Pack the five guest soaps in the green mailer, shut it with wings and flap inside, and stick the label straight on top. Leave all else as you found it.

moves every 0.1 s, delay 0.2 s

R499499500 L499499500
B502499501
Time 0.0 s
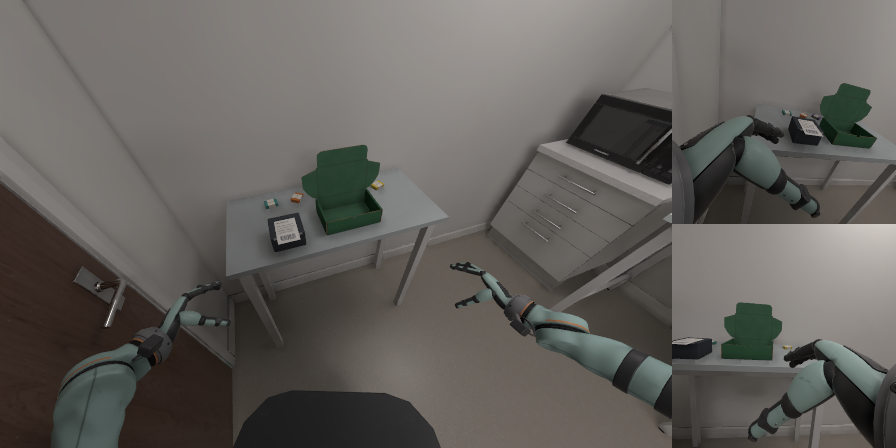C544 R581632327429563532511464593080t513490603i518589604m503590605e632579232 L438617308574550545552501414081t513510603i518411604m503411605e428619199

B507495504
B514490509
B521485514
B527480517
R503501504 B534476521
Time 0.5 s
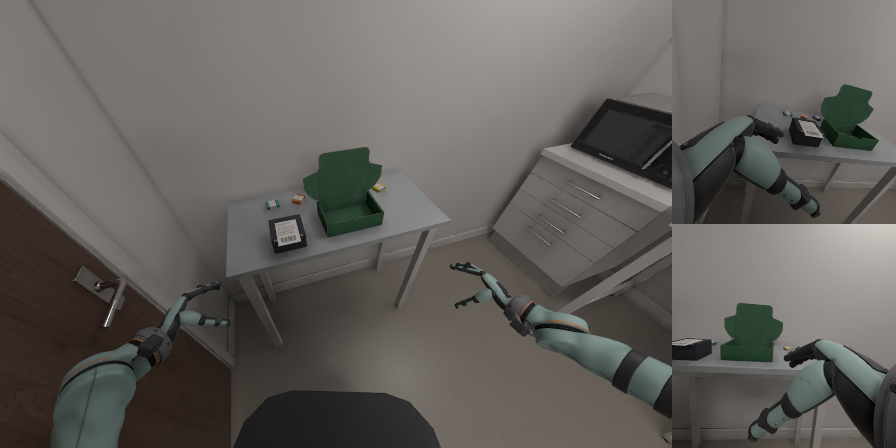C544 R581631328429563533511464593080t513490603i518589604m503590605e633580232 L439617309574550545552501414081t513510603i518411604m503411605e428620200

B540473525
B544469528
B548466530
B552464532
B554463534
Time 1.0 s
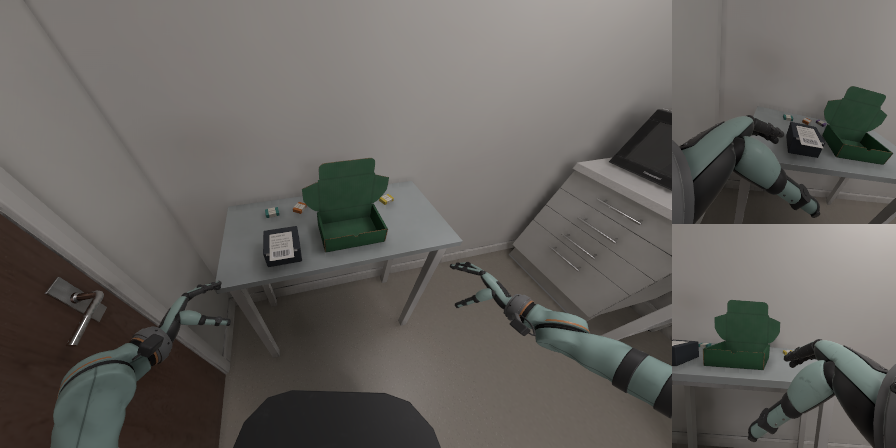C544 R581631327429563532511464593080t513490603i518589604m503590605e631579229 L438617308574550545552501414081t513510603i518411604m503411605e425620198

B556462535
B557461535
B557461535
B556462535
B553464534
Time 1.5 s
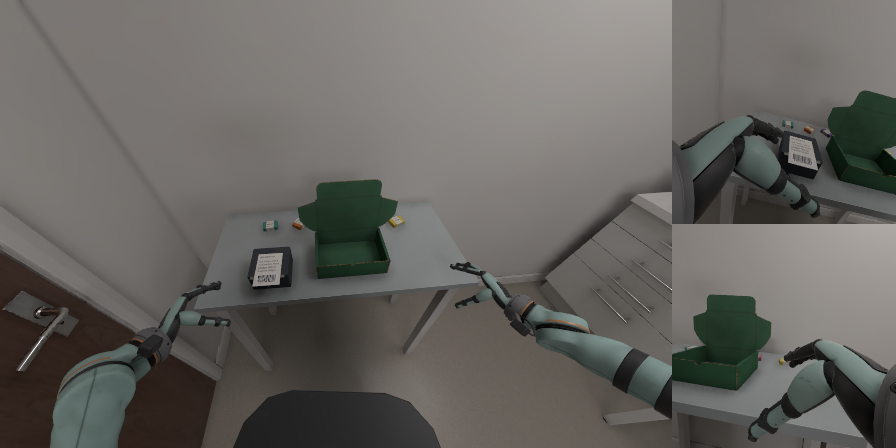C544 R580632327429563532511464593080t513490603i518589604m503590605e630579227 L438617308574550545552501414081t513510603i518411604m503411605e424619197

B550466531
B546468528
B541471526
B537475523
B531479519
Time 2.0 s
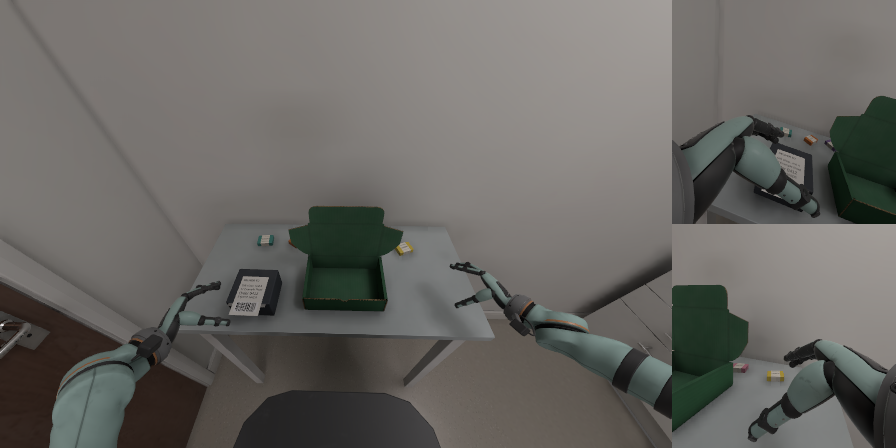C544 R580632327429563532511465593080t513490603i518589604m503590605e630579228 L438617307574550545552501414081t513510603i518411604m503411605e425619197

B524483515
B517487511
B511492507
hold
hold
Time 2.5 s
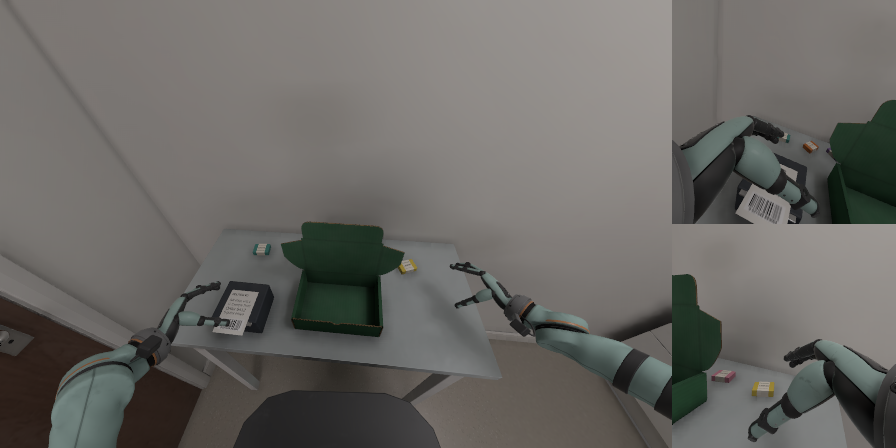C544 R580632326429563532511465593080t513490603i518589604m503590605e631579229 L438617307574550545552501414081t513510603i518411604m503411605e426619197

hold
R499498501
R501498508500502498500
R502497518499504495500
R501493528498505492500
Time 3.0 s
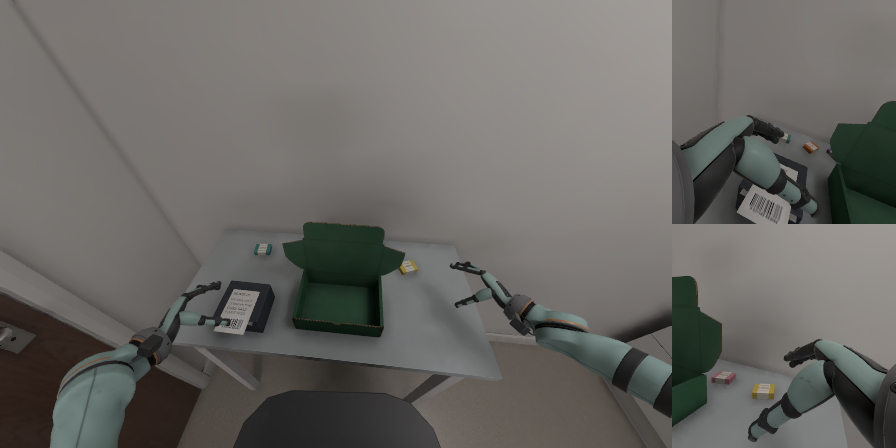C544 R581631328430563533511464593080t513490603i518589604m503590605e633579233 L438617308574550545552501414081t513510603i518411604m503411605e428619200

R499489534497506490500
R497485536495506488500e495506525
R493481536493504487500e493507528
R488477532491501486500e491506533
R484473526489498485500e490504535
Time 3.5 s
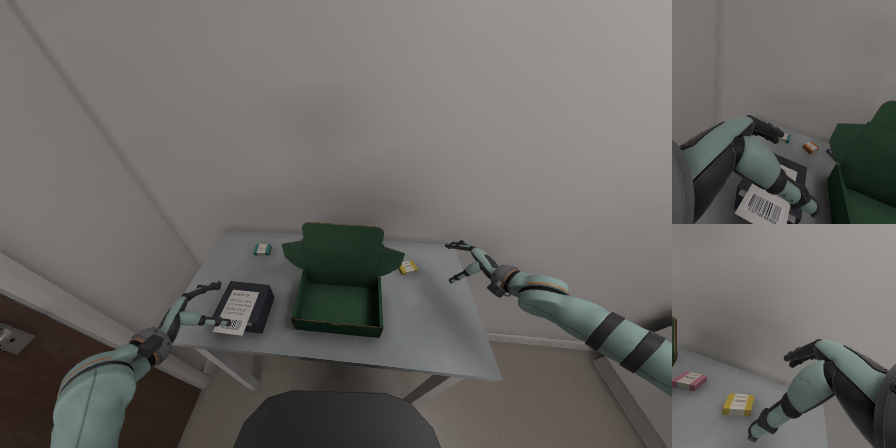C544 R581627344445576534514468594080t513490603i518589604m503590605e631582242 L438617308574550545552501414081t513510603i518411604m503411605e428620199

R481470518488494484500e489500537
R478469510488490484500e489497537
R477468503489487484500e488494535
R480468497491485485500e489492531
R484470494493485487500e490491526
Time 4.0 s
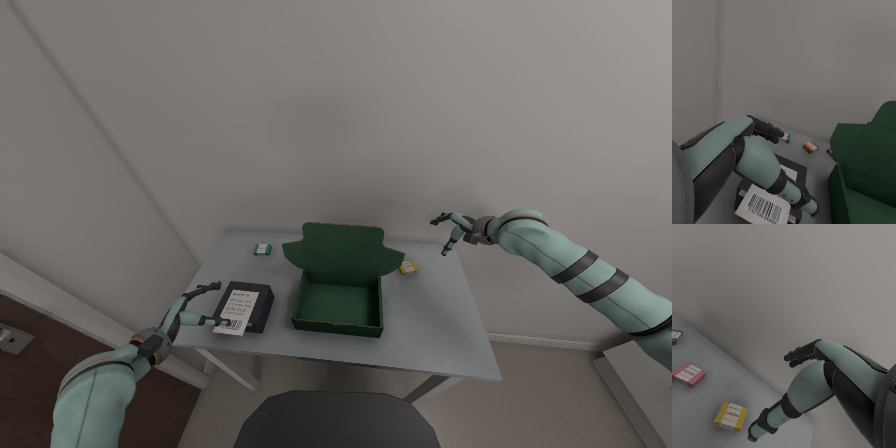C544 R571613354467594512496487599080t513490603i518589604m503590605e625583261 L438617308574550545552501414081t513510603i518411604m503411605e428619199

R487476494495487489500e491493521
R492482495497490492500e493494515
R496489497498494496500e496496508
R499495498
hold
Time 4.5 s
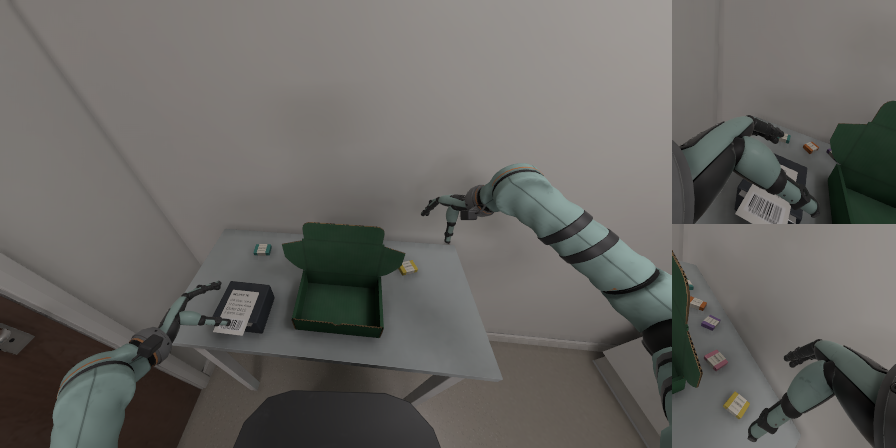C544 R565601351486599496472499596080t513490603i518589604m503590605e620579274 L438617308574550545552501414081t513510603i518411604m503411605e428619199

hold
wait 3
R499497500
hold
hold
L499498502t500499500
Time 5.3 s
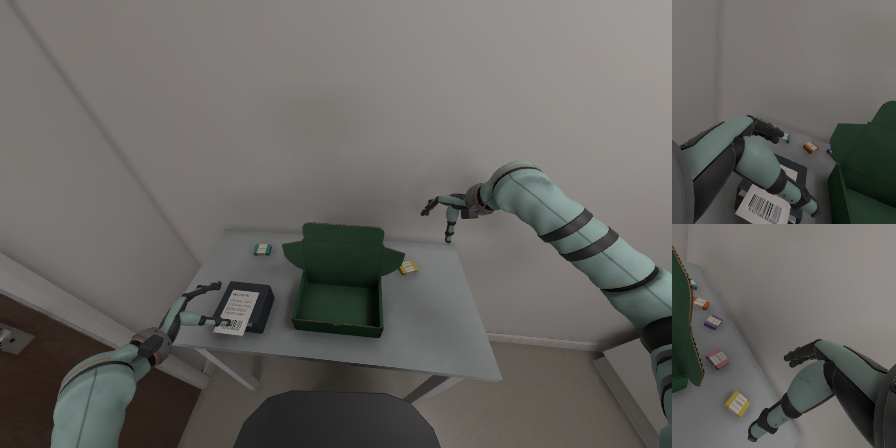C544 R565600352486599496471500596080t513490603i518589604m503590605e620579275 L438617308574550545552501414081t513510603i518411604m503411605e428619199

L497495514499503504500t500497501i500502501m500501500
L494492529498507507500t500486503i500509502m500506500
L491489541497509509500t500497501i500504501m500505500
L489487547496509512500t500490501i500504501e455500567
L489485549497509512500t500502499i500499499m500502500e460492569
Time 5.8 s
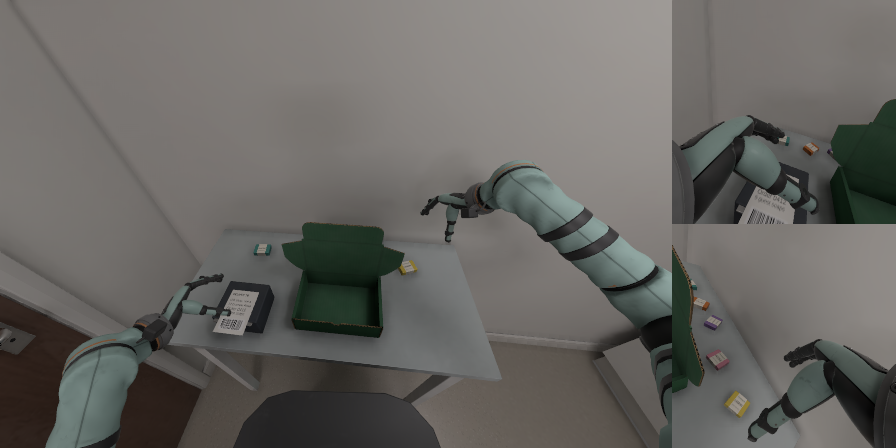C544 R565600352486599496471500596080t513490603i518589604m503590605e619579275 L437615315573555540547502412080t513506605i518414605m503412605e420622208

L490485549497510512500t500496501i500504501m500503501e465484568
L491484548497510513500t500483501i500513501m500508500e472478566
L491484548497510513500t500499499i500503500m500504500e479474562
L491485548497510512500t500504498m500503500e486472560
L490485548497509512500t500508498i500497499m500503500e493470558
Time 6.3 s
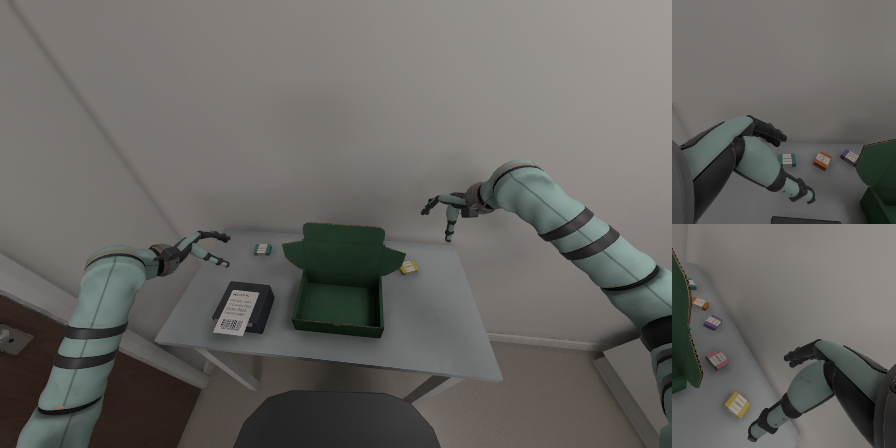C544 R565600351486599496471500596080t513490603i518589604m503590605e620578274 L431609341565573522528504404064t513497606i518422607m503419606e399615245

L491486548497509512500t500501499i500501499e499468556
L492486547497510512500t500497500m500505500e506467553
L493488542498509511500t500496500i500503500
L495489534498507509500t500495500i500503500m500502499
L497493518499504505500t501482499i500512500m500505499
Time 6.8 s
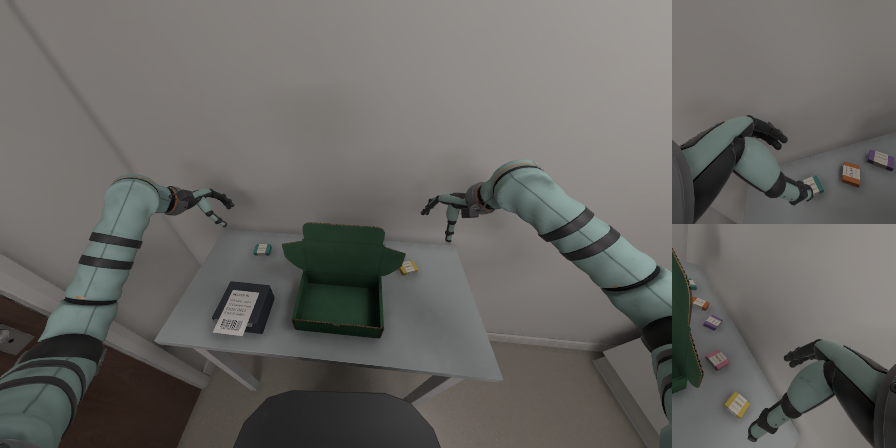C544 R565600351486599496471500596080t513490603i518589604m503590605e620579274 L426602368550587505508501400061t513497605i518424605m504425606e396598277

Lt500498500i500501500m500501500
L500499498501500501500t500503500i500499500
Lt499508500
Lm500499500
hold
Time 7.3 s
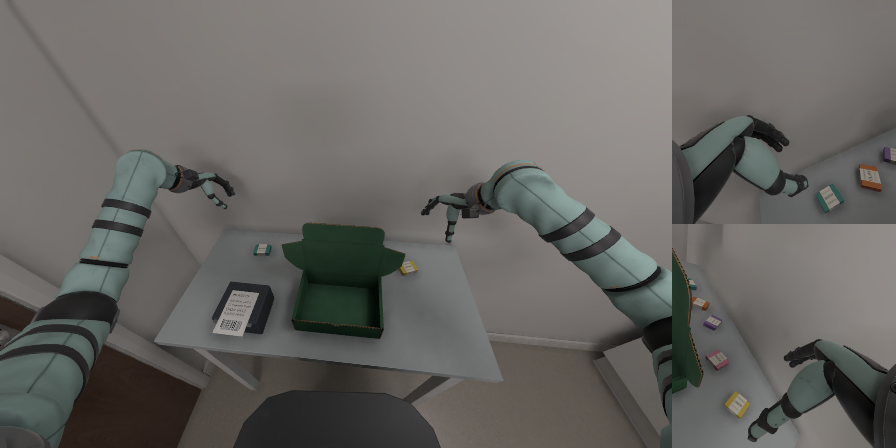C544 R565600351486599496471500596080t513490603i518589604m503590605e620578274 L424600377542591500501500400049t513490605i518429606m504429605e398590286

L501499500
hold
hold
hold
R500501498 L500501499
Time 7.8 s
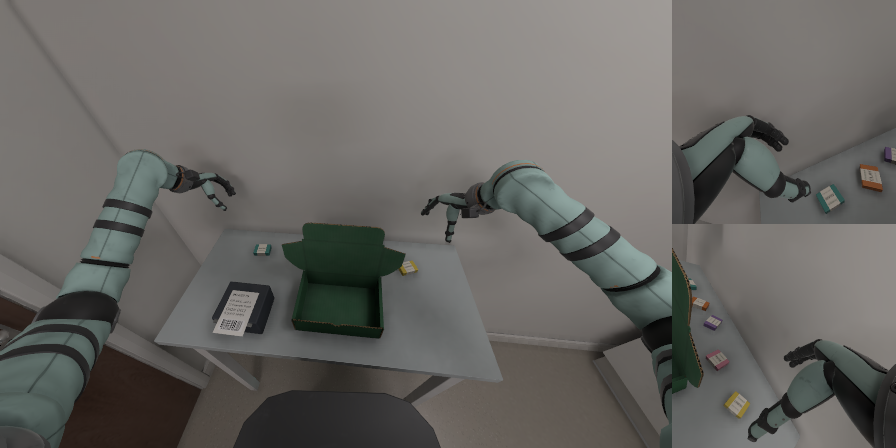C544 R565600351486599496471500596080t513490603i518589604m503590605e620579274 L424600377542591500501500400054t513494605i518428606m504428605e399590286

R500507499e505497501 L501507499e494503500
R500515499e508498502 L501515499e488508499
R500522499e507506502 L500522499e487513499
R500524500e506510502 L499525500e489514499
R501522499e504511502 L499522499500500500500e491514500
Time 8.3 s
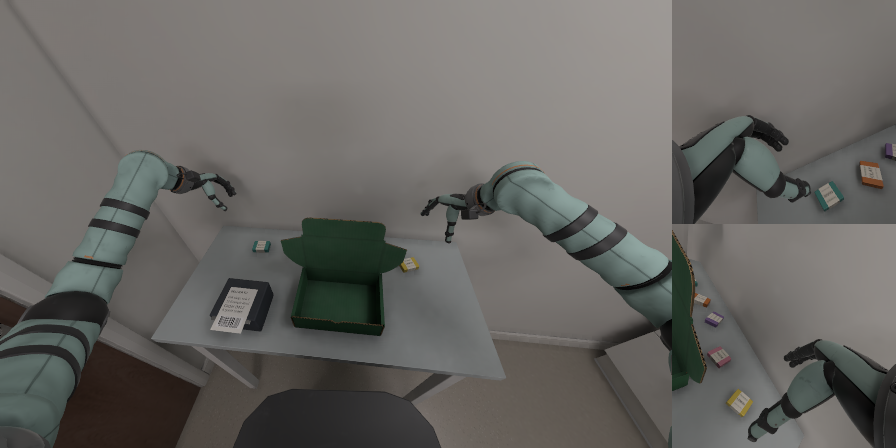C545 R565601350487599496471500596080t513490603i518589604m503590605e622573273 L424601376542591500501500400054t512494605i518428606m504428605e396587285

R500517499500500500500e504511503 L500516499e492513501
R500517498e503512504 L501517498e492514501
R500519498e504513503 L500519498e492514501
R500517499e504511503 L500517499e492512501
R500513499e504508503 L500513499e491509502
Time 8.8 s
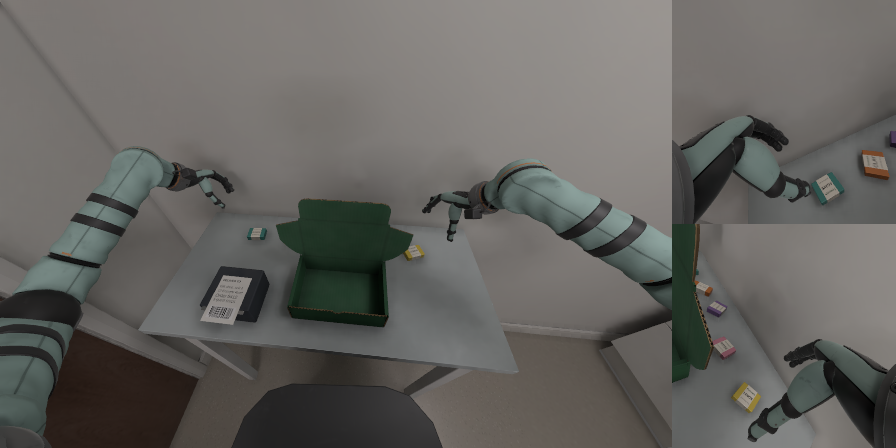C547 R565601346487599495471500596080t513490603i518589604m503590605e625567269 L424601372542591500501500400054t512494605i518428606m504428605e390583280

R500507499e504505503 L500507498e490505502
R501500498e502500502 L500500498e493498501
R500497498e500498501
L500497498
hold
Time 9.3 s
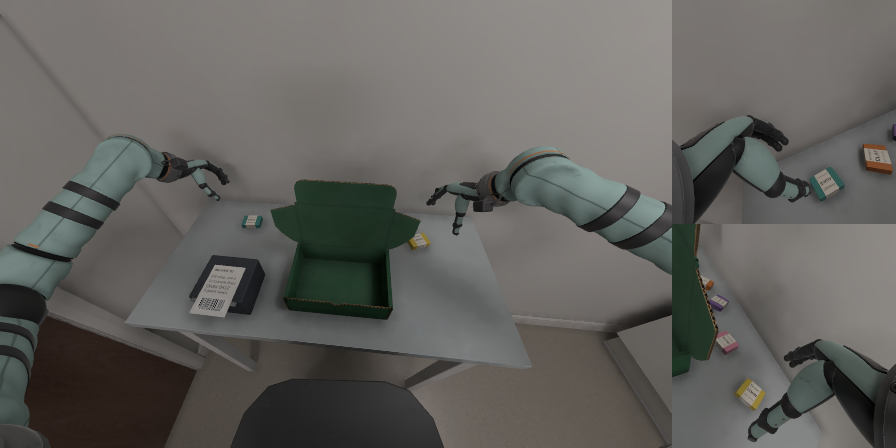C548 R565597342487599496471500596080t513490603i518589604m503590605e627561266 L424597368542591500501500400054t512494605i518428606m504428605e385577276

hold
R502509504500500502500t500504501i500496501m500495500 L501509500
R503519509499501504500t500507501i500493501m500492500 L503519500
R504527514498501507500t500505501i500495501m500499500 L505528501
R504532516498501508500t500511502i500491501m500496500 L505534501501501500500
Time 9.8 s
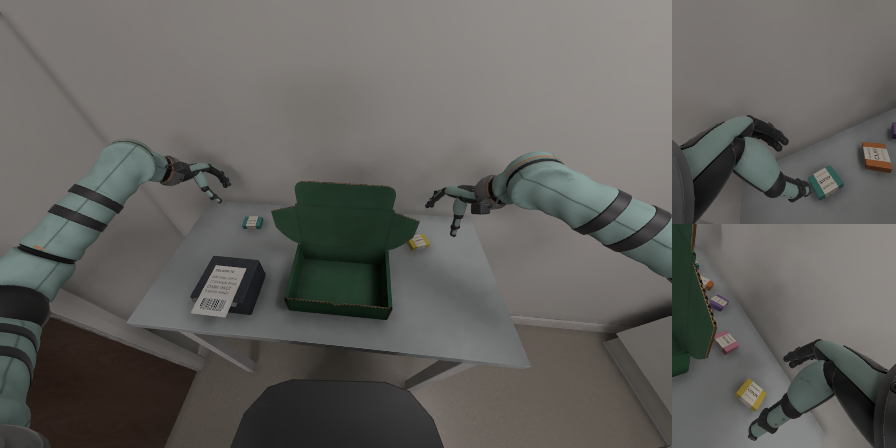C548 R565600344484599495471500596080t513492604i518586605m503587605e627562267 L424600369542591500501500400054t512494605i518428606m504428605e385578276

R504529514499501507500t500502500i500498500 L504531500
R503522510499501505500t500506500i500494500m500491500 L504522500500501500500
R501511505500501503500t500506499i500498499m500494500 L502511499
Rt500502499i500497499m500495500
Rt500503500i500497500m500495500 L500499498
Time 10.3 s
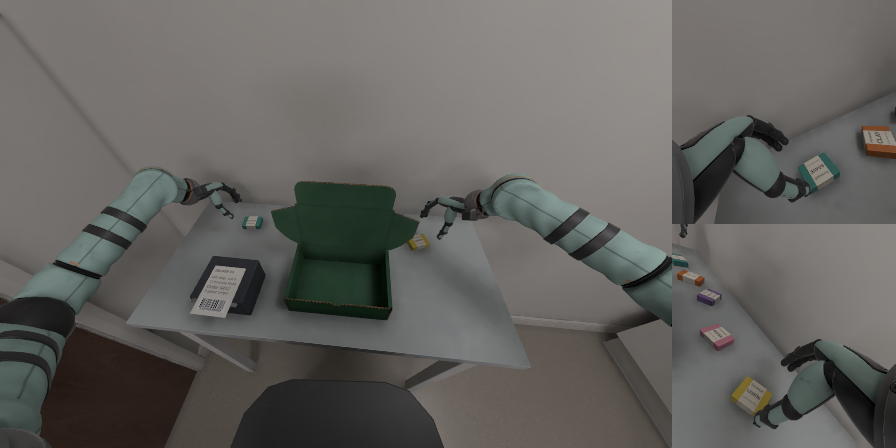C548 R567615351473596492473500596064t513501605i518577606m504579605e623573268 L426615369542591500499500400054t512494605i518428606m504428605e389586275

Rt500510500i500493500
Rt501526497i500483499m500491499
Rt500504500i500497500m500498500
Rt500492500i500505500m500501500 L500498499
hold
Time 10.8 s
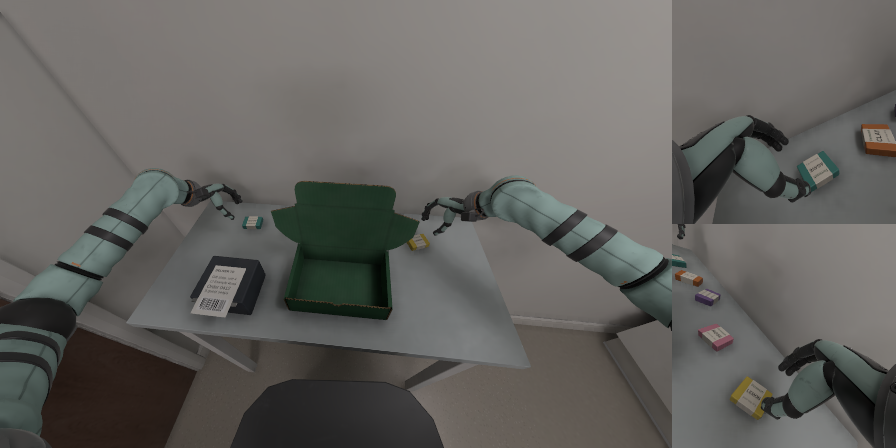C548 R567615351472596493473500596035t513519604i518564605m504570605e623574268 L426616369542591500499500400054t512494605i518428606m504428605e389586275

hold
L500498499
Rt500498500
hold
L502504499
L507514499
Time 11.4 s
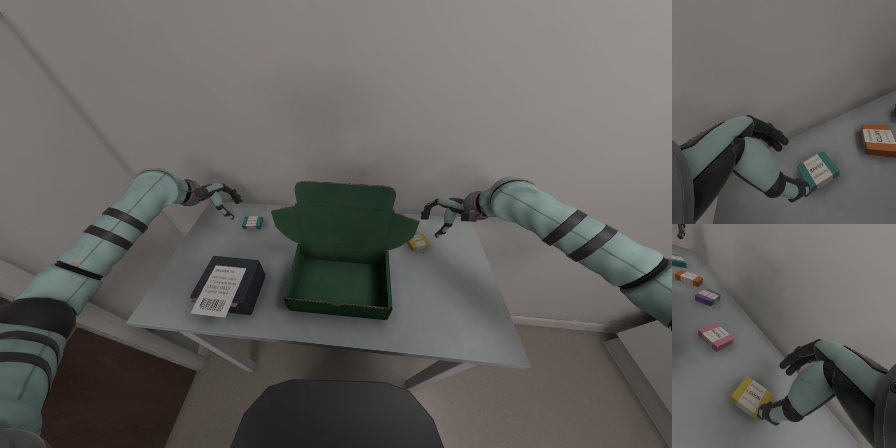C548 R566615351472596493473500596053t513507605i518572605m504572605e623574268 L426616369542591500499500400054t512494605i518428606m504428605e389586275

L512523499
L514527500
L513526499t500497500i500501500m500501500
L510521499t501487499i500508499m500504499
L507513499t500497500i500502500m500501500
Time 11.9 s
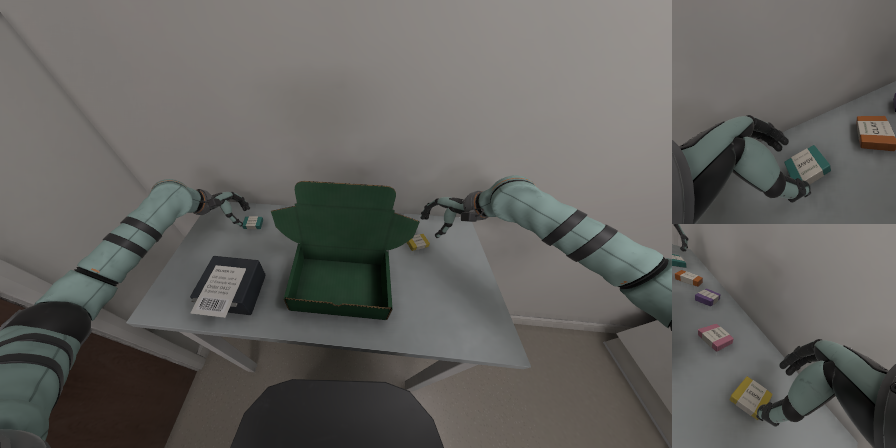C548 R567615351472596493473500596054t513506605i518572605m504572605e623574268 L431625369542591500499500400054t512494605i518428606m504428605e392591275

Lt500501500m500501500
hold
Lt500503500
Lt500495500i500505500m500505500
Lt500495500
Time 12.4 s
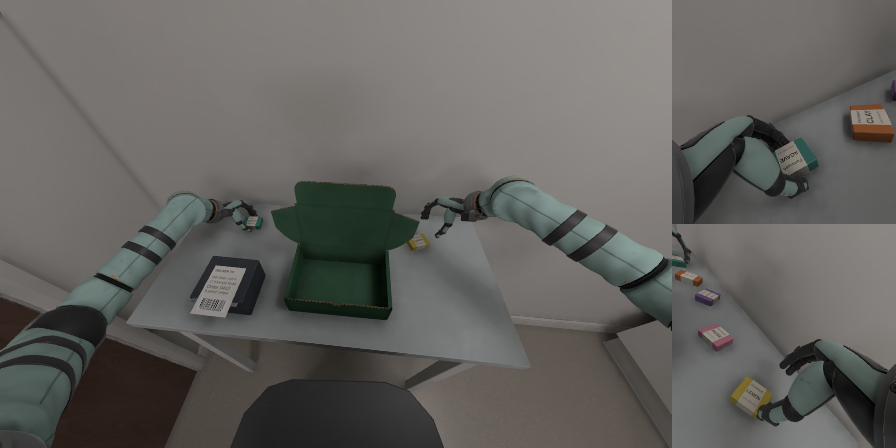C548 R566615351472596493473500596054t513506605i518572605m504572605e623574268 L434632369542591500499500400048t513490605i518430606m504430605e395594275

Li500505500m500505500
Lt500496500i500505500m500505500
Lt500496500m500505500
Lt501486497i500509498m500504499
Lt503470491i499519495m500508498
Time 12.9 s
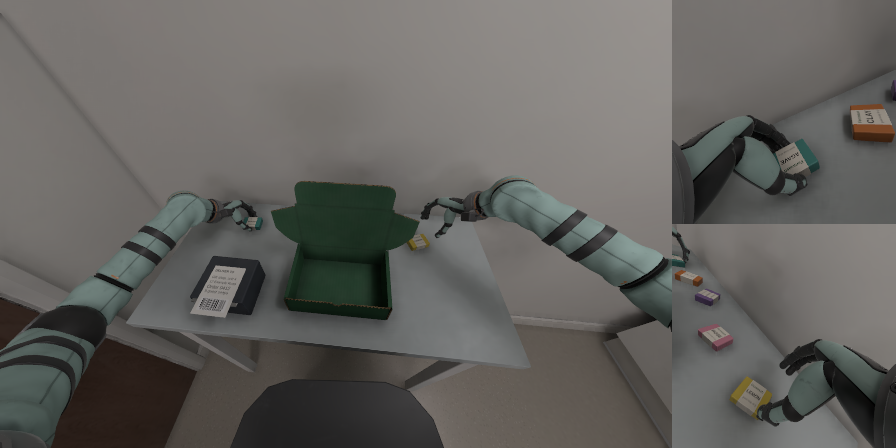C548 R566615351472596493473500596054t513506605i518572605m504572605e623574268 L434632369542591500499500400038t513486605i518436606m504436605e395594275

Lt504462485i499524492m500511496
Lt503467488i499522493m500510497
Lt503469489m500512497
Lt502473492i500519495m500510498
Lt501479494i500516496m500508498
Lt501484497i500512498m500506499
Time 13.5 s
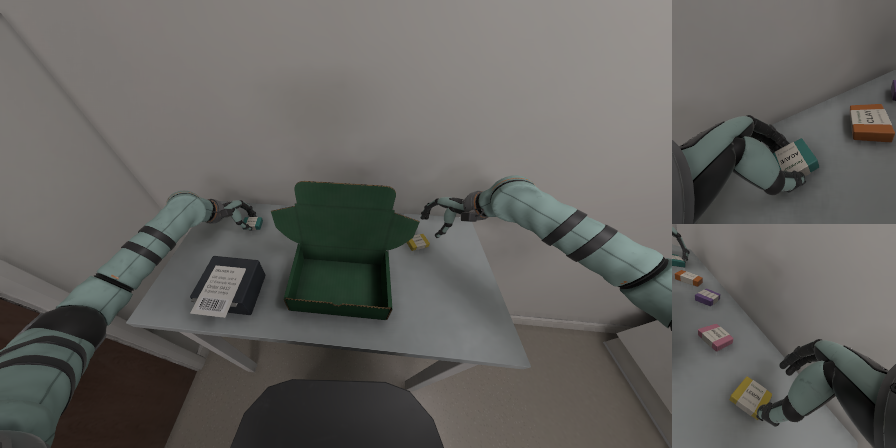C548 R566615351472596493473500596054t513506605i518572605m504572605e623574268 L434632369542591500499500400034t513483604i517437605m503437605e395594275

L501491497t500490498i500508499m500504499
L504476493t500492499i500506499m500503500
L510466485t500493499i500505499m500502499
L517465474499501500500t501490498i500507499m500503499
L521469466499502500500t501484497i500509498m500505499
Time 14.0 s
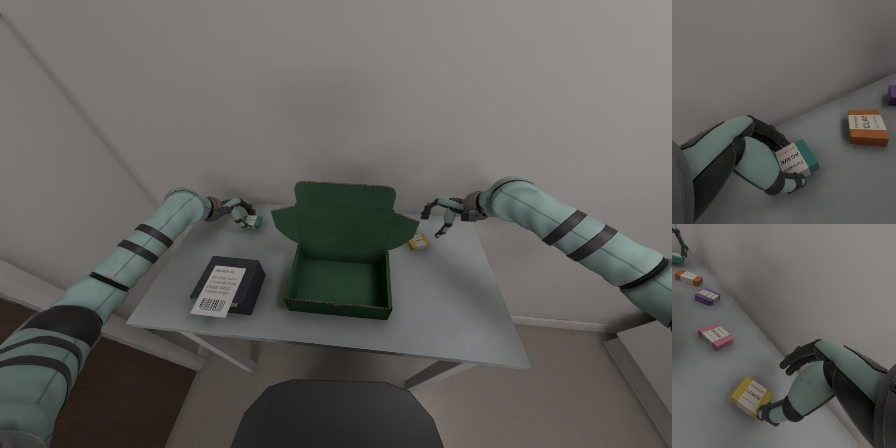C548 R566615351472596492473500596054t513506605i518572605m504572605e623574268 L435627368542591500500500400036t512485605i518437606m503437605e393593274

L522475461499502501500t502478495i499514497m500507499e488495487
L520480456498502501500t502475493i499516496m500508498e488496486
L517483454498502500500
L515487452497502501500t502477494i500515496
R500498499 L515489451497502501500t502479495i500515497
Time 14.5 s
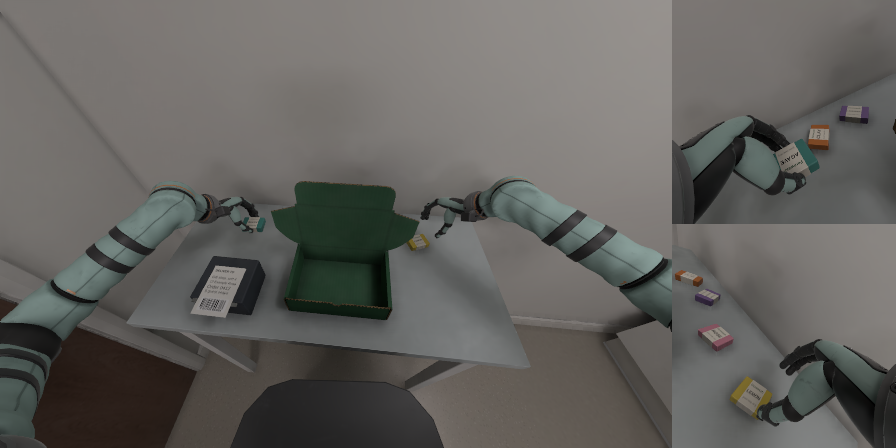C548 R566615351472596493473500596054t513506605i518572605m504572605e623574268 L445612350540591498498499400035t512484604i517438605m503437605e385589267

L520492455498502500500t502480495i500513497m501507498
L529495460498503500500t501482496i500512497m501506498
L538497469t501485497i500510498m500505499
L545498479500502499500t501486498e523518522
L549501486i499509499e531523527
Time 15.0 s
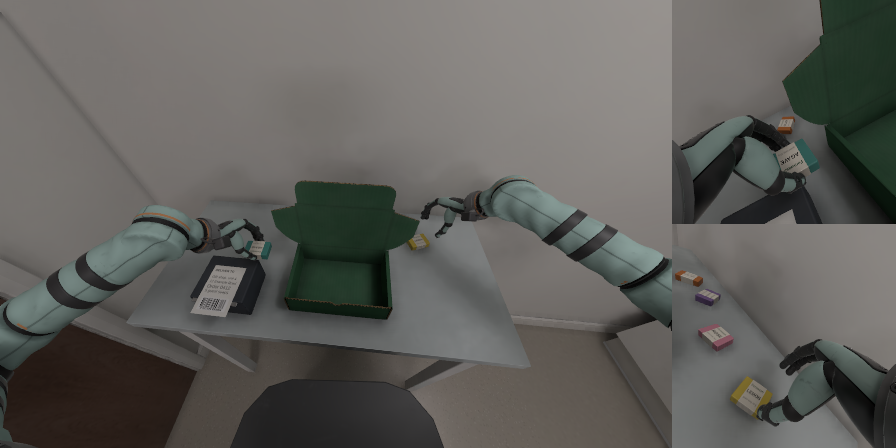C548 R567615351472596493473500596054t513506605i518572605m504572605e623574269 L456608325539592495495496400035t512485604i518438605m504437605e380585261

L550503490501502498500m500504499e537523528
L550504492t501485497
L548507494501501498500t501487497
L546514496502501498500t501488498i500508498
L541523497t501489498
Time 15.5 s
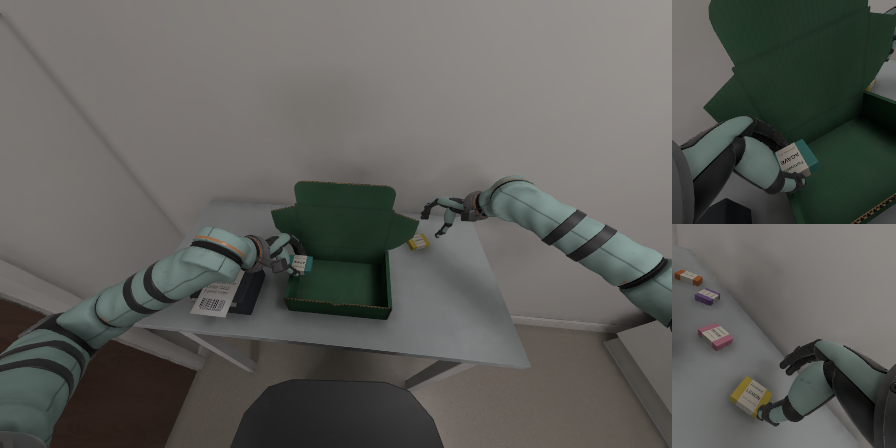C548 R566615351472596492473500596054t513506605i518572605m504572605e623574268 L483609318540591494492497400035t512485605i517437606m503437605e397597275

L531530497501501499500t501486497i500509498
L518535498t502482496i500511497m500506498
L506532499501500499500t502479495i500513497m500507498
L500523499t502479495i499514497
L498513499t501489498i499507499m500503499
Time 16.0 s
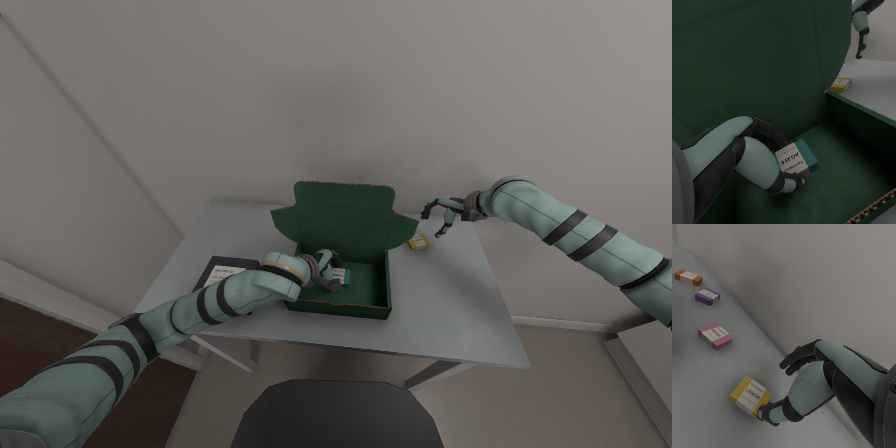C548 R566615351472596493473500596054t513506605i518572605m504572605e622574268 L502624316542591495490499400035t512485604i518438605m503437605e413608276

Lt500501500i500499500m500500501
Lm500499500
Lt500501500i500498500m500498500
Lt500502500i500498500m500498500
Lt500502500i500497500m500497500
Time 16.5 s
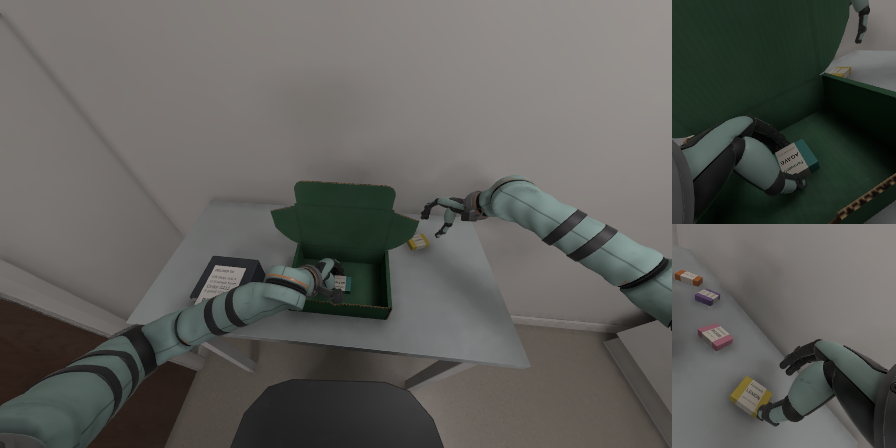C548 R566615351472596493473500596054t513506605i518572605m504572605e623574268 L503631316542591496490500400038t512487605i518436605m503436606e413610272

Lt500504500i500497500m500497500
Lt500503500i500497500
Lt500501500
hold
hold
hold
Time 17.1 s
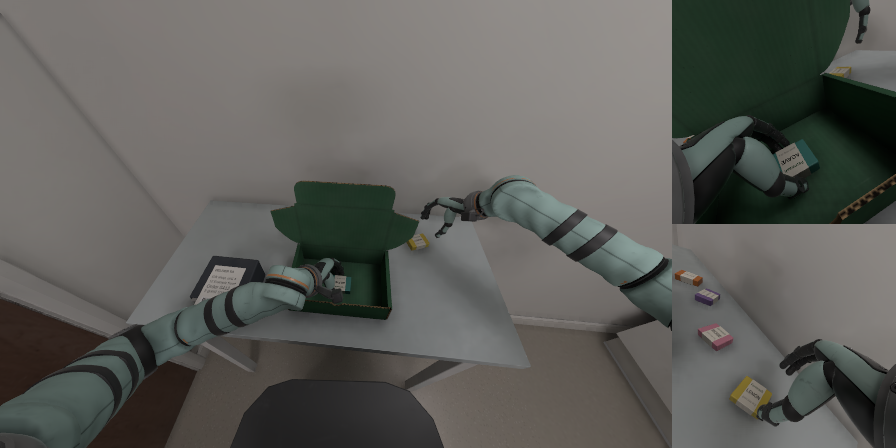C548 R566615351472596493473500596054t513506605i518572605m504572605e623574268 L503631317542591496490500400046t512490605i518432605m503432605e413610272

R496509498 L498483499
R493521498 L495466498500501500500e498489514
R491527498 L485460496499504500500
R490529497t500503500i500498500m500498500 L473462493498507499500
R491524497t500507500i500495500 L461471490498509499500
R493517497t500502500i500498500 L453480489497511500500t500502500i500498500m500497500
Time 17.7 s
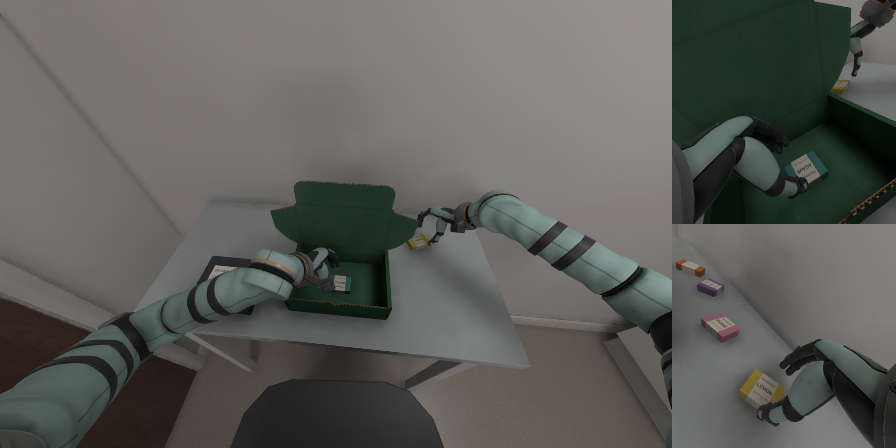C548 R563625351472596492473500596053t513506605i518572605m504572605e620578268 L498617315542590494487499401046t512490605i518431605m503432605e410606276

R496508498t500504500i500495500m500495500 L450487490497512500500
R499501499t500504500i500495500 L449492493497512500500t500502500i500498500
Ri500495500m500495500 L448495499497512500500t500504500i500496500m500497500e459467466
Rt500504500i500495500m500495500 L449496507498512500500t500503500i500497500e469470470
Rt500504500m500495500 L455498519500511501500t500505500i500496500m500496500e482477483
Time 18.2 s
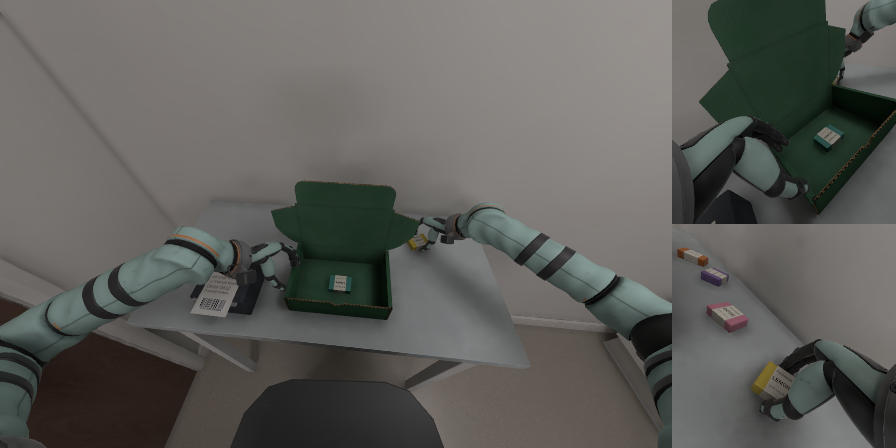C548 R562632350472596492473500596041t513512605i518566605m504567605e619583268 L473609311540590481466495406050t512492605i518429605m503429605e385589267

Rt500506499i500496499m500498499 L463500531501509502500t500503500i500498500e495488500
Rt501523494i500487497m500494498 L475502541502506502500t500505500i500495500m500495500
Rt503536486i499478493m500489496 L486503547503504502500t500503500i500497500m501497500
Rt504537485i499476492m500488496 L494503549504503503500t500505500i500495500m501495500
Rt504535487i499475492m500486496 L500502550505503503500m500497500
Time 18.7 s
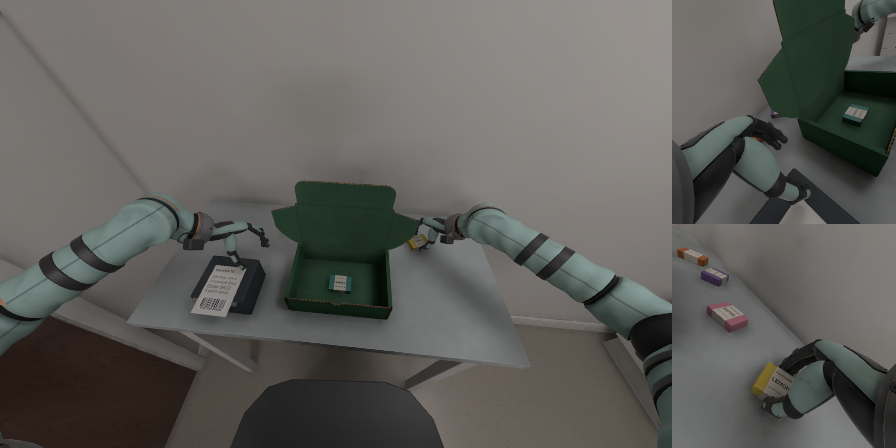C548 R562632350472596493473500596034t513516604i518563605m504563605e619584268 L453610327534591475451495413062t512498605i518423605m503423605e377580261

Rt503531489i500478494m500488497 L505501550505504503500
Rt502526492i500481495m501490498 L508500550505506503500
Rt501521495i501485497m501493499 L512500549505507504500
Rt501515497i500489498m501495499 L514501547505508504500
Rt500511498i500492499m500496499 L515505539505508503500
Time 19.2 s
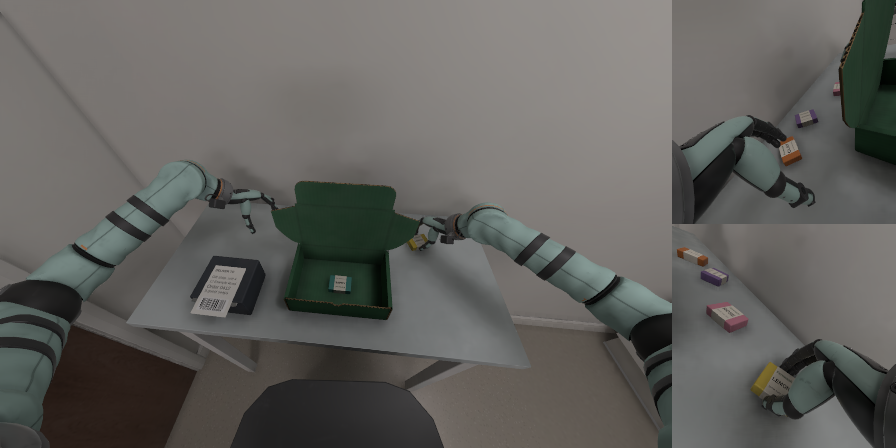C548 R562632350472596493473500596034t513516604i517563605m503563605e619583268 L454611355528593478442498418070t512502605i518420605m503420605e391582280

Rt500508498i500494499m500497499 L515508528504507502500
L509505514503504502500
Rt501513498i500491499m500495499 L503501503
Rt501521495i500487497m500493498
Rt502529492i499482495m500490497
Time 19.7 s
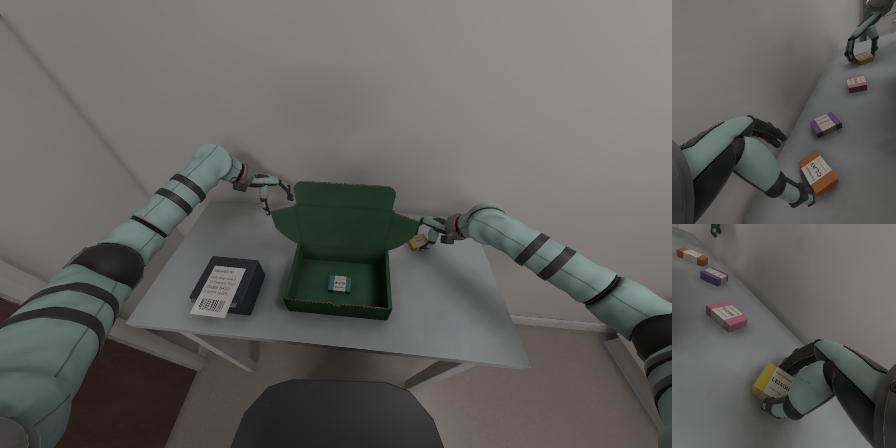C548 R562632350472596493473500596036t513514604i518563605m504563605e618583267 L459615371522595480433500426070t512502605i518420605m503420605e408580295

Rt502528492 L500498499500500500500
hold
R499491495t503525493i500484496m500492498 L501505498
R499478487500501500500t503523494i500485496 L504515495
R498472476499502500500t502520495i500487497m500493498 L506524493
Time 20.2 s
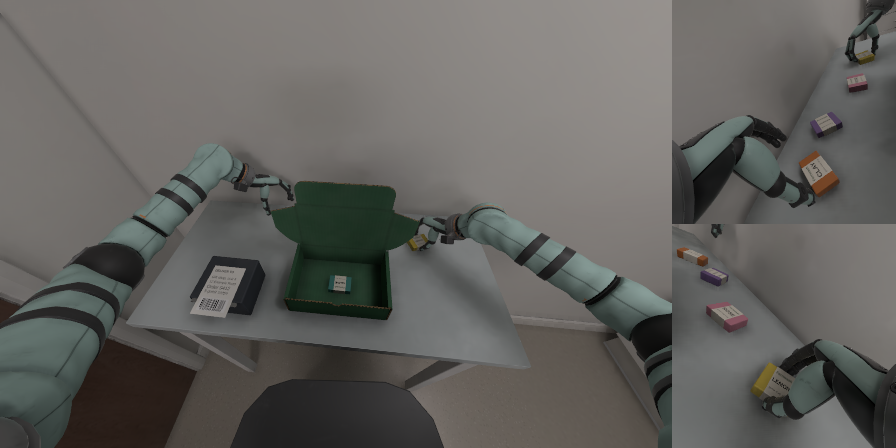C548 R562632350472596492473500596034t512515604i517562605m503563605e619583268 L460615371522596481433501426070t512502605i518420605m503420605e408580295

R496476462498503500500t502518496i500488498m500494499 L507528493
R494482454497505500500t501517497i500489498 L507527493t500499500
R491486451497505500500t501516497i499490498m500495499 L506522494t501490501i500506501m500503500
R487488452496505499500t501515497 L503514496t500499500i500502500m500502500
R482487455494505499500t501514498i499491499 L501505498t500495500i500506500m500507500
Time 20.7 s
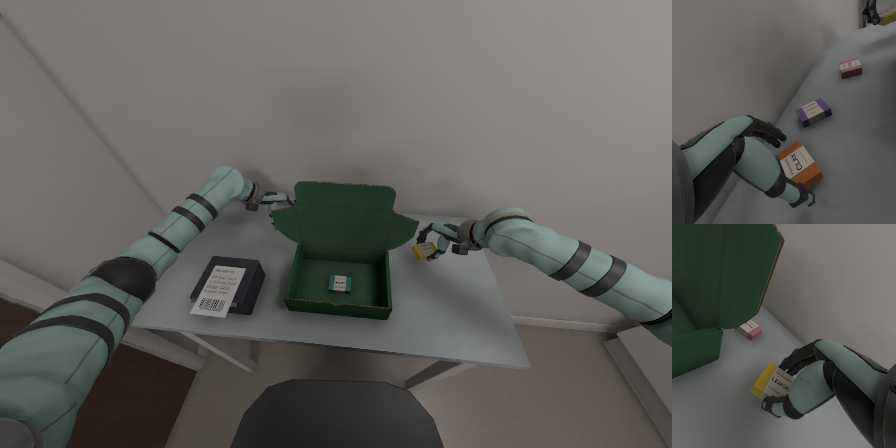C548 R559620332472596492480502598035t513515604i518562605m503563605e627575259 L463629368522596480433500426069t512501605i518420605m503420605e411587293

R474484462492505498500 Lt500493499i500508499m500505500
R466480473490505498500t501516497i500490498 Lt500496500i500503500m500505500
R459478485492505498500t501515497 Lt500497500i500504500m500505500
R455480495495506498500t501514497 Lt500491500i500507500m500503500
R454487501501508499500i500491498 Lt502473496i500518498m500508499
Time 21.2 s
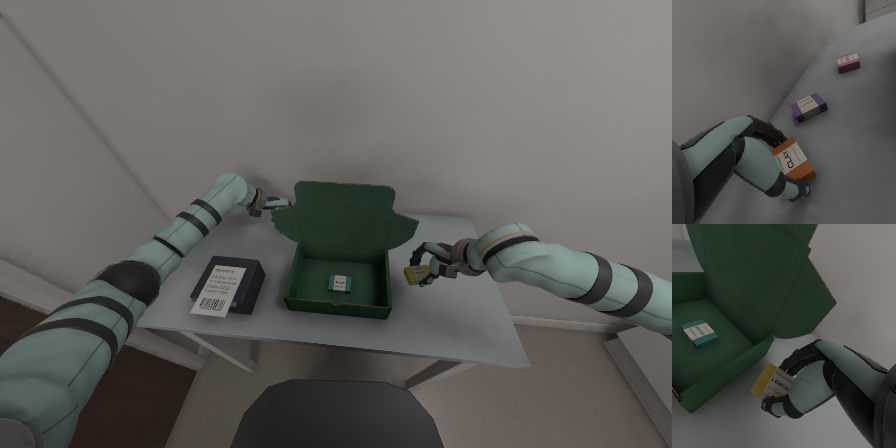C548 R546612313473595483490514598035t513515605i517562606m503563605e628571261 L464632368522596481433501426055t513494605i518427605m503427605e412589293

R455499504507509500500 Lt503459488i499527494m500513497
R462514504511509501500t501517497i500489498 Lt504459487i499528494m500514497
R472530503511508501500t501519496i500488498m501494499 L500498498t504461488m500515497
R482538501508506501500t501520495i500487497m501494498 Lt503467492i500524496m500512498
R492539499505503501500t501519496 Lt502475495i500519497m500510498
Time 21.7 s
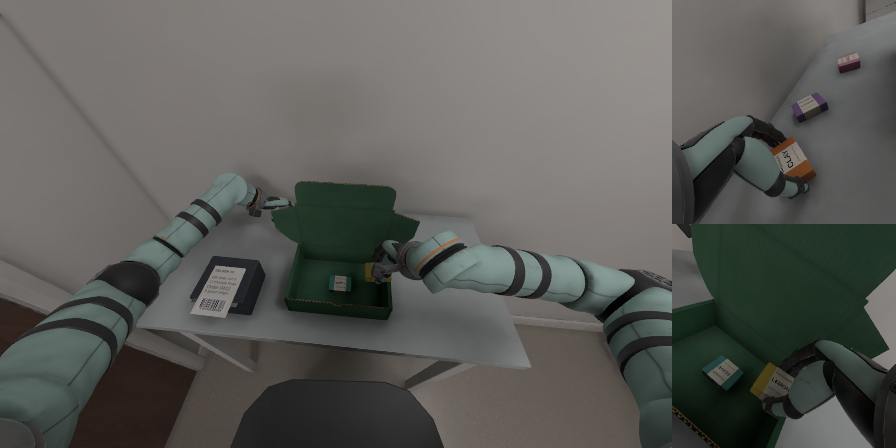C548 R523613314472596496506506600035t513515605i518562605m503563605e609579282 L464632368522596481433501426050t513491605i518429605m503428605e412589292

R498534499t501518496i499488497 Lt501482497i500514498m500507499
R501524499 Lt501487498i499510499m500505499
R501513499t501509499i500494499m500497500 Lt501490500i499508500m500503500
R501504499t500501500i501500500m500500501 Lt501492500i500506500m500502500
Rt500499500i501501500m500501500 Lt500493500i500505500
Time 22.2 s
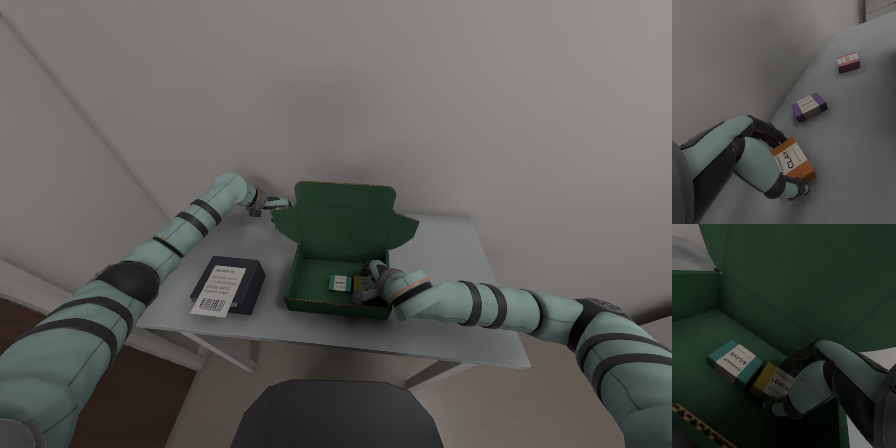C548 R519631315471596503510500600035t513515605i517562605m504563605e603594277 L464632368522596481433500426051t513493604i518429605m503429605e412589292

Rt500499500i500502500m500502500 Lt501487499i500508500m500503500
Rt500498500i500502500m500502500 Lt501478497i500514498m500507499
Rt500498500i500502500m500503500 Lt502468493i499521496m501510498
Rt500496500i500504500m500504500 Lt502470494i499520497
Rt500498500m500505500 Lt502472495i499518497
Lt502476496i500516498m500508499
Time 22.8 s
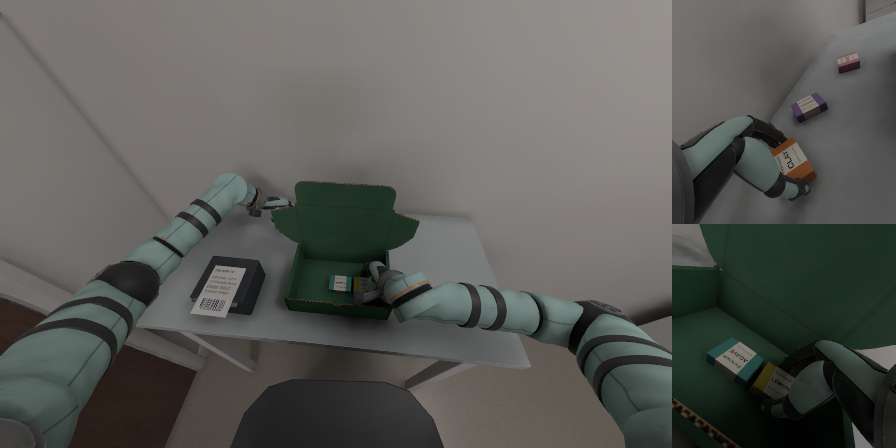C548 R520631315471596503510500600041t513512605i518565605m504566606e603594276 L464632368522596481433501426051t513492604i518430605m503429605e412589292

Lt501480498i500513499m500506500
Rm499502500 Lt501485498i500510499m500504499
Lt501488499i500509499m500504499
Lt501489499i500508499
Lt501488500m500504500
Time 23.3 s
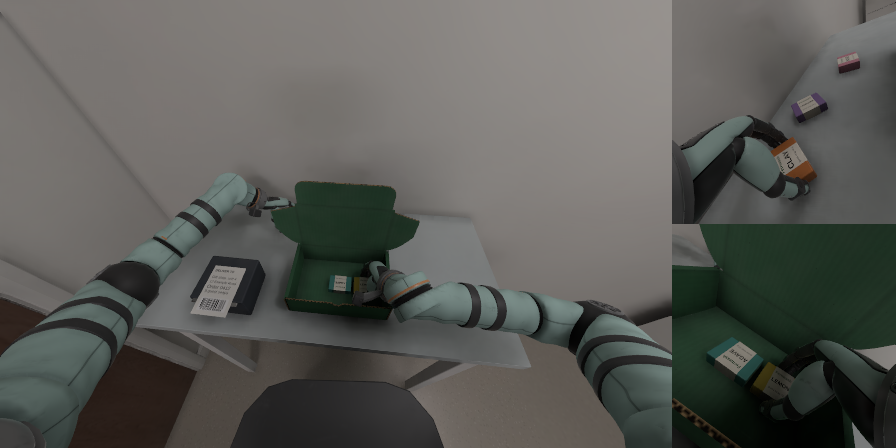C548 R520631315471596503510500600047t513510605i518568605m504570605e603594276 L464632368522596481433501426051t513493605i518430605m504429605e412589292

Rm500500499 Lt501482498i499512499m500505500
R500490499 L499490497500499500500t502478498i499513499m500506500
R501473498500499500500m500499500 L496475494500497500500t502476497i499515499m500507499
R506461496498496500500m500498501 L489467486499494500500
R512457492495490500500 L481469473498489499500t501478497
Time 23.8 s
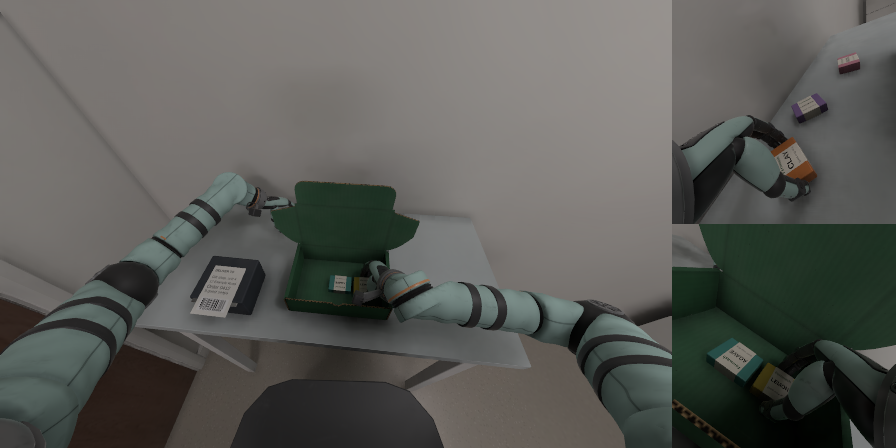C548 R519630315471596503510500600047t513510605i518568605m503571605e603594277 L464630368522596481433500425051t513493605i518430605m504429605e411589292

R517462489492486499500 L479475462498487499500i500516498e460497470
R520472488491484499500 L482479455497488499500
R522480488491484500500 L487481453496491499500
R523484489491483500500 L492481453495493499500
R524487490491483499500t500498500i499502500m500502500 L497481453495493499500
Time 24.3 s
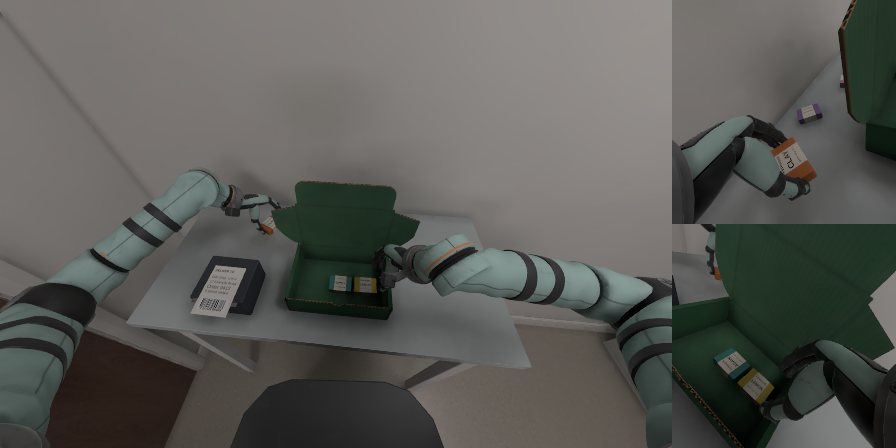C548 R527611310473596488490510599046t513510605i518569605m503569606e614578278 L455616352526595483449499414051t513492605i518430605m503429605e392585279

R524488491491483499500 L502481452495494500500
R525490493491482500500t500496500i500504500m500504500 L509482453496494500500e485485483
R526491496492482501500 L519484456497492500500
R528493500494482501500t500495500i500505500m500505500 L530491465499491500500
R532496506497482501500 L541499477501490501500
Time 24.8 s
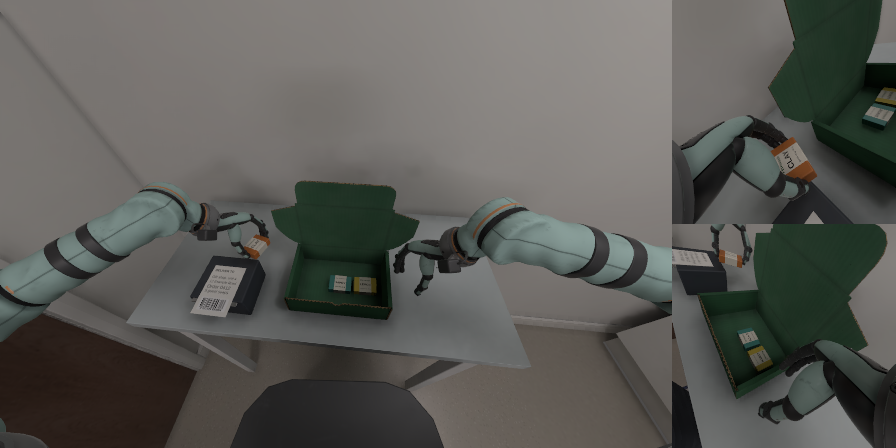C548 R540604305482592465459526588050t513508605i517571605m503571606e625564269 L455606327529594481462493408051t513492605i518430605m503429605e378576265

R534499516500483503500t500495500i500505500m500505500 L546507489502489501500
R534503528504484504500 L546514499504489501500e540534533
R528507536509485505500t500495500i500504500m500504500 L542522502504490501500e543538524
R518509541512486506500i500503500 L535530503504492501500
R506508542512486506500 L525536502503495501500
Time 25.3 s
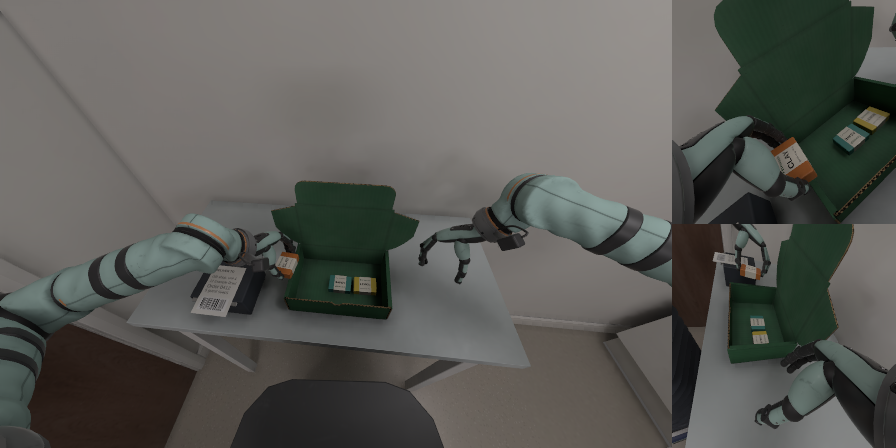C548 R557603312491590458432525569063t512502605i518578606m503578606e629561263 L476608317530595490481496402051t513492605i518430605m504429605e389584277

R493508541512486505500 L513539500502497501500
R481507540511486503500 L504534500
R472505537510484502500 L499523500
R464503533509483501500 L498513499t501489499i499507499m500504499
R459503529508482500500 Lt501500500i500501500m500501500
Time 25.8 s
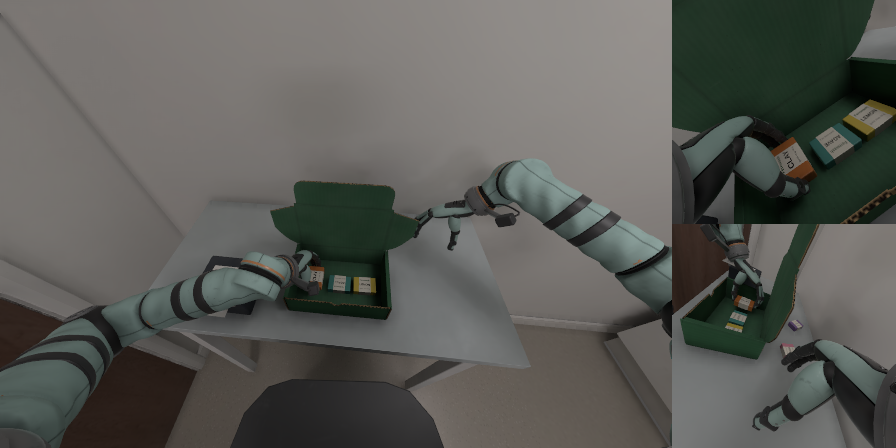C548 R559608335489596474414504550069t512498605i518580606m503580606e619573274 L488627318529596497490500400051t513492605i518430605m504429605e402600276

R456502526507482499500 Lt500501500i500499500m500499500
R454503524506482498500 Lt500501500i500498500m500498500
R455504520505483498500 Lt500501500i500498500m500497500
R460507515504486498500 Lt500502500i500497500m500497500
R472507509503490498500 Lt500503500i500497500m500496500
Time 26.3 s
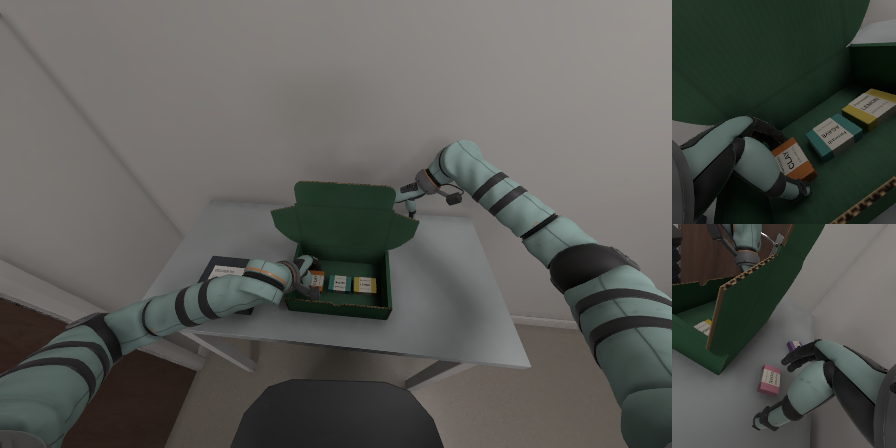C548 R538611352495598483402498518069t512498605i518580606m503580606e596576293 L488631318529596497490500400055t513495605i518428605m503428605e402601274

R487503503 Li500497500
R497499499
hold
hold
hold
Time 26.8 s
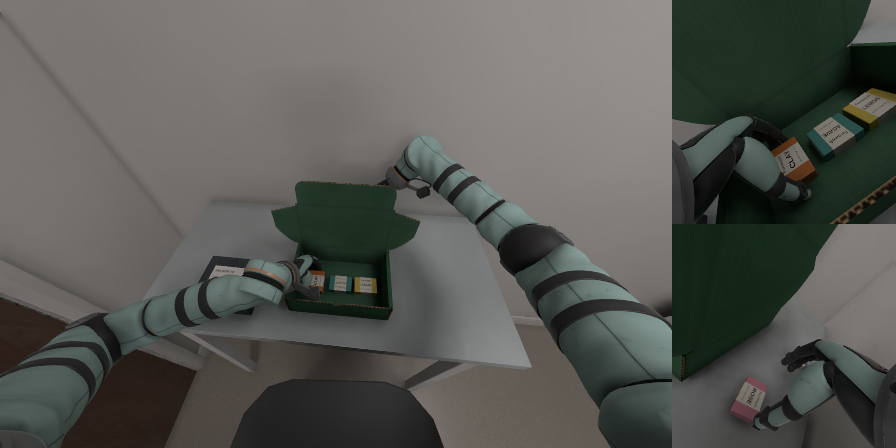C548 R526614357500599486400500503069t512498605i518580606m503580606e581575300 L488631318529596497490500400062t513498605i518424605m503423605e402601274

R499510498 L499483499
R500521497 L496465498500501500500
R501527495 L488458497499504499500e485474512
R500529495t500502500i500498500m500498500 L477458495499507499500
R499526495t500504501m500499500 L465465493498511500500
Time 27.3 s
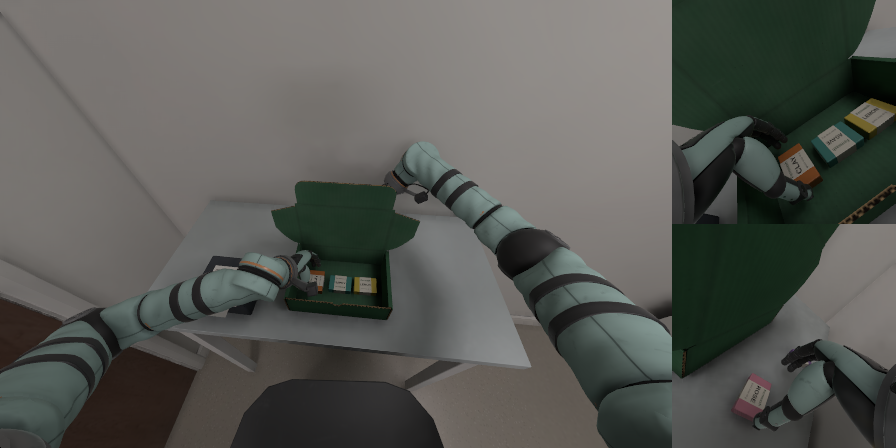C548 R526619357500599486400500503069t512498605i518580606m503580606e581577299 L487623318529596497490500401062t513498605i518424605m503423605e401599277

R499518495t501515501i500491501m500495500 L456474493497514499500t500498500i500502500m500502500
R500509497t500503500i500497500 L452481497497516499500t500494500i500504500
Rt500505499i500493500m500495500 L451486504497517499500t500498500i500502500e465463466
Rt500492499i500499499m501500500 L457491519498516499500t500495500i500504500m500502500e481476479
Ri500498499 L466496534499514499500t500484499i499511500m500507500e496490498
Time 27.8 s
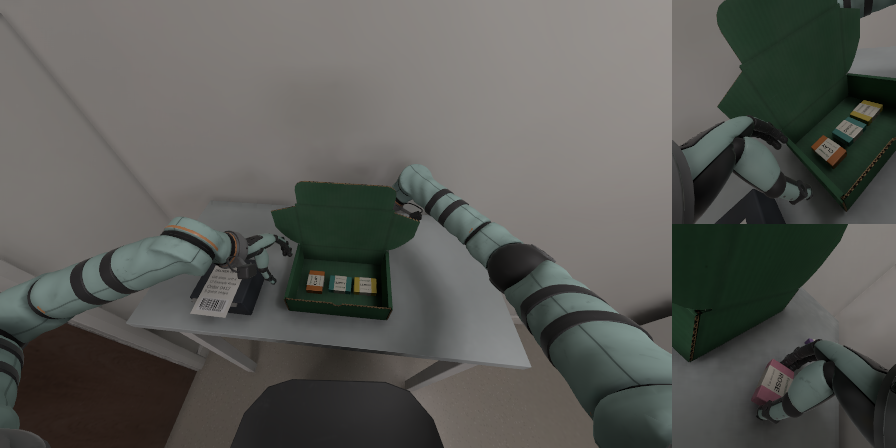C548 R526632355500599486400500503056t513507606i518574606m503576606e579583297 L468607315529595487468497405059t513496605i518426605m503424605e380577269

Rt500508500i500496500m500497500 L481500544500511500500t500498500i500502500m500501500
Rt501528497i500485499m500490499 L494504549501508500500t500504500i500497500m500501500
Rt500499499i500498500m500498499 L505506550502507501500m500499500
R501498498t500504500i500494500m500497500 L512506549503506501500
Rt501522498i499483498m500492499 L519505547504506501500
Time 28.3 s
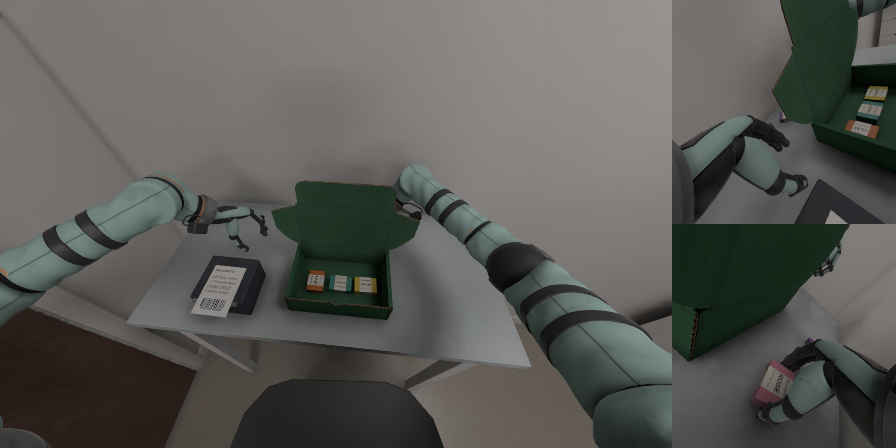C548 R526632355500599486400500503052t513507605i518571605m504573606e579583297 L452606335526594478446496416048t513489605i518430605m503428605e379573270

Rt503540491i499475495m500487498 L526505544503507501500
Rt504543488i499473493m500487497 L533504540503508501500
Ri499472493m500486497 L538503536503509501500
Rt503538489i500473493 L542503531503511501500
Rt502533492i500476495m500488498 L545504525503512501500
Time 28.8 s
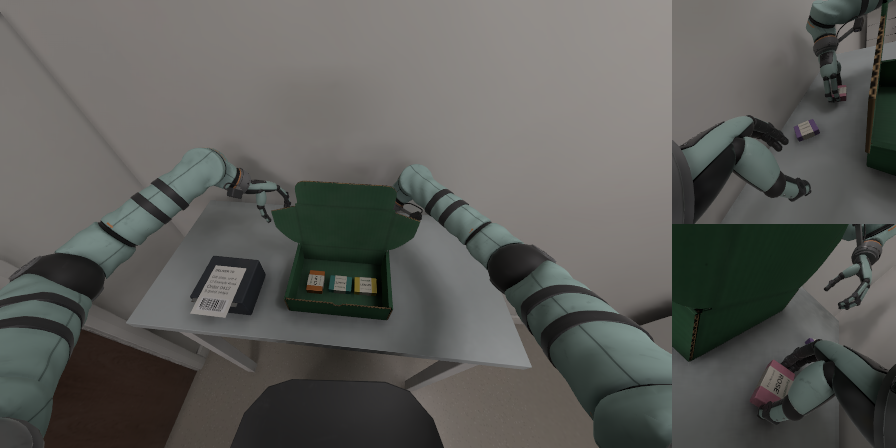C548 R526632355500599486400500503050t513507605i517569605m503571605e579583297 L464610360523595478434499425053t513493605i518428605m503428605e400578291

Rt501526496i500481497m500491499 L541507516503510501500
Rt501518498i499487498m500494499 L534509508502508501500
Rt500513499i500490499m500496499 L519505503
Rt500509500i500493500m500497500 L506501500501501501500
Rt500507500i500494500m500498500 L500499498
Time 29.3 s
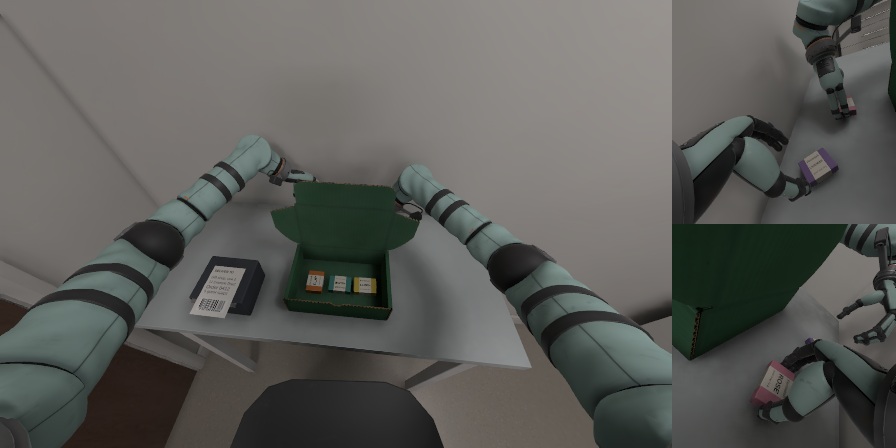C548 R526632355500599486400500503051t513506605i518569605m503571605e579583297 L484614373519595476421500439053t513493605i518428605m503428605e426576304

Rt501514499i500491499m500496499 L499498498501500500500
Rt501524497i499485498m500493499
Rt502533494i499479496m501490498
Rt502532494i499480496
Rt502530495i500480496
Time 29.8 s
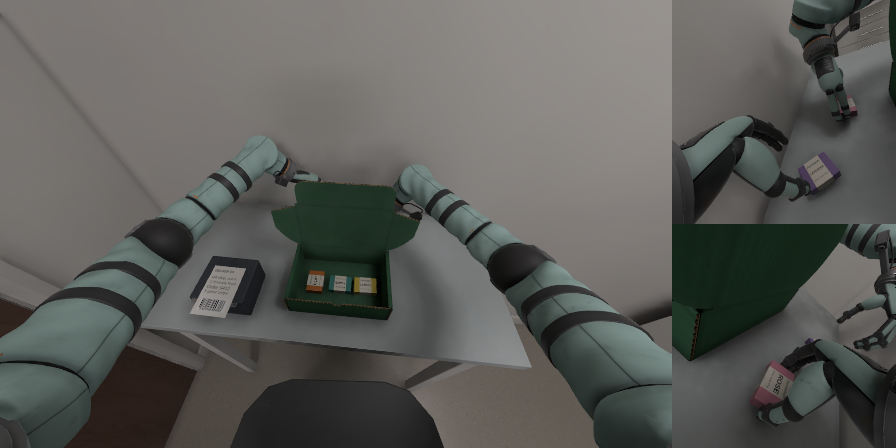C548 R526632355500599486400500503051t513506605i518569606m503571605e579584297 L486614373518596477420500440053t513493605i518428605m503428605e428576304

R500498498t502527496i500482497m500491499
Rt501524497i500483497m500492499
Rt501522497i499485497m500493499
Rt501521498i499486498m500494499
Rt501520498i499487498
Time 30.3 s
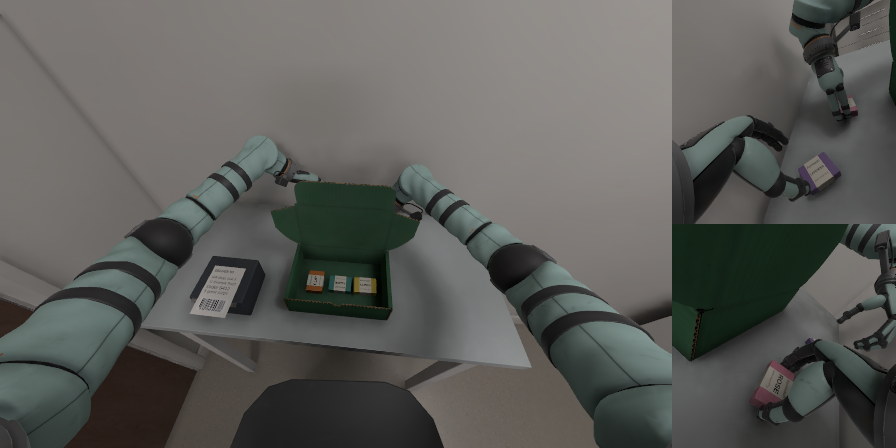C548 R526632355500599486400500503051t513506605i518568605m504571605e579584297 L486614373518596477420500440053t513493605i518428605m503428605e428576304

R505491497500502500500t501519498 L502504497
R512477494500505500500 L504515494
R522472491499509500500t501521498 L505524492
R532476487498514499500 L506528490
R538483483498517499500 L506527491t500497500i500501500m500501500
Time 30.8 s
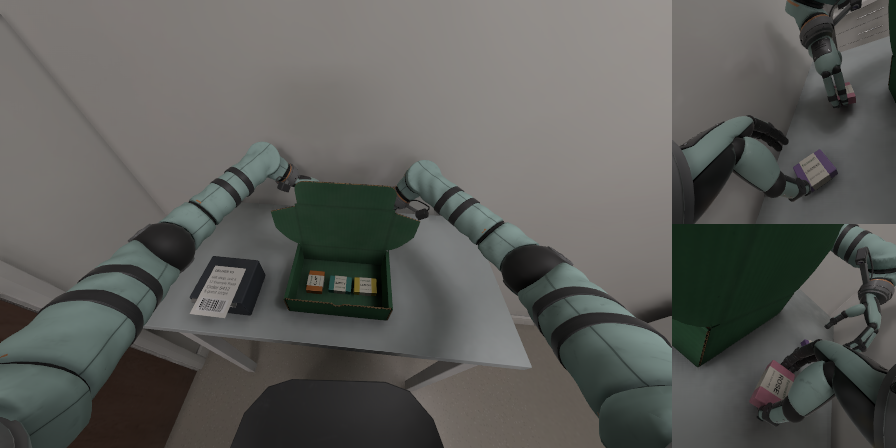C548 R530626353499599486400500509051t513506605i517568605m504571605e584583295 L487619372518596477420500440053t513493605i518428605m503428605e429577304

R539488481497517499500 L505521493t500489500i500506500m500504500
R537490479496517498500 L503514494t500495500i500505500m500505500
R535491477496517497500 Lt500496500i500505500m500506500
R531490473495517496500 Lt500496500i500505500m500505500
R527488468494516495500 Li500505500m500505500
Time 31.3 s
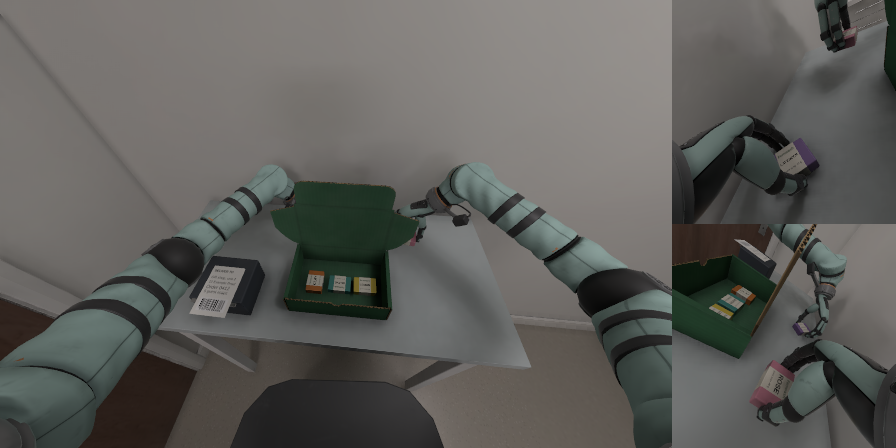C548 R549619344497598482408505539051t513506605i517568605m504571605e607580283 L489632369518596477420500440043t513487605i518432605m503432605e430584301

R521486464493515494500 Li500505500m500505500
R514484461492515493500 Lt501485497i500510498m500505499
R505483460492515493500 Lt502470490i499519495m500509497
R496483461492515494500 Lt503464486i499522493m500511496
R487484466494516495500e506482495 Lt503470490i499519495m500510497
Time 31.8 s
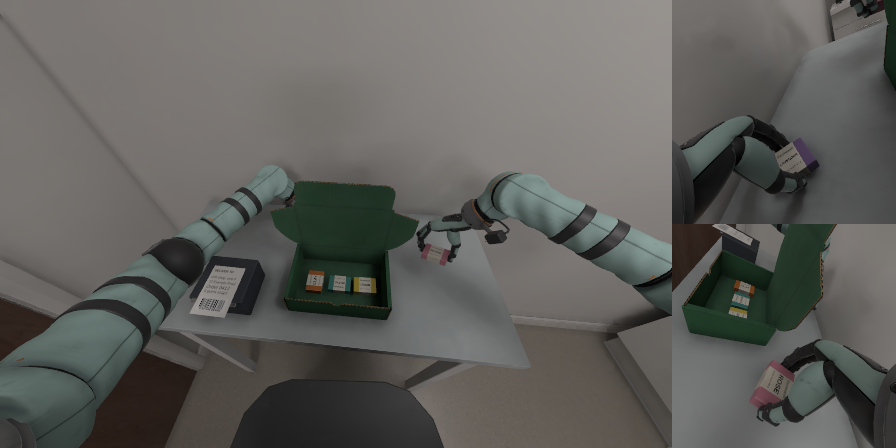C548 R561612325501596472425520564051t513506605i517568605m504571605e624570268 L489632369518596477420500440035t513485605i518437605m503437606e430584301

R479488474498517496500e500491502 Lt502474492i500517495m500509497
R474491481501517497500 Lt501479494i500514497m501507498
R472494488503517498500 Lt501485496i500510498m501505498
R472497494504516500500 Lt500489498i500507499m500503499
R471500497506516501500 Lt500491498i500506499m500502499
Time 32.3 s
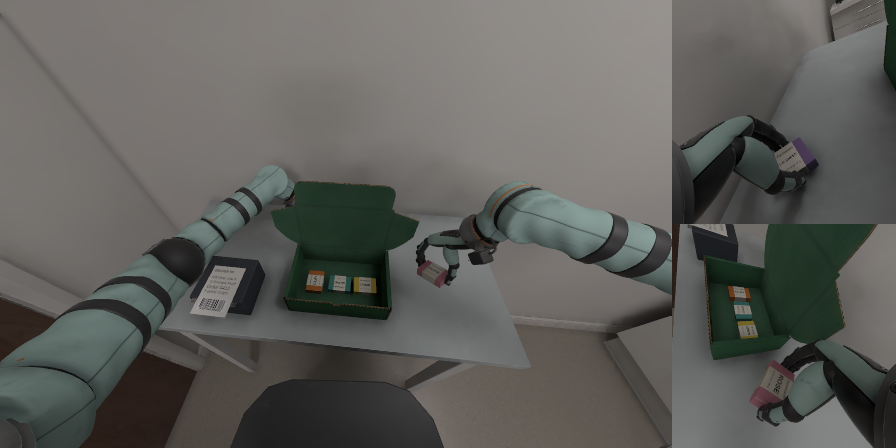C548 R552606310499595468451527583051t513506605i517568605m504571605e627561265 L489632369518596477420500440035t513484604i517437605m503436605e430584301

R471502499507516501500 Lt501489498i500507499m500503499
R470502501507516501500 Lt501484497i500510498m500505499
R470504503508516501500 Lt502478494i500514497m500507498
R471507504508516500500 Lt502475493i500516496m500508498
R471510504508516501500 Lt502476493
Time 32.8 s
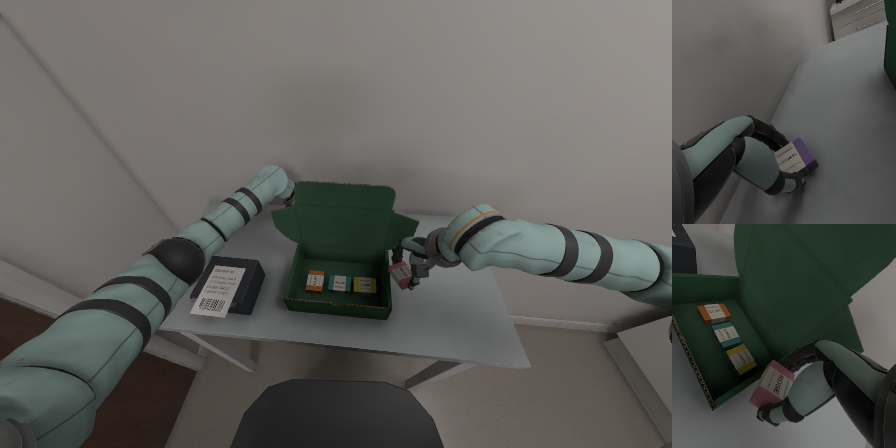C548 R536607311490598481479516596051t513506605i517568605m504571605e619566277 L489632369518596477420500440035t513484604i518437605m503436605e430584301

R471514505509516501500e464527521 Lt502475493i499518496m500510498
R475522504508514501500e467531512 Li499517496
R482531502506509501500e476531501 Lt502476493i499516496
R491531500503505500500e487525495 Lt502478494i500514497m501508498
R498524498e495516494 Lt502481496i500513498m501507499
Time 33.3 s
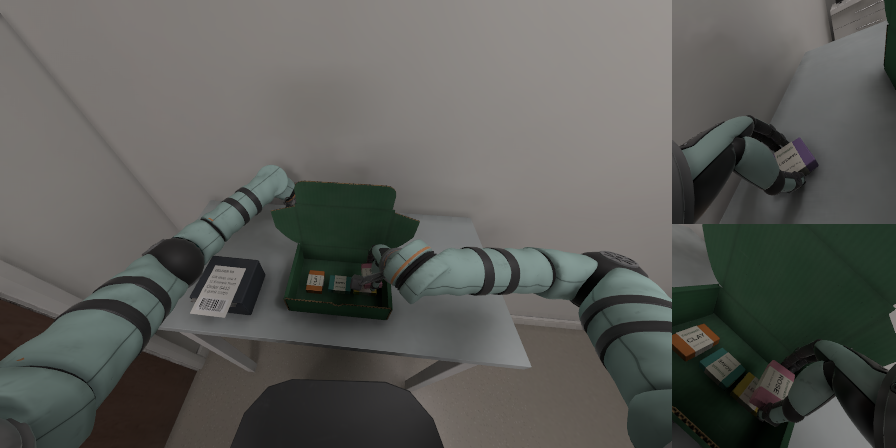C548 R521617314486599499506502600051t513506605i517568605m504571605e602578289 L489632369518596477420500440035t513484604i518437605m503437605e431585301

R501513498t501511500i500493500m500497500 Lt502483497i500512498
R501504499t500501500i500499500m500499500 Lt501484497i499511498m500506499
Rt500499500i500501500m500501500 Lt501486497i499509498
R500499499t500499500i500502500m500502500 Lt501487498i500508499m500504499
Rt500499500i500502500m500503500 Lt501488498i500507499
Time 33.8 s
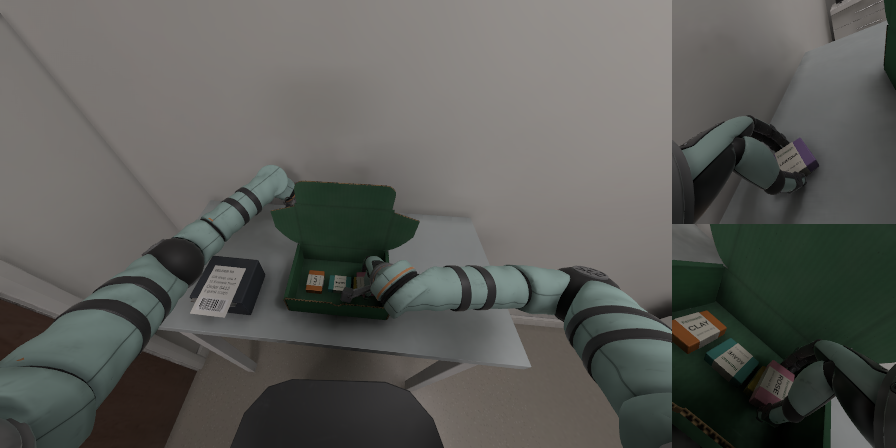C548 R520626315486599501509500600053t513504605i517569605m503571605e598586287 L489632369518596477420500440035t513485605i518437605m504437606e430584301

Rt500498500i500503500m500503500 Lt501487498i500508499
Rt500497500i500503500m500504500 Lt501486497m500505498
Rt500498500i500505500 Lt501485497i499509498
Rt501500500
Rt500501500 Lt501483497i500511498m500506499
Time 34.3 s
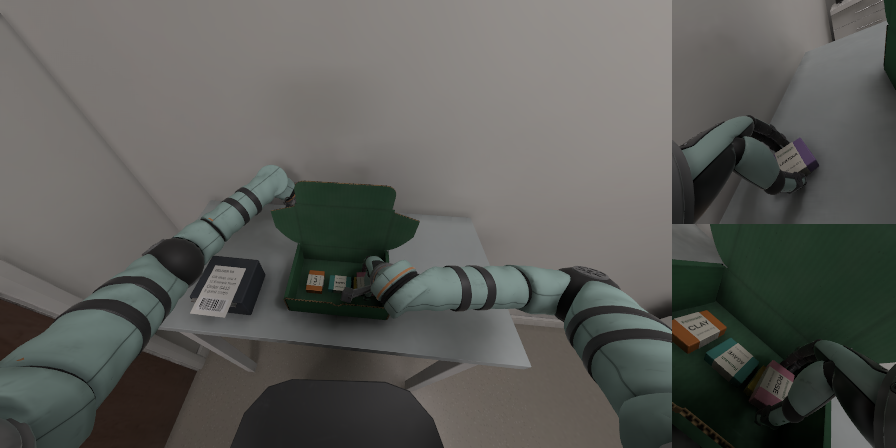C548 R520626315486599501509500600061t512501605i517573605m503576605e598586287 L489632369518596477420500440035t513485605i518437606m504437605e431584301

Lt502480495i500512497
Lt502479495i500513497m500507498
Lt502480495
Lt502481495m500507498
hold
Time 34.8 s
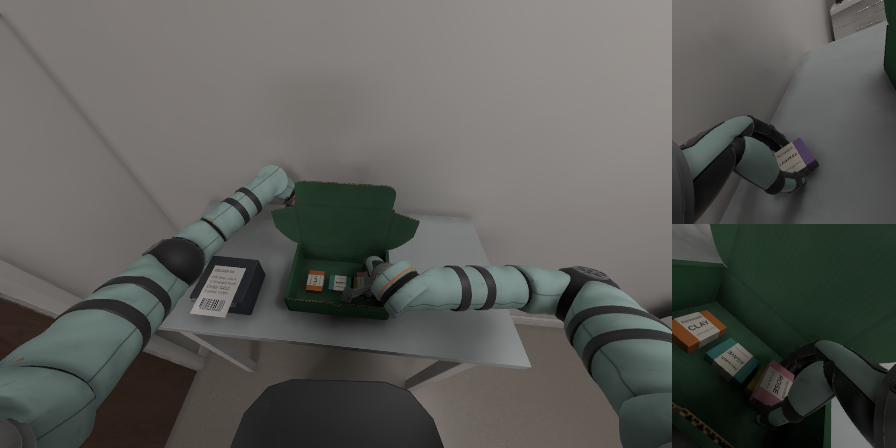C548 R520626315486599501509500600062t513501604i517576605m503577605e598586287 L489632369518596477420500440035t513484605i518437605m503437605e431584301

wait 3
L500498498
hold
hold
R499483499501499500500 L493483498499499500500
R499469498501497499500 L485469496498498500500
R499470496502492498500 L474467493497496499500
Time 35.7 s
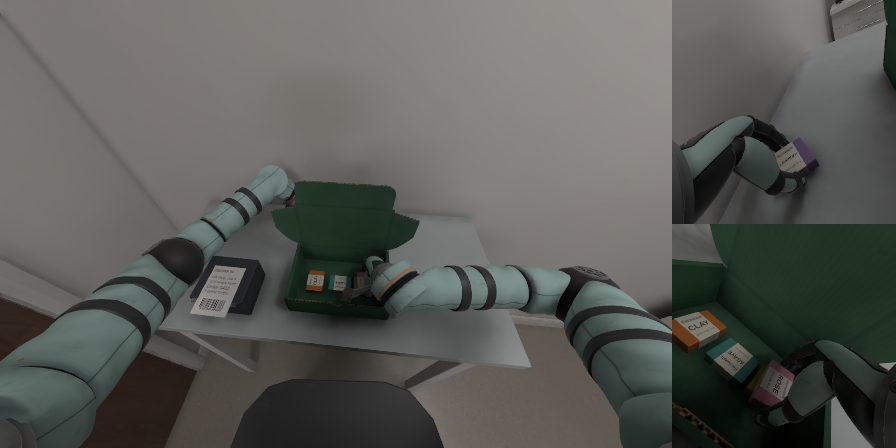C548 R520626315486599501509500600062t513501604i517576605m503577605e598586287 L489631369518596477420500440035t514484604i518437605m503437605e430585301

R499478495502486497500 L463470490496494499500
R499486495502483497500 L458475485496492499500t500481496i499512498
R499492495503482497500 L457480481496492499500
R500496495503482497500 L458484475496492499500
R500497495503482497500 L461486470497491500500
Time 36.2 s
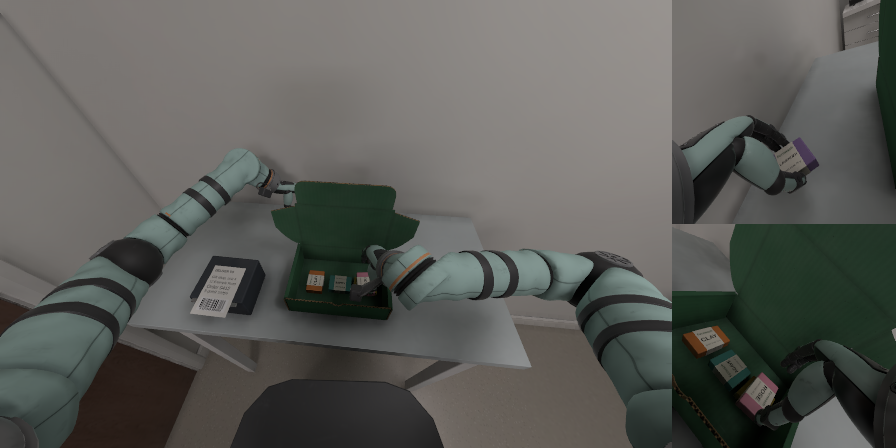C548 R520614313490599502490497599062t513501604i517576605m503577605e601578289 L474616365521594474426498432035t513484604i518437605m503437605e412581297

R500498495503483497500 L467487464498491500500t501483497i500511498m501506499
R501499495503483497500 L474489458499491500500
R501499496503482497500 L482491453501490500500t501484497i500510498
R502498496503482497500 L490492450502489501500
R503498496503482498500 L502494449502488501500t501485497i500509498m500505499
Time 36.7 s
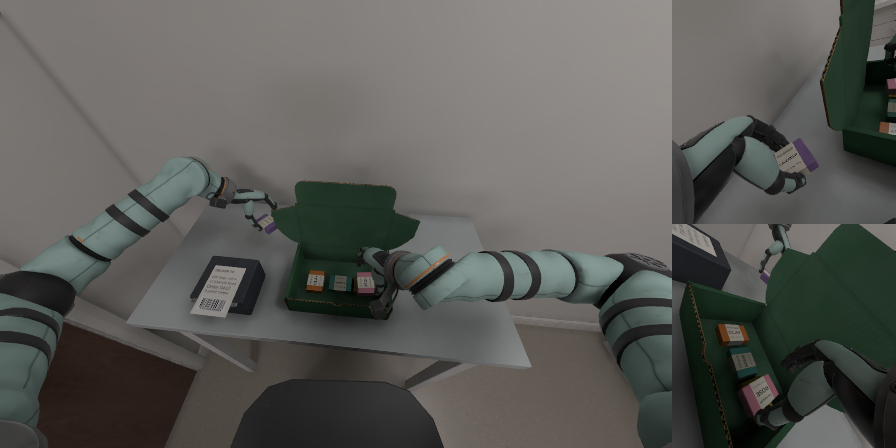C548 R520613311495600506457493590062t513501604i517576605m503577605e607575286 L454610347526593475439496421035t513485605i517437606m504437605e388578280

R503498496503483498500 L515496452502487501500
R504498497503483497500e509486496 L530498462502486501500e499505494
R505498498503482497500 L541500472501485501500t502485497e514520513
R505498498503482497500 L546503483500485501500e527528528
R506497498504483497500 L549506490500485500500
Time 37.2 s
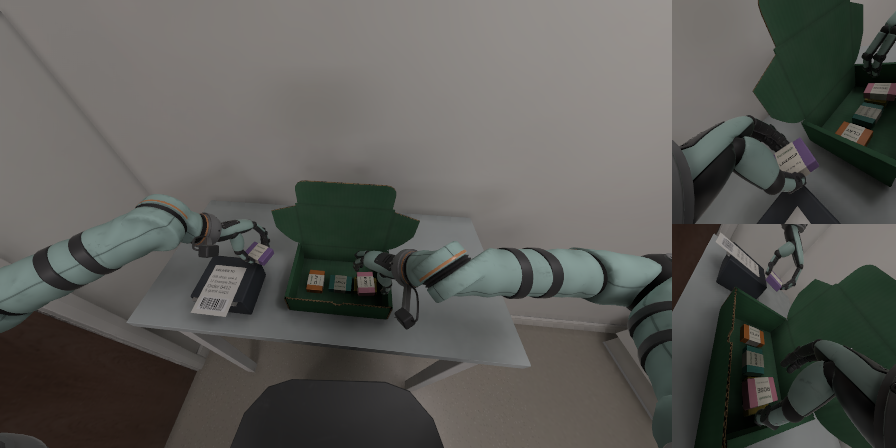C548 R521613310498599511428491569062t513501604i517576605m503577605e613570284 L459608323528595487461499408035t513485605i518437605m504436606e377574265

R507495498504483498500 L548511495501487500500t501483496i499510498m500506498
R508494498504482498500 L543517497501489500500i499511498
R509493499504482498500 L530526497500492500500t501482496
R510492500505483498500 L516532498500495500500i500512498
R511490501505483498500 L505527498t501481495m500507498
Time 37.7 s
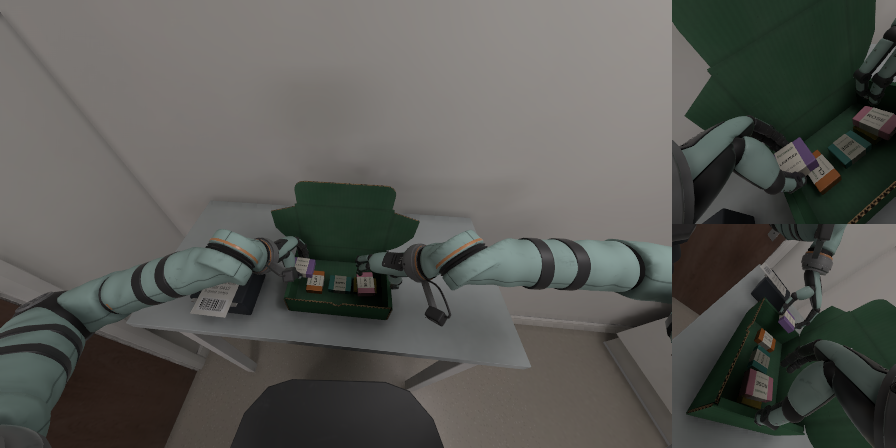C548 R524612309498598517409491540062t513501604i517576605m503577605e618562280 L483614318529596496486500401035t513484605i517437605m504437605e397591280

R513489501505482498500 L500518498t501485497i500509498m500505499
R516487503506482498500 L499509499t500495500i500503500m500502500
R519485505506483499500 Lt500501500i500499500m500499500
R521483506506483500500 Lt500501500i500499500m500499500
R522482506507483500500 Lt500501500i500498500m500498500
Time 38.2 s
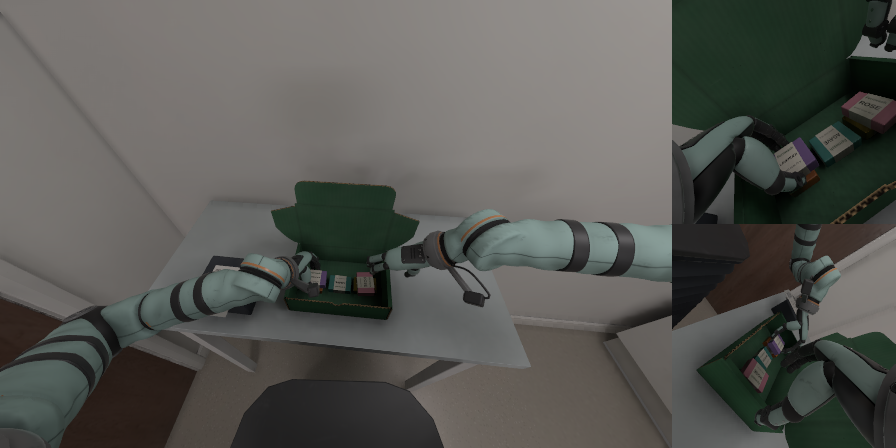C548 R531606311494596526401492507062t513501604i517576605m503577605e624550274 L488626318529596497490500400036t513485605i518437605m503436605e402599277

R523482506507483499500 Lt500502500i500498500m500497500
R523481506507482499500 Lt500504500i500496500m500496500
R522482506506482500500
R521483506506483500500 Lt500502500
R520485505506483499500
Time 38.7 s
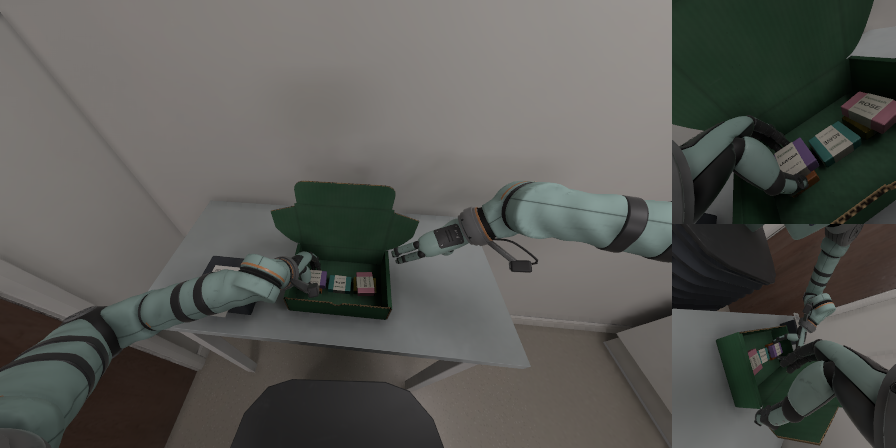C548 R544597315485592535404494474062t513501604i517576605m503577605e628543265 L488626318529596497490500400043t513488605i518433606m503433606e401599277

R519486503506482498500
R516488502506482497500
R513491501505484497500
R508495500503490498500
hold
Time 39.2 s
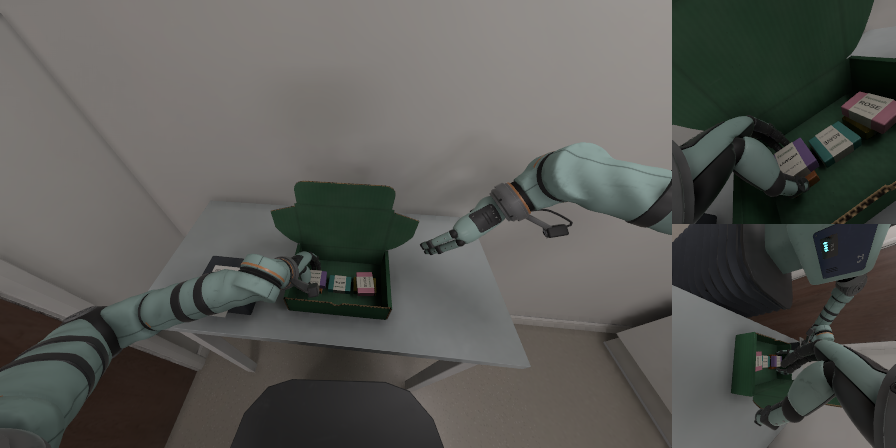C548 R554589318474588539418500443062t513501604i517576605m503577605e630542261 L488626318529596497490500400046t513490605i518431606m503431605e401599277

hold
hold
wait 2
R498499499
hold
hold
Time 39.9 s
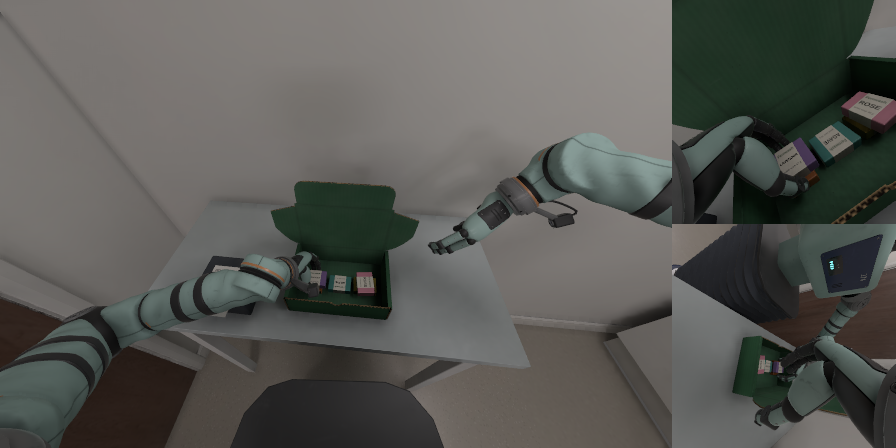C548 R557588318472588539423503436062t513501604i517576605m503577605e630542262 L488626318529596497490500400046t513490605i518431606m503431605e401599277

hold
R498498503 L498483499501501500500
R496498507 L497468499502503500500
R497499505 L495468500504508501500
L492474500506514502500
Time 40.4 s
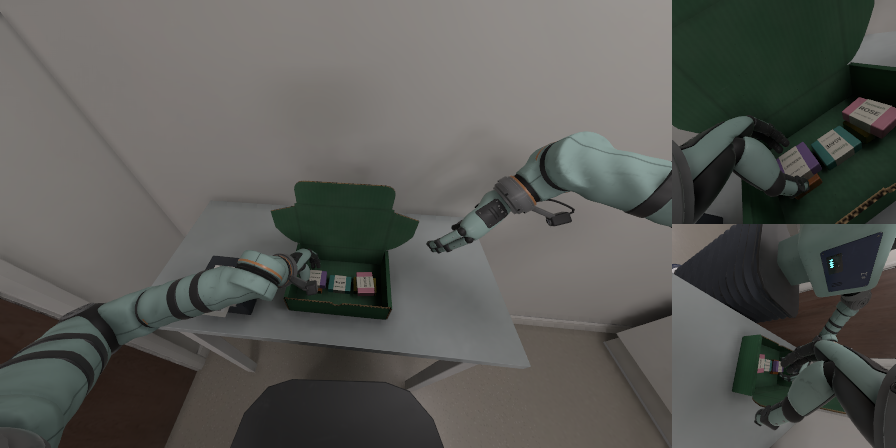C548 R556588320472588539423503436062t513501604i517576605m503577605e629542263 L487621318529596498489501401047t513490605i518431606m503431605e401598278

L490482500507516503500
L490488500507517503500
L490491500507517502500
L490494500507516502500
L490495501507516502500
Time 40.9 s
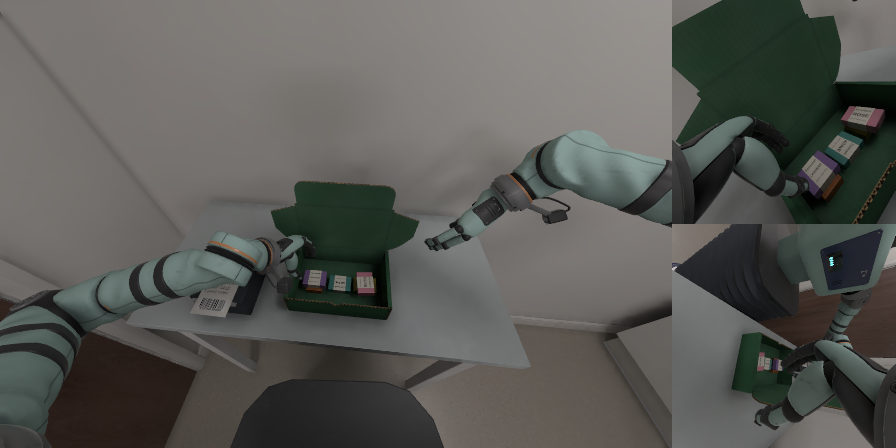C548 R555588321472588539423503436062t513501604i517576605m503577605e629543264 L483611319525597502462511408047t513490605i518431606m503431605e393588279

L490495501507517502500t500502500i500498500m500498500
L490495500507517502500
L490495500507516502500t500502500i500498500m500498500
L490495500507516503500t500503500i500497500m500497500
L490496501507517503500
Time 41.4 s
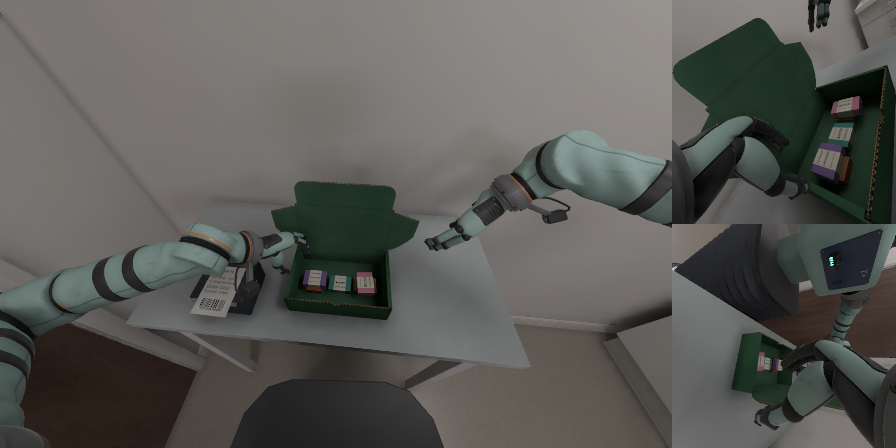C548 R555588321472588539423503436062t513501604i517576605m503577605e629543264 L478609319522597508435521427050t513492605i518430606m503430605e384580274

L490496501507517502500t500504500i500496500m500496500
L490496501507516502500
L490496501508516502500t500504500i500496500m500496500
L490496501508517502500
L490496502507517503500
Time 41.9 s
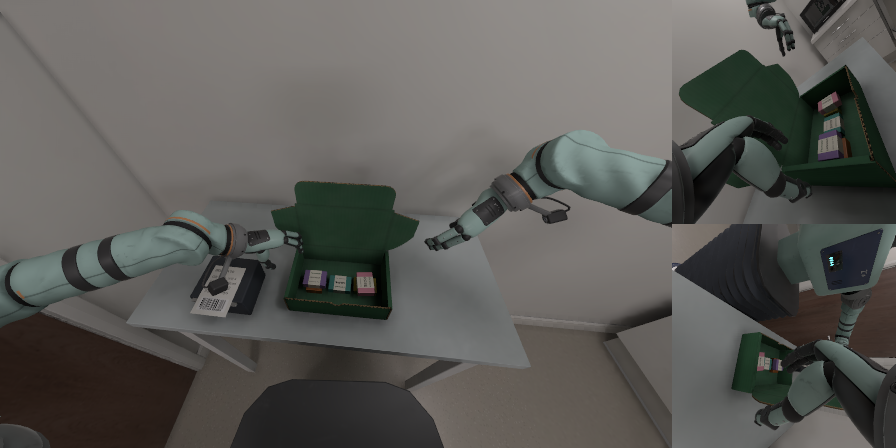C548 R555588321472588539423503436062t513501604i517576605m503577605e629543264 L472607321521597515415525454058t513496605i518425606m503425605e378570271

L490496502507517503500
L490496502507517503500
L490495502508517503500
L490495502508517502500
L490495503507517502500
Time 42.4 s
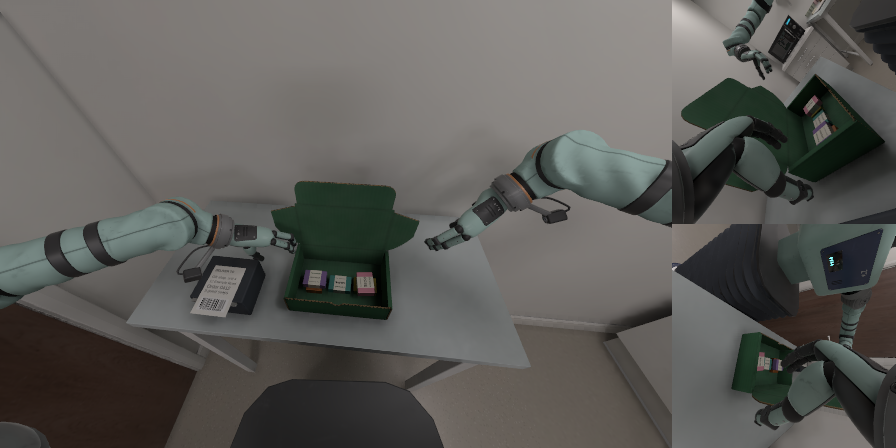C548 R555588321472588539423503436062t513501604i517576605m503577605e629543264 L467605322522595521404525488063t513498605i518423606m503423605e376563269

L490495503507517503500
L490495504507516503500
L490494505507516503500
L490494505507517503500
L489494504507517503500
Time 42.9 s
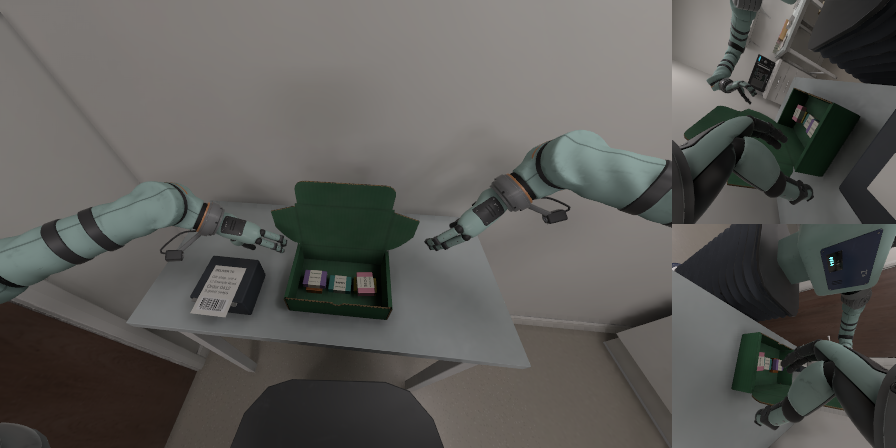C548 R556588321472588539423503436062t513501604i517576605m503577605e629543264 L461603325526593527405520522063t513498605i518423606m503423605e376565270

L489493505508516503500
L490494505508516503500
L490494504507516503500
L490494504507516503500
L490494504507517503500
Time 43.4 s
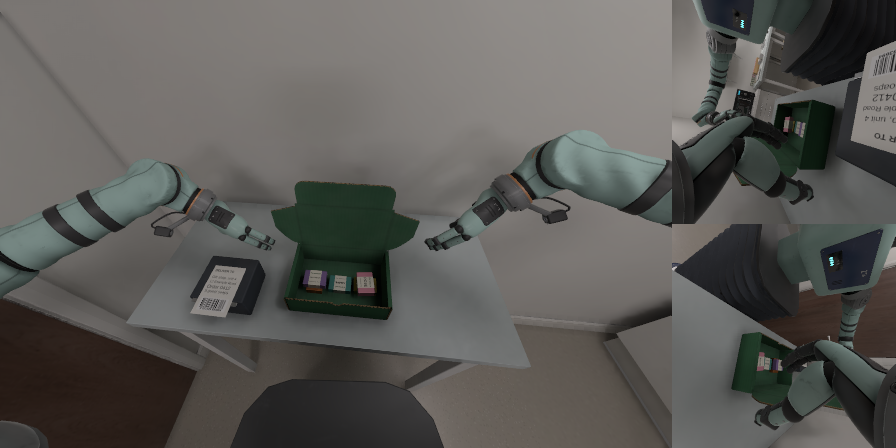C548 R555588321472588539423503436062t513501604i517576605m503577605e629543264 L456600328530590531416510554063t513498605i518423606m503423605e378565273

L491495504507517503500
L492495503507515503500
L494496501504509502500
hold
hold
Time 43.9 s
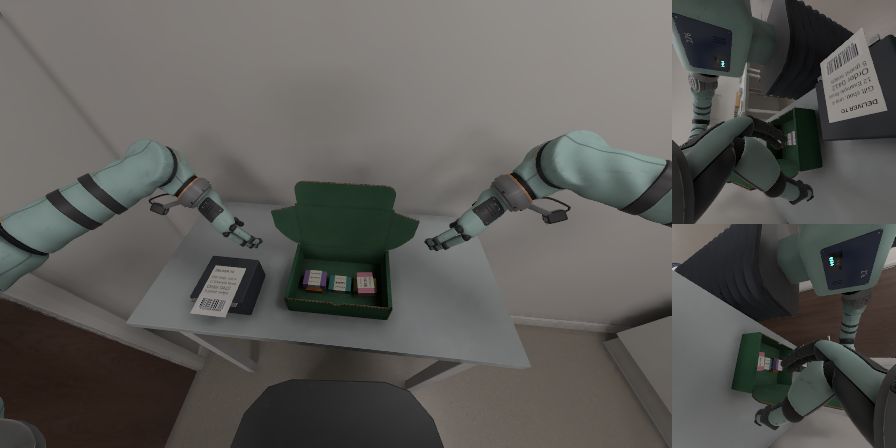C548 R555588321472588539423503436062t513501604i517576605m503577605e629543264 L451598331536587533436497577063t513498605i518423606m503423605e381564277

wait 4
R501498499
hold
hold
hold
L500499499 B496500500
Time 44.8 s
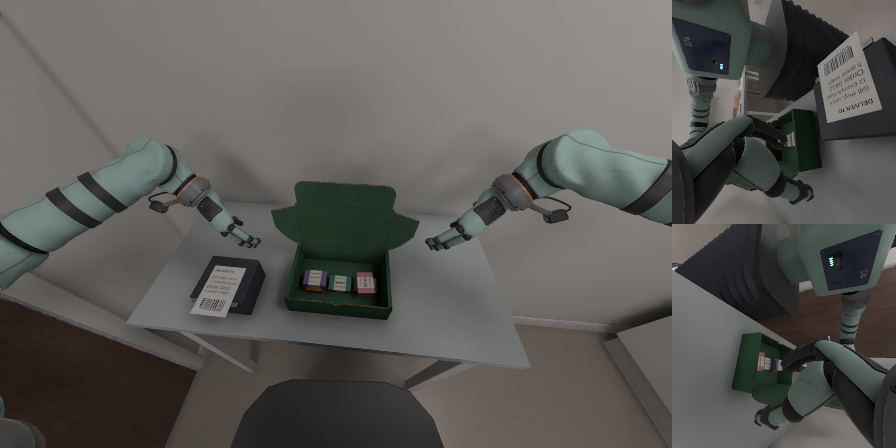C548 R556588321472588539423503436062t513501604i517576605m503577605e629543264 L450598331536588533437497577063t513498605i518423606m503423605e381564277

B484500500
B470499500
B463499500
B466500500
B479500500
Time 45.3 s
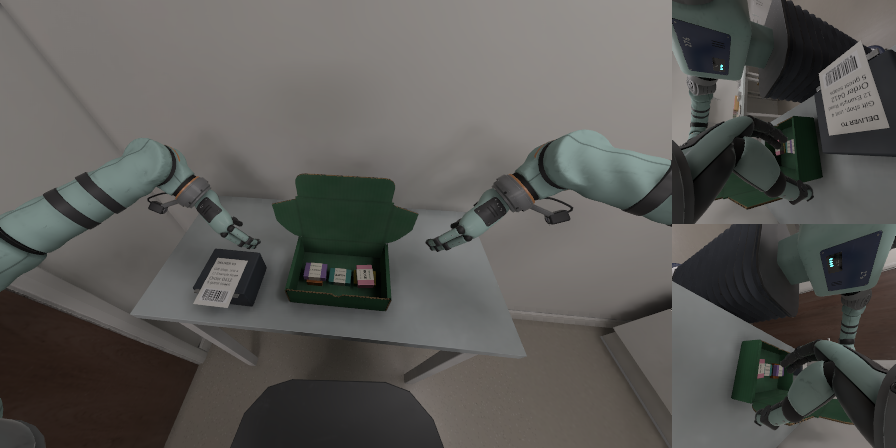C549 R556588319472588538423503436062t513501604i517576605m503577605e629542262 L450598329536588532437497577063t513498605i518423606m503423605e381563276

hold
hold
hold
hold
hold
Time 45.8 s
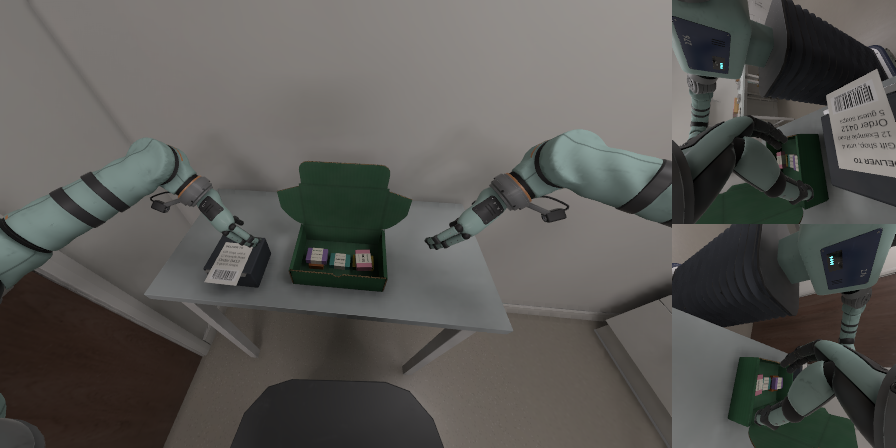C548 R556588321472588538423503436062t513501604i517576605m503577605e629543264 L451598331536588532437497577063t513498605i518423606m503423605e381564277

hold
hold
hold
hold
hold
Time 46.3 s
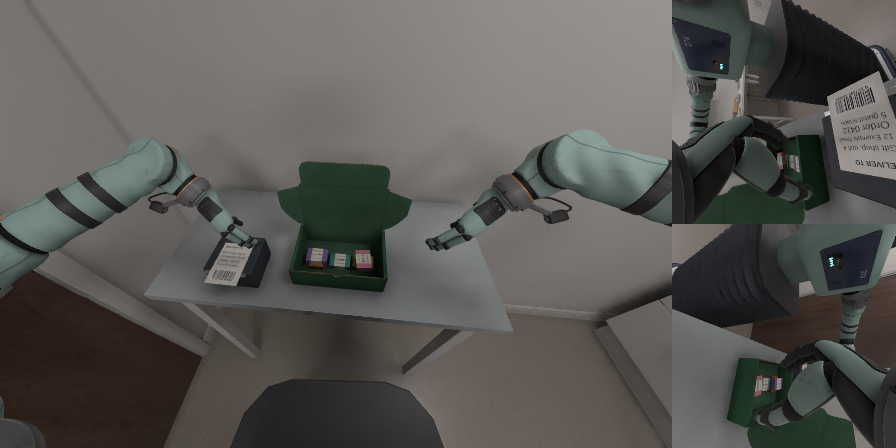C548 R556588321472588539423504436062t513501604i517576605m503577605e629543265 L450598331536587533437497577063t513498605i518423606m503423605e381564278

R493495510 L506492505
R486491522 L512486512
R480490533 L517481520
R477490540 L521478526
R479490538 L523477529
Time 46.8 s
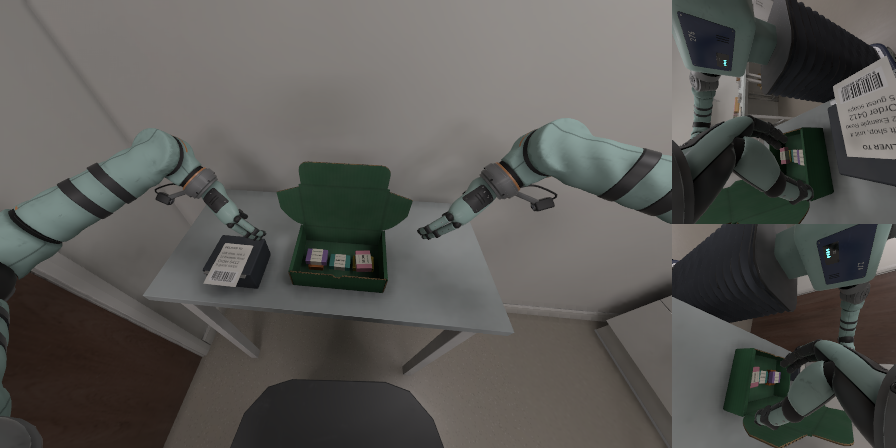C548 R552586328472588538423503436062t513501604i517576605m503577605e626544270 L454594336536588532437497577063t513498605i518423606m503423605e384563282

R483491528 L522477527
R490494514 L520480520
L516484513501500500500
L509491506
L503496501
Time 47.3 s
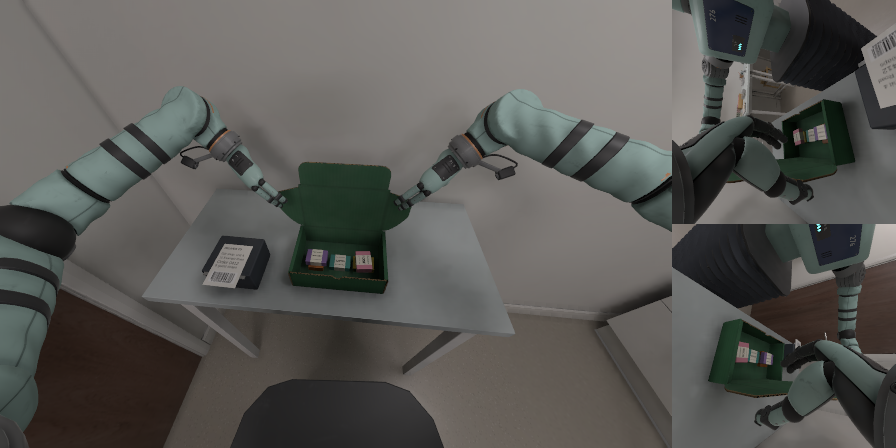C548 R543583343472588538423503436062t513501604i517576605m503577605e615547284 L466584349536588532437498578063t513498605i518423606m503423605e397558295

hold
hold
hold
R500498499
R500497498 L500499498
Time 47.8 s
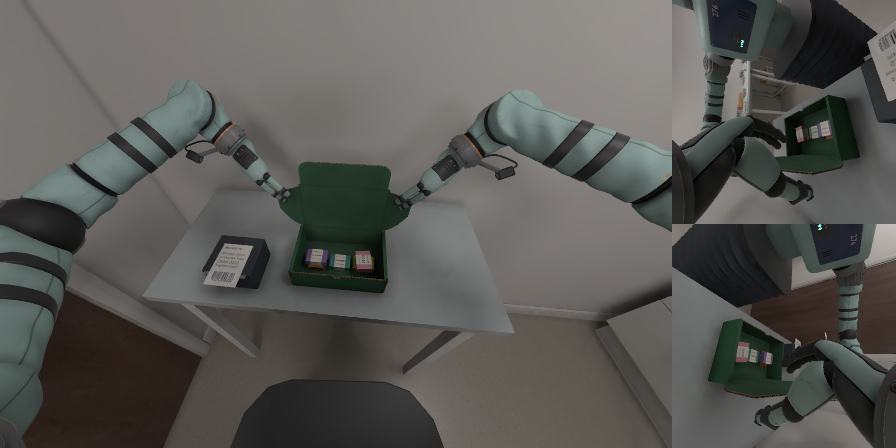C548 R543582343472588539423503436062t513501604i517576605m503577605e615547285 L467582350536588532437497578063t513498605i518423606m503423605e400557297

hold
R500498498
hold
hold
R491508503500501500500e494503506 L509508501500499500500
R482517507500503500500e488508512 L519516504500498500500
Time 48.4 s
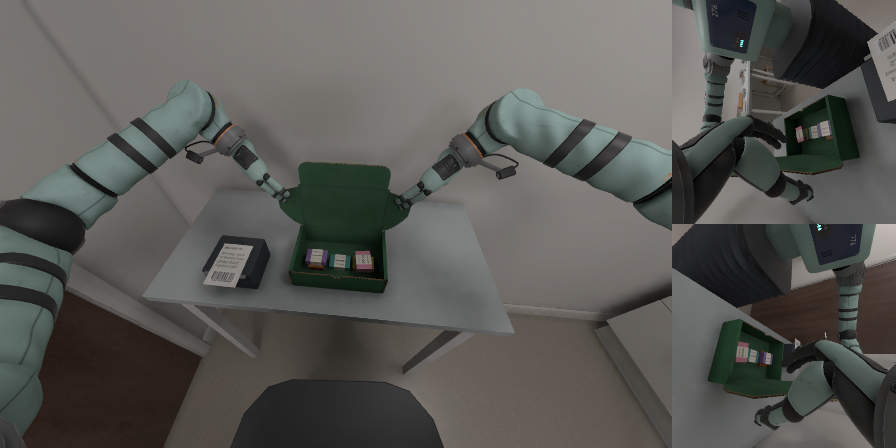C548 R543582343472588539423503436062t513501604i517576605m503577605e615547285 L467582350536588532437497578063t513498605i518423606m503423605e400558297

R480519509500505501500e488511511 L521519505500495500500
R482517508500507501500 L519517503500493500500
R489510502500512500500 L512509499500488499500
R495502497501517501500 L504502496501483499500
R498498495501519501500 L501498495501481499500
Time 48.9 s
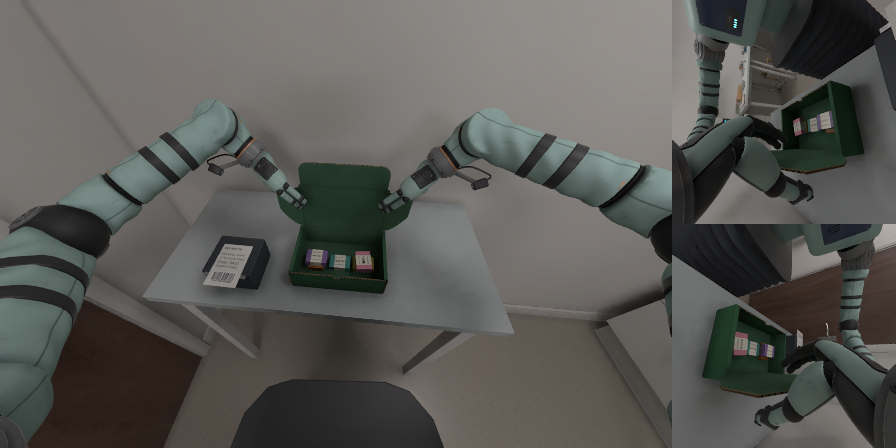C548 R535591347474588540419502442062t513501604i517576605m503577605e610550289 L476591353533588534432497573063t513498605i518423606m503423605e405563299

R498498494501518501500 L501497495500481499500
R498499495500518501500 L501499495500481499500
R497499495500519501500 L502500495500482499500
R497498494500519501500 L502499494500482499500t500497500i500501500m500502500
R496499493500519501500 L502499493500481499500t501491500i500505500m500503499
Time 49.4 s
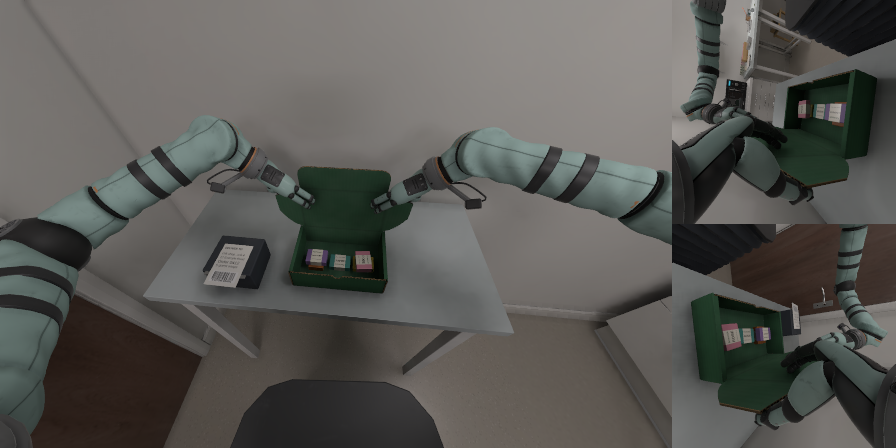C548 R534592346488587547404502473062t512501604i517576605m503577605e614548285 L477592352520587544411498545063t513498605i518423606m504423605e398564295

R494499493500519501500t502501500 L504499492500481499500t502486500i500508500m499506499
R493499494500519501500 L506499492500481499500t502489500i500506500m499504500
R491499494500519501500t503501500 L508499492500481499500i500504500m499506500
R489499494500519500500t504502501m498502500 L510499492500481499500i500503500m499505501
R485499495501519500500 L515499492500482499500t501498500i500501500
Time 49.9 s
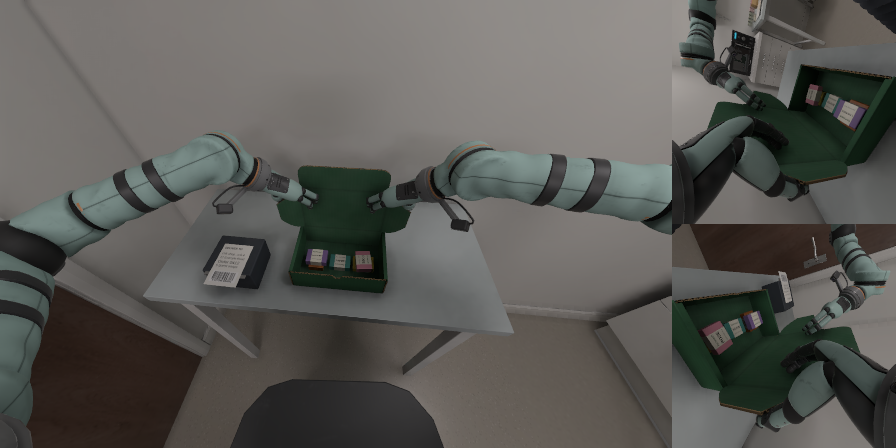C548 R532592343504587548400500509063t511501604i517576605m504576605e615542284 L478592349505587548401500511051t512491605i518430606m504426605e394562292

R482498497501516501500m498503500 L517499492500485499500t501499500i500499500m500501500
R488497498 L512497495t501507500i500494500m500495500
R497496499500499500500t503503500 L502496498500502500500t501511500i500491500m500492500
R512493498500491500500m499504500 L488493500500510500500t501510500
R523490497499486502500 L477490502498514498500
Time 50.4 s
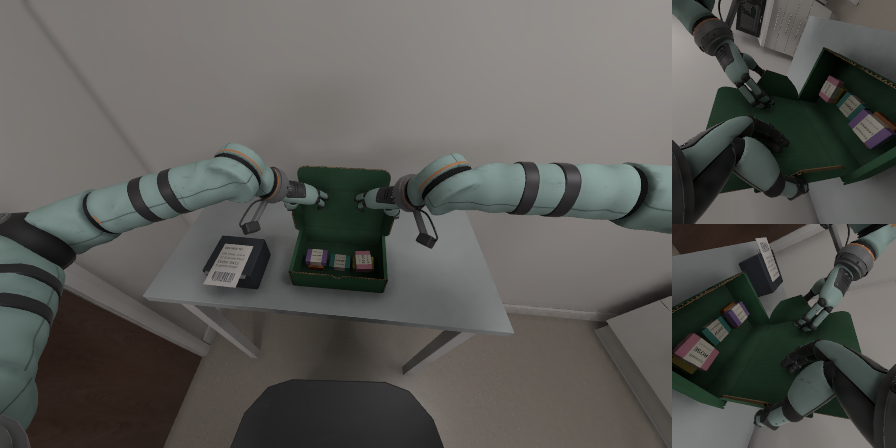C548 R525592341516587546407499536063t513501605i517576605m503576605e609543290 L484592345493587548401501483051t512493605i518430606m503429605e397561295

R519486497496491509500m501500500 L482485500494509492500
R510483498493498514500t500501500m501498500 L491482499490502488500t500498500
R504482498491501516500t498499500m501498500 L495482499489498486500t500496500
R502481498491503517500 L497483499488497485500
R502482498491503517500 L498483499488498486500
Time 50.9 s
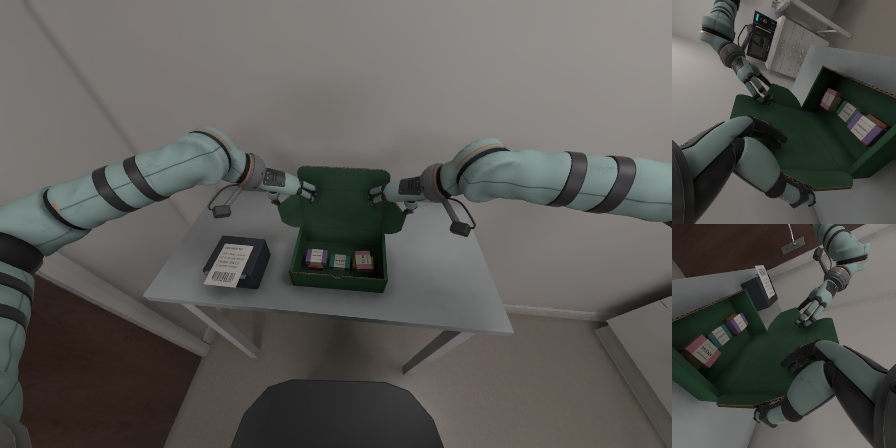C548 R532586340499591542403489522062t515503605i517576605m503579605e618539281 L478586346509591541401511497067t513502604i518423606m503423605e390558290

R501482498491503516500 L499482498488498486500
R500481499491503516500 L500481498488497486500
R499481500491502517500 L501481500488497486500
R497481501491502517500 L503480501488497485500
R496481503491503516500 L505480502488497485500
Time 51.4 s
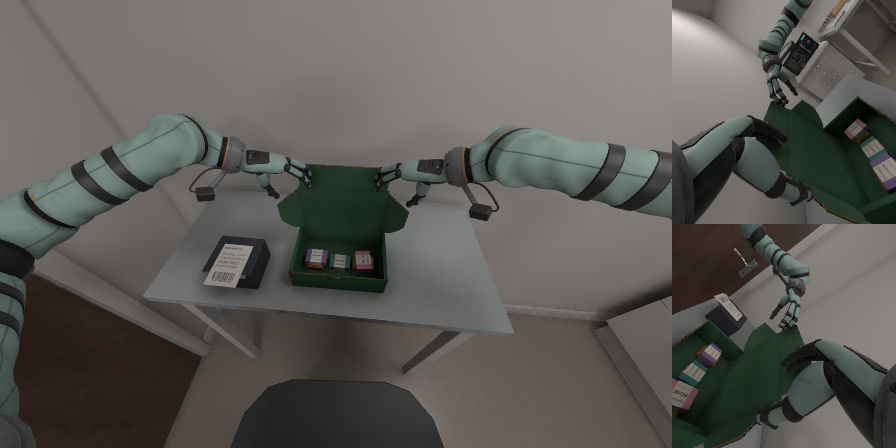C548 R532576339472592527412464532062t513502605i517577605m503577605e622540276 L477577344533592520408536487063t513499604i518423606m503423605e388560287

R496482506491503516500 L505482505488497486500
R496485508491503517500 L505486508488497486500
R496495515492502516500 L506494514489497486500
R496505521493502514500 L508505519490498487500
R489515517495502509500 L514515515494499492500
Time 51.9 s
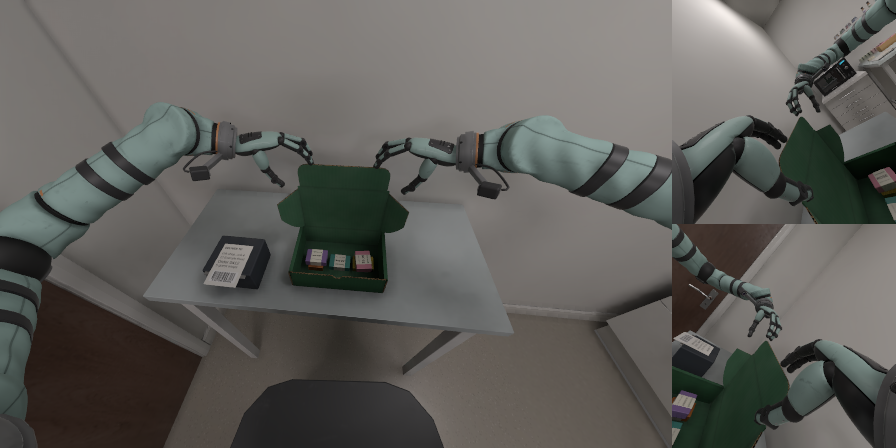C548 R529567342445582513429445544062t513502605i517576605m503577605e622548276 L481567347557582502422555471063t513499604i518423606m503423605e391563289

R482520509499501504500 L519520506e514513507
R483517502505498500500 L517517499505501499500e511512505
R487511498509495499500 L513510495510504499500
R492505495512493498500 L507504493513507500500
R496499493516492498500 L502500492515508500500
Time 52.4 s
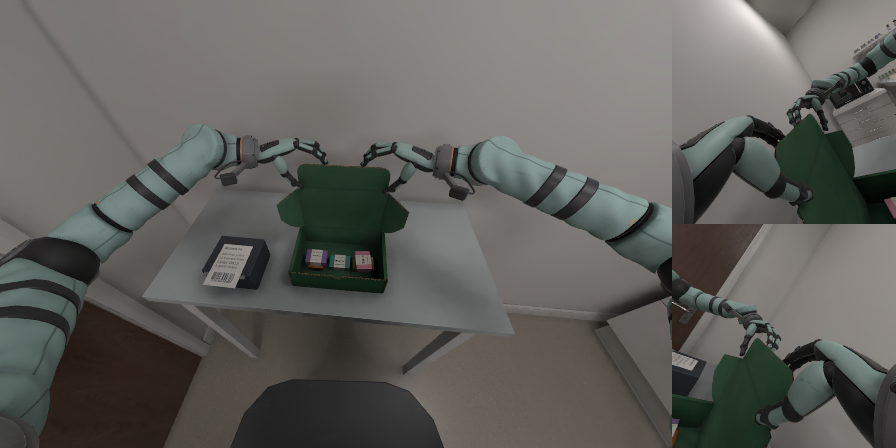C548 R523574349434574510437438547062t513502605i517576605m503577605e616561282 L489574352567574496430562466063t513499604i518423606m503423605e398572292

R498499491517494498500 L500498491517507499500
R498499489517496497500 L499499490518504499500
R499500488518498497500 L499500488518502499500
R499500488519499498500 L499501487519501498500
R498501488519500498500i501500500 L499501488519501498500
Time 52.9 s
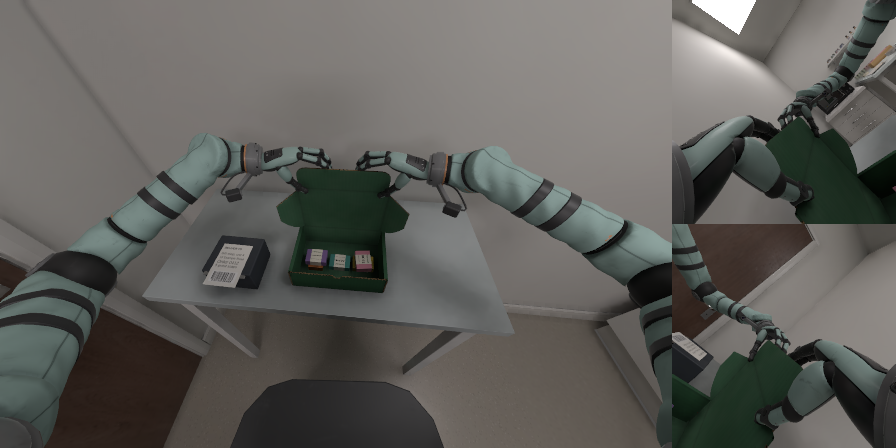C548 R520575346435573523430431520062t513502605i517577605m503577605e615569281 L490575349568572511428569494064t514499605i517423606m503423605e400579290

R498502489519500498500t498500500 L499502490519500498500t497500500
R499502491519499498500t497500500 L500503492519500498500i501501500
R499503492519499499500 L500503492519501498500i501501499
R499504492519500499500t496500500i502500500 L500503492519501498500t495500500e504517489
R499504493519500498500t496500500 L500504493519500498500t494500500i502501500
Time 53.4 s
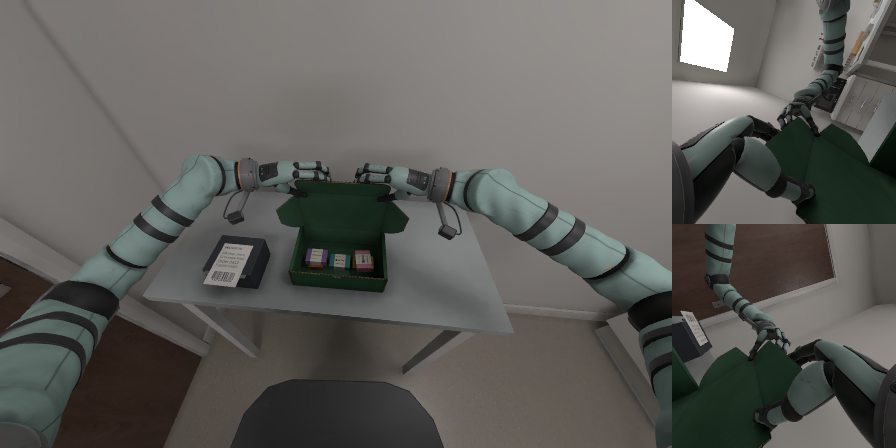C548 R520576342438562548427431494063t515502605i517577605m503577605e617577275 L490576345571562535430569520064t515499605i517422606m503423605e399589284

R498504493519499498500t495499499e494521490 L499504493519500498500
R499504493519499498500e492523489 L499504493519501499500t494500499
R499504493519500498500 L500504493519501499500i501500500
R499505494520500498500t495499500 L500505494519500498500i501499500
R499505495519500498500 L500505495519500498500
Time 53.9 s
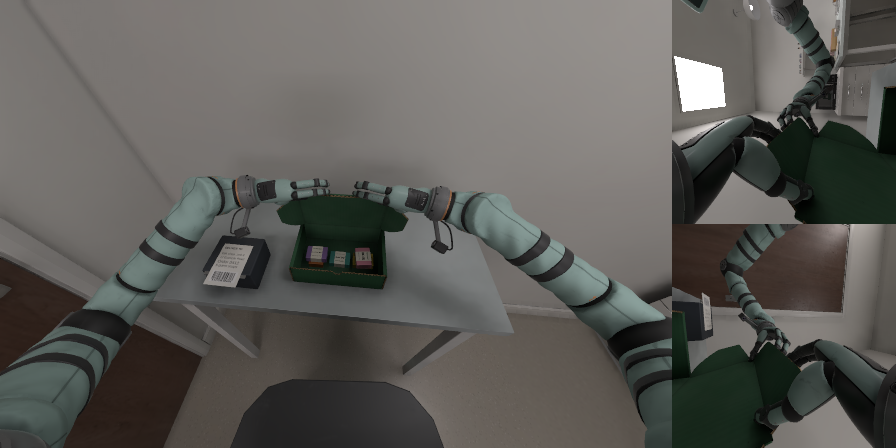C548 R519579339439543567425440471062t514502604i518577605m503577605e614590269 L489579342572543554432560543062t514498605i518424605m503423605e402600276

R499505496517500498500 L500505496518501498500
R500502498511500499500 L500503498511501499500
L500500499504500500500
Rt497498499 Lt498501500
hold
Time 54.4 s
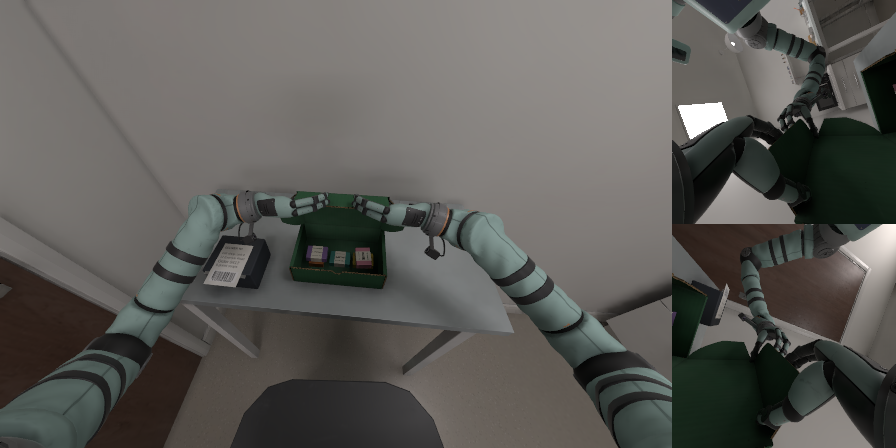C548 R519581337441522577424454455062t512502605i518577605m503577605e607603262 L489581340574522564434546560062t511498604i518423605m503423605e408609271

Rt498498499 Lt499501500
Rt498498500 Lt499502500i501499500
R499499499i500501500 Lt500502500
R499500499
Rt499498500
Lt501502500
Rt500497500
Rt501497500i501500500
R500497502496499500500 L500498502496500501500t501501500
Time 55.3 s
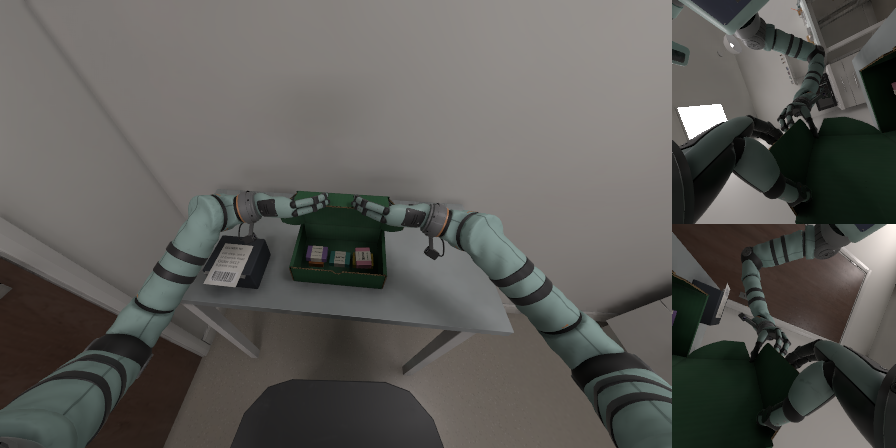C548 R519581337441522577424454455063t511502605i517578605m503577605e607603262 L489581340574522564434546560064t512499604i518423605m503423605e408609271

R500495507489500501500 L501495507489500501500
R500493510484500501500t501503500i500497500m500498500 L501493510484501502500
R501492510482500501500t501510501i500493501m500496500 L501493510482501502500t500499500
R501492510482500502500t501517500i500488501m500494500 L500493510482500502500i500501501
R501493509483501503500t500498499i500501500m500502500e508476515 L500492509482499501500
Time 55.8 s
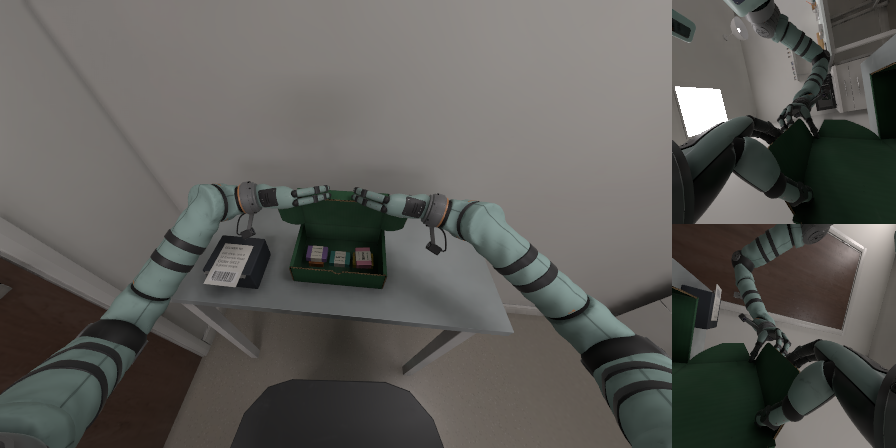C548 R519580340440535572425445464062t512502605i518577605m503576605e610597267 L490580343574535558434555551065t513500605i518422605m503423605e406604275

R501493507483502503500t500492499i501506499e508476513 L500492508483498500500
R501494506483503504500i501508499m500504500e506480509 L500493506483497499500i500501500
R501494505484504505500 L500494505483496498500
R501494504484504505500i500503500 L500495505483496498500i500501499
R501494504483504505500i500499500 L500495505483496498500
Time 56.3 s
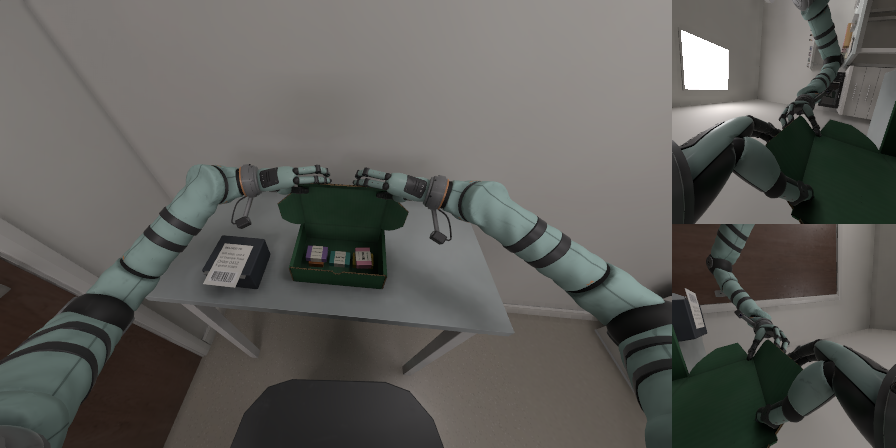C548 R520577345439553559428432488062t513502605i518578605m503577605e614584273 L490577348572553545432569527063t513498605i518423606m503423605e402595282

R501494505483505506500 L499494505483495498500
R508495505484505506500i500498500 L493495506483495499500i500499500
R519497504484504505500 L483496507483496499500
R527498503484504504500 L475497509484496498500e487485499
R531500503484504505500 L470500509483496498500
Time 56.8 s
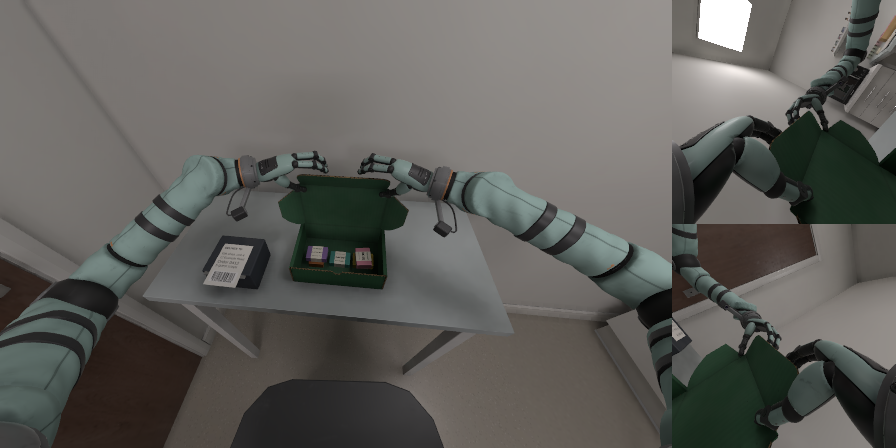C548 R523576347437563545436425517063t513501604i518578605m503577605e618574276 L488576351570564531434575497063t513498605i518423605m503423605e399588284

R527507504483504505500 L474507509483496499500
R518516505483504505500 L484516507483496499500
R510524504483504505500e500502499 L491522506483496499500
R506527503483504505500 L494526505483496499500
R503522498487503503500 L497523498486497499500
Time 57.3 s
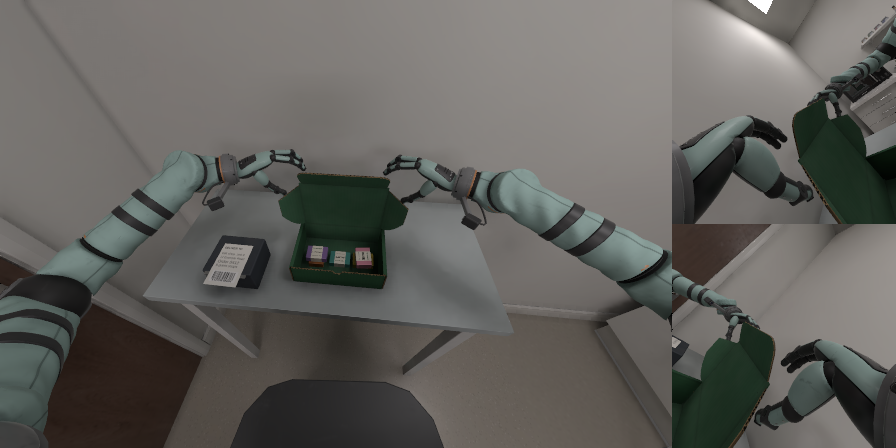C548 R536581350434569528446429546063t513501604i518578605m503577605e622572270 L475581356571569514437571467063t513498605i518423605m503423605e393582283

R499514488494501501500 L499515488492498499500
R494508483498501500500 L502508483
R488503484 L507504482
R485502487 L512503484
R483502490 L514503488t501500500
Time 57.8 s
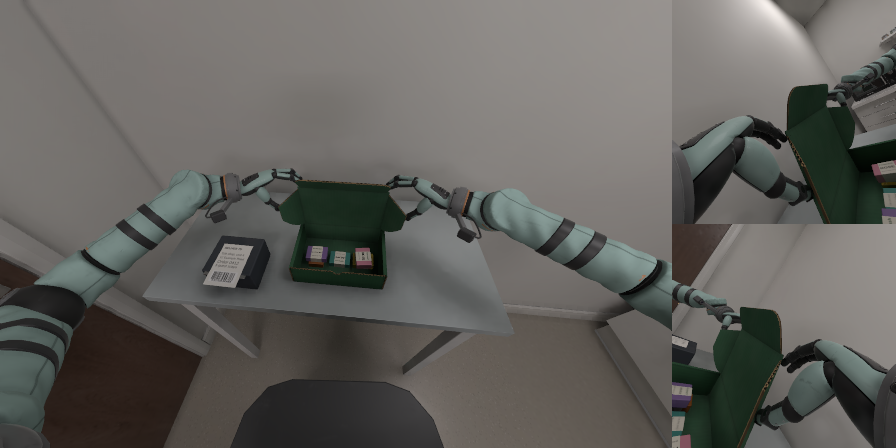C548 R535591345432570520451436559063t512501604i518578605m503577605e623573268 L475591352571570505440565453063t512498604i518423605m503423605e391584279

R483503492501499500500 L514503490501500500500
R485503492504499500500t501501500 L513503489504500500500
R488504489509500500500i500499500 L509504486509500499500e500510492
R493506484514500499500t501503500 L503506483514500498500t502498500
R497508481517500498500t501503501 L499508482517500498500i500501500
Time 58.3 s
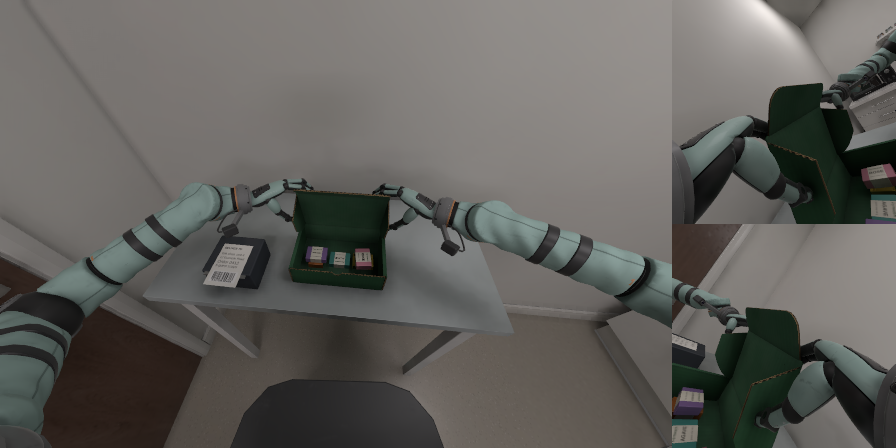C548 R527593341432570522450433555065t512500604i518578605m503577605e623571270 L482593345571570508440567456065t512500604i518422605m503423605e391586277

R498510482518500498500 L499510482518500498500
R498511483517500498500 L498511483517501499500
R499511483515500496500t502502501i500499501 L497511483515501502500t502498501
R499511482511500491500t502502500 L497511482512500506500
R496511479505498486500t503502500i500498501e518445521 L496512481507500512500i500501501
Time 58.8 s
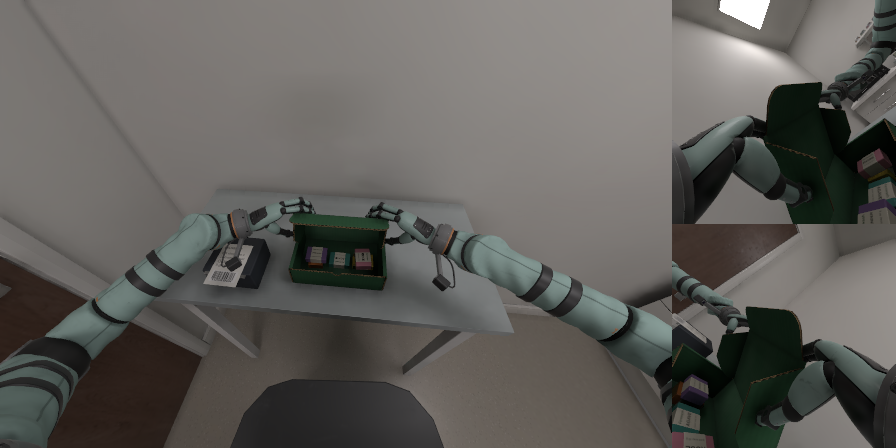C548 R526598332435563543447422533063t512501605i518578605m503577605e621587259 L481598337572563529441578479064t512499604i518423605m503423605e392599266

R498512480499499484500e514418537 L496512482502500516500
R502514484496501483500 L496514484499500518500
R503515485494501482500t500501500i500497500 L497515485499500518500
R502516486494501481500t499499500 L498515485498500518500t499501500i500503500
R502507493495501484500 L499504492495498514500i500504500
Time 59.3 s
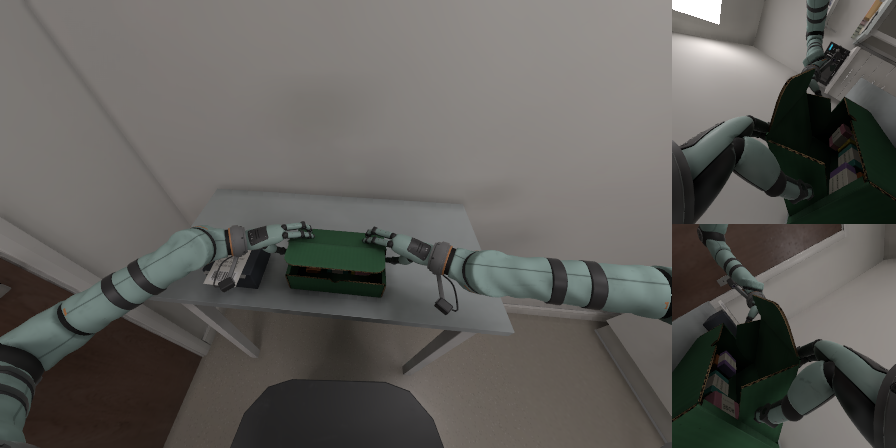C548 R526606323453576545428438530062t514503605i517578606m503577605e626562269 L479606328554577535422561485063t514498605i518421606m503423605e384591262

R503489503497500491500i501499499 L500486504490496506500
R502474513499500494500t499499500e490461508 L501474511486494500500t499502500i500501500m500498500
R502466520499500494500e483449509 L501471515485494497500i500498500e502489512
R502469529497498494500e478449510 L500474515485494496500t500504500i500495500m500496500e504481518
R502477538493495493500i500501501e476465513 L499478513484494496500i500495500
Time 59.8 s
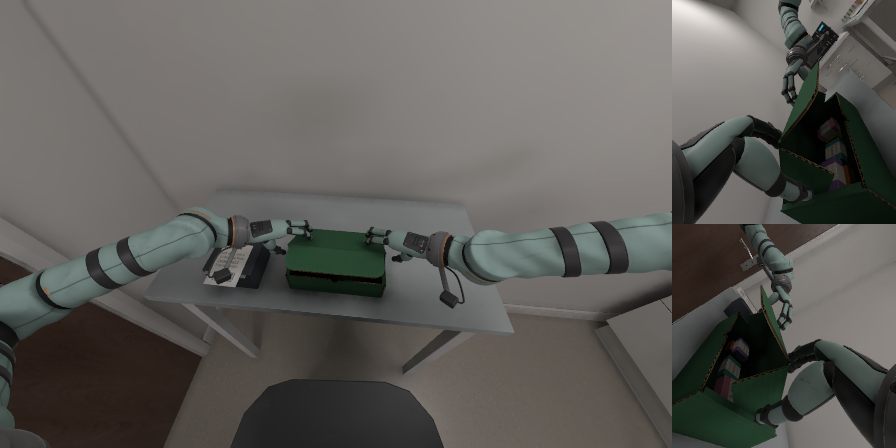C548 R528603325471586541417456534062t513502605i518576605m503577605e620539278 L478603329540589523416546471064t513499605i517424606m503422605e381578270

R503488543489493493500e480487516 L497481509484494495500t500504500i500495500m500496500
R502496545486491495500e484512521 L497483504484494494500
R496506542485491495500e482532528 L498485500484494494500t500503500i500497500m500497500e500496502
R487512538485491495500e472539533 L498486497483494495500e499492502
R474516531487492496500e462541534 L497488496483494495500t500503500i500498500m500497500e498489501
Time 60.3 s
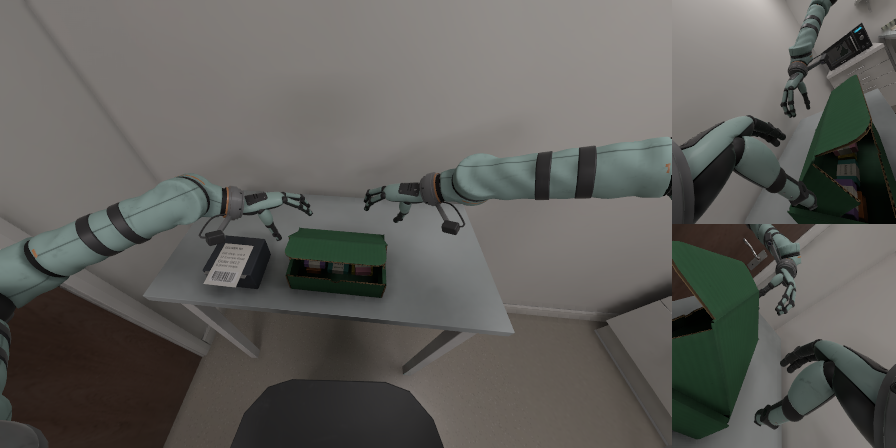C548 R529596346477595520409472530063t513501605i518577606m503577605e610527286 L477592333547588500425540448076t512505605i518416606m503417605e382570276

R462520522489493497500e454541531 L496488496484494494500e498491500
R456523516491494497500e449541526 L496488495484494494500t500503499i500498499m500497500
R454524513492495498500e443541521 L497487495483494494500
R459524508494496498500e447538512 L498487495483494494500t500502500i500496499m500497500
R466525501e459533505 L498488495483494494500
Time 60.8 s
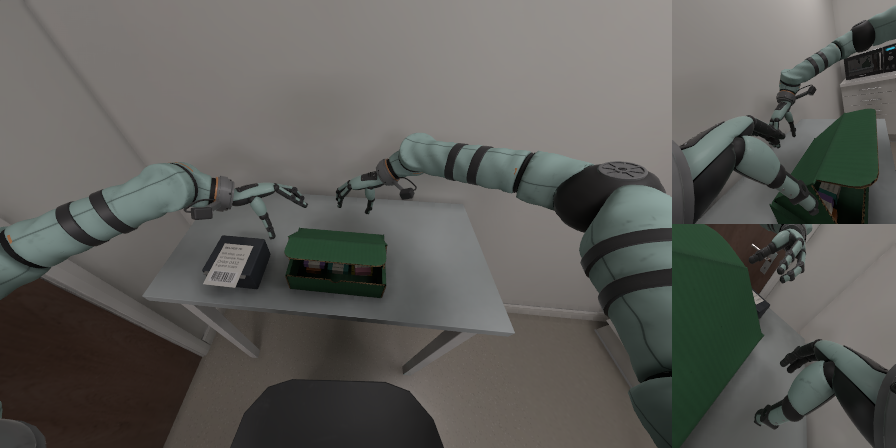C548 R511607360483598493404484521063t513501605i518577606m503577605e588549303 L476586331557579479436527428081t513509604i518415606m503413606e381564276

R477520497500499500500e474524500 L499491496487496496500
R491508497e488511499 L501495497
R499501497 L502497498499500499500
L501498499
hold
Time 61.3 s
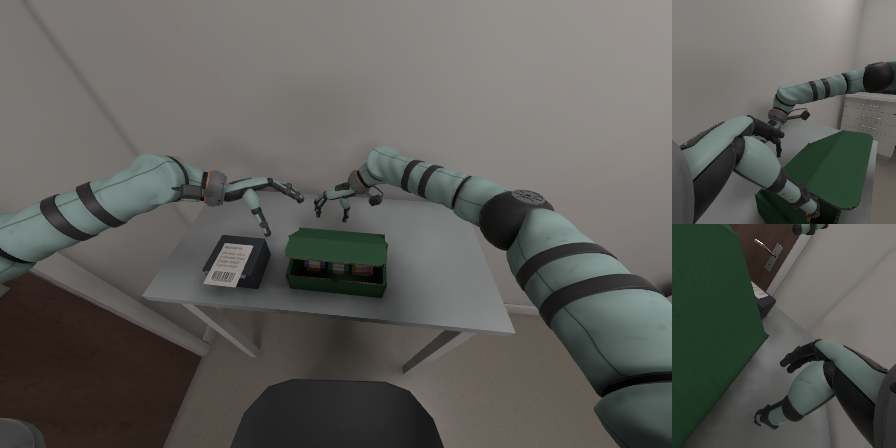C548 R498617361484598488403487519063t513501605i518577606m503577605e570563306 L475581329565569467443515419081t512510603i518412605m503411606e380561275

hold
R500502492 L514500487501500500500
R499506486e510510496 L527502474
R499508483500501500500e510512496 L535503467502500501500
R500508484e509507496 L539504466
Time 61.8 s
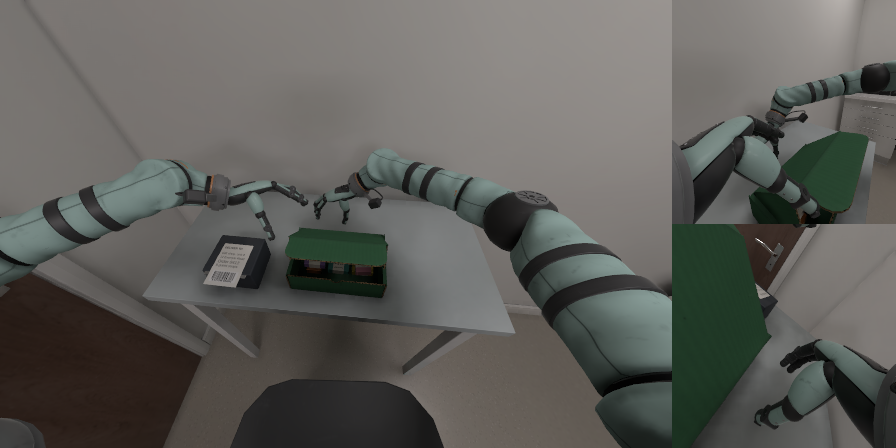C548 R498618359484598489403487519063t513501605i518577606m503577605e571563306 L479582325565568467443516419081t512510603i518412605m503411606e380561275

R500506485 L537510476502501500500
R499504488 L531518489502501499500
R499502493 L519523498507500499500
L507524503513499499500
R500498498 L502524505517500498500
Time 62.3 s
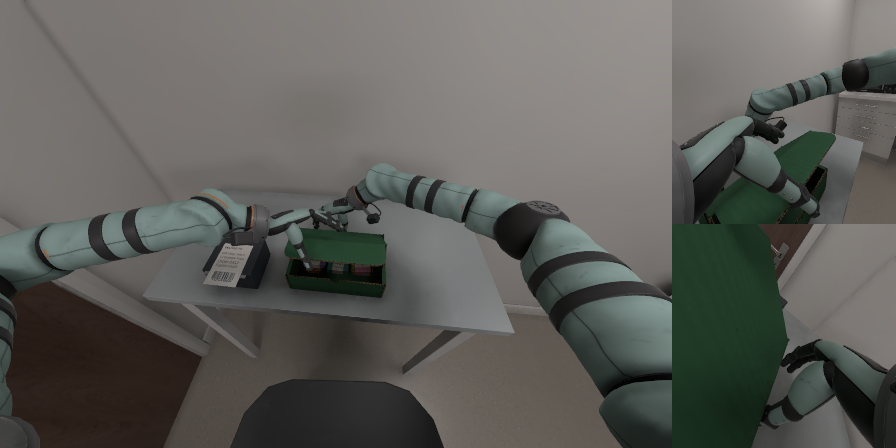C548 R497622352484598489403486520063t513501605i518577606m503577605e576566304 L497589314565570470442519421081t513510603i518412605m503411606e385563283

L501523507519501498500
Ri500501499 L502519506518504498500
Rt503501500 L503515504517507499500t495496501
L503514503517508501500
Rt504501500 L503513502517507504500t494494502
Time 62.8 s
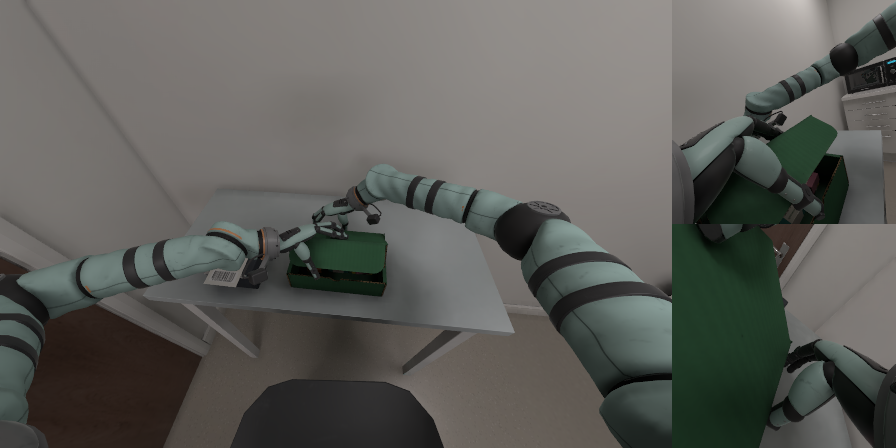C548 R497622352484598489403487520063t510501605i517577605m503577605e577566304 L498601318567573490441545433081t516514602i518410604m503410605e387577280

L503511501516505507500t494494502
Rt504500500 L503509501516503510500t494495501i500503501
Rt505500500 L504505500515501512500t494495501m501502500
L505501499514501514500i501504502
Ri500500501 L505499499513501515500i501505502
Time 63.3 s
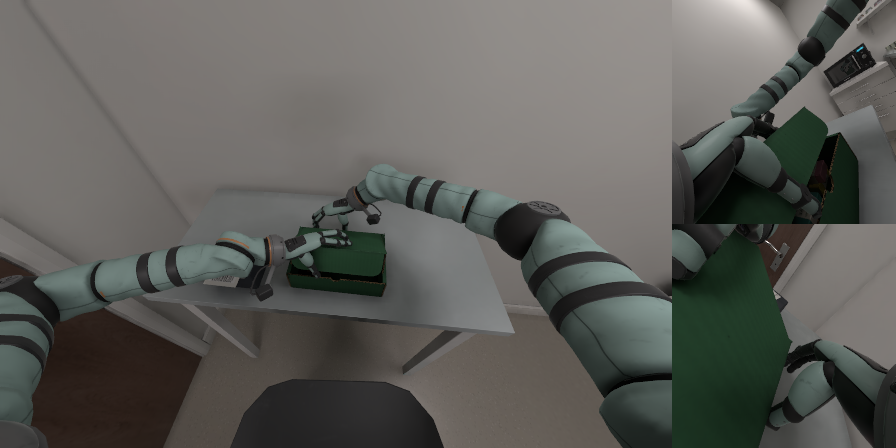C548 R497622352484598488403487520063t511501604i518577605m503577605e577566304 L499608319559580508430555455081t513511603i517408603m503410605e389579280

Rt505501500 L505500499513500516500m500499500
L506501497513501516500i502506502
L506503496513501516500
L505505495511501515500i503506502
L504507493508502514500t495497500
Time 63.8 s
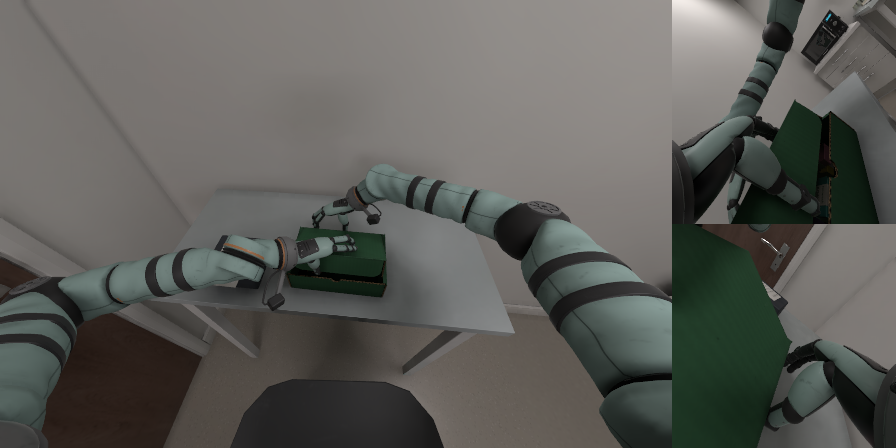C548 R497622352484598488403487519064t512501604i518577606m503577605e577566304 L501608319537588529417545467081t513510603i516410604m504410605e394584282

L502504492497502510500
Rt505502501 L501499493487501505500i503503501
L500498494483501504500t495498500i504502501
L500501493484501503500
Rt501501500 L501509493490501502500
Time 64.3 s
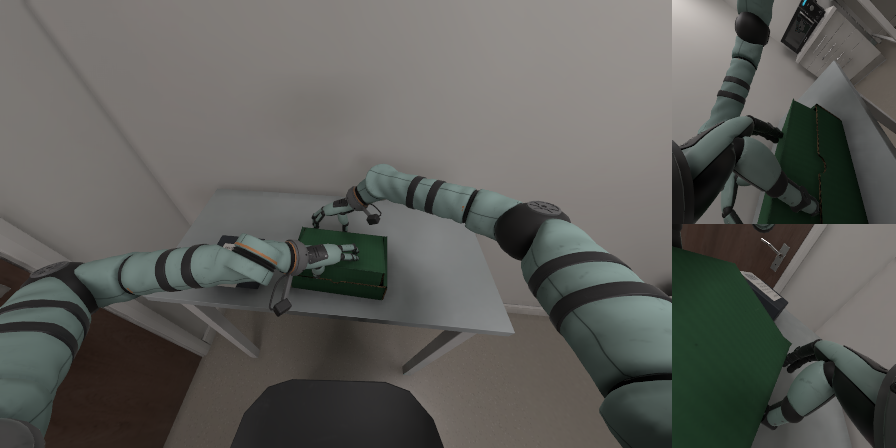C548 R497622352484598488403487519063t515501604i518577606m503577605e577566304 L502610316523594525411530467081t511509603i517412604m504410605e398582287

Rt497500500 L500516493t501501500
Rt496499500 L500518494t504503500
L500516495
L500510497i500502500
Li500501500m500501500
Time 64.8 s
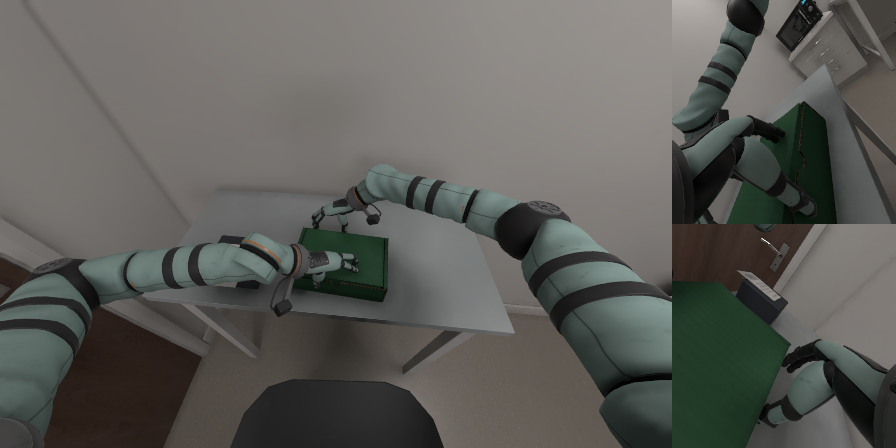C548 R497622352484598488403487520063t514502605i518577606m503577605e577566304 L501618313521597513410524464081t511510603i520412605m504410605e399581288

Lt501500500i499500500
hold
R501496500 L499497499t500497501i498503501m500504500
R505486505500503501500 L494485496501498498500t500497501m500506500
R510475510499507501500 L486474493502497495500t500493501i499504501m500503500
R515468506498512502500 L475480492503494491500t500495501i500503500
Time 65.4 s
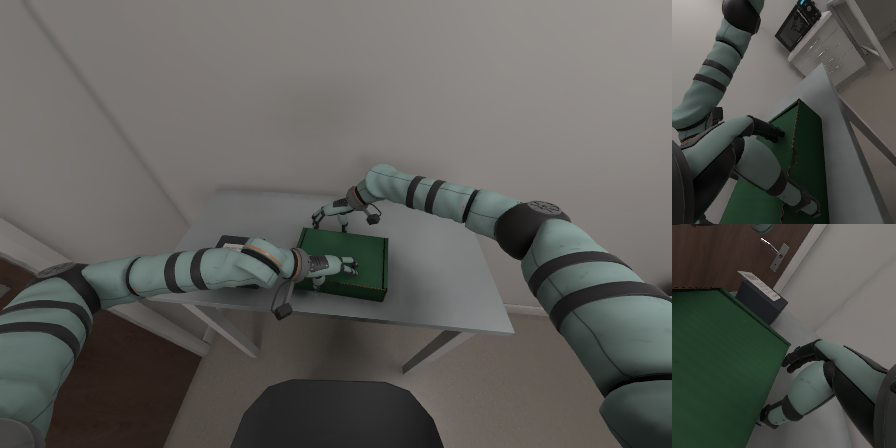C548 R497622352484598488403486520063t513501605i518577606m503577605e577566304 L501619313521597513410524465081t513510603i519412605m503410605e398582287

R518466498497516503500 L466493492505492487500t500490502i500506501m500504501
R520473493496517503500 L462502491506491485500t500499500i500501500m500503501
R520482492496517503500e526476492 L462508492506490486500t500498499i500503499m500508500
R519488493496518503500 L462509493506490486500t500500499i500502499m500504500
R519492493496518503500 L461507492505489486500t500496500i500505500m500506500
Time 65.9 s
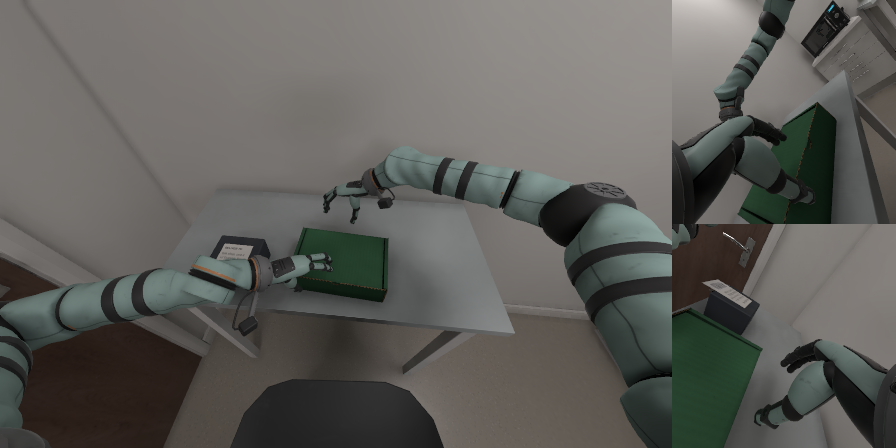C548 R505607354477597489411484543063t513501605i518577606m503577605e589555302 L487612309537590523421543456070t513500606i518419606m504416606e382582268

R519494492496517503500 L461503490505489486500t500496500i500505500m500505500
R519495491496517502500 L461499488506488487500t500493500i500508500m500507500
R519497490496518502500 L461497487506487487500t500490500i500505500m500507500
R519498490496518502500e505469491 L462496486505488487500t500491500i500506500m500504500
R519498489495517503500e512489489 L462497486506488487500t500501500i500502500
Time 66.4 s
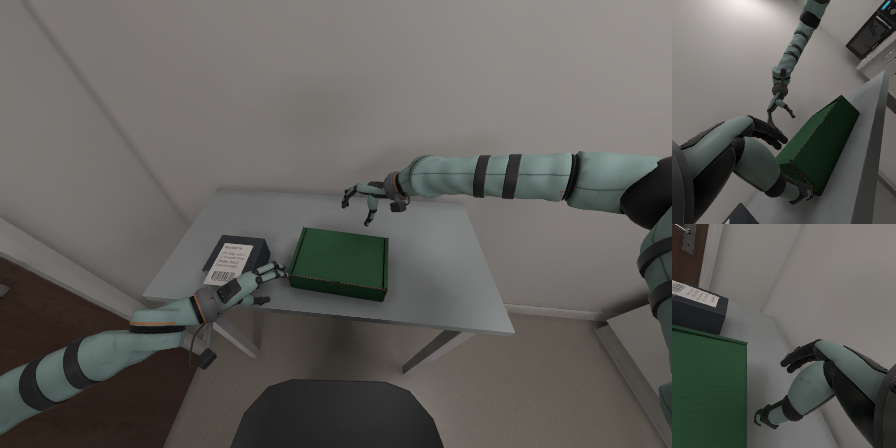C548 R515603351469595491432484572063t513501605i518577606m503577605e600539296 L466614305552575540445566448058t513496605i518426605m504425605e373585231

R518498490495517503500e521510487 L463500488506488487500t500498500i500506500m500506500
R519498491496518503500e524517485 L463502489506488486500t500493500m500511500
R519499492496518503500 L465504491506489486500t500490500i500507500m500512500
R518498492496518503500 L469506497506490488500t500489500i500510500m500506500
R518498491497518503500 L475508503505492490500t500496500i500505500m500506500
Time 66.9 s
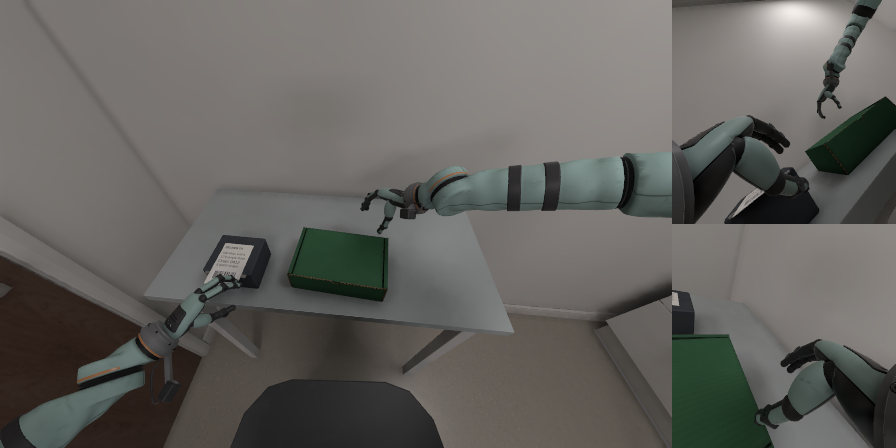C548 R525603346461592496461488591063t513501605i518577606m503577605e609536290 L445613300559556559476581446042t513489605i518434605m504435606e380587201

R518498491497518503500 L486505503502495494500t500495500i500506500
R518498490496518502500 Lt501491498i500506499m500504499
R518498490496518502500 Lt501482495i500512497m500506498
R518498490496518503500 L500499499t499500500i500501500m499500500
R518499490496517503500 L500499499t499506501i500496501m500498500
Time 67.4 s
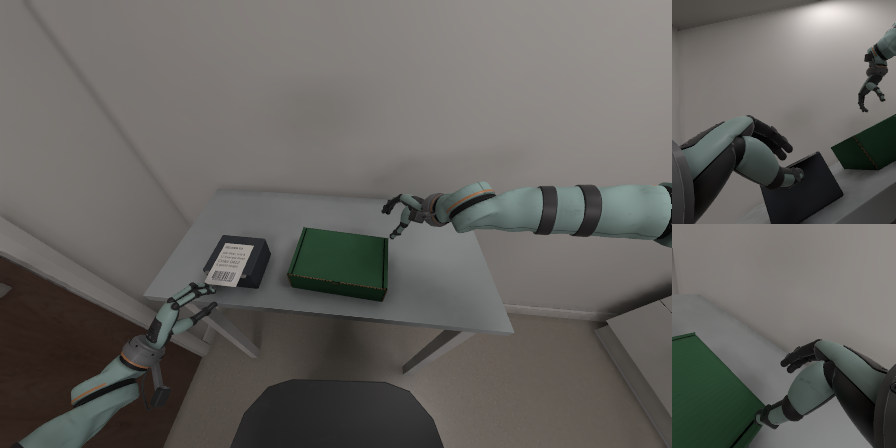C548 R535602342457590504496493600063t513501605i518577606m503577605e618541282 L434616300559544568494586450020t513477605i518444605m504445605e386591196

R517498491496516502500 Lm500497501
R510498495498510501500
R503499498
R500499499500500500500
hold
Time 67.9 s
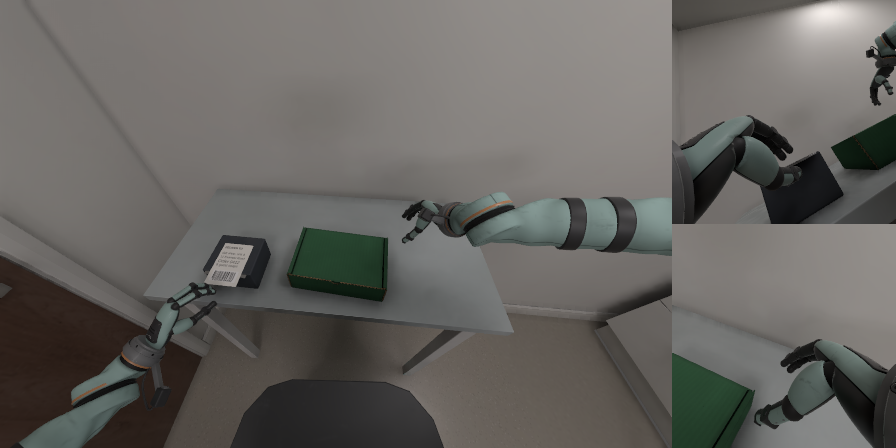C548 R544602338455588512525500597063t513501605i518577606m503577605e621541277 L434616300558544568494586450020t512477604i518444605m503444605e386591196

L501498501
L502499510t501495499i500503499m500502499
L502500519t500498500i500502500m500503500
L502500521t501494499i500504499m500502499
L502499516t502482494i499512496m500506498
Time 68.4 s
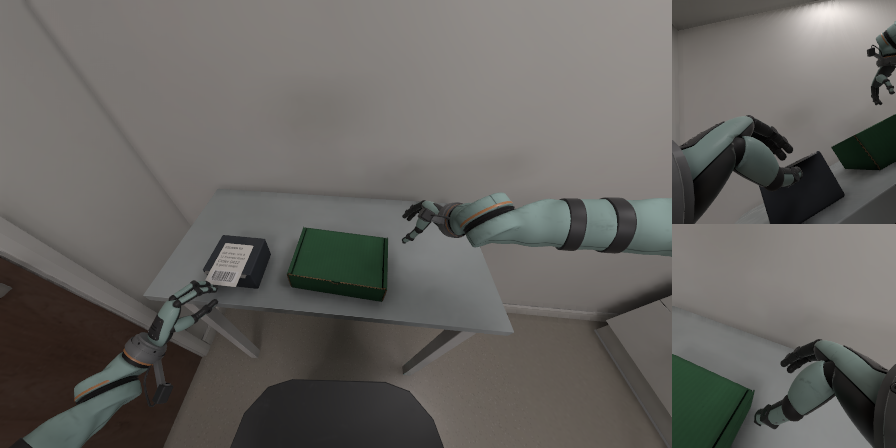C548 R544602338455588512525500597063t513501605i518577606m503577605e621542277 L434616303559544568494586450019t513476604i518445605m503445605e386592198

L501498508t500499500i500501500m500501500
Lt501490497i500506498m500505499
Lt500490496i500507498m500505499
Lm500505498
Lt502483491i499511495m501508496
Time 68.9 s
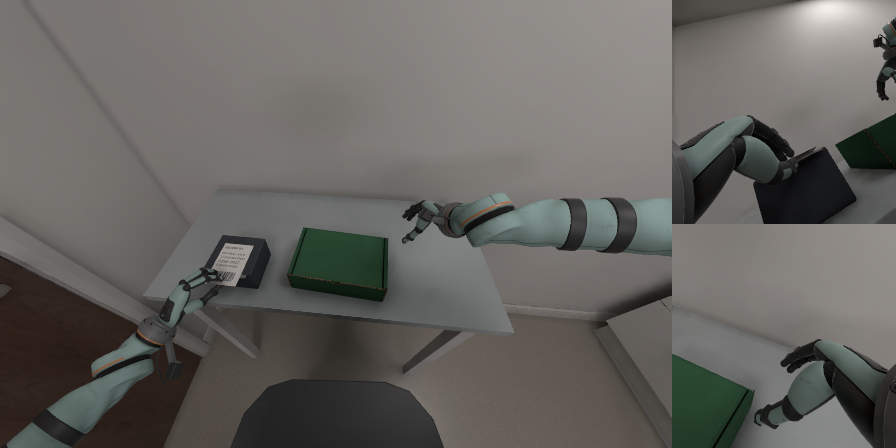C548 R544602338455588512525500597063t513501605i518577606m503577605e621541277 L435616310559544568494586450004t514467602i517452604m503449604e385596204

Lt503480489i499513493m501509495
Lt503477487i500515492m500511495
Lt504475484i501517491m500511495
hold
Lt505474483i502520490m501514494
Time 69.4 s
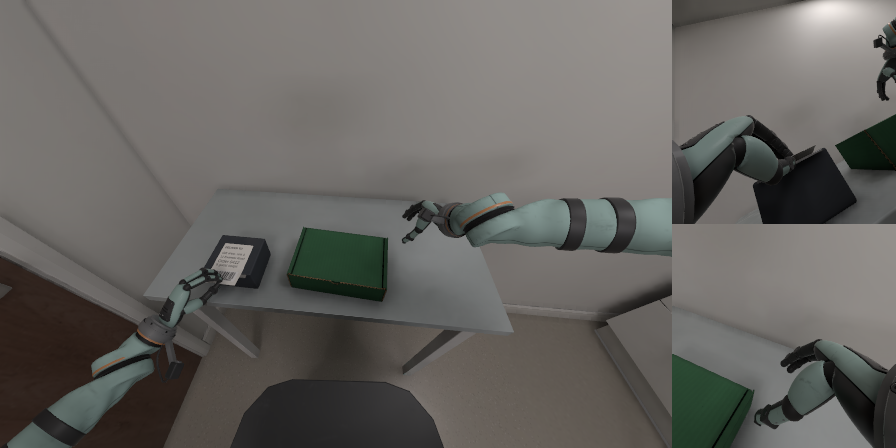C548 R544602338455588512525500597063t513501605i518577606m503577605e621542277 L435616310559543568494587450000t513463601i514454602m504451604e385596204

L499498500500500500500
L500486499
L500472499
L500461498t505472482i499521488m499511495
L502457498t504475485i500520489m499509496
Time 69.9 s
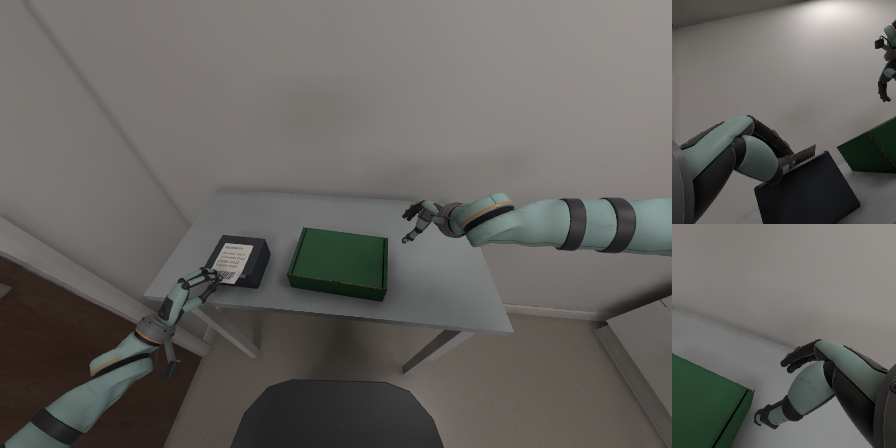C548 R544602338455588512525500597063t513501605i518577606m503577605e621542277 L435614310558543569494587450000t513462601i517455603m505454603e385595204

L511459501500500499500i499522488
L522464505t504475484i499524486m502510495
L534475508500499497500t502480489i499521489m502508496
L544487510500499496500t502483491i499519490m501507496
L548494511500499497500t502480488i499521488m500509495
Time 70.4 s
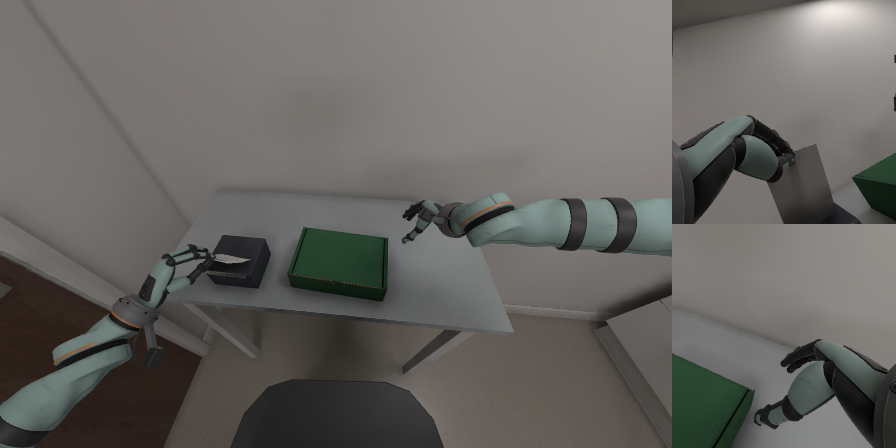C548 R544602338455588512525500597063t513501605i518577606m503577605e621542277 L440593311559544568495586450000t515460600i517454604m503455604e383592204

L550496511500500497500t503476485i499523486m500510494
L550497511500500496500t503475483i498524485m500511493
L550498511500500497500
L550498511500500497500
L550498511499500497500t502475484i498524485
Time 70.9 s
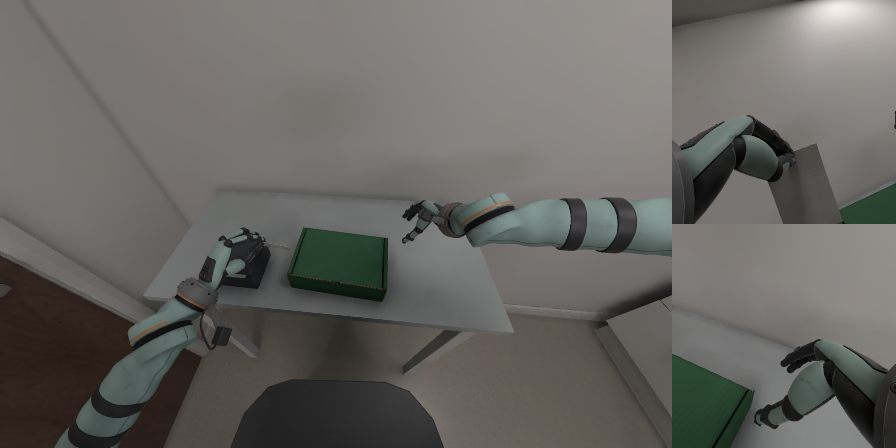C548 R544602338455588512525500597063t513501605i518577606m503577605e621541277 L466590318560539569502586449000t515460601i517454604m506455604e405617216

L550498511499500497500
L549498511500500497500
L544497509500500497500
L536497507499500497500
L521498504e519500507
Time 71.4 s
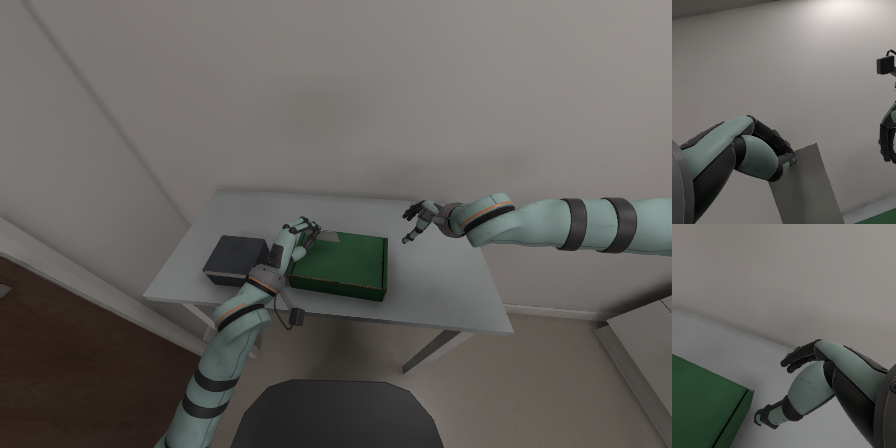C548 R544602338455588512525500597063t513501605i518577606m503577605e621541277 L493589325562536570508586449000t516460601i518454604m507455604e436628226

Le503500505
Lt501478487i498523486
Lt500484492i499519490m497508496
Lt500485493i499518491
Li499518490m498507496
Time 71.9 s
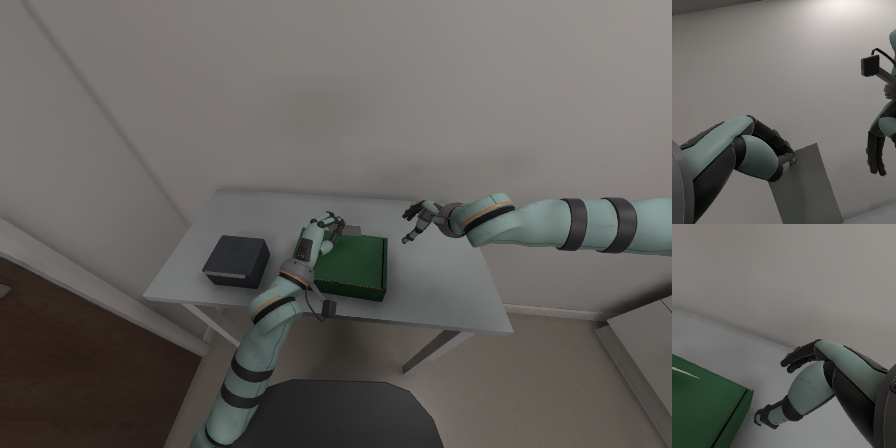C548 R544602338455588512525500597063t513501605i518577606m503577605e621541277 L503588327563535569510585448000t516460601i518454604m507455604e446628228

R493499501 L500506502501501502500t501484492i500519490m500505497
R482501505501502499500e485503519 L499517507501502505500
R471502510503503497500 L497523504500502506500
R463503513504503496500 L496524494
R460503513505503497500 L496522485
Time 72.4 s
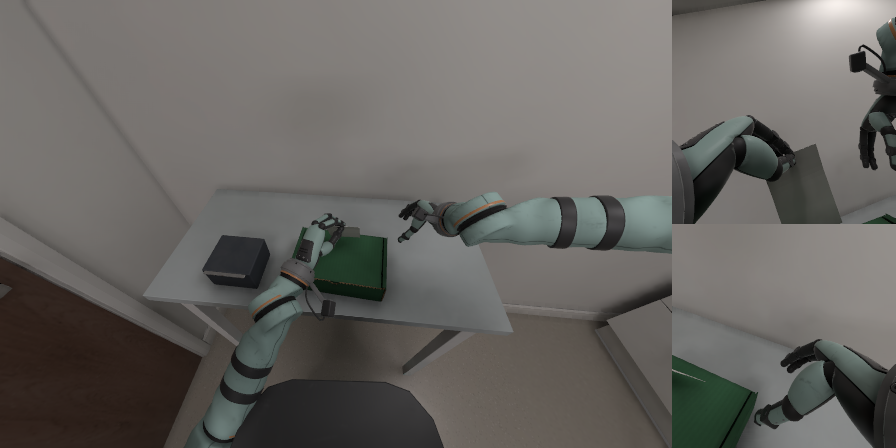C548 R540602339455588513526499597063t513501605i518577606m503577605e618542281 L503592329562537569506586449000t514461601i517454604m503455604e442628231

R460503512505503497500 L496520481t501483491
R462505511504503497500e460512527 L497520482
R465509509504503498500e463512522 L498520486t501481490i500520489m501506497
R470513505 L498519490498501501500
R477516502501501499500 L498517493494501501500
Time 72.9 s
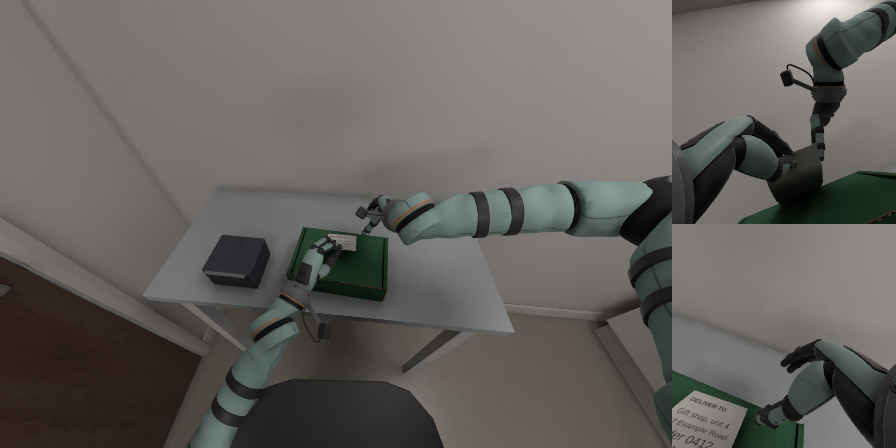C548 R520605347462590522531490595063t513501605i518577606m503577605e599549298 L502605322562539568503586448000t514462602i516455604m503455604e439627220

R485515499 L499512496494500501500
R493513495
R497510487 Lt500490496i500510496m501503499
R497505478e502515497 Lt500499500i500499500m500501500
R495503473e503523495 L500499499t500501500m500499500
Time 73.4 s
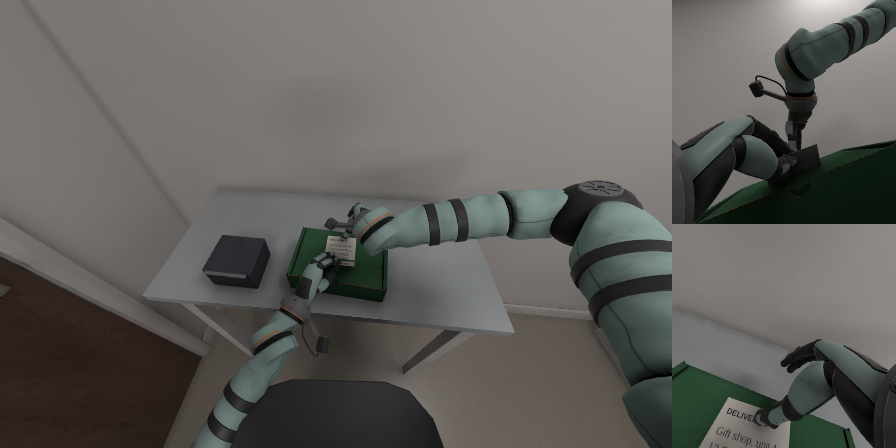C548 R509613348464590524533488594063t513501605i518577606m503577605e588556303 L501613318562544565502582443000t514462602i517455604m503455604e437626215

R495503473t497497499e502527494 Lt500501500i500498500
R497504481t496496499e501523494 Lt500502500m500498499
R499505494e501517495 Li500499500
R500505502t494493499e501513496 L500499499
R500505503t493493499e501512497 L499499497
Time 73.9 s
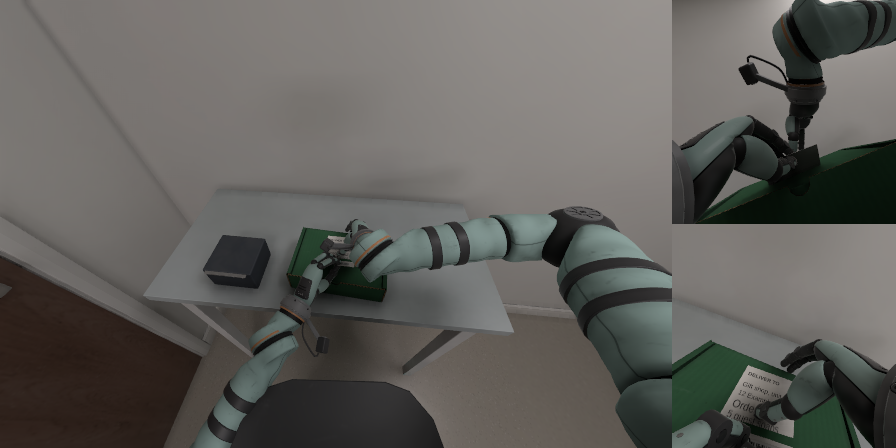C548 R507615337463590524533488594058t516506605i518577606m503577605e589567301 L501614319562544565502582443000t514464602i517453605m503453604e437626216

R500505503t492493499e500510498 L499498496t501501500
R500505503 L499498496t501500499
Rt491496499 L499498495
R499505501 L498498494
R499505501t490499499 L498497493t503497498
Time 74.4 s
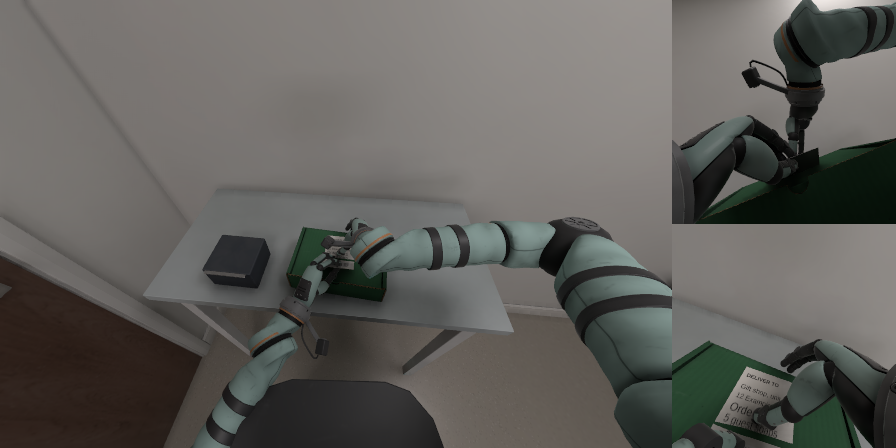C548 R507615338463590523533489594065t516500604i518577606m503577605e590570299 L501614318561544565501582443003t513467603i517452605m503452604e437626215

L498497493t503496498
R500505501t491503500 L498497493t503495498
R500505501t491505500 L498497493t503495498
Rt491506500 L497497492t504494498
Rt492508500 L496497491t504494498
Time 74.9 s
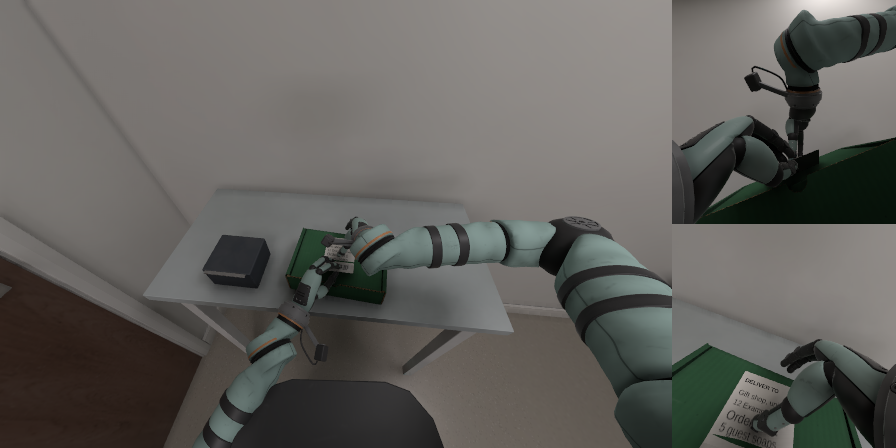C548 R508615339462590523533490594069t514495603i518577606m503577605e590570300 L501614315561545565501582443004t513468602i517452605m503452604e437626212

Rt492509500 L494497491t504494498
Rt493510500 L492497491t504494498
Rt493510500 L493497493t502497499
Rt493511500 Lt498505502i500499500m500498501
Rt494510500 L499500501t497507503i500499500
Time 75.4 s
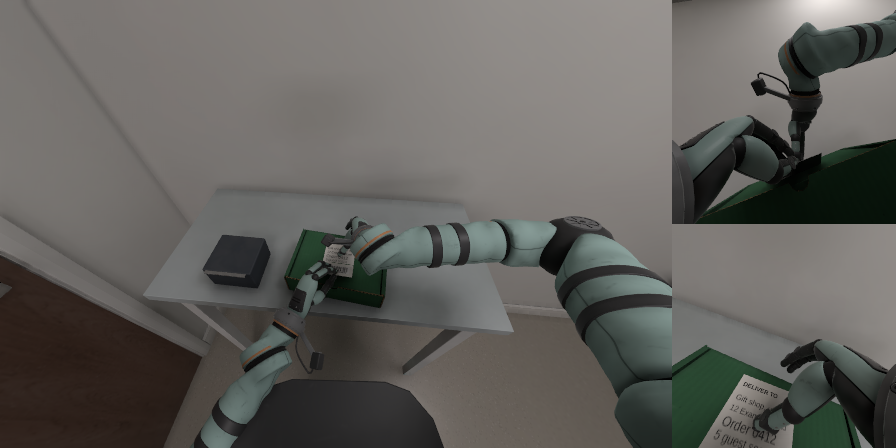C548 R508615339462590522533490594067t512497604i518577606m503577605e590569300 L499613312561544565501582443000t516463601i517452605m503452604e434625209

Rt494510500 L500500501t497507503i501498501
Rt494511500 Lt498505502
R499506497 L496498500t499504500i501498500m500498500
R498504488t495512501e497520494 L487496499t500503500i500499500
R496503480503502499500e496530491 L479494498500502500500t500505500i500496500m500496500
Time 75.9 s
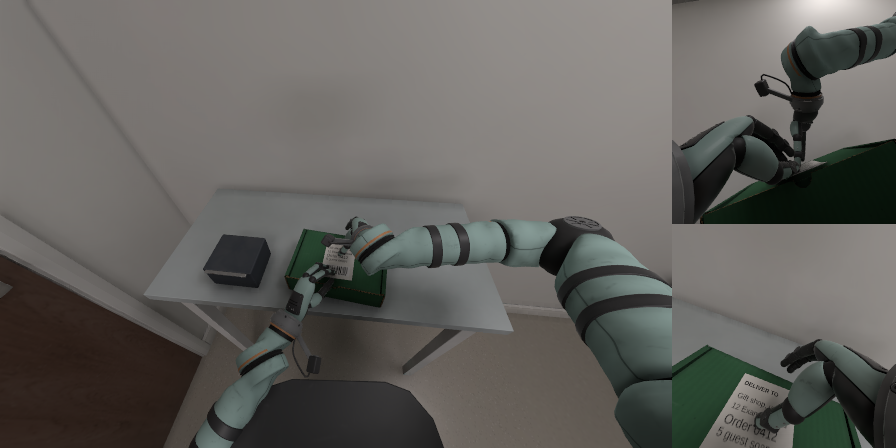C548 R508614339462590523533490594066t512499604i518577606m503577605e590570300 L498613311561544565502582443008t513470604i518450606m503450605e434624209

R495502476e493531490 L474492499500505500500
R494502474t493496500e492532488 L474491500500508500500t500505500i500495500m501495500
R493502473t495491500e490533486 L477492502500510500500
R488502483t496488499e484531488 L480494505500512499500t500505500i500495500m500495500
R480502502t497486499e476527492 L481493506501512499500
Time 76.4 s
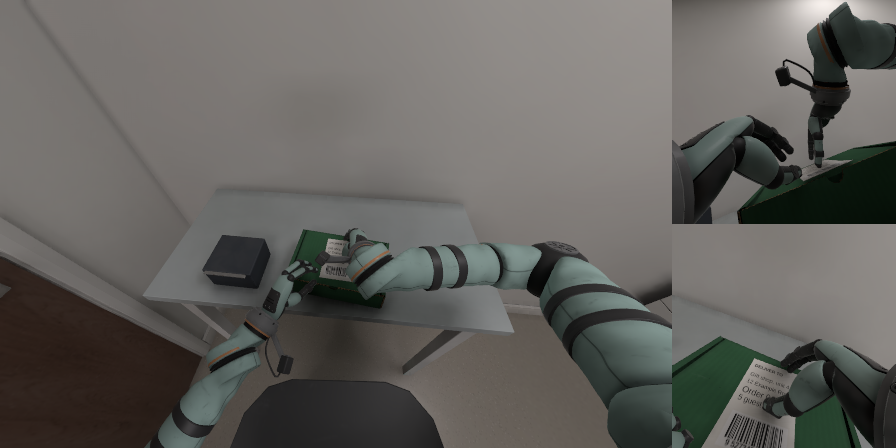C548 R506614328463590525534488593049t511515605i518577606m503577605e588582295 L487610310566545560497582443018t513476604i518445605m503445605e416621211

R483502520500501499500t499486499e480513498 L480494507500512500500t500505500i500495500m500496500
R496503534t502488499e495494506 L480494507500512500500t500504500m500496500
R506502543501500500500t504494500e507483509 L481494507500512500500t500505500i500496500m500496500
R512501546t503501500e509481508 L482494507500512500500t500504500i500496500m500496500
R520500534t501505501e515485503 L483493507500511500500t500505500i500496500m500496500
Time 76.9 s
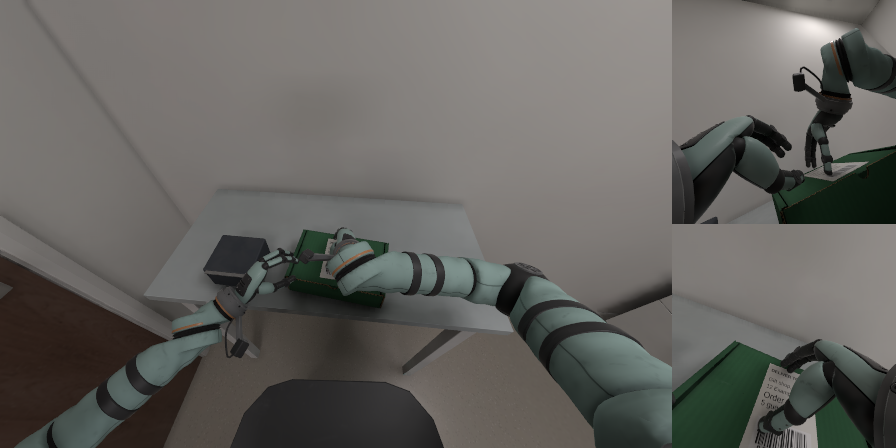C548 R500615333464590524535489593069t508495603i518577606m503577605e581590294 L476607313578544544485582445031t513482604i518439605m503439605e389607229

R533500513t499508501e528492494 L483493506500512500500t500504500i500496500m500496500
R535500493t497509501e532498487 L483493505500512500500t500504500i500496500m500496500
R526500478t495509500e526502485 L484493504500511500500t500504500i500496500m500496500
R513501467t494507500e515508487 L488495503500508500500t500504500i500497500m500497500
R501502459e503515490 L495497501500504500500
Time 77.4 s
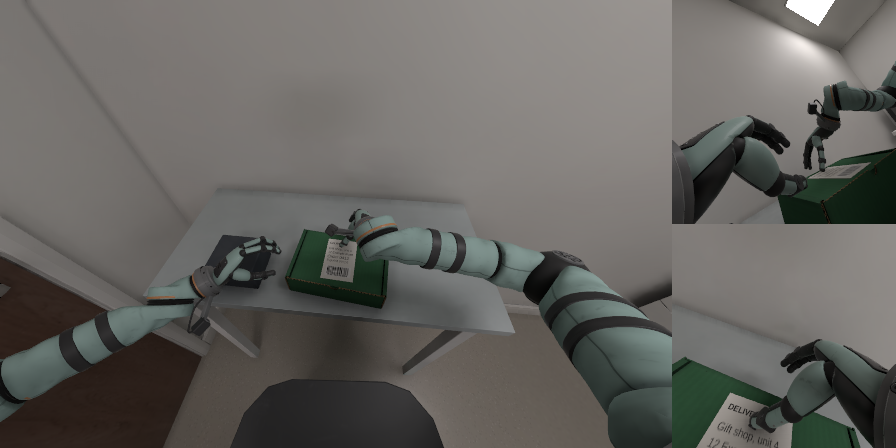C548 R512614344464590524535489593067t516498604i518577606m503577605e592584292 L466604316586544525473582450043t513488604i518433605m503433605e375585243

R494502457t495500500e495519491
R492502460t495497500e491522490
R494502471t495495500e491521489
R498502486t496494500e495513493
Rt496493500 L501499499
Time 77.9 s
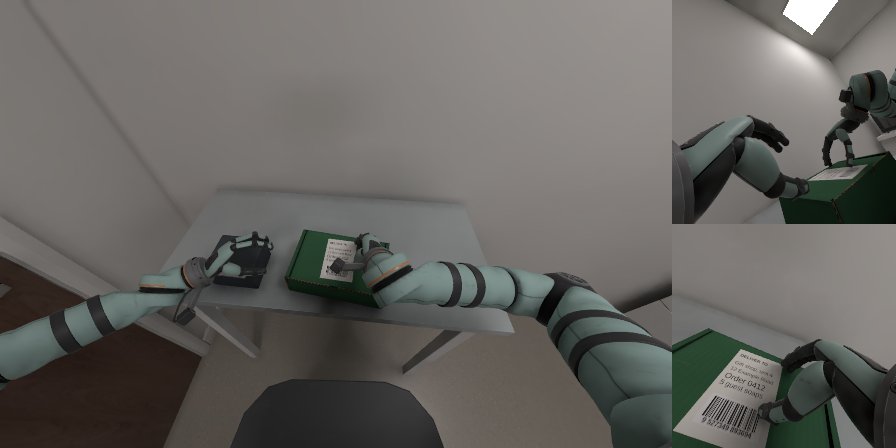C548 R512615324464590525535488593057t513507604i518577606m503577605e594592286 L463603317588544518469582452050t512492604i518430605m503430605e373580247

Rt496492499
Rt496490499
Rt496490499
Rt496489499
Rt496489498
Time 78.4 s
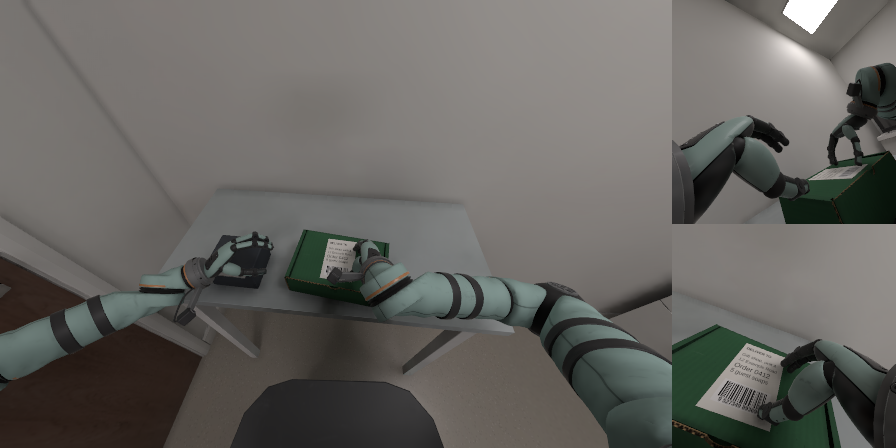C548 R512615321464590525535488593058t513506605i518577606m503577605e592595285 L463603317588544518469582452050t512492604i518430605m503430605e373580247

Rt496490498
hold
hold
R501489498e495508495 L498496500t500502500i500498500m500498500
R504477499e495509495 L494493500i500497500m500497500
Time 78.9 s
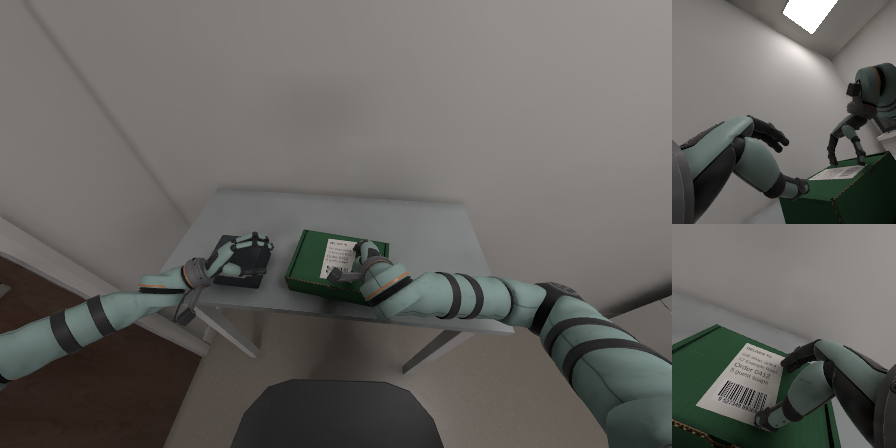C548 R512615321464590525535488593064t512500604i518577606m503577605e592595285 L463603317588544518469582452050t512492604i518430605m503430605e373580247

R517473501500499501500t501502501 L492491500t500503500i500496500m500496500
R531477502498498502500t503506501 L492491501i500498500m500498500
R540484503497498503500 L493492501t500504500i500497500m500497500
R544490504496498503500 L494492501t500503500
R545492504496498503500 L493492501t500504500i500496500m500496500
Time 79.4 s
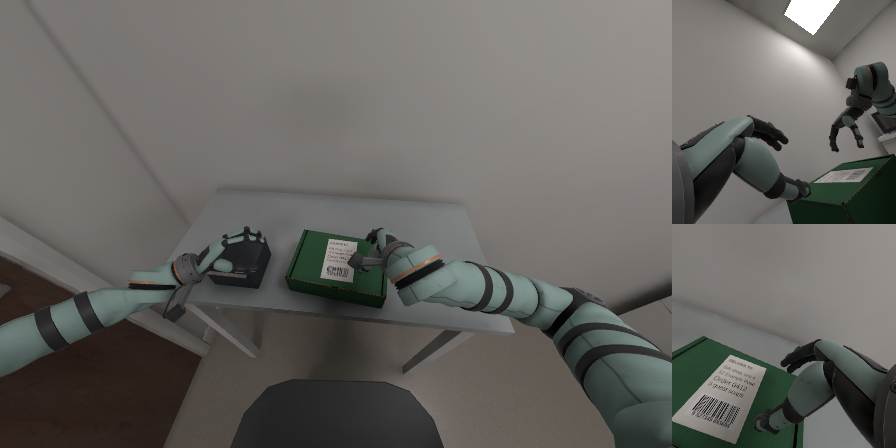C548 R521604322461590522533491594065t511499604i518577606m503577605e598594282 L459600318588544518469582452056t512495604i518426605m503426605e372576247

R543492504497498503500t501501500 L492492501t500502500i500498500
R538493503497498503500 L491492501t500503500i500497500m500496500
R530494502498499502500 L492492500
R517496501499499501500 L496495500
hold
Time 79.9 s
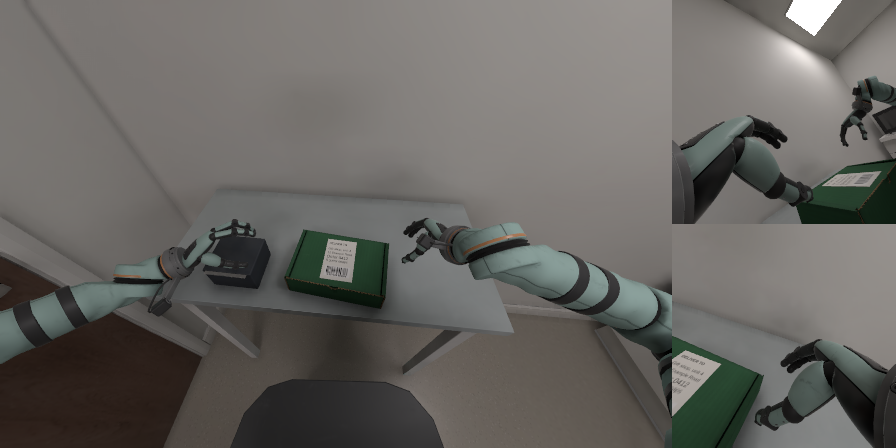C548 R543601324456588515529499596063t513502604i518577606m503577605e621581267 L454596319588544518469582452065t512499604i518422606m503421605e370572246

R501499500
L500499499
hold
hold
hold
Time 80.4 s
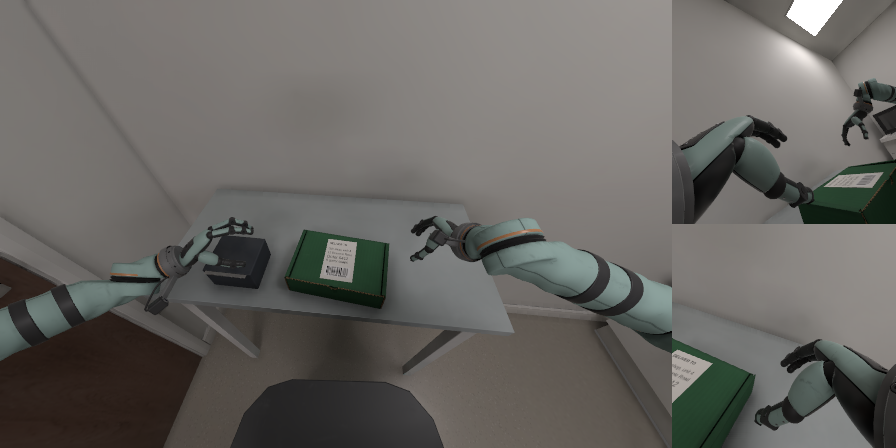C548 R546600325455588513529500596063t513502604i518577606m503577605e624578263 L453596319588544518469582452067t512500604i518421606m503420605e370571246

hold
hold
hold
hold
hold
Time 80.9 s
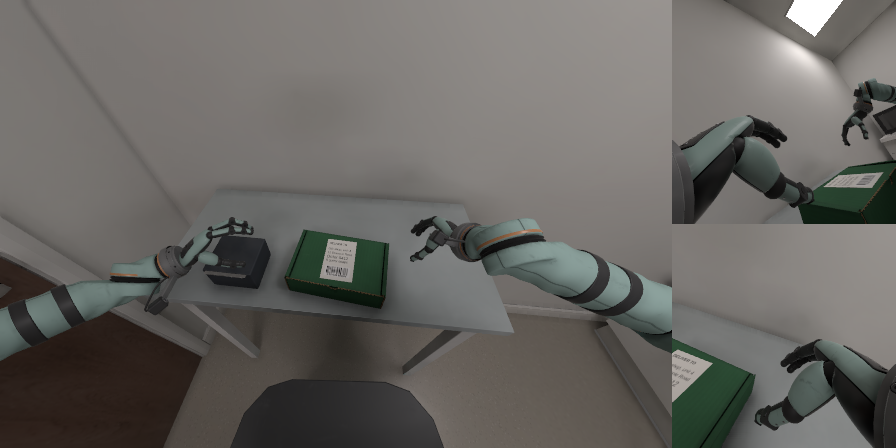C548 R546600325455588514529500596063t513502604i518577606m503577605e624578263 L453596319588544518469582452067t512500604i518421606m503420605e369571246

done
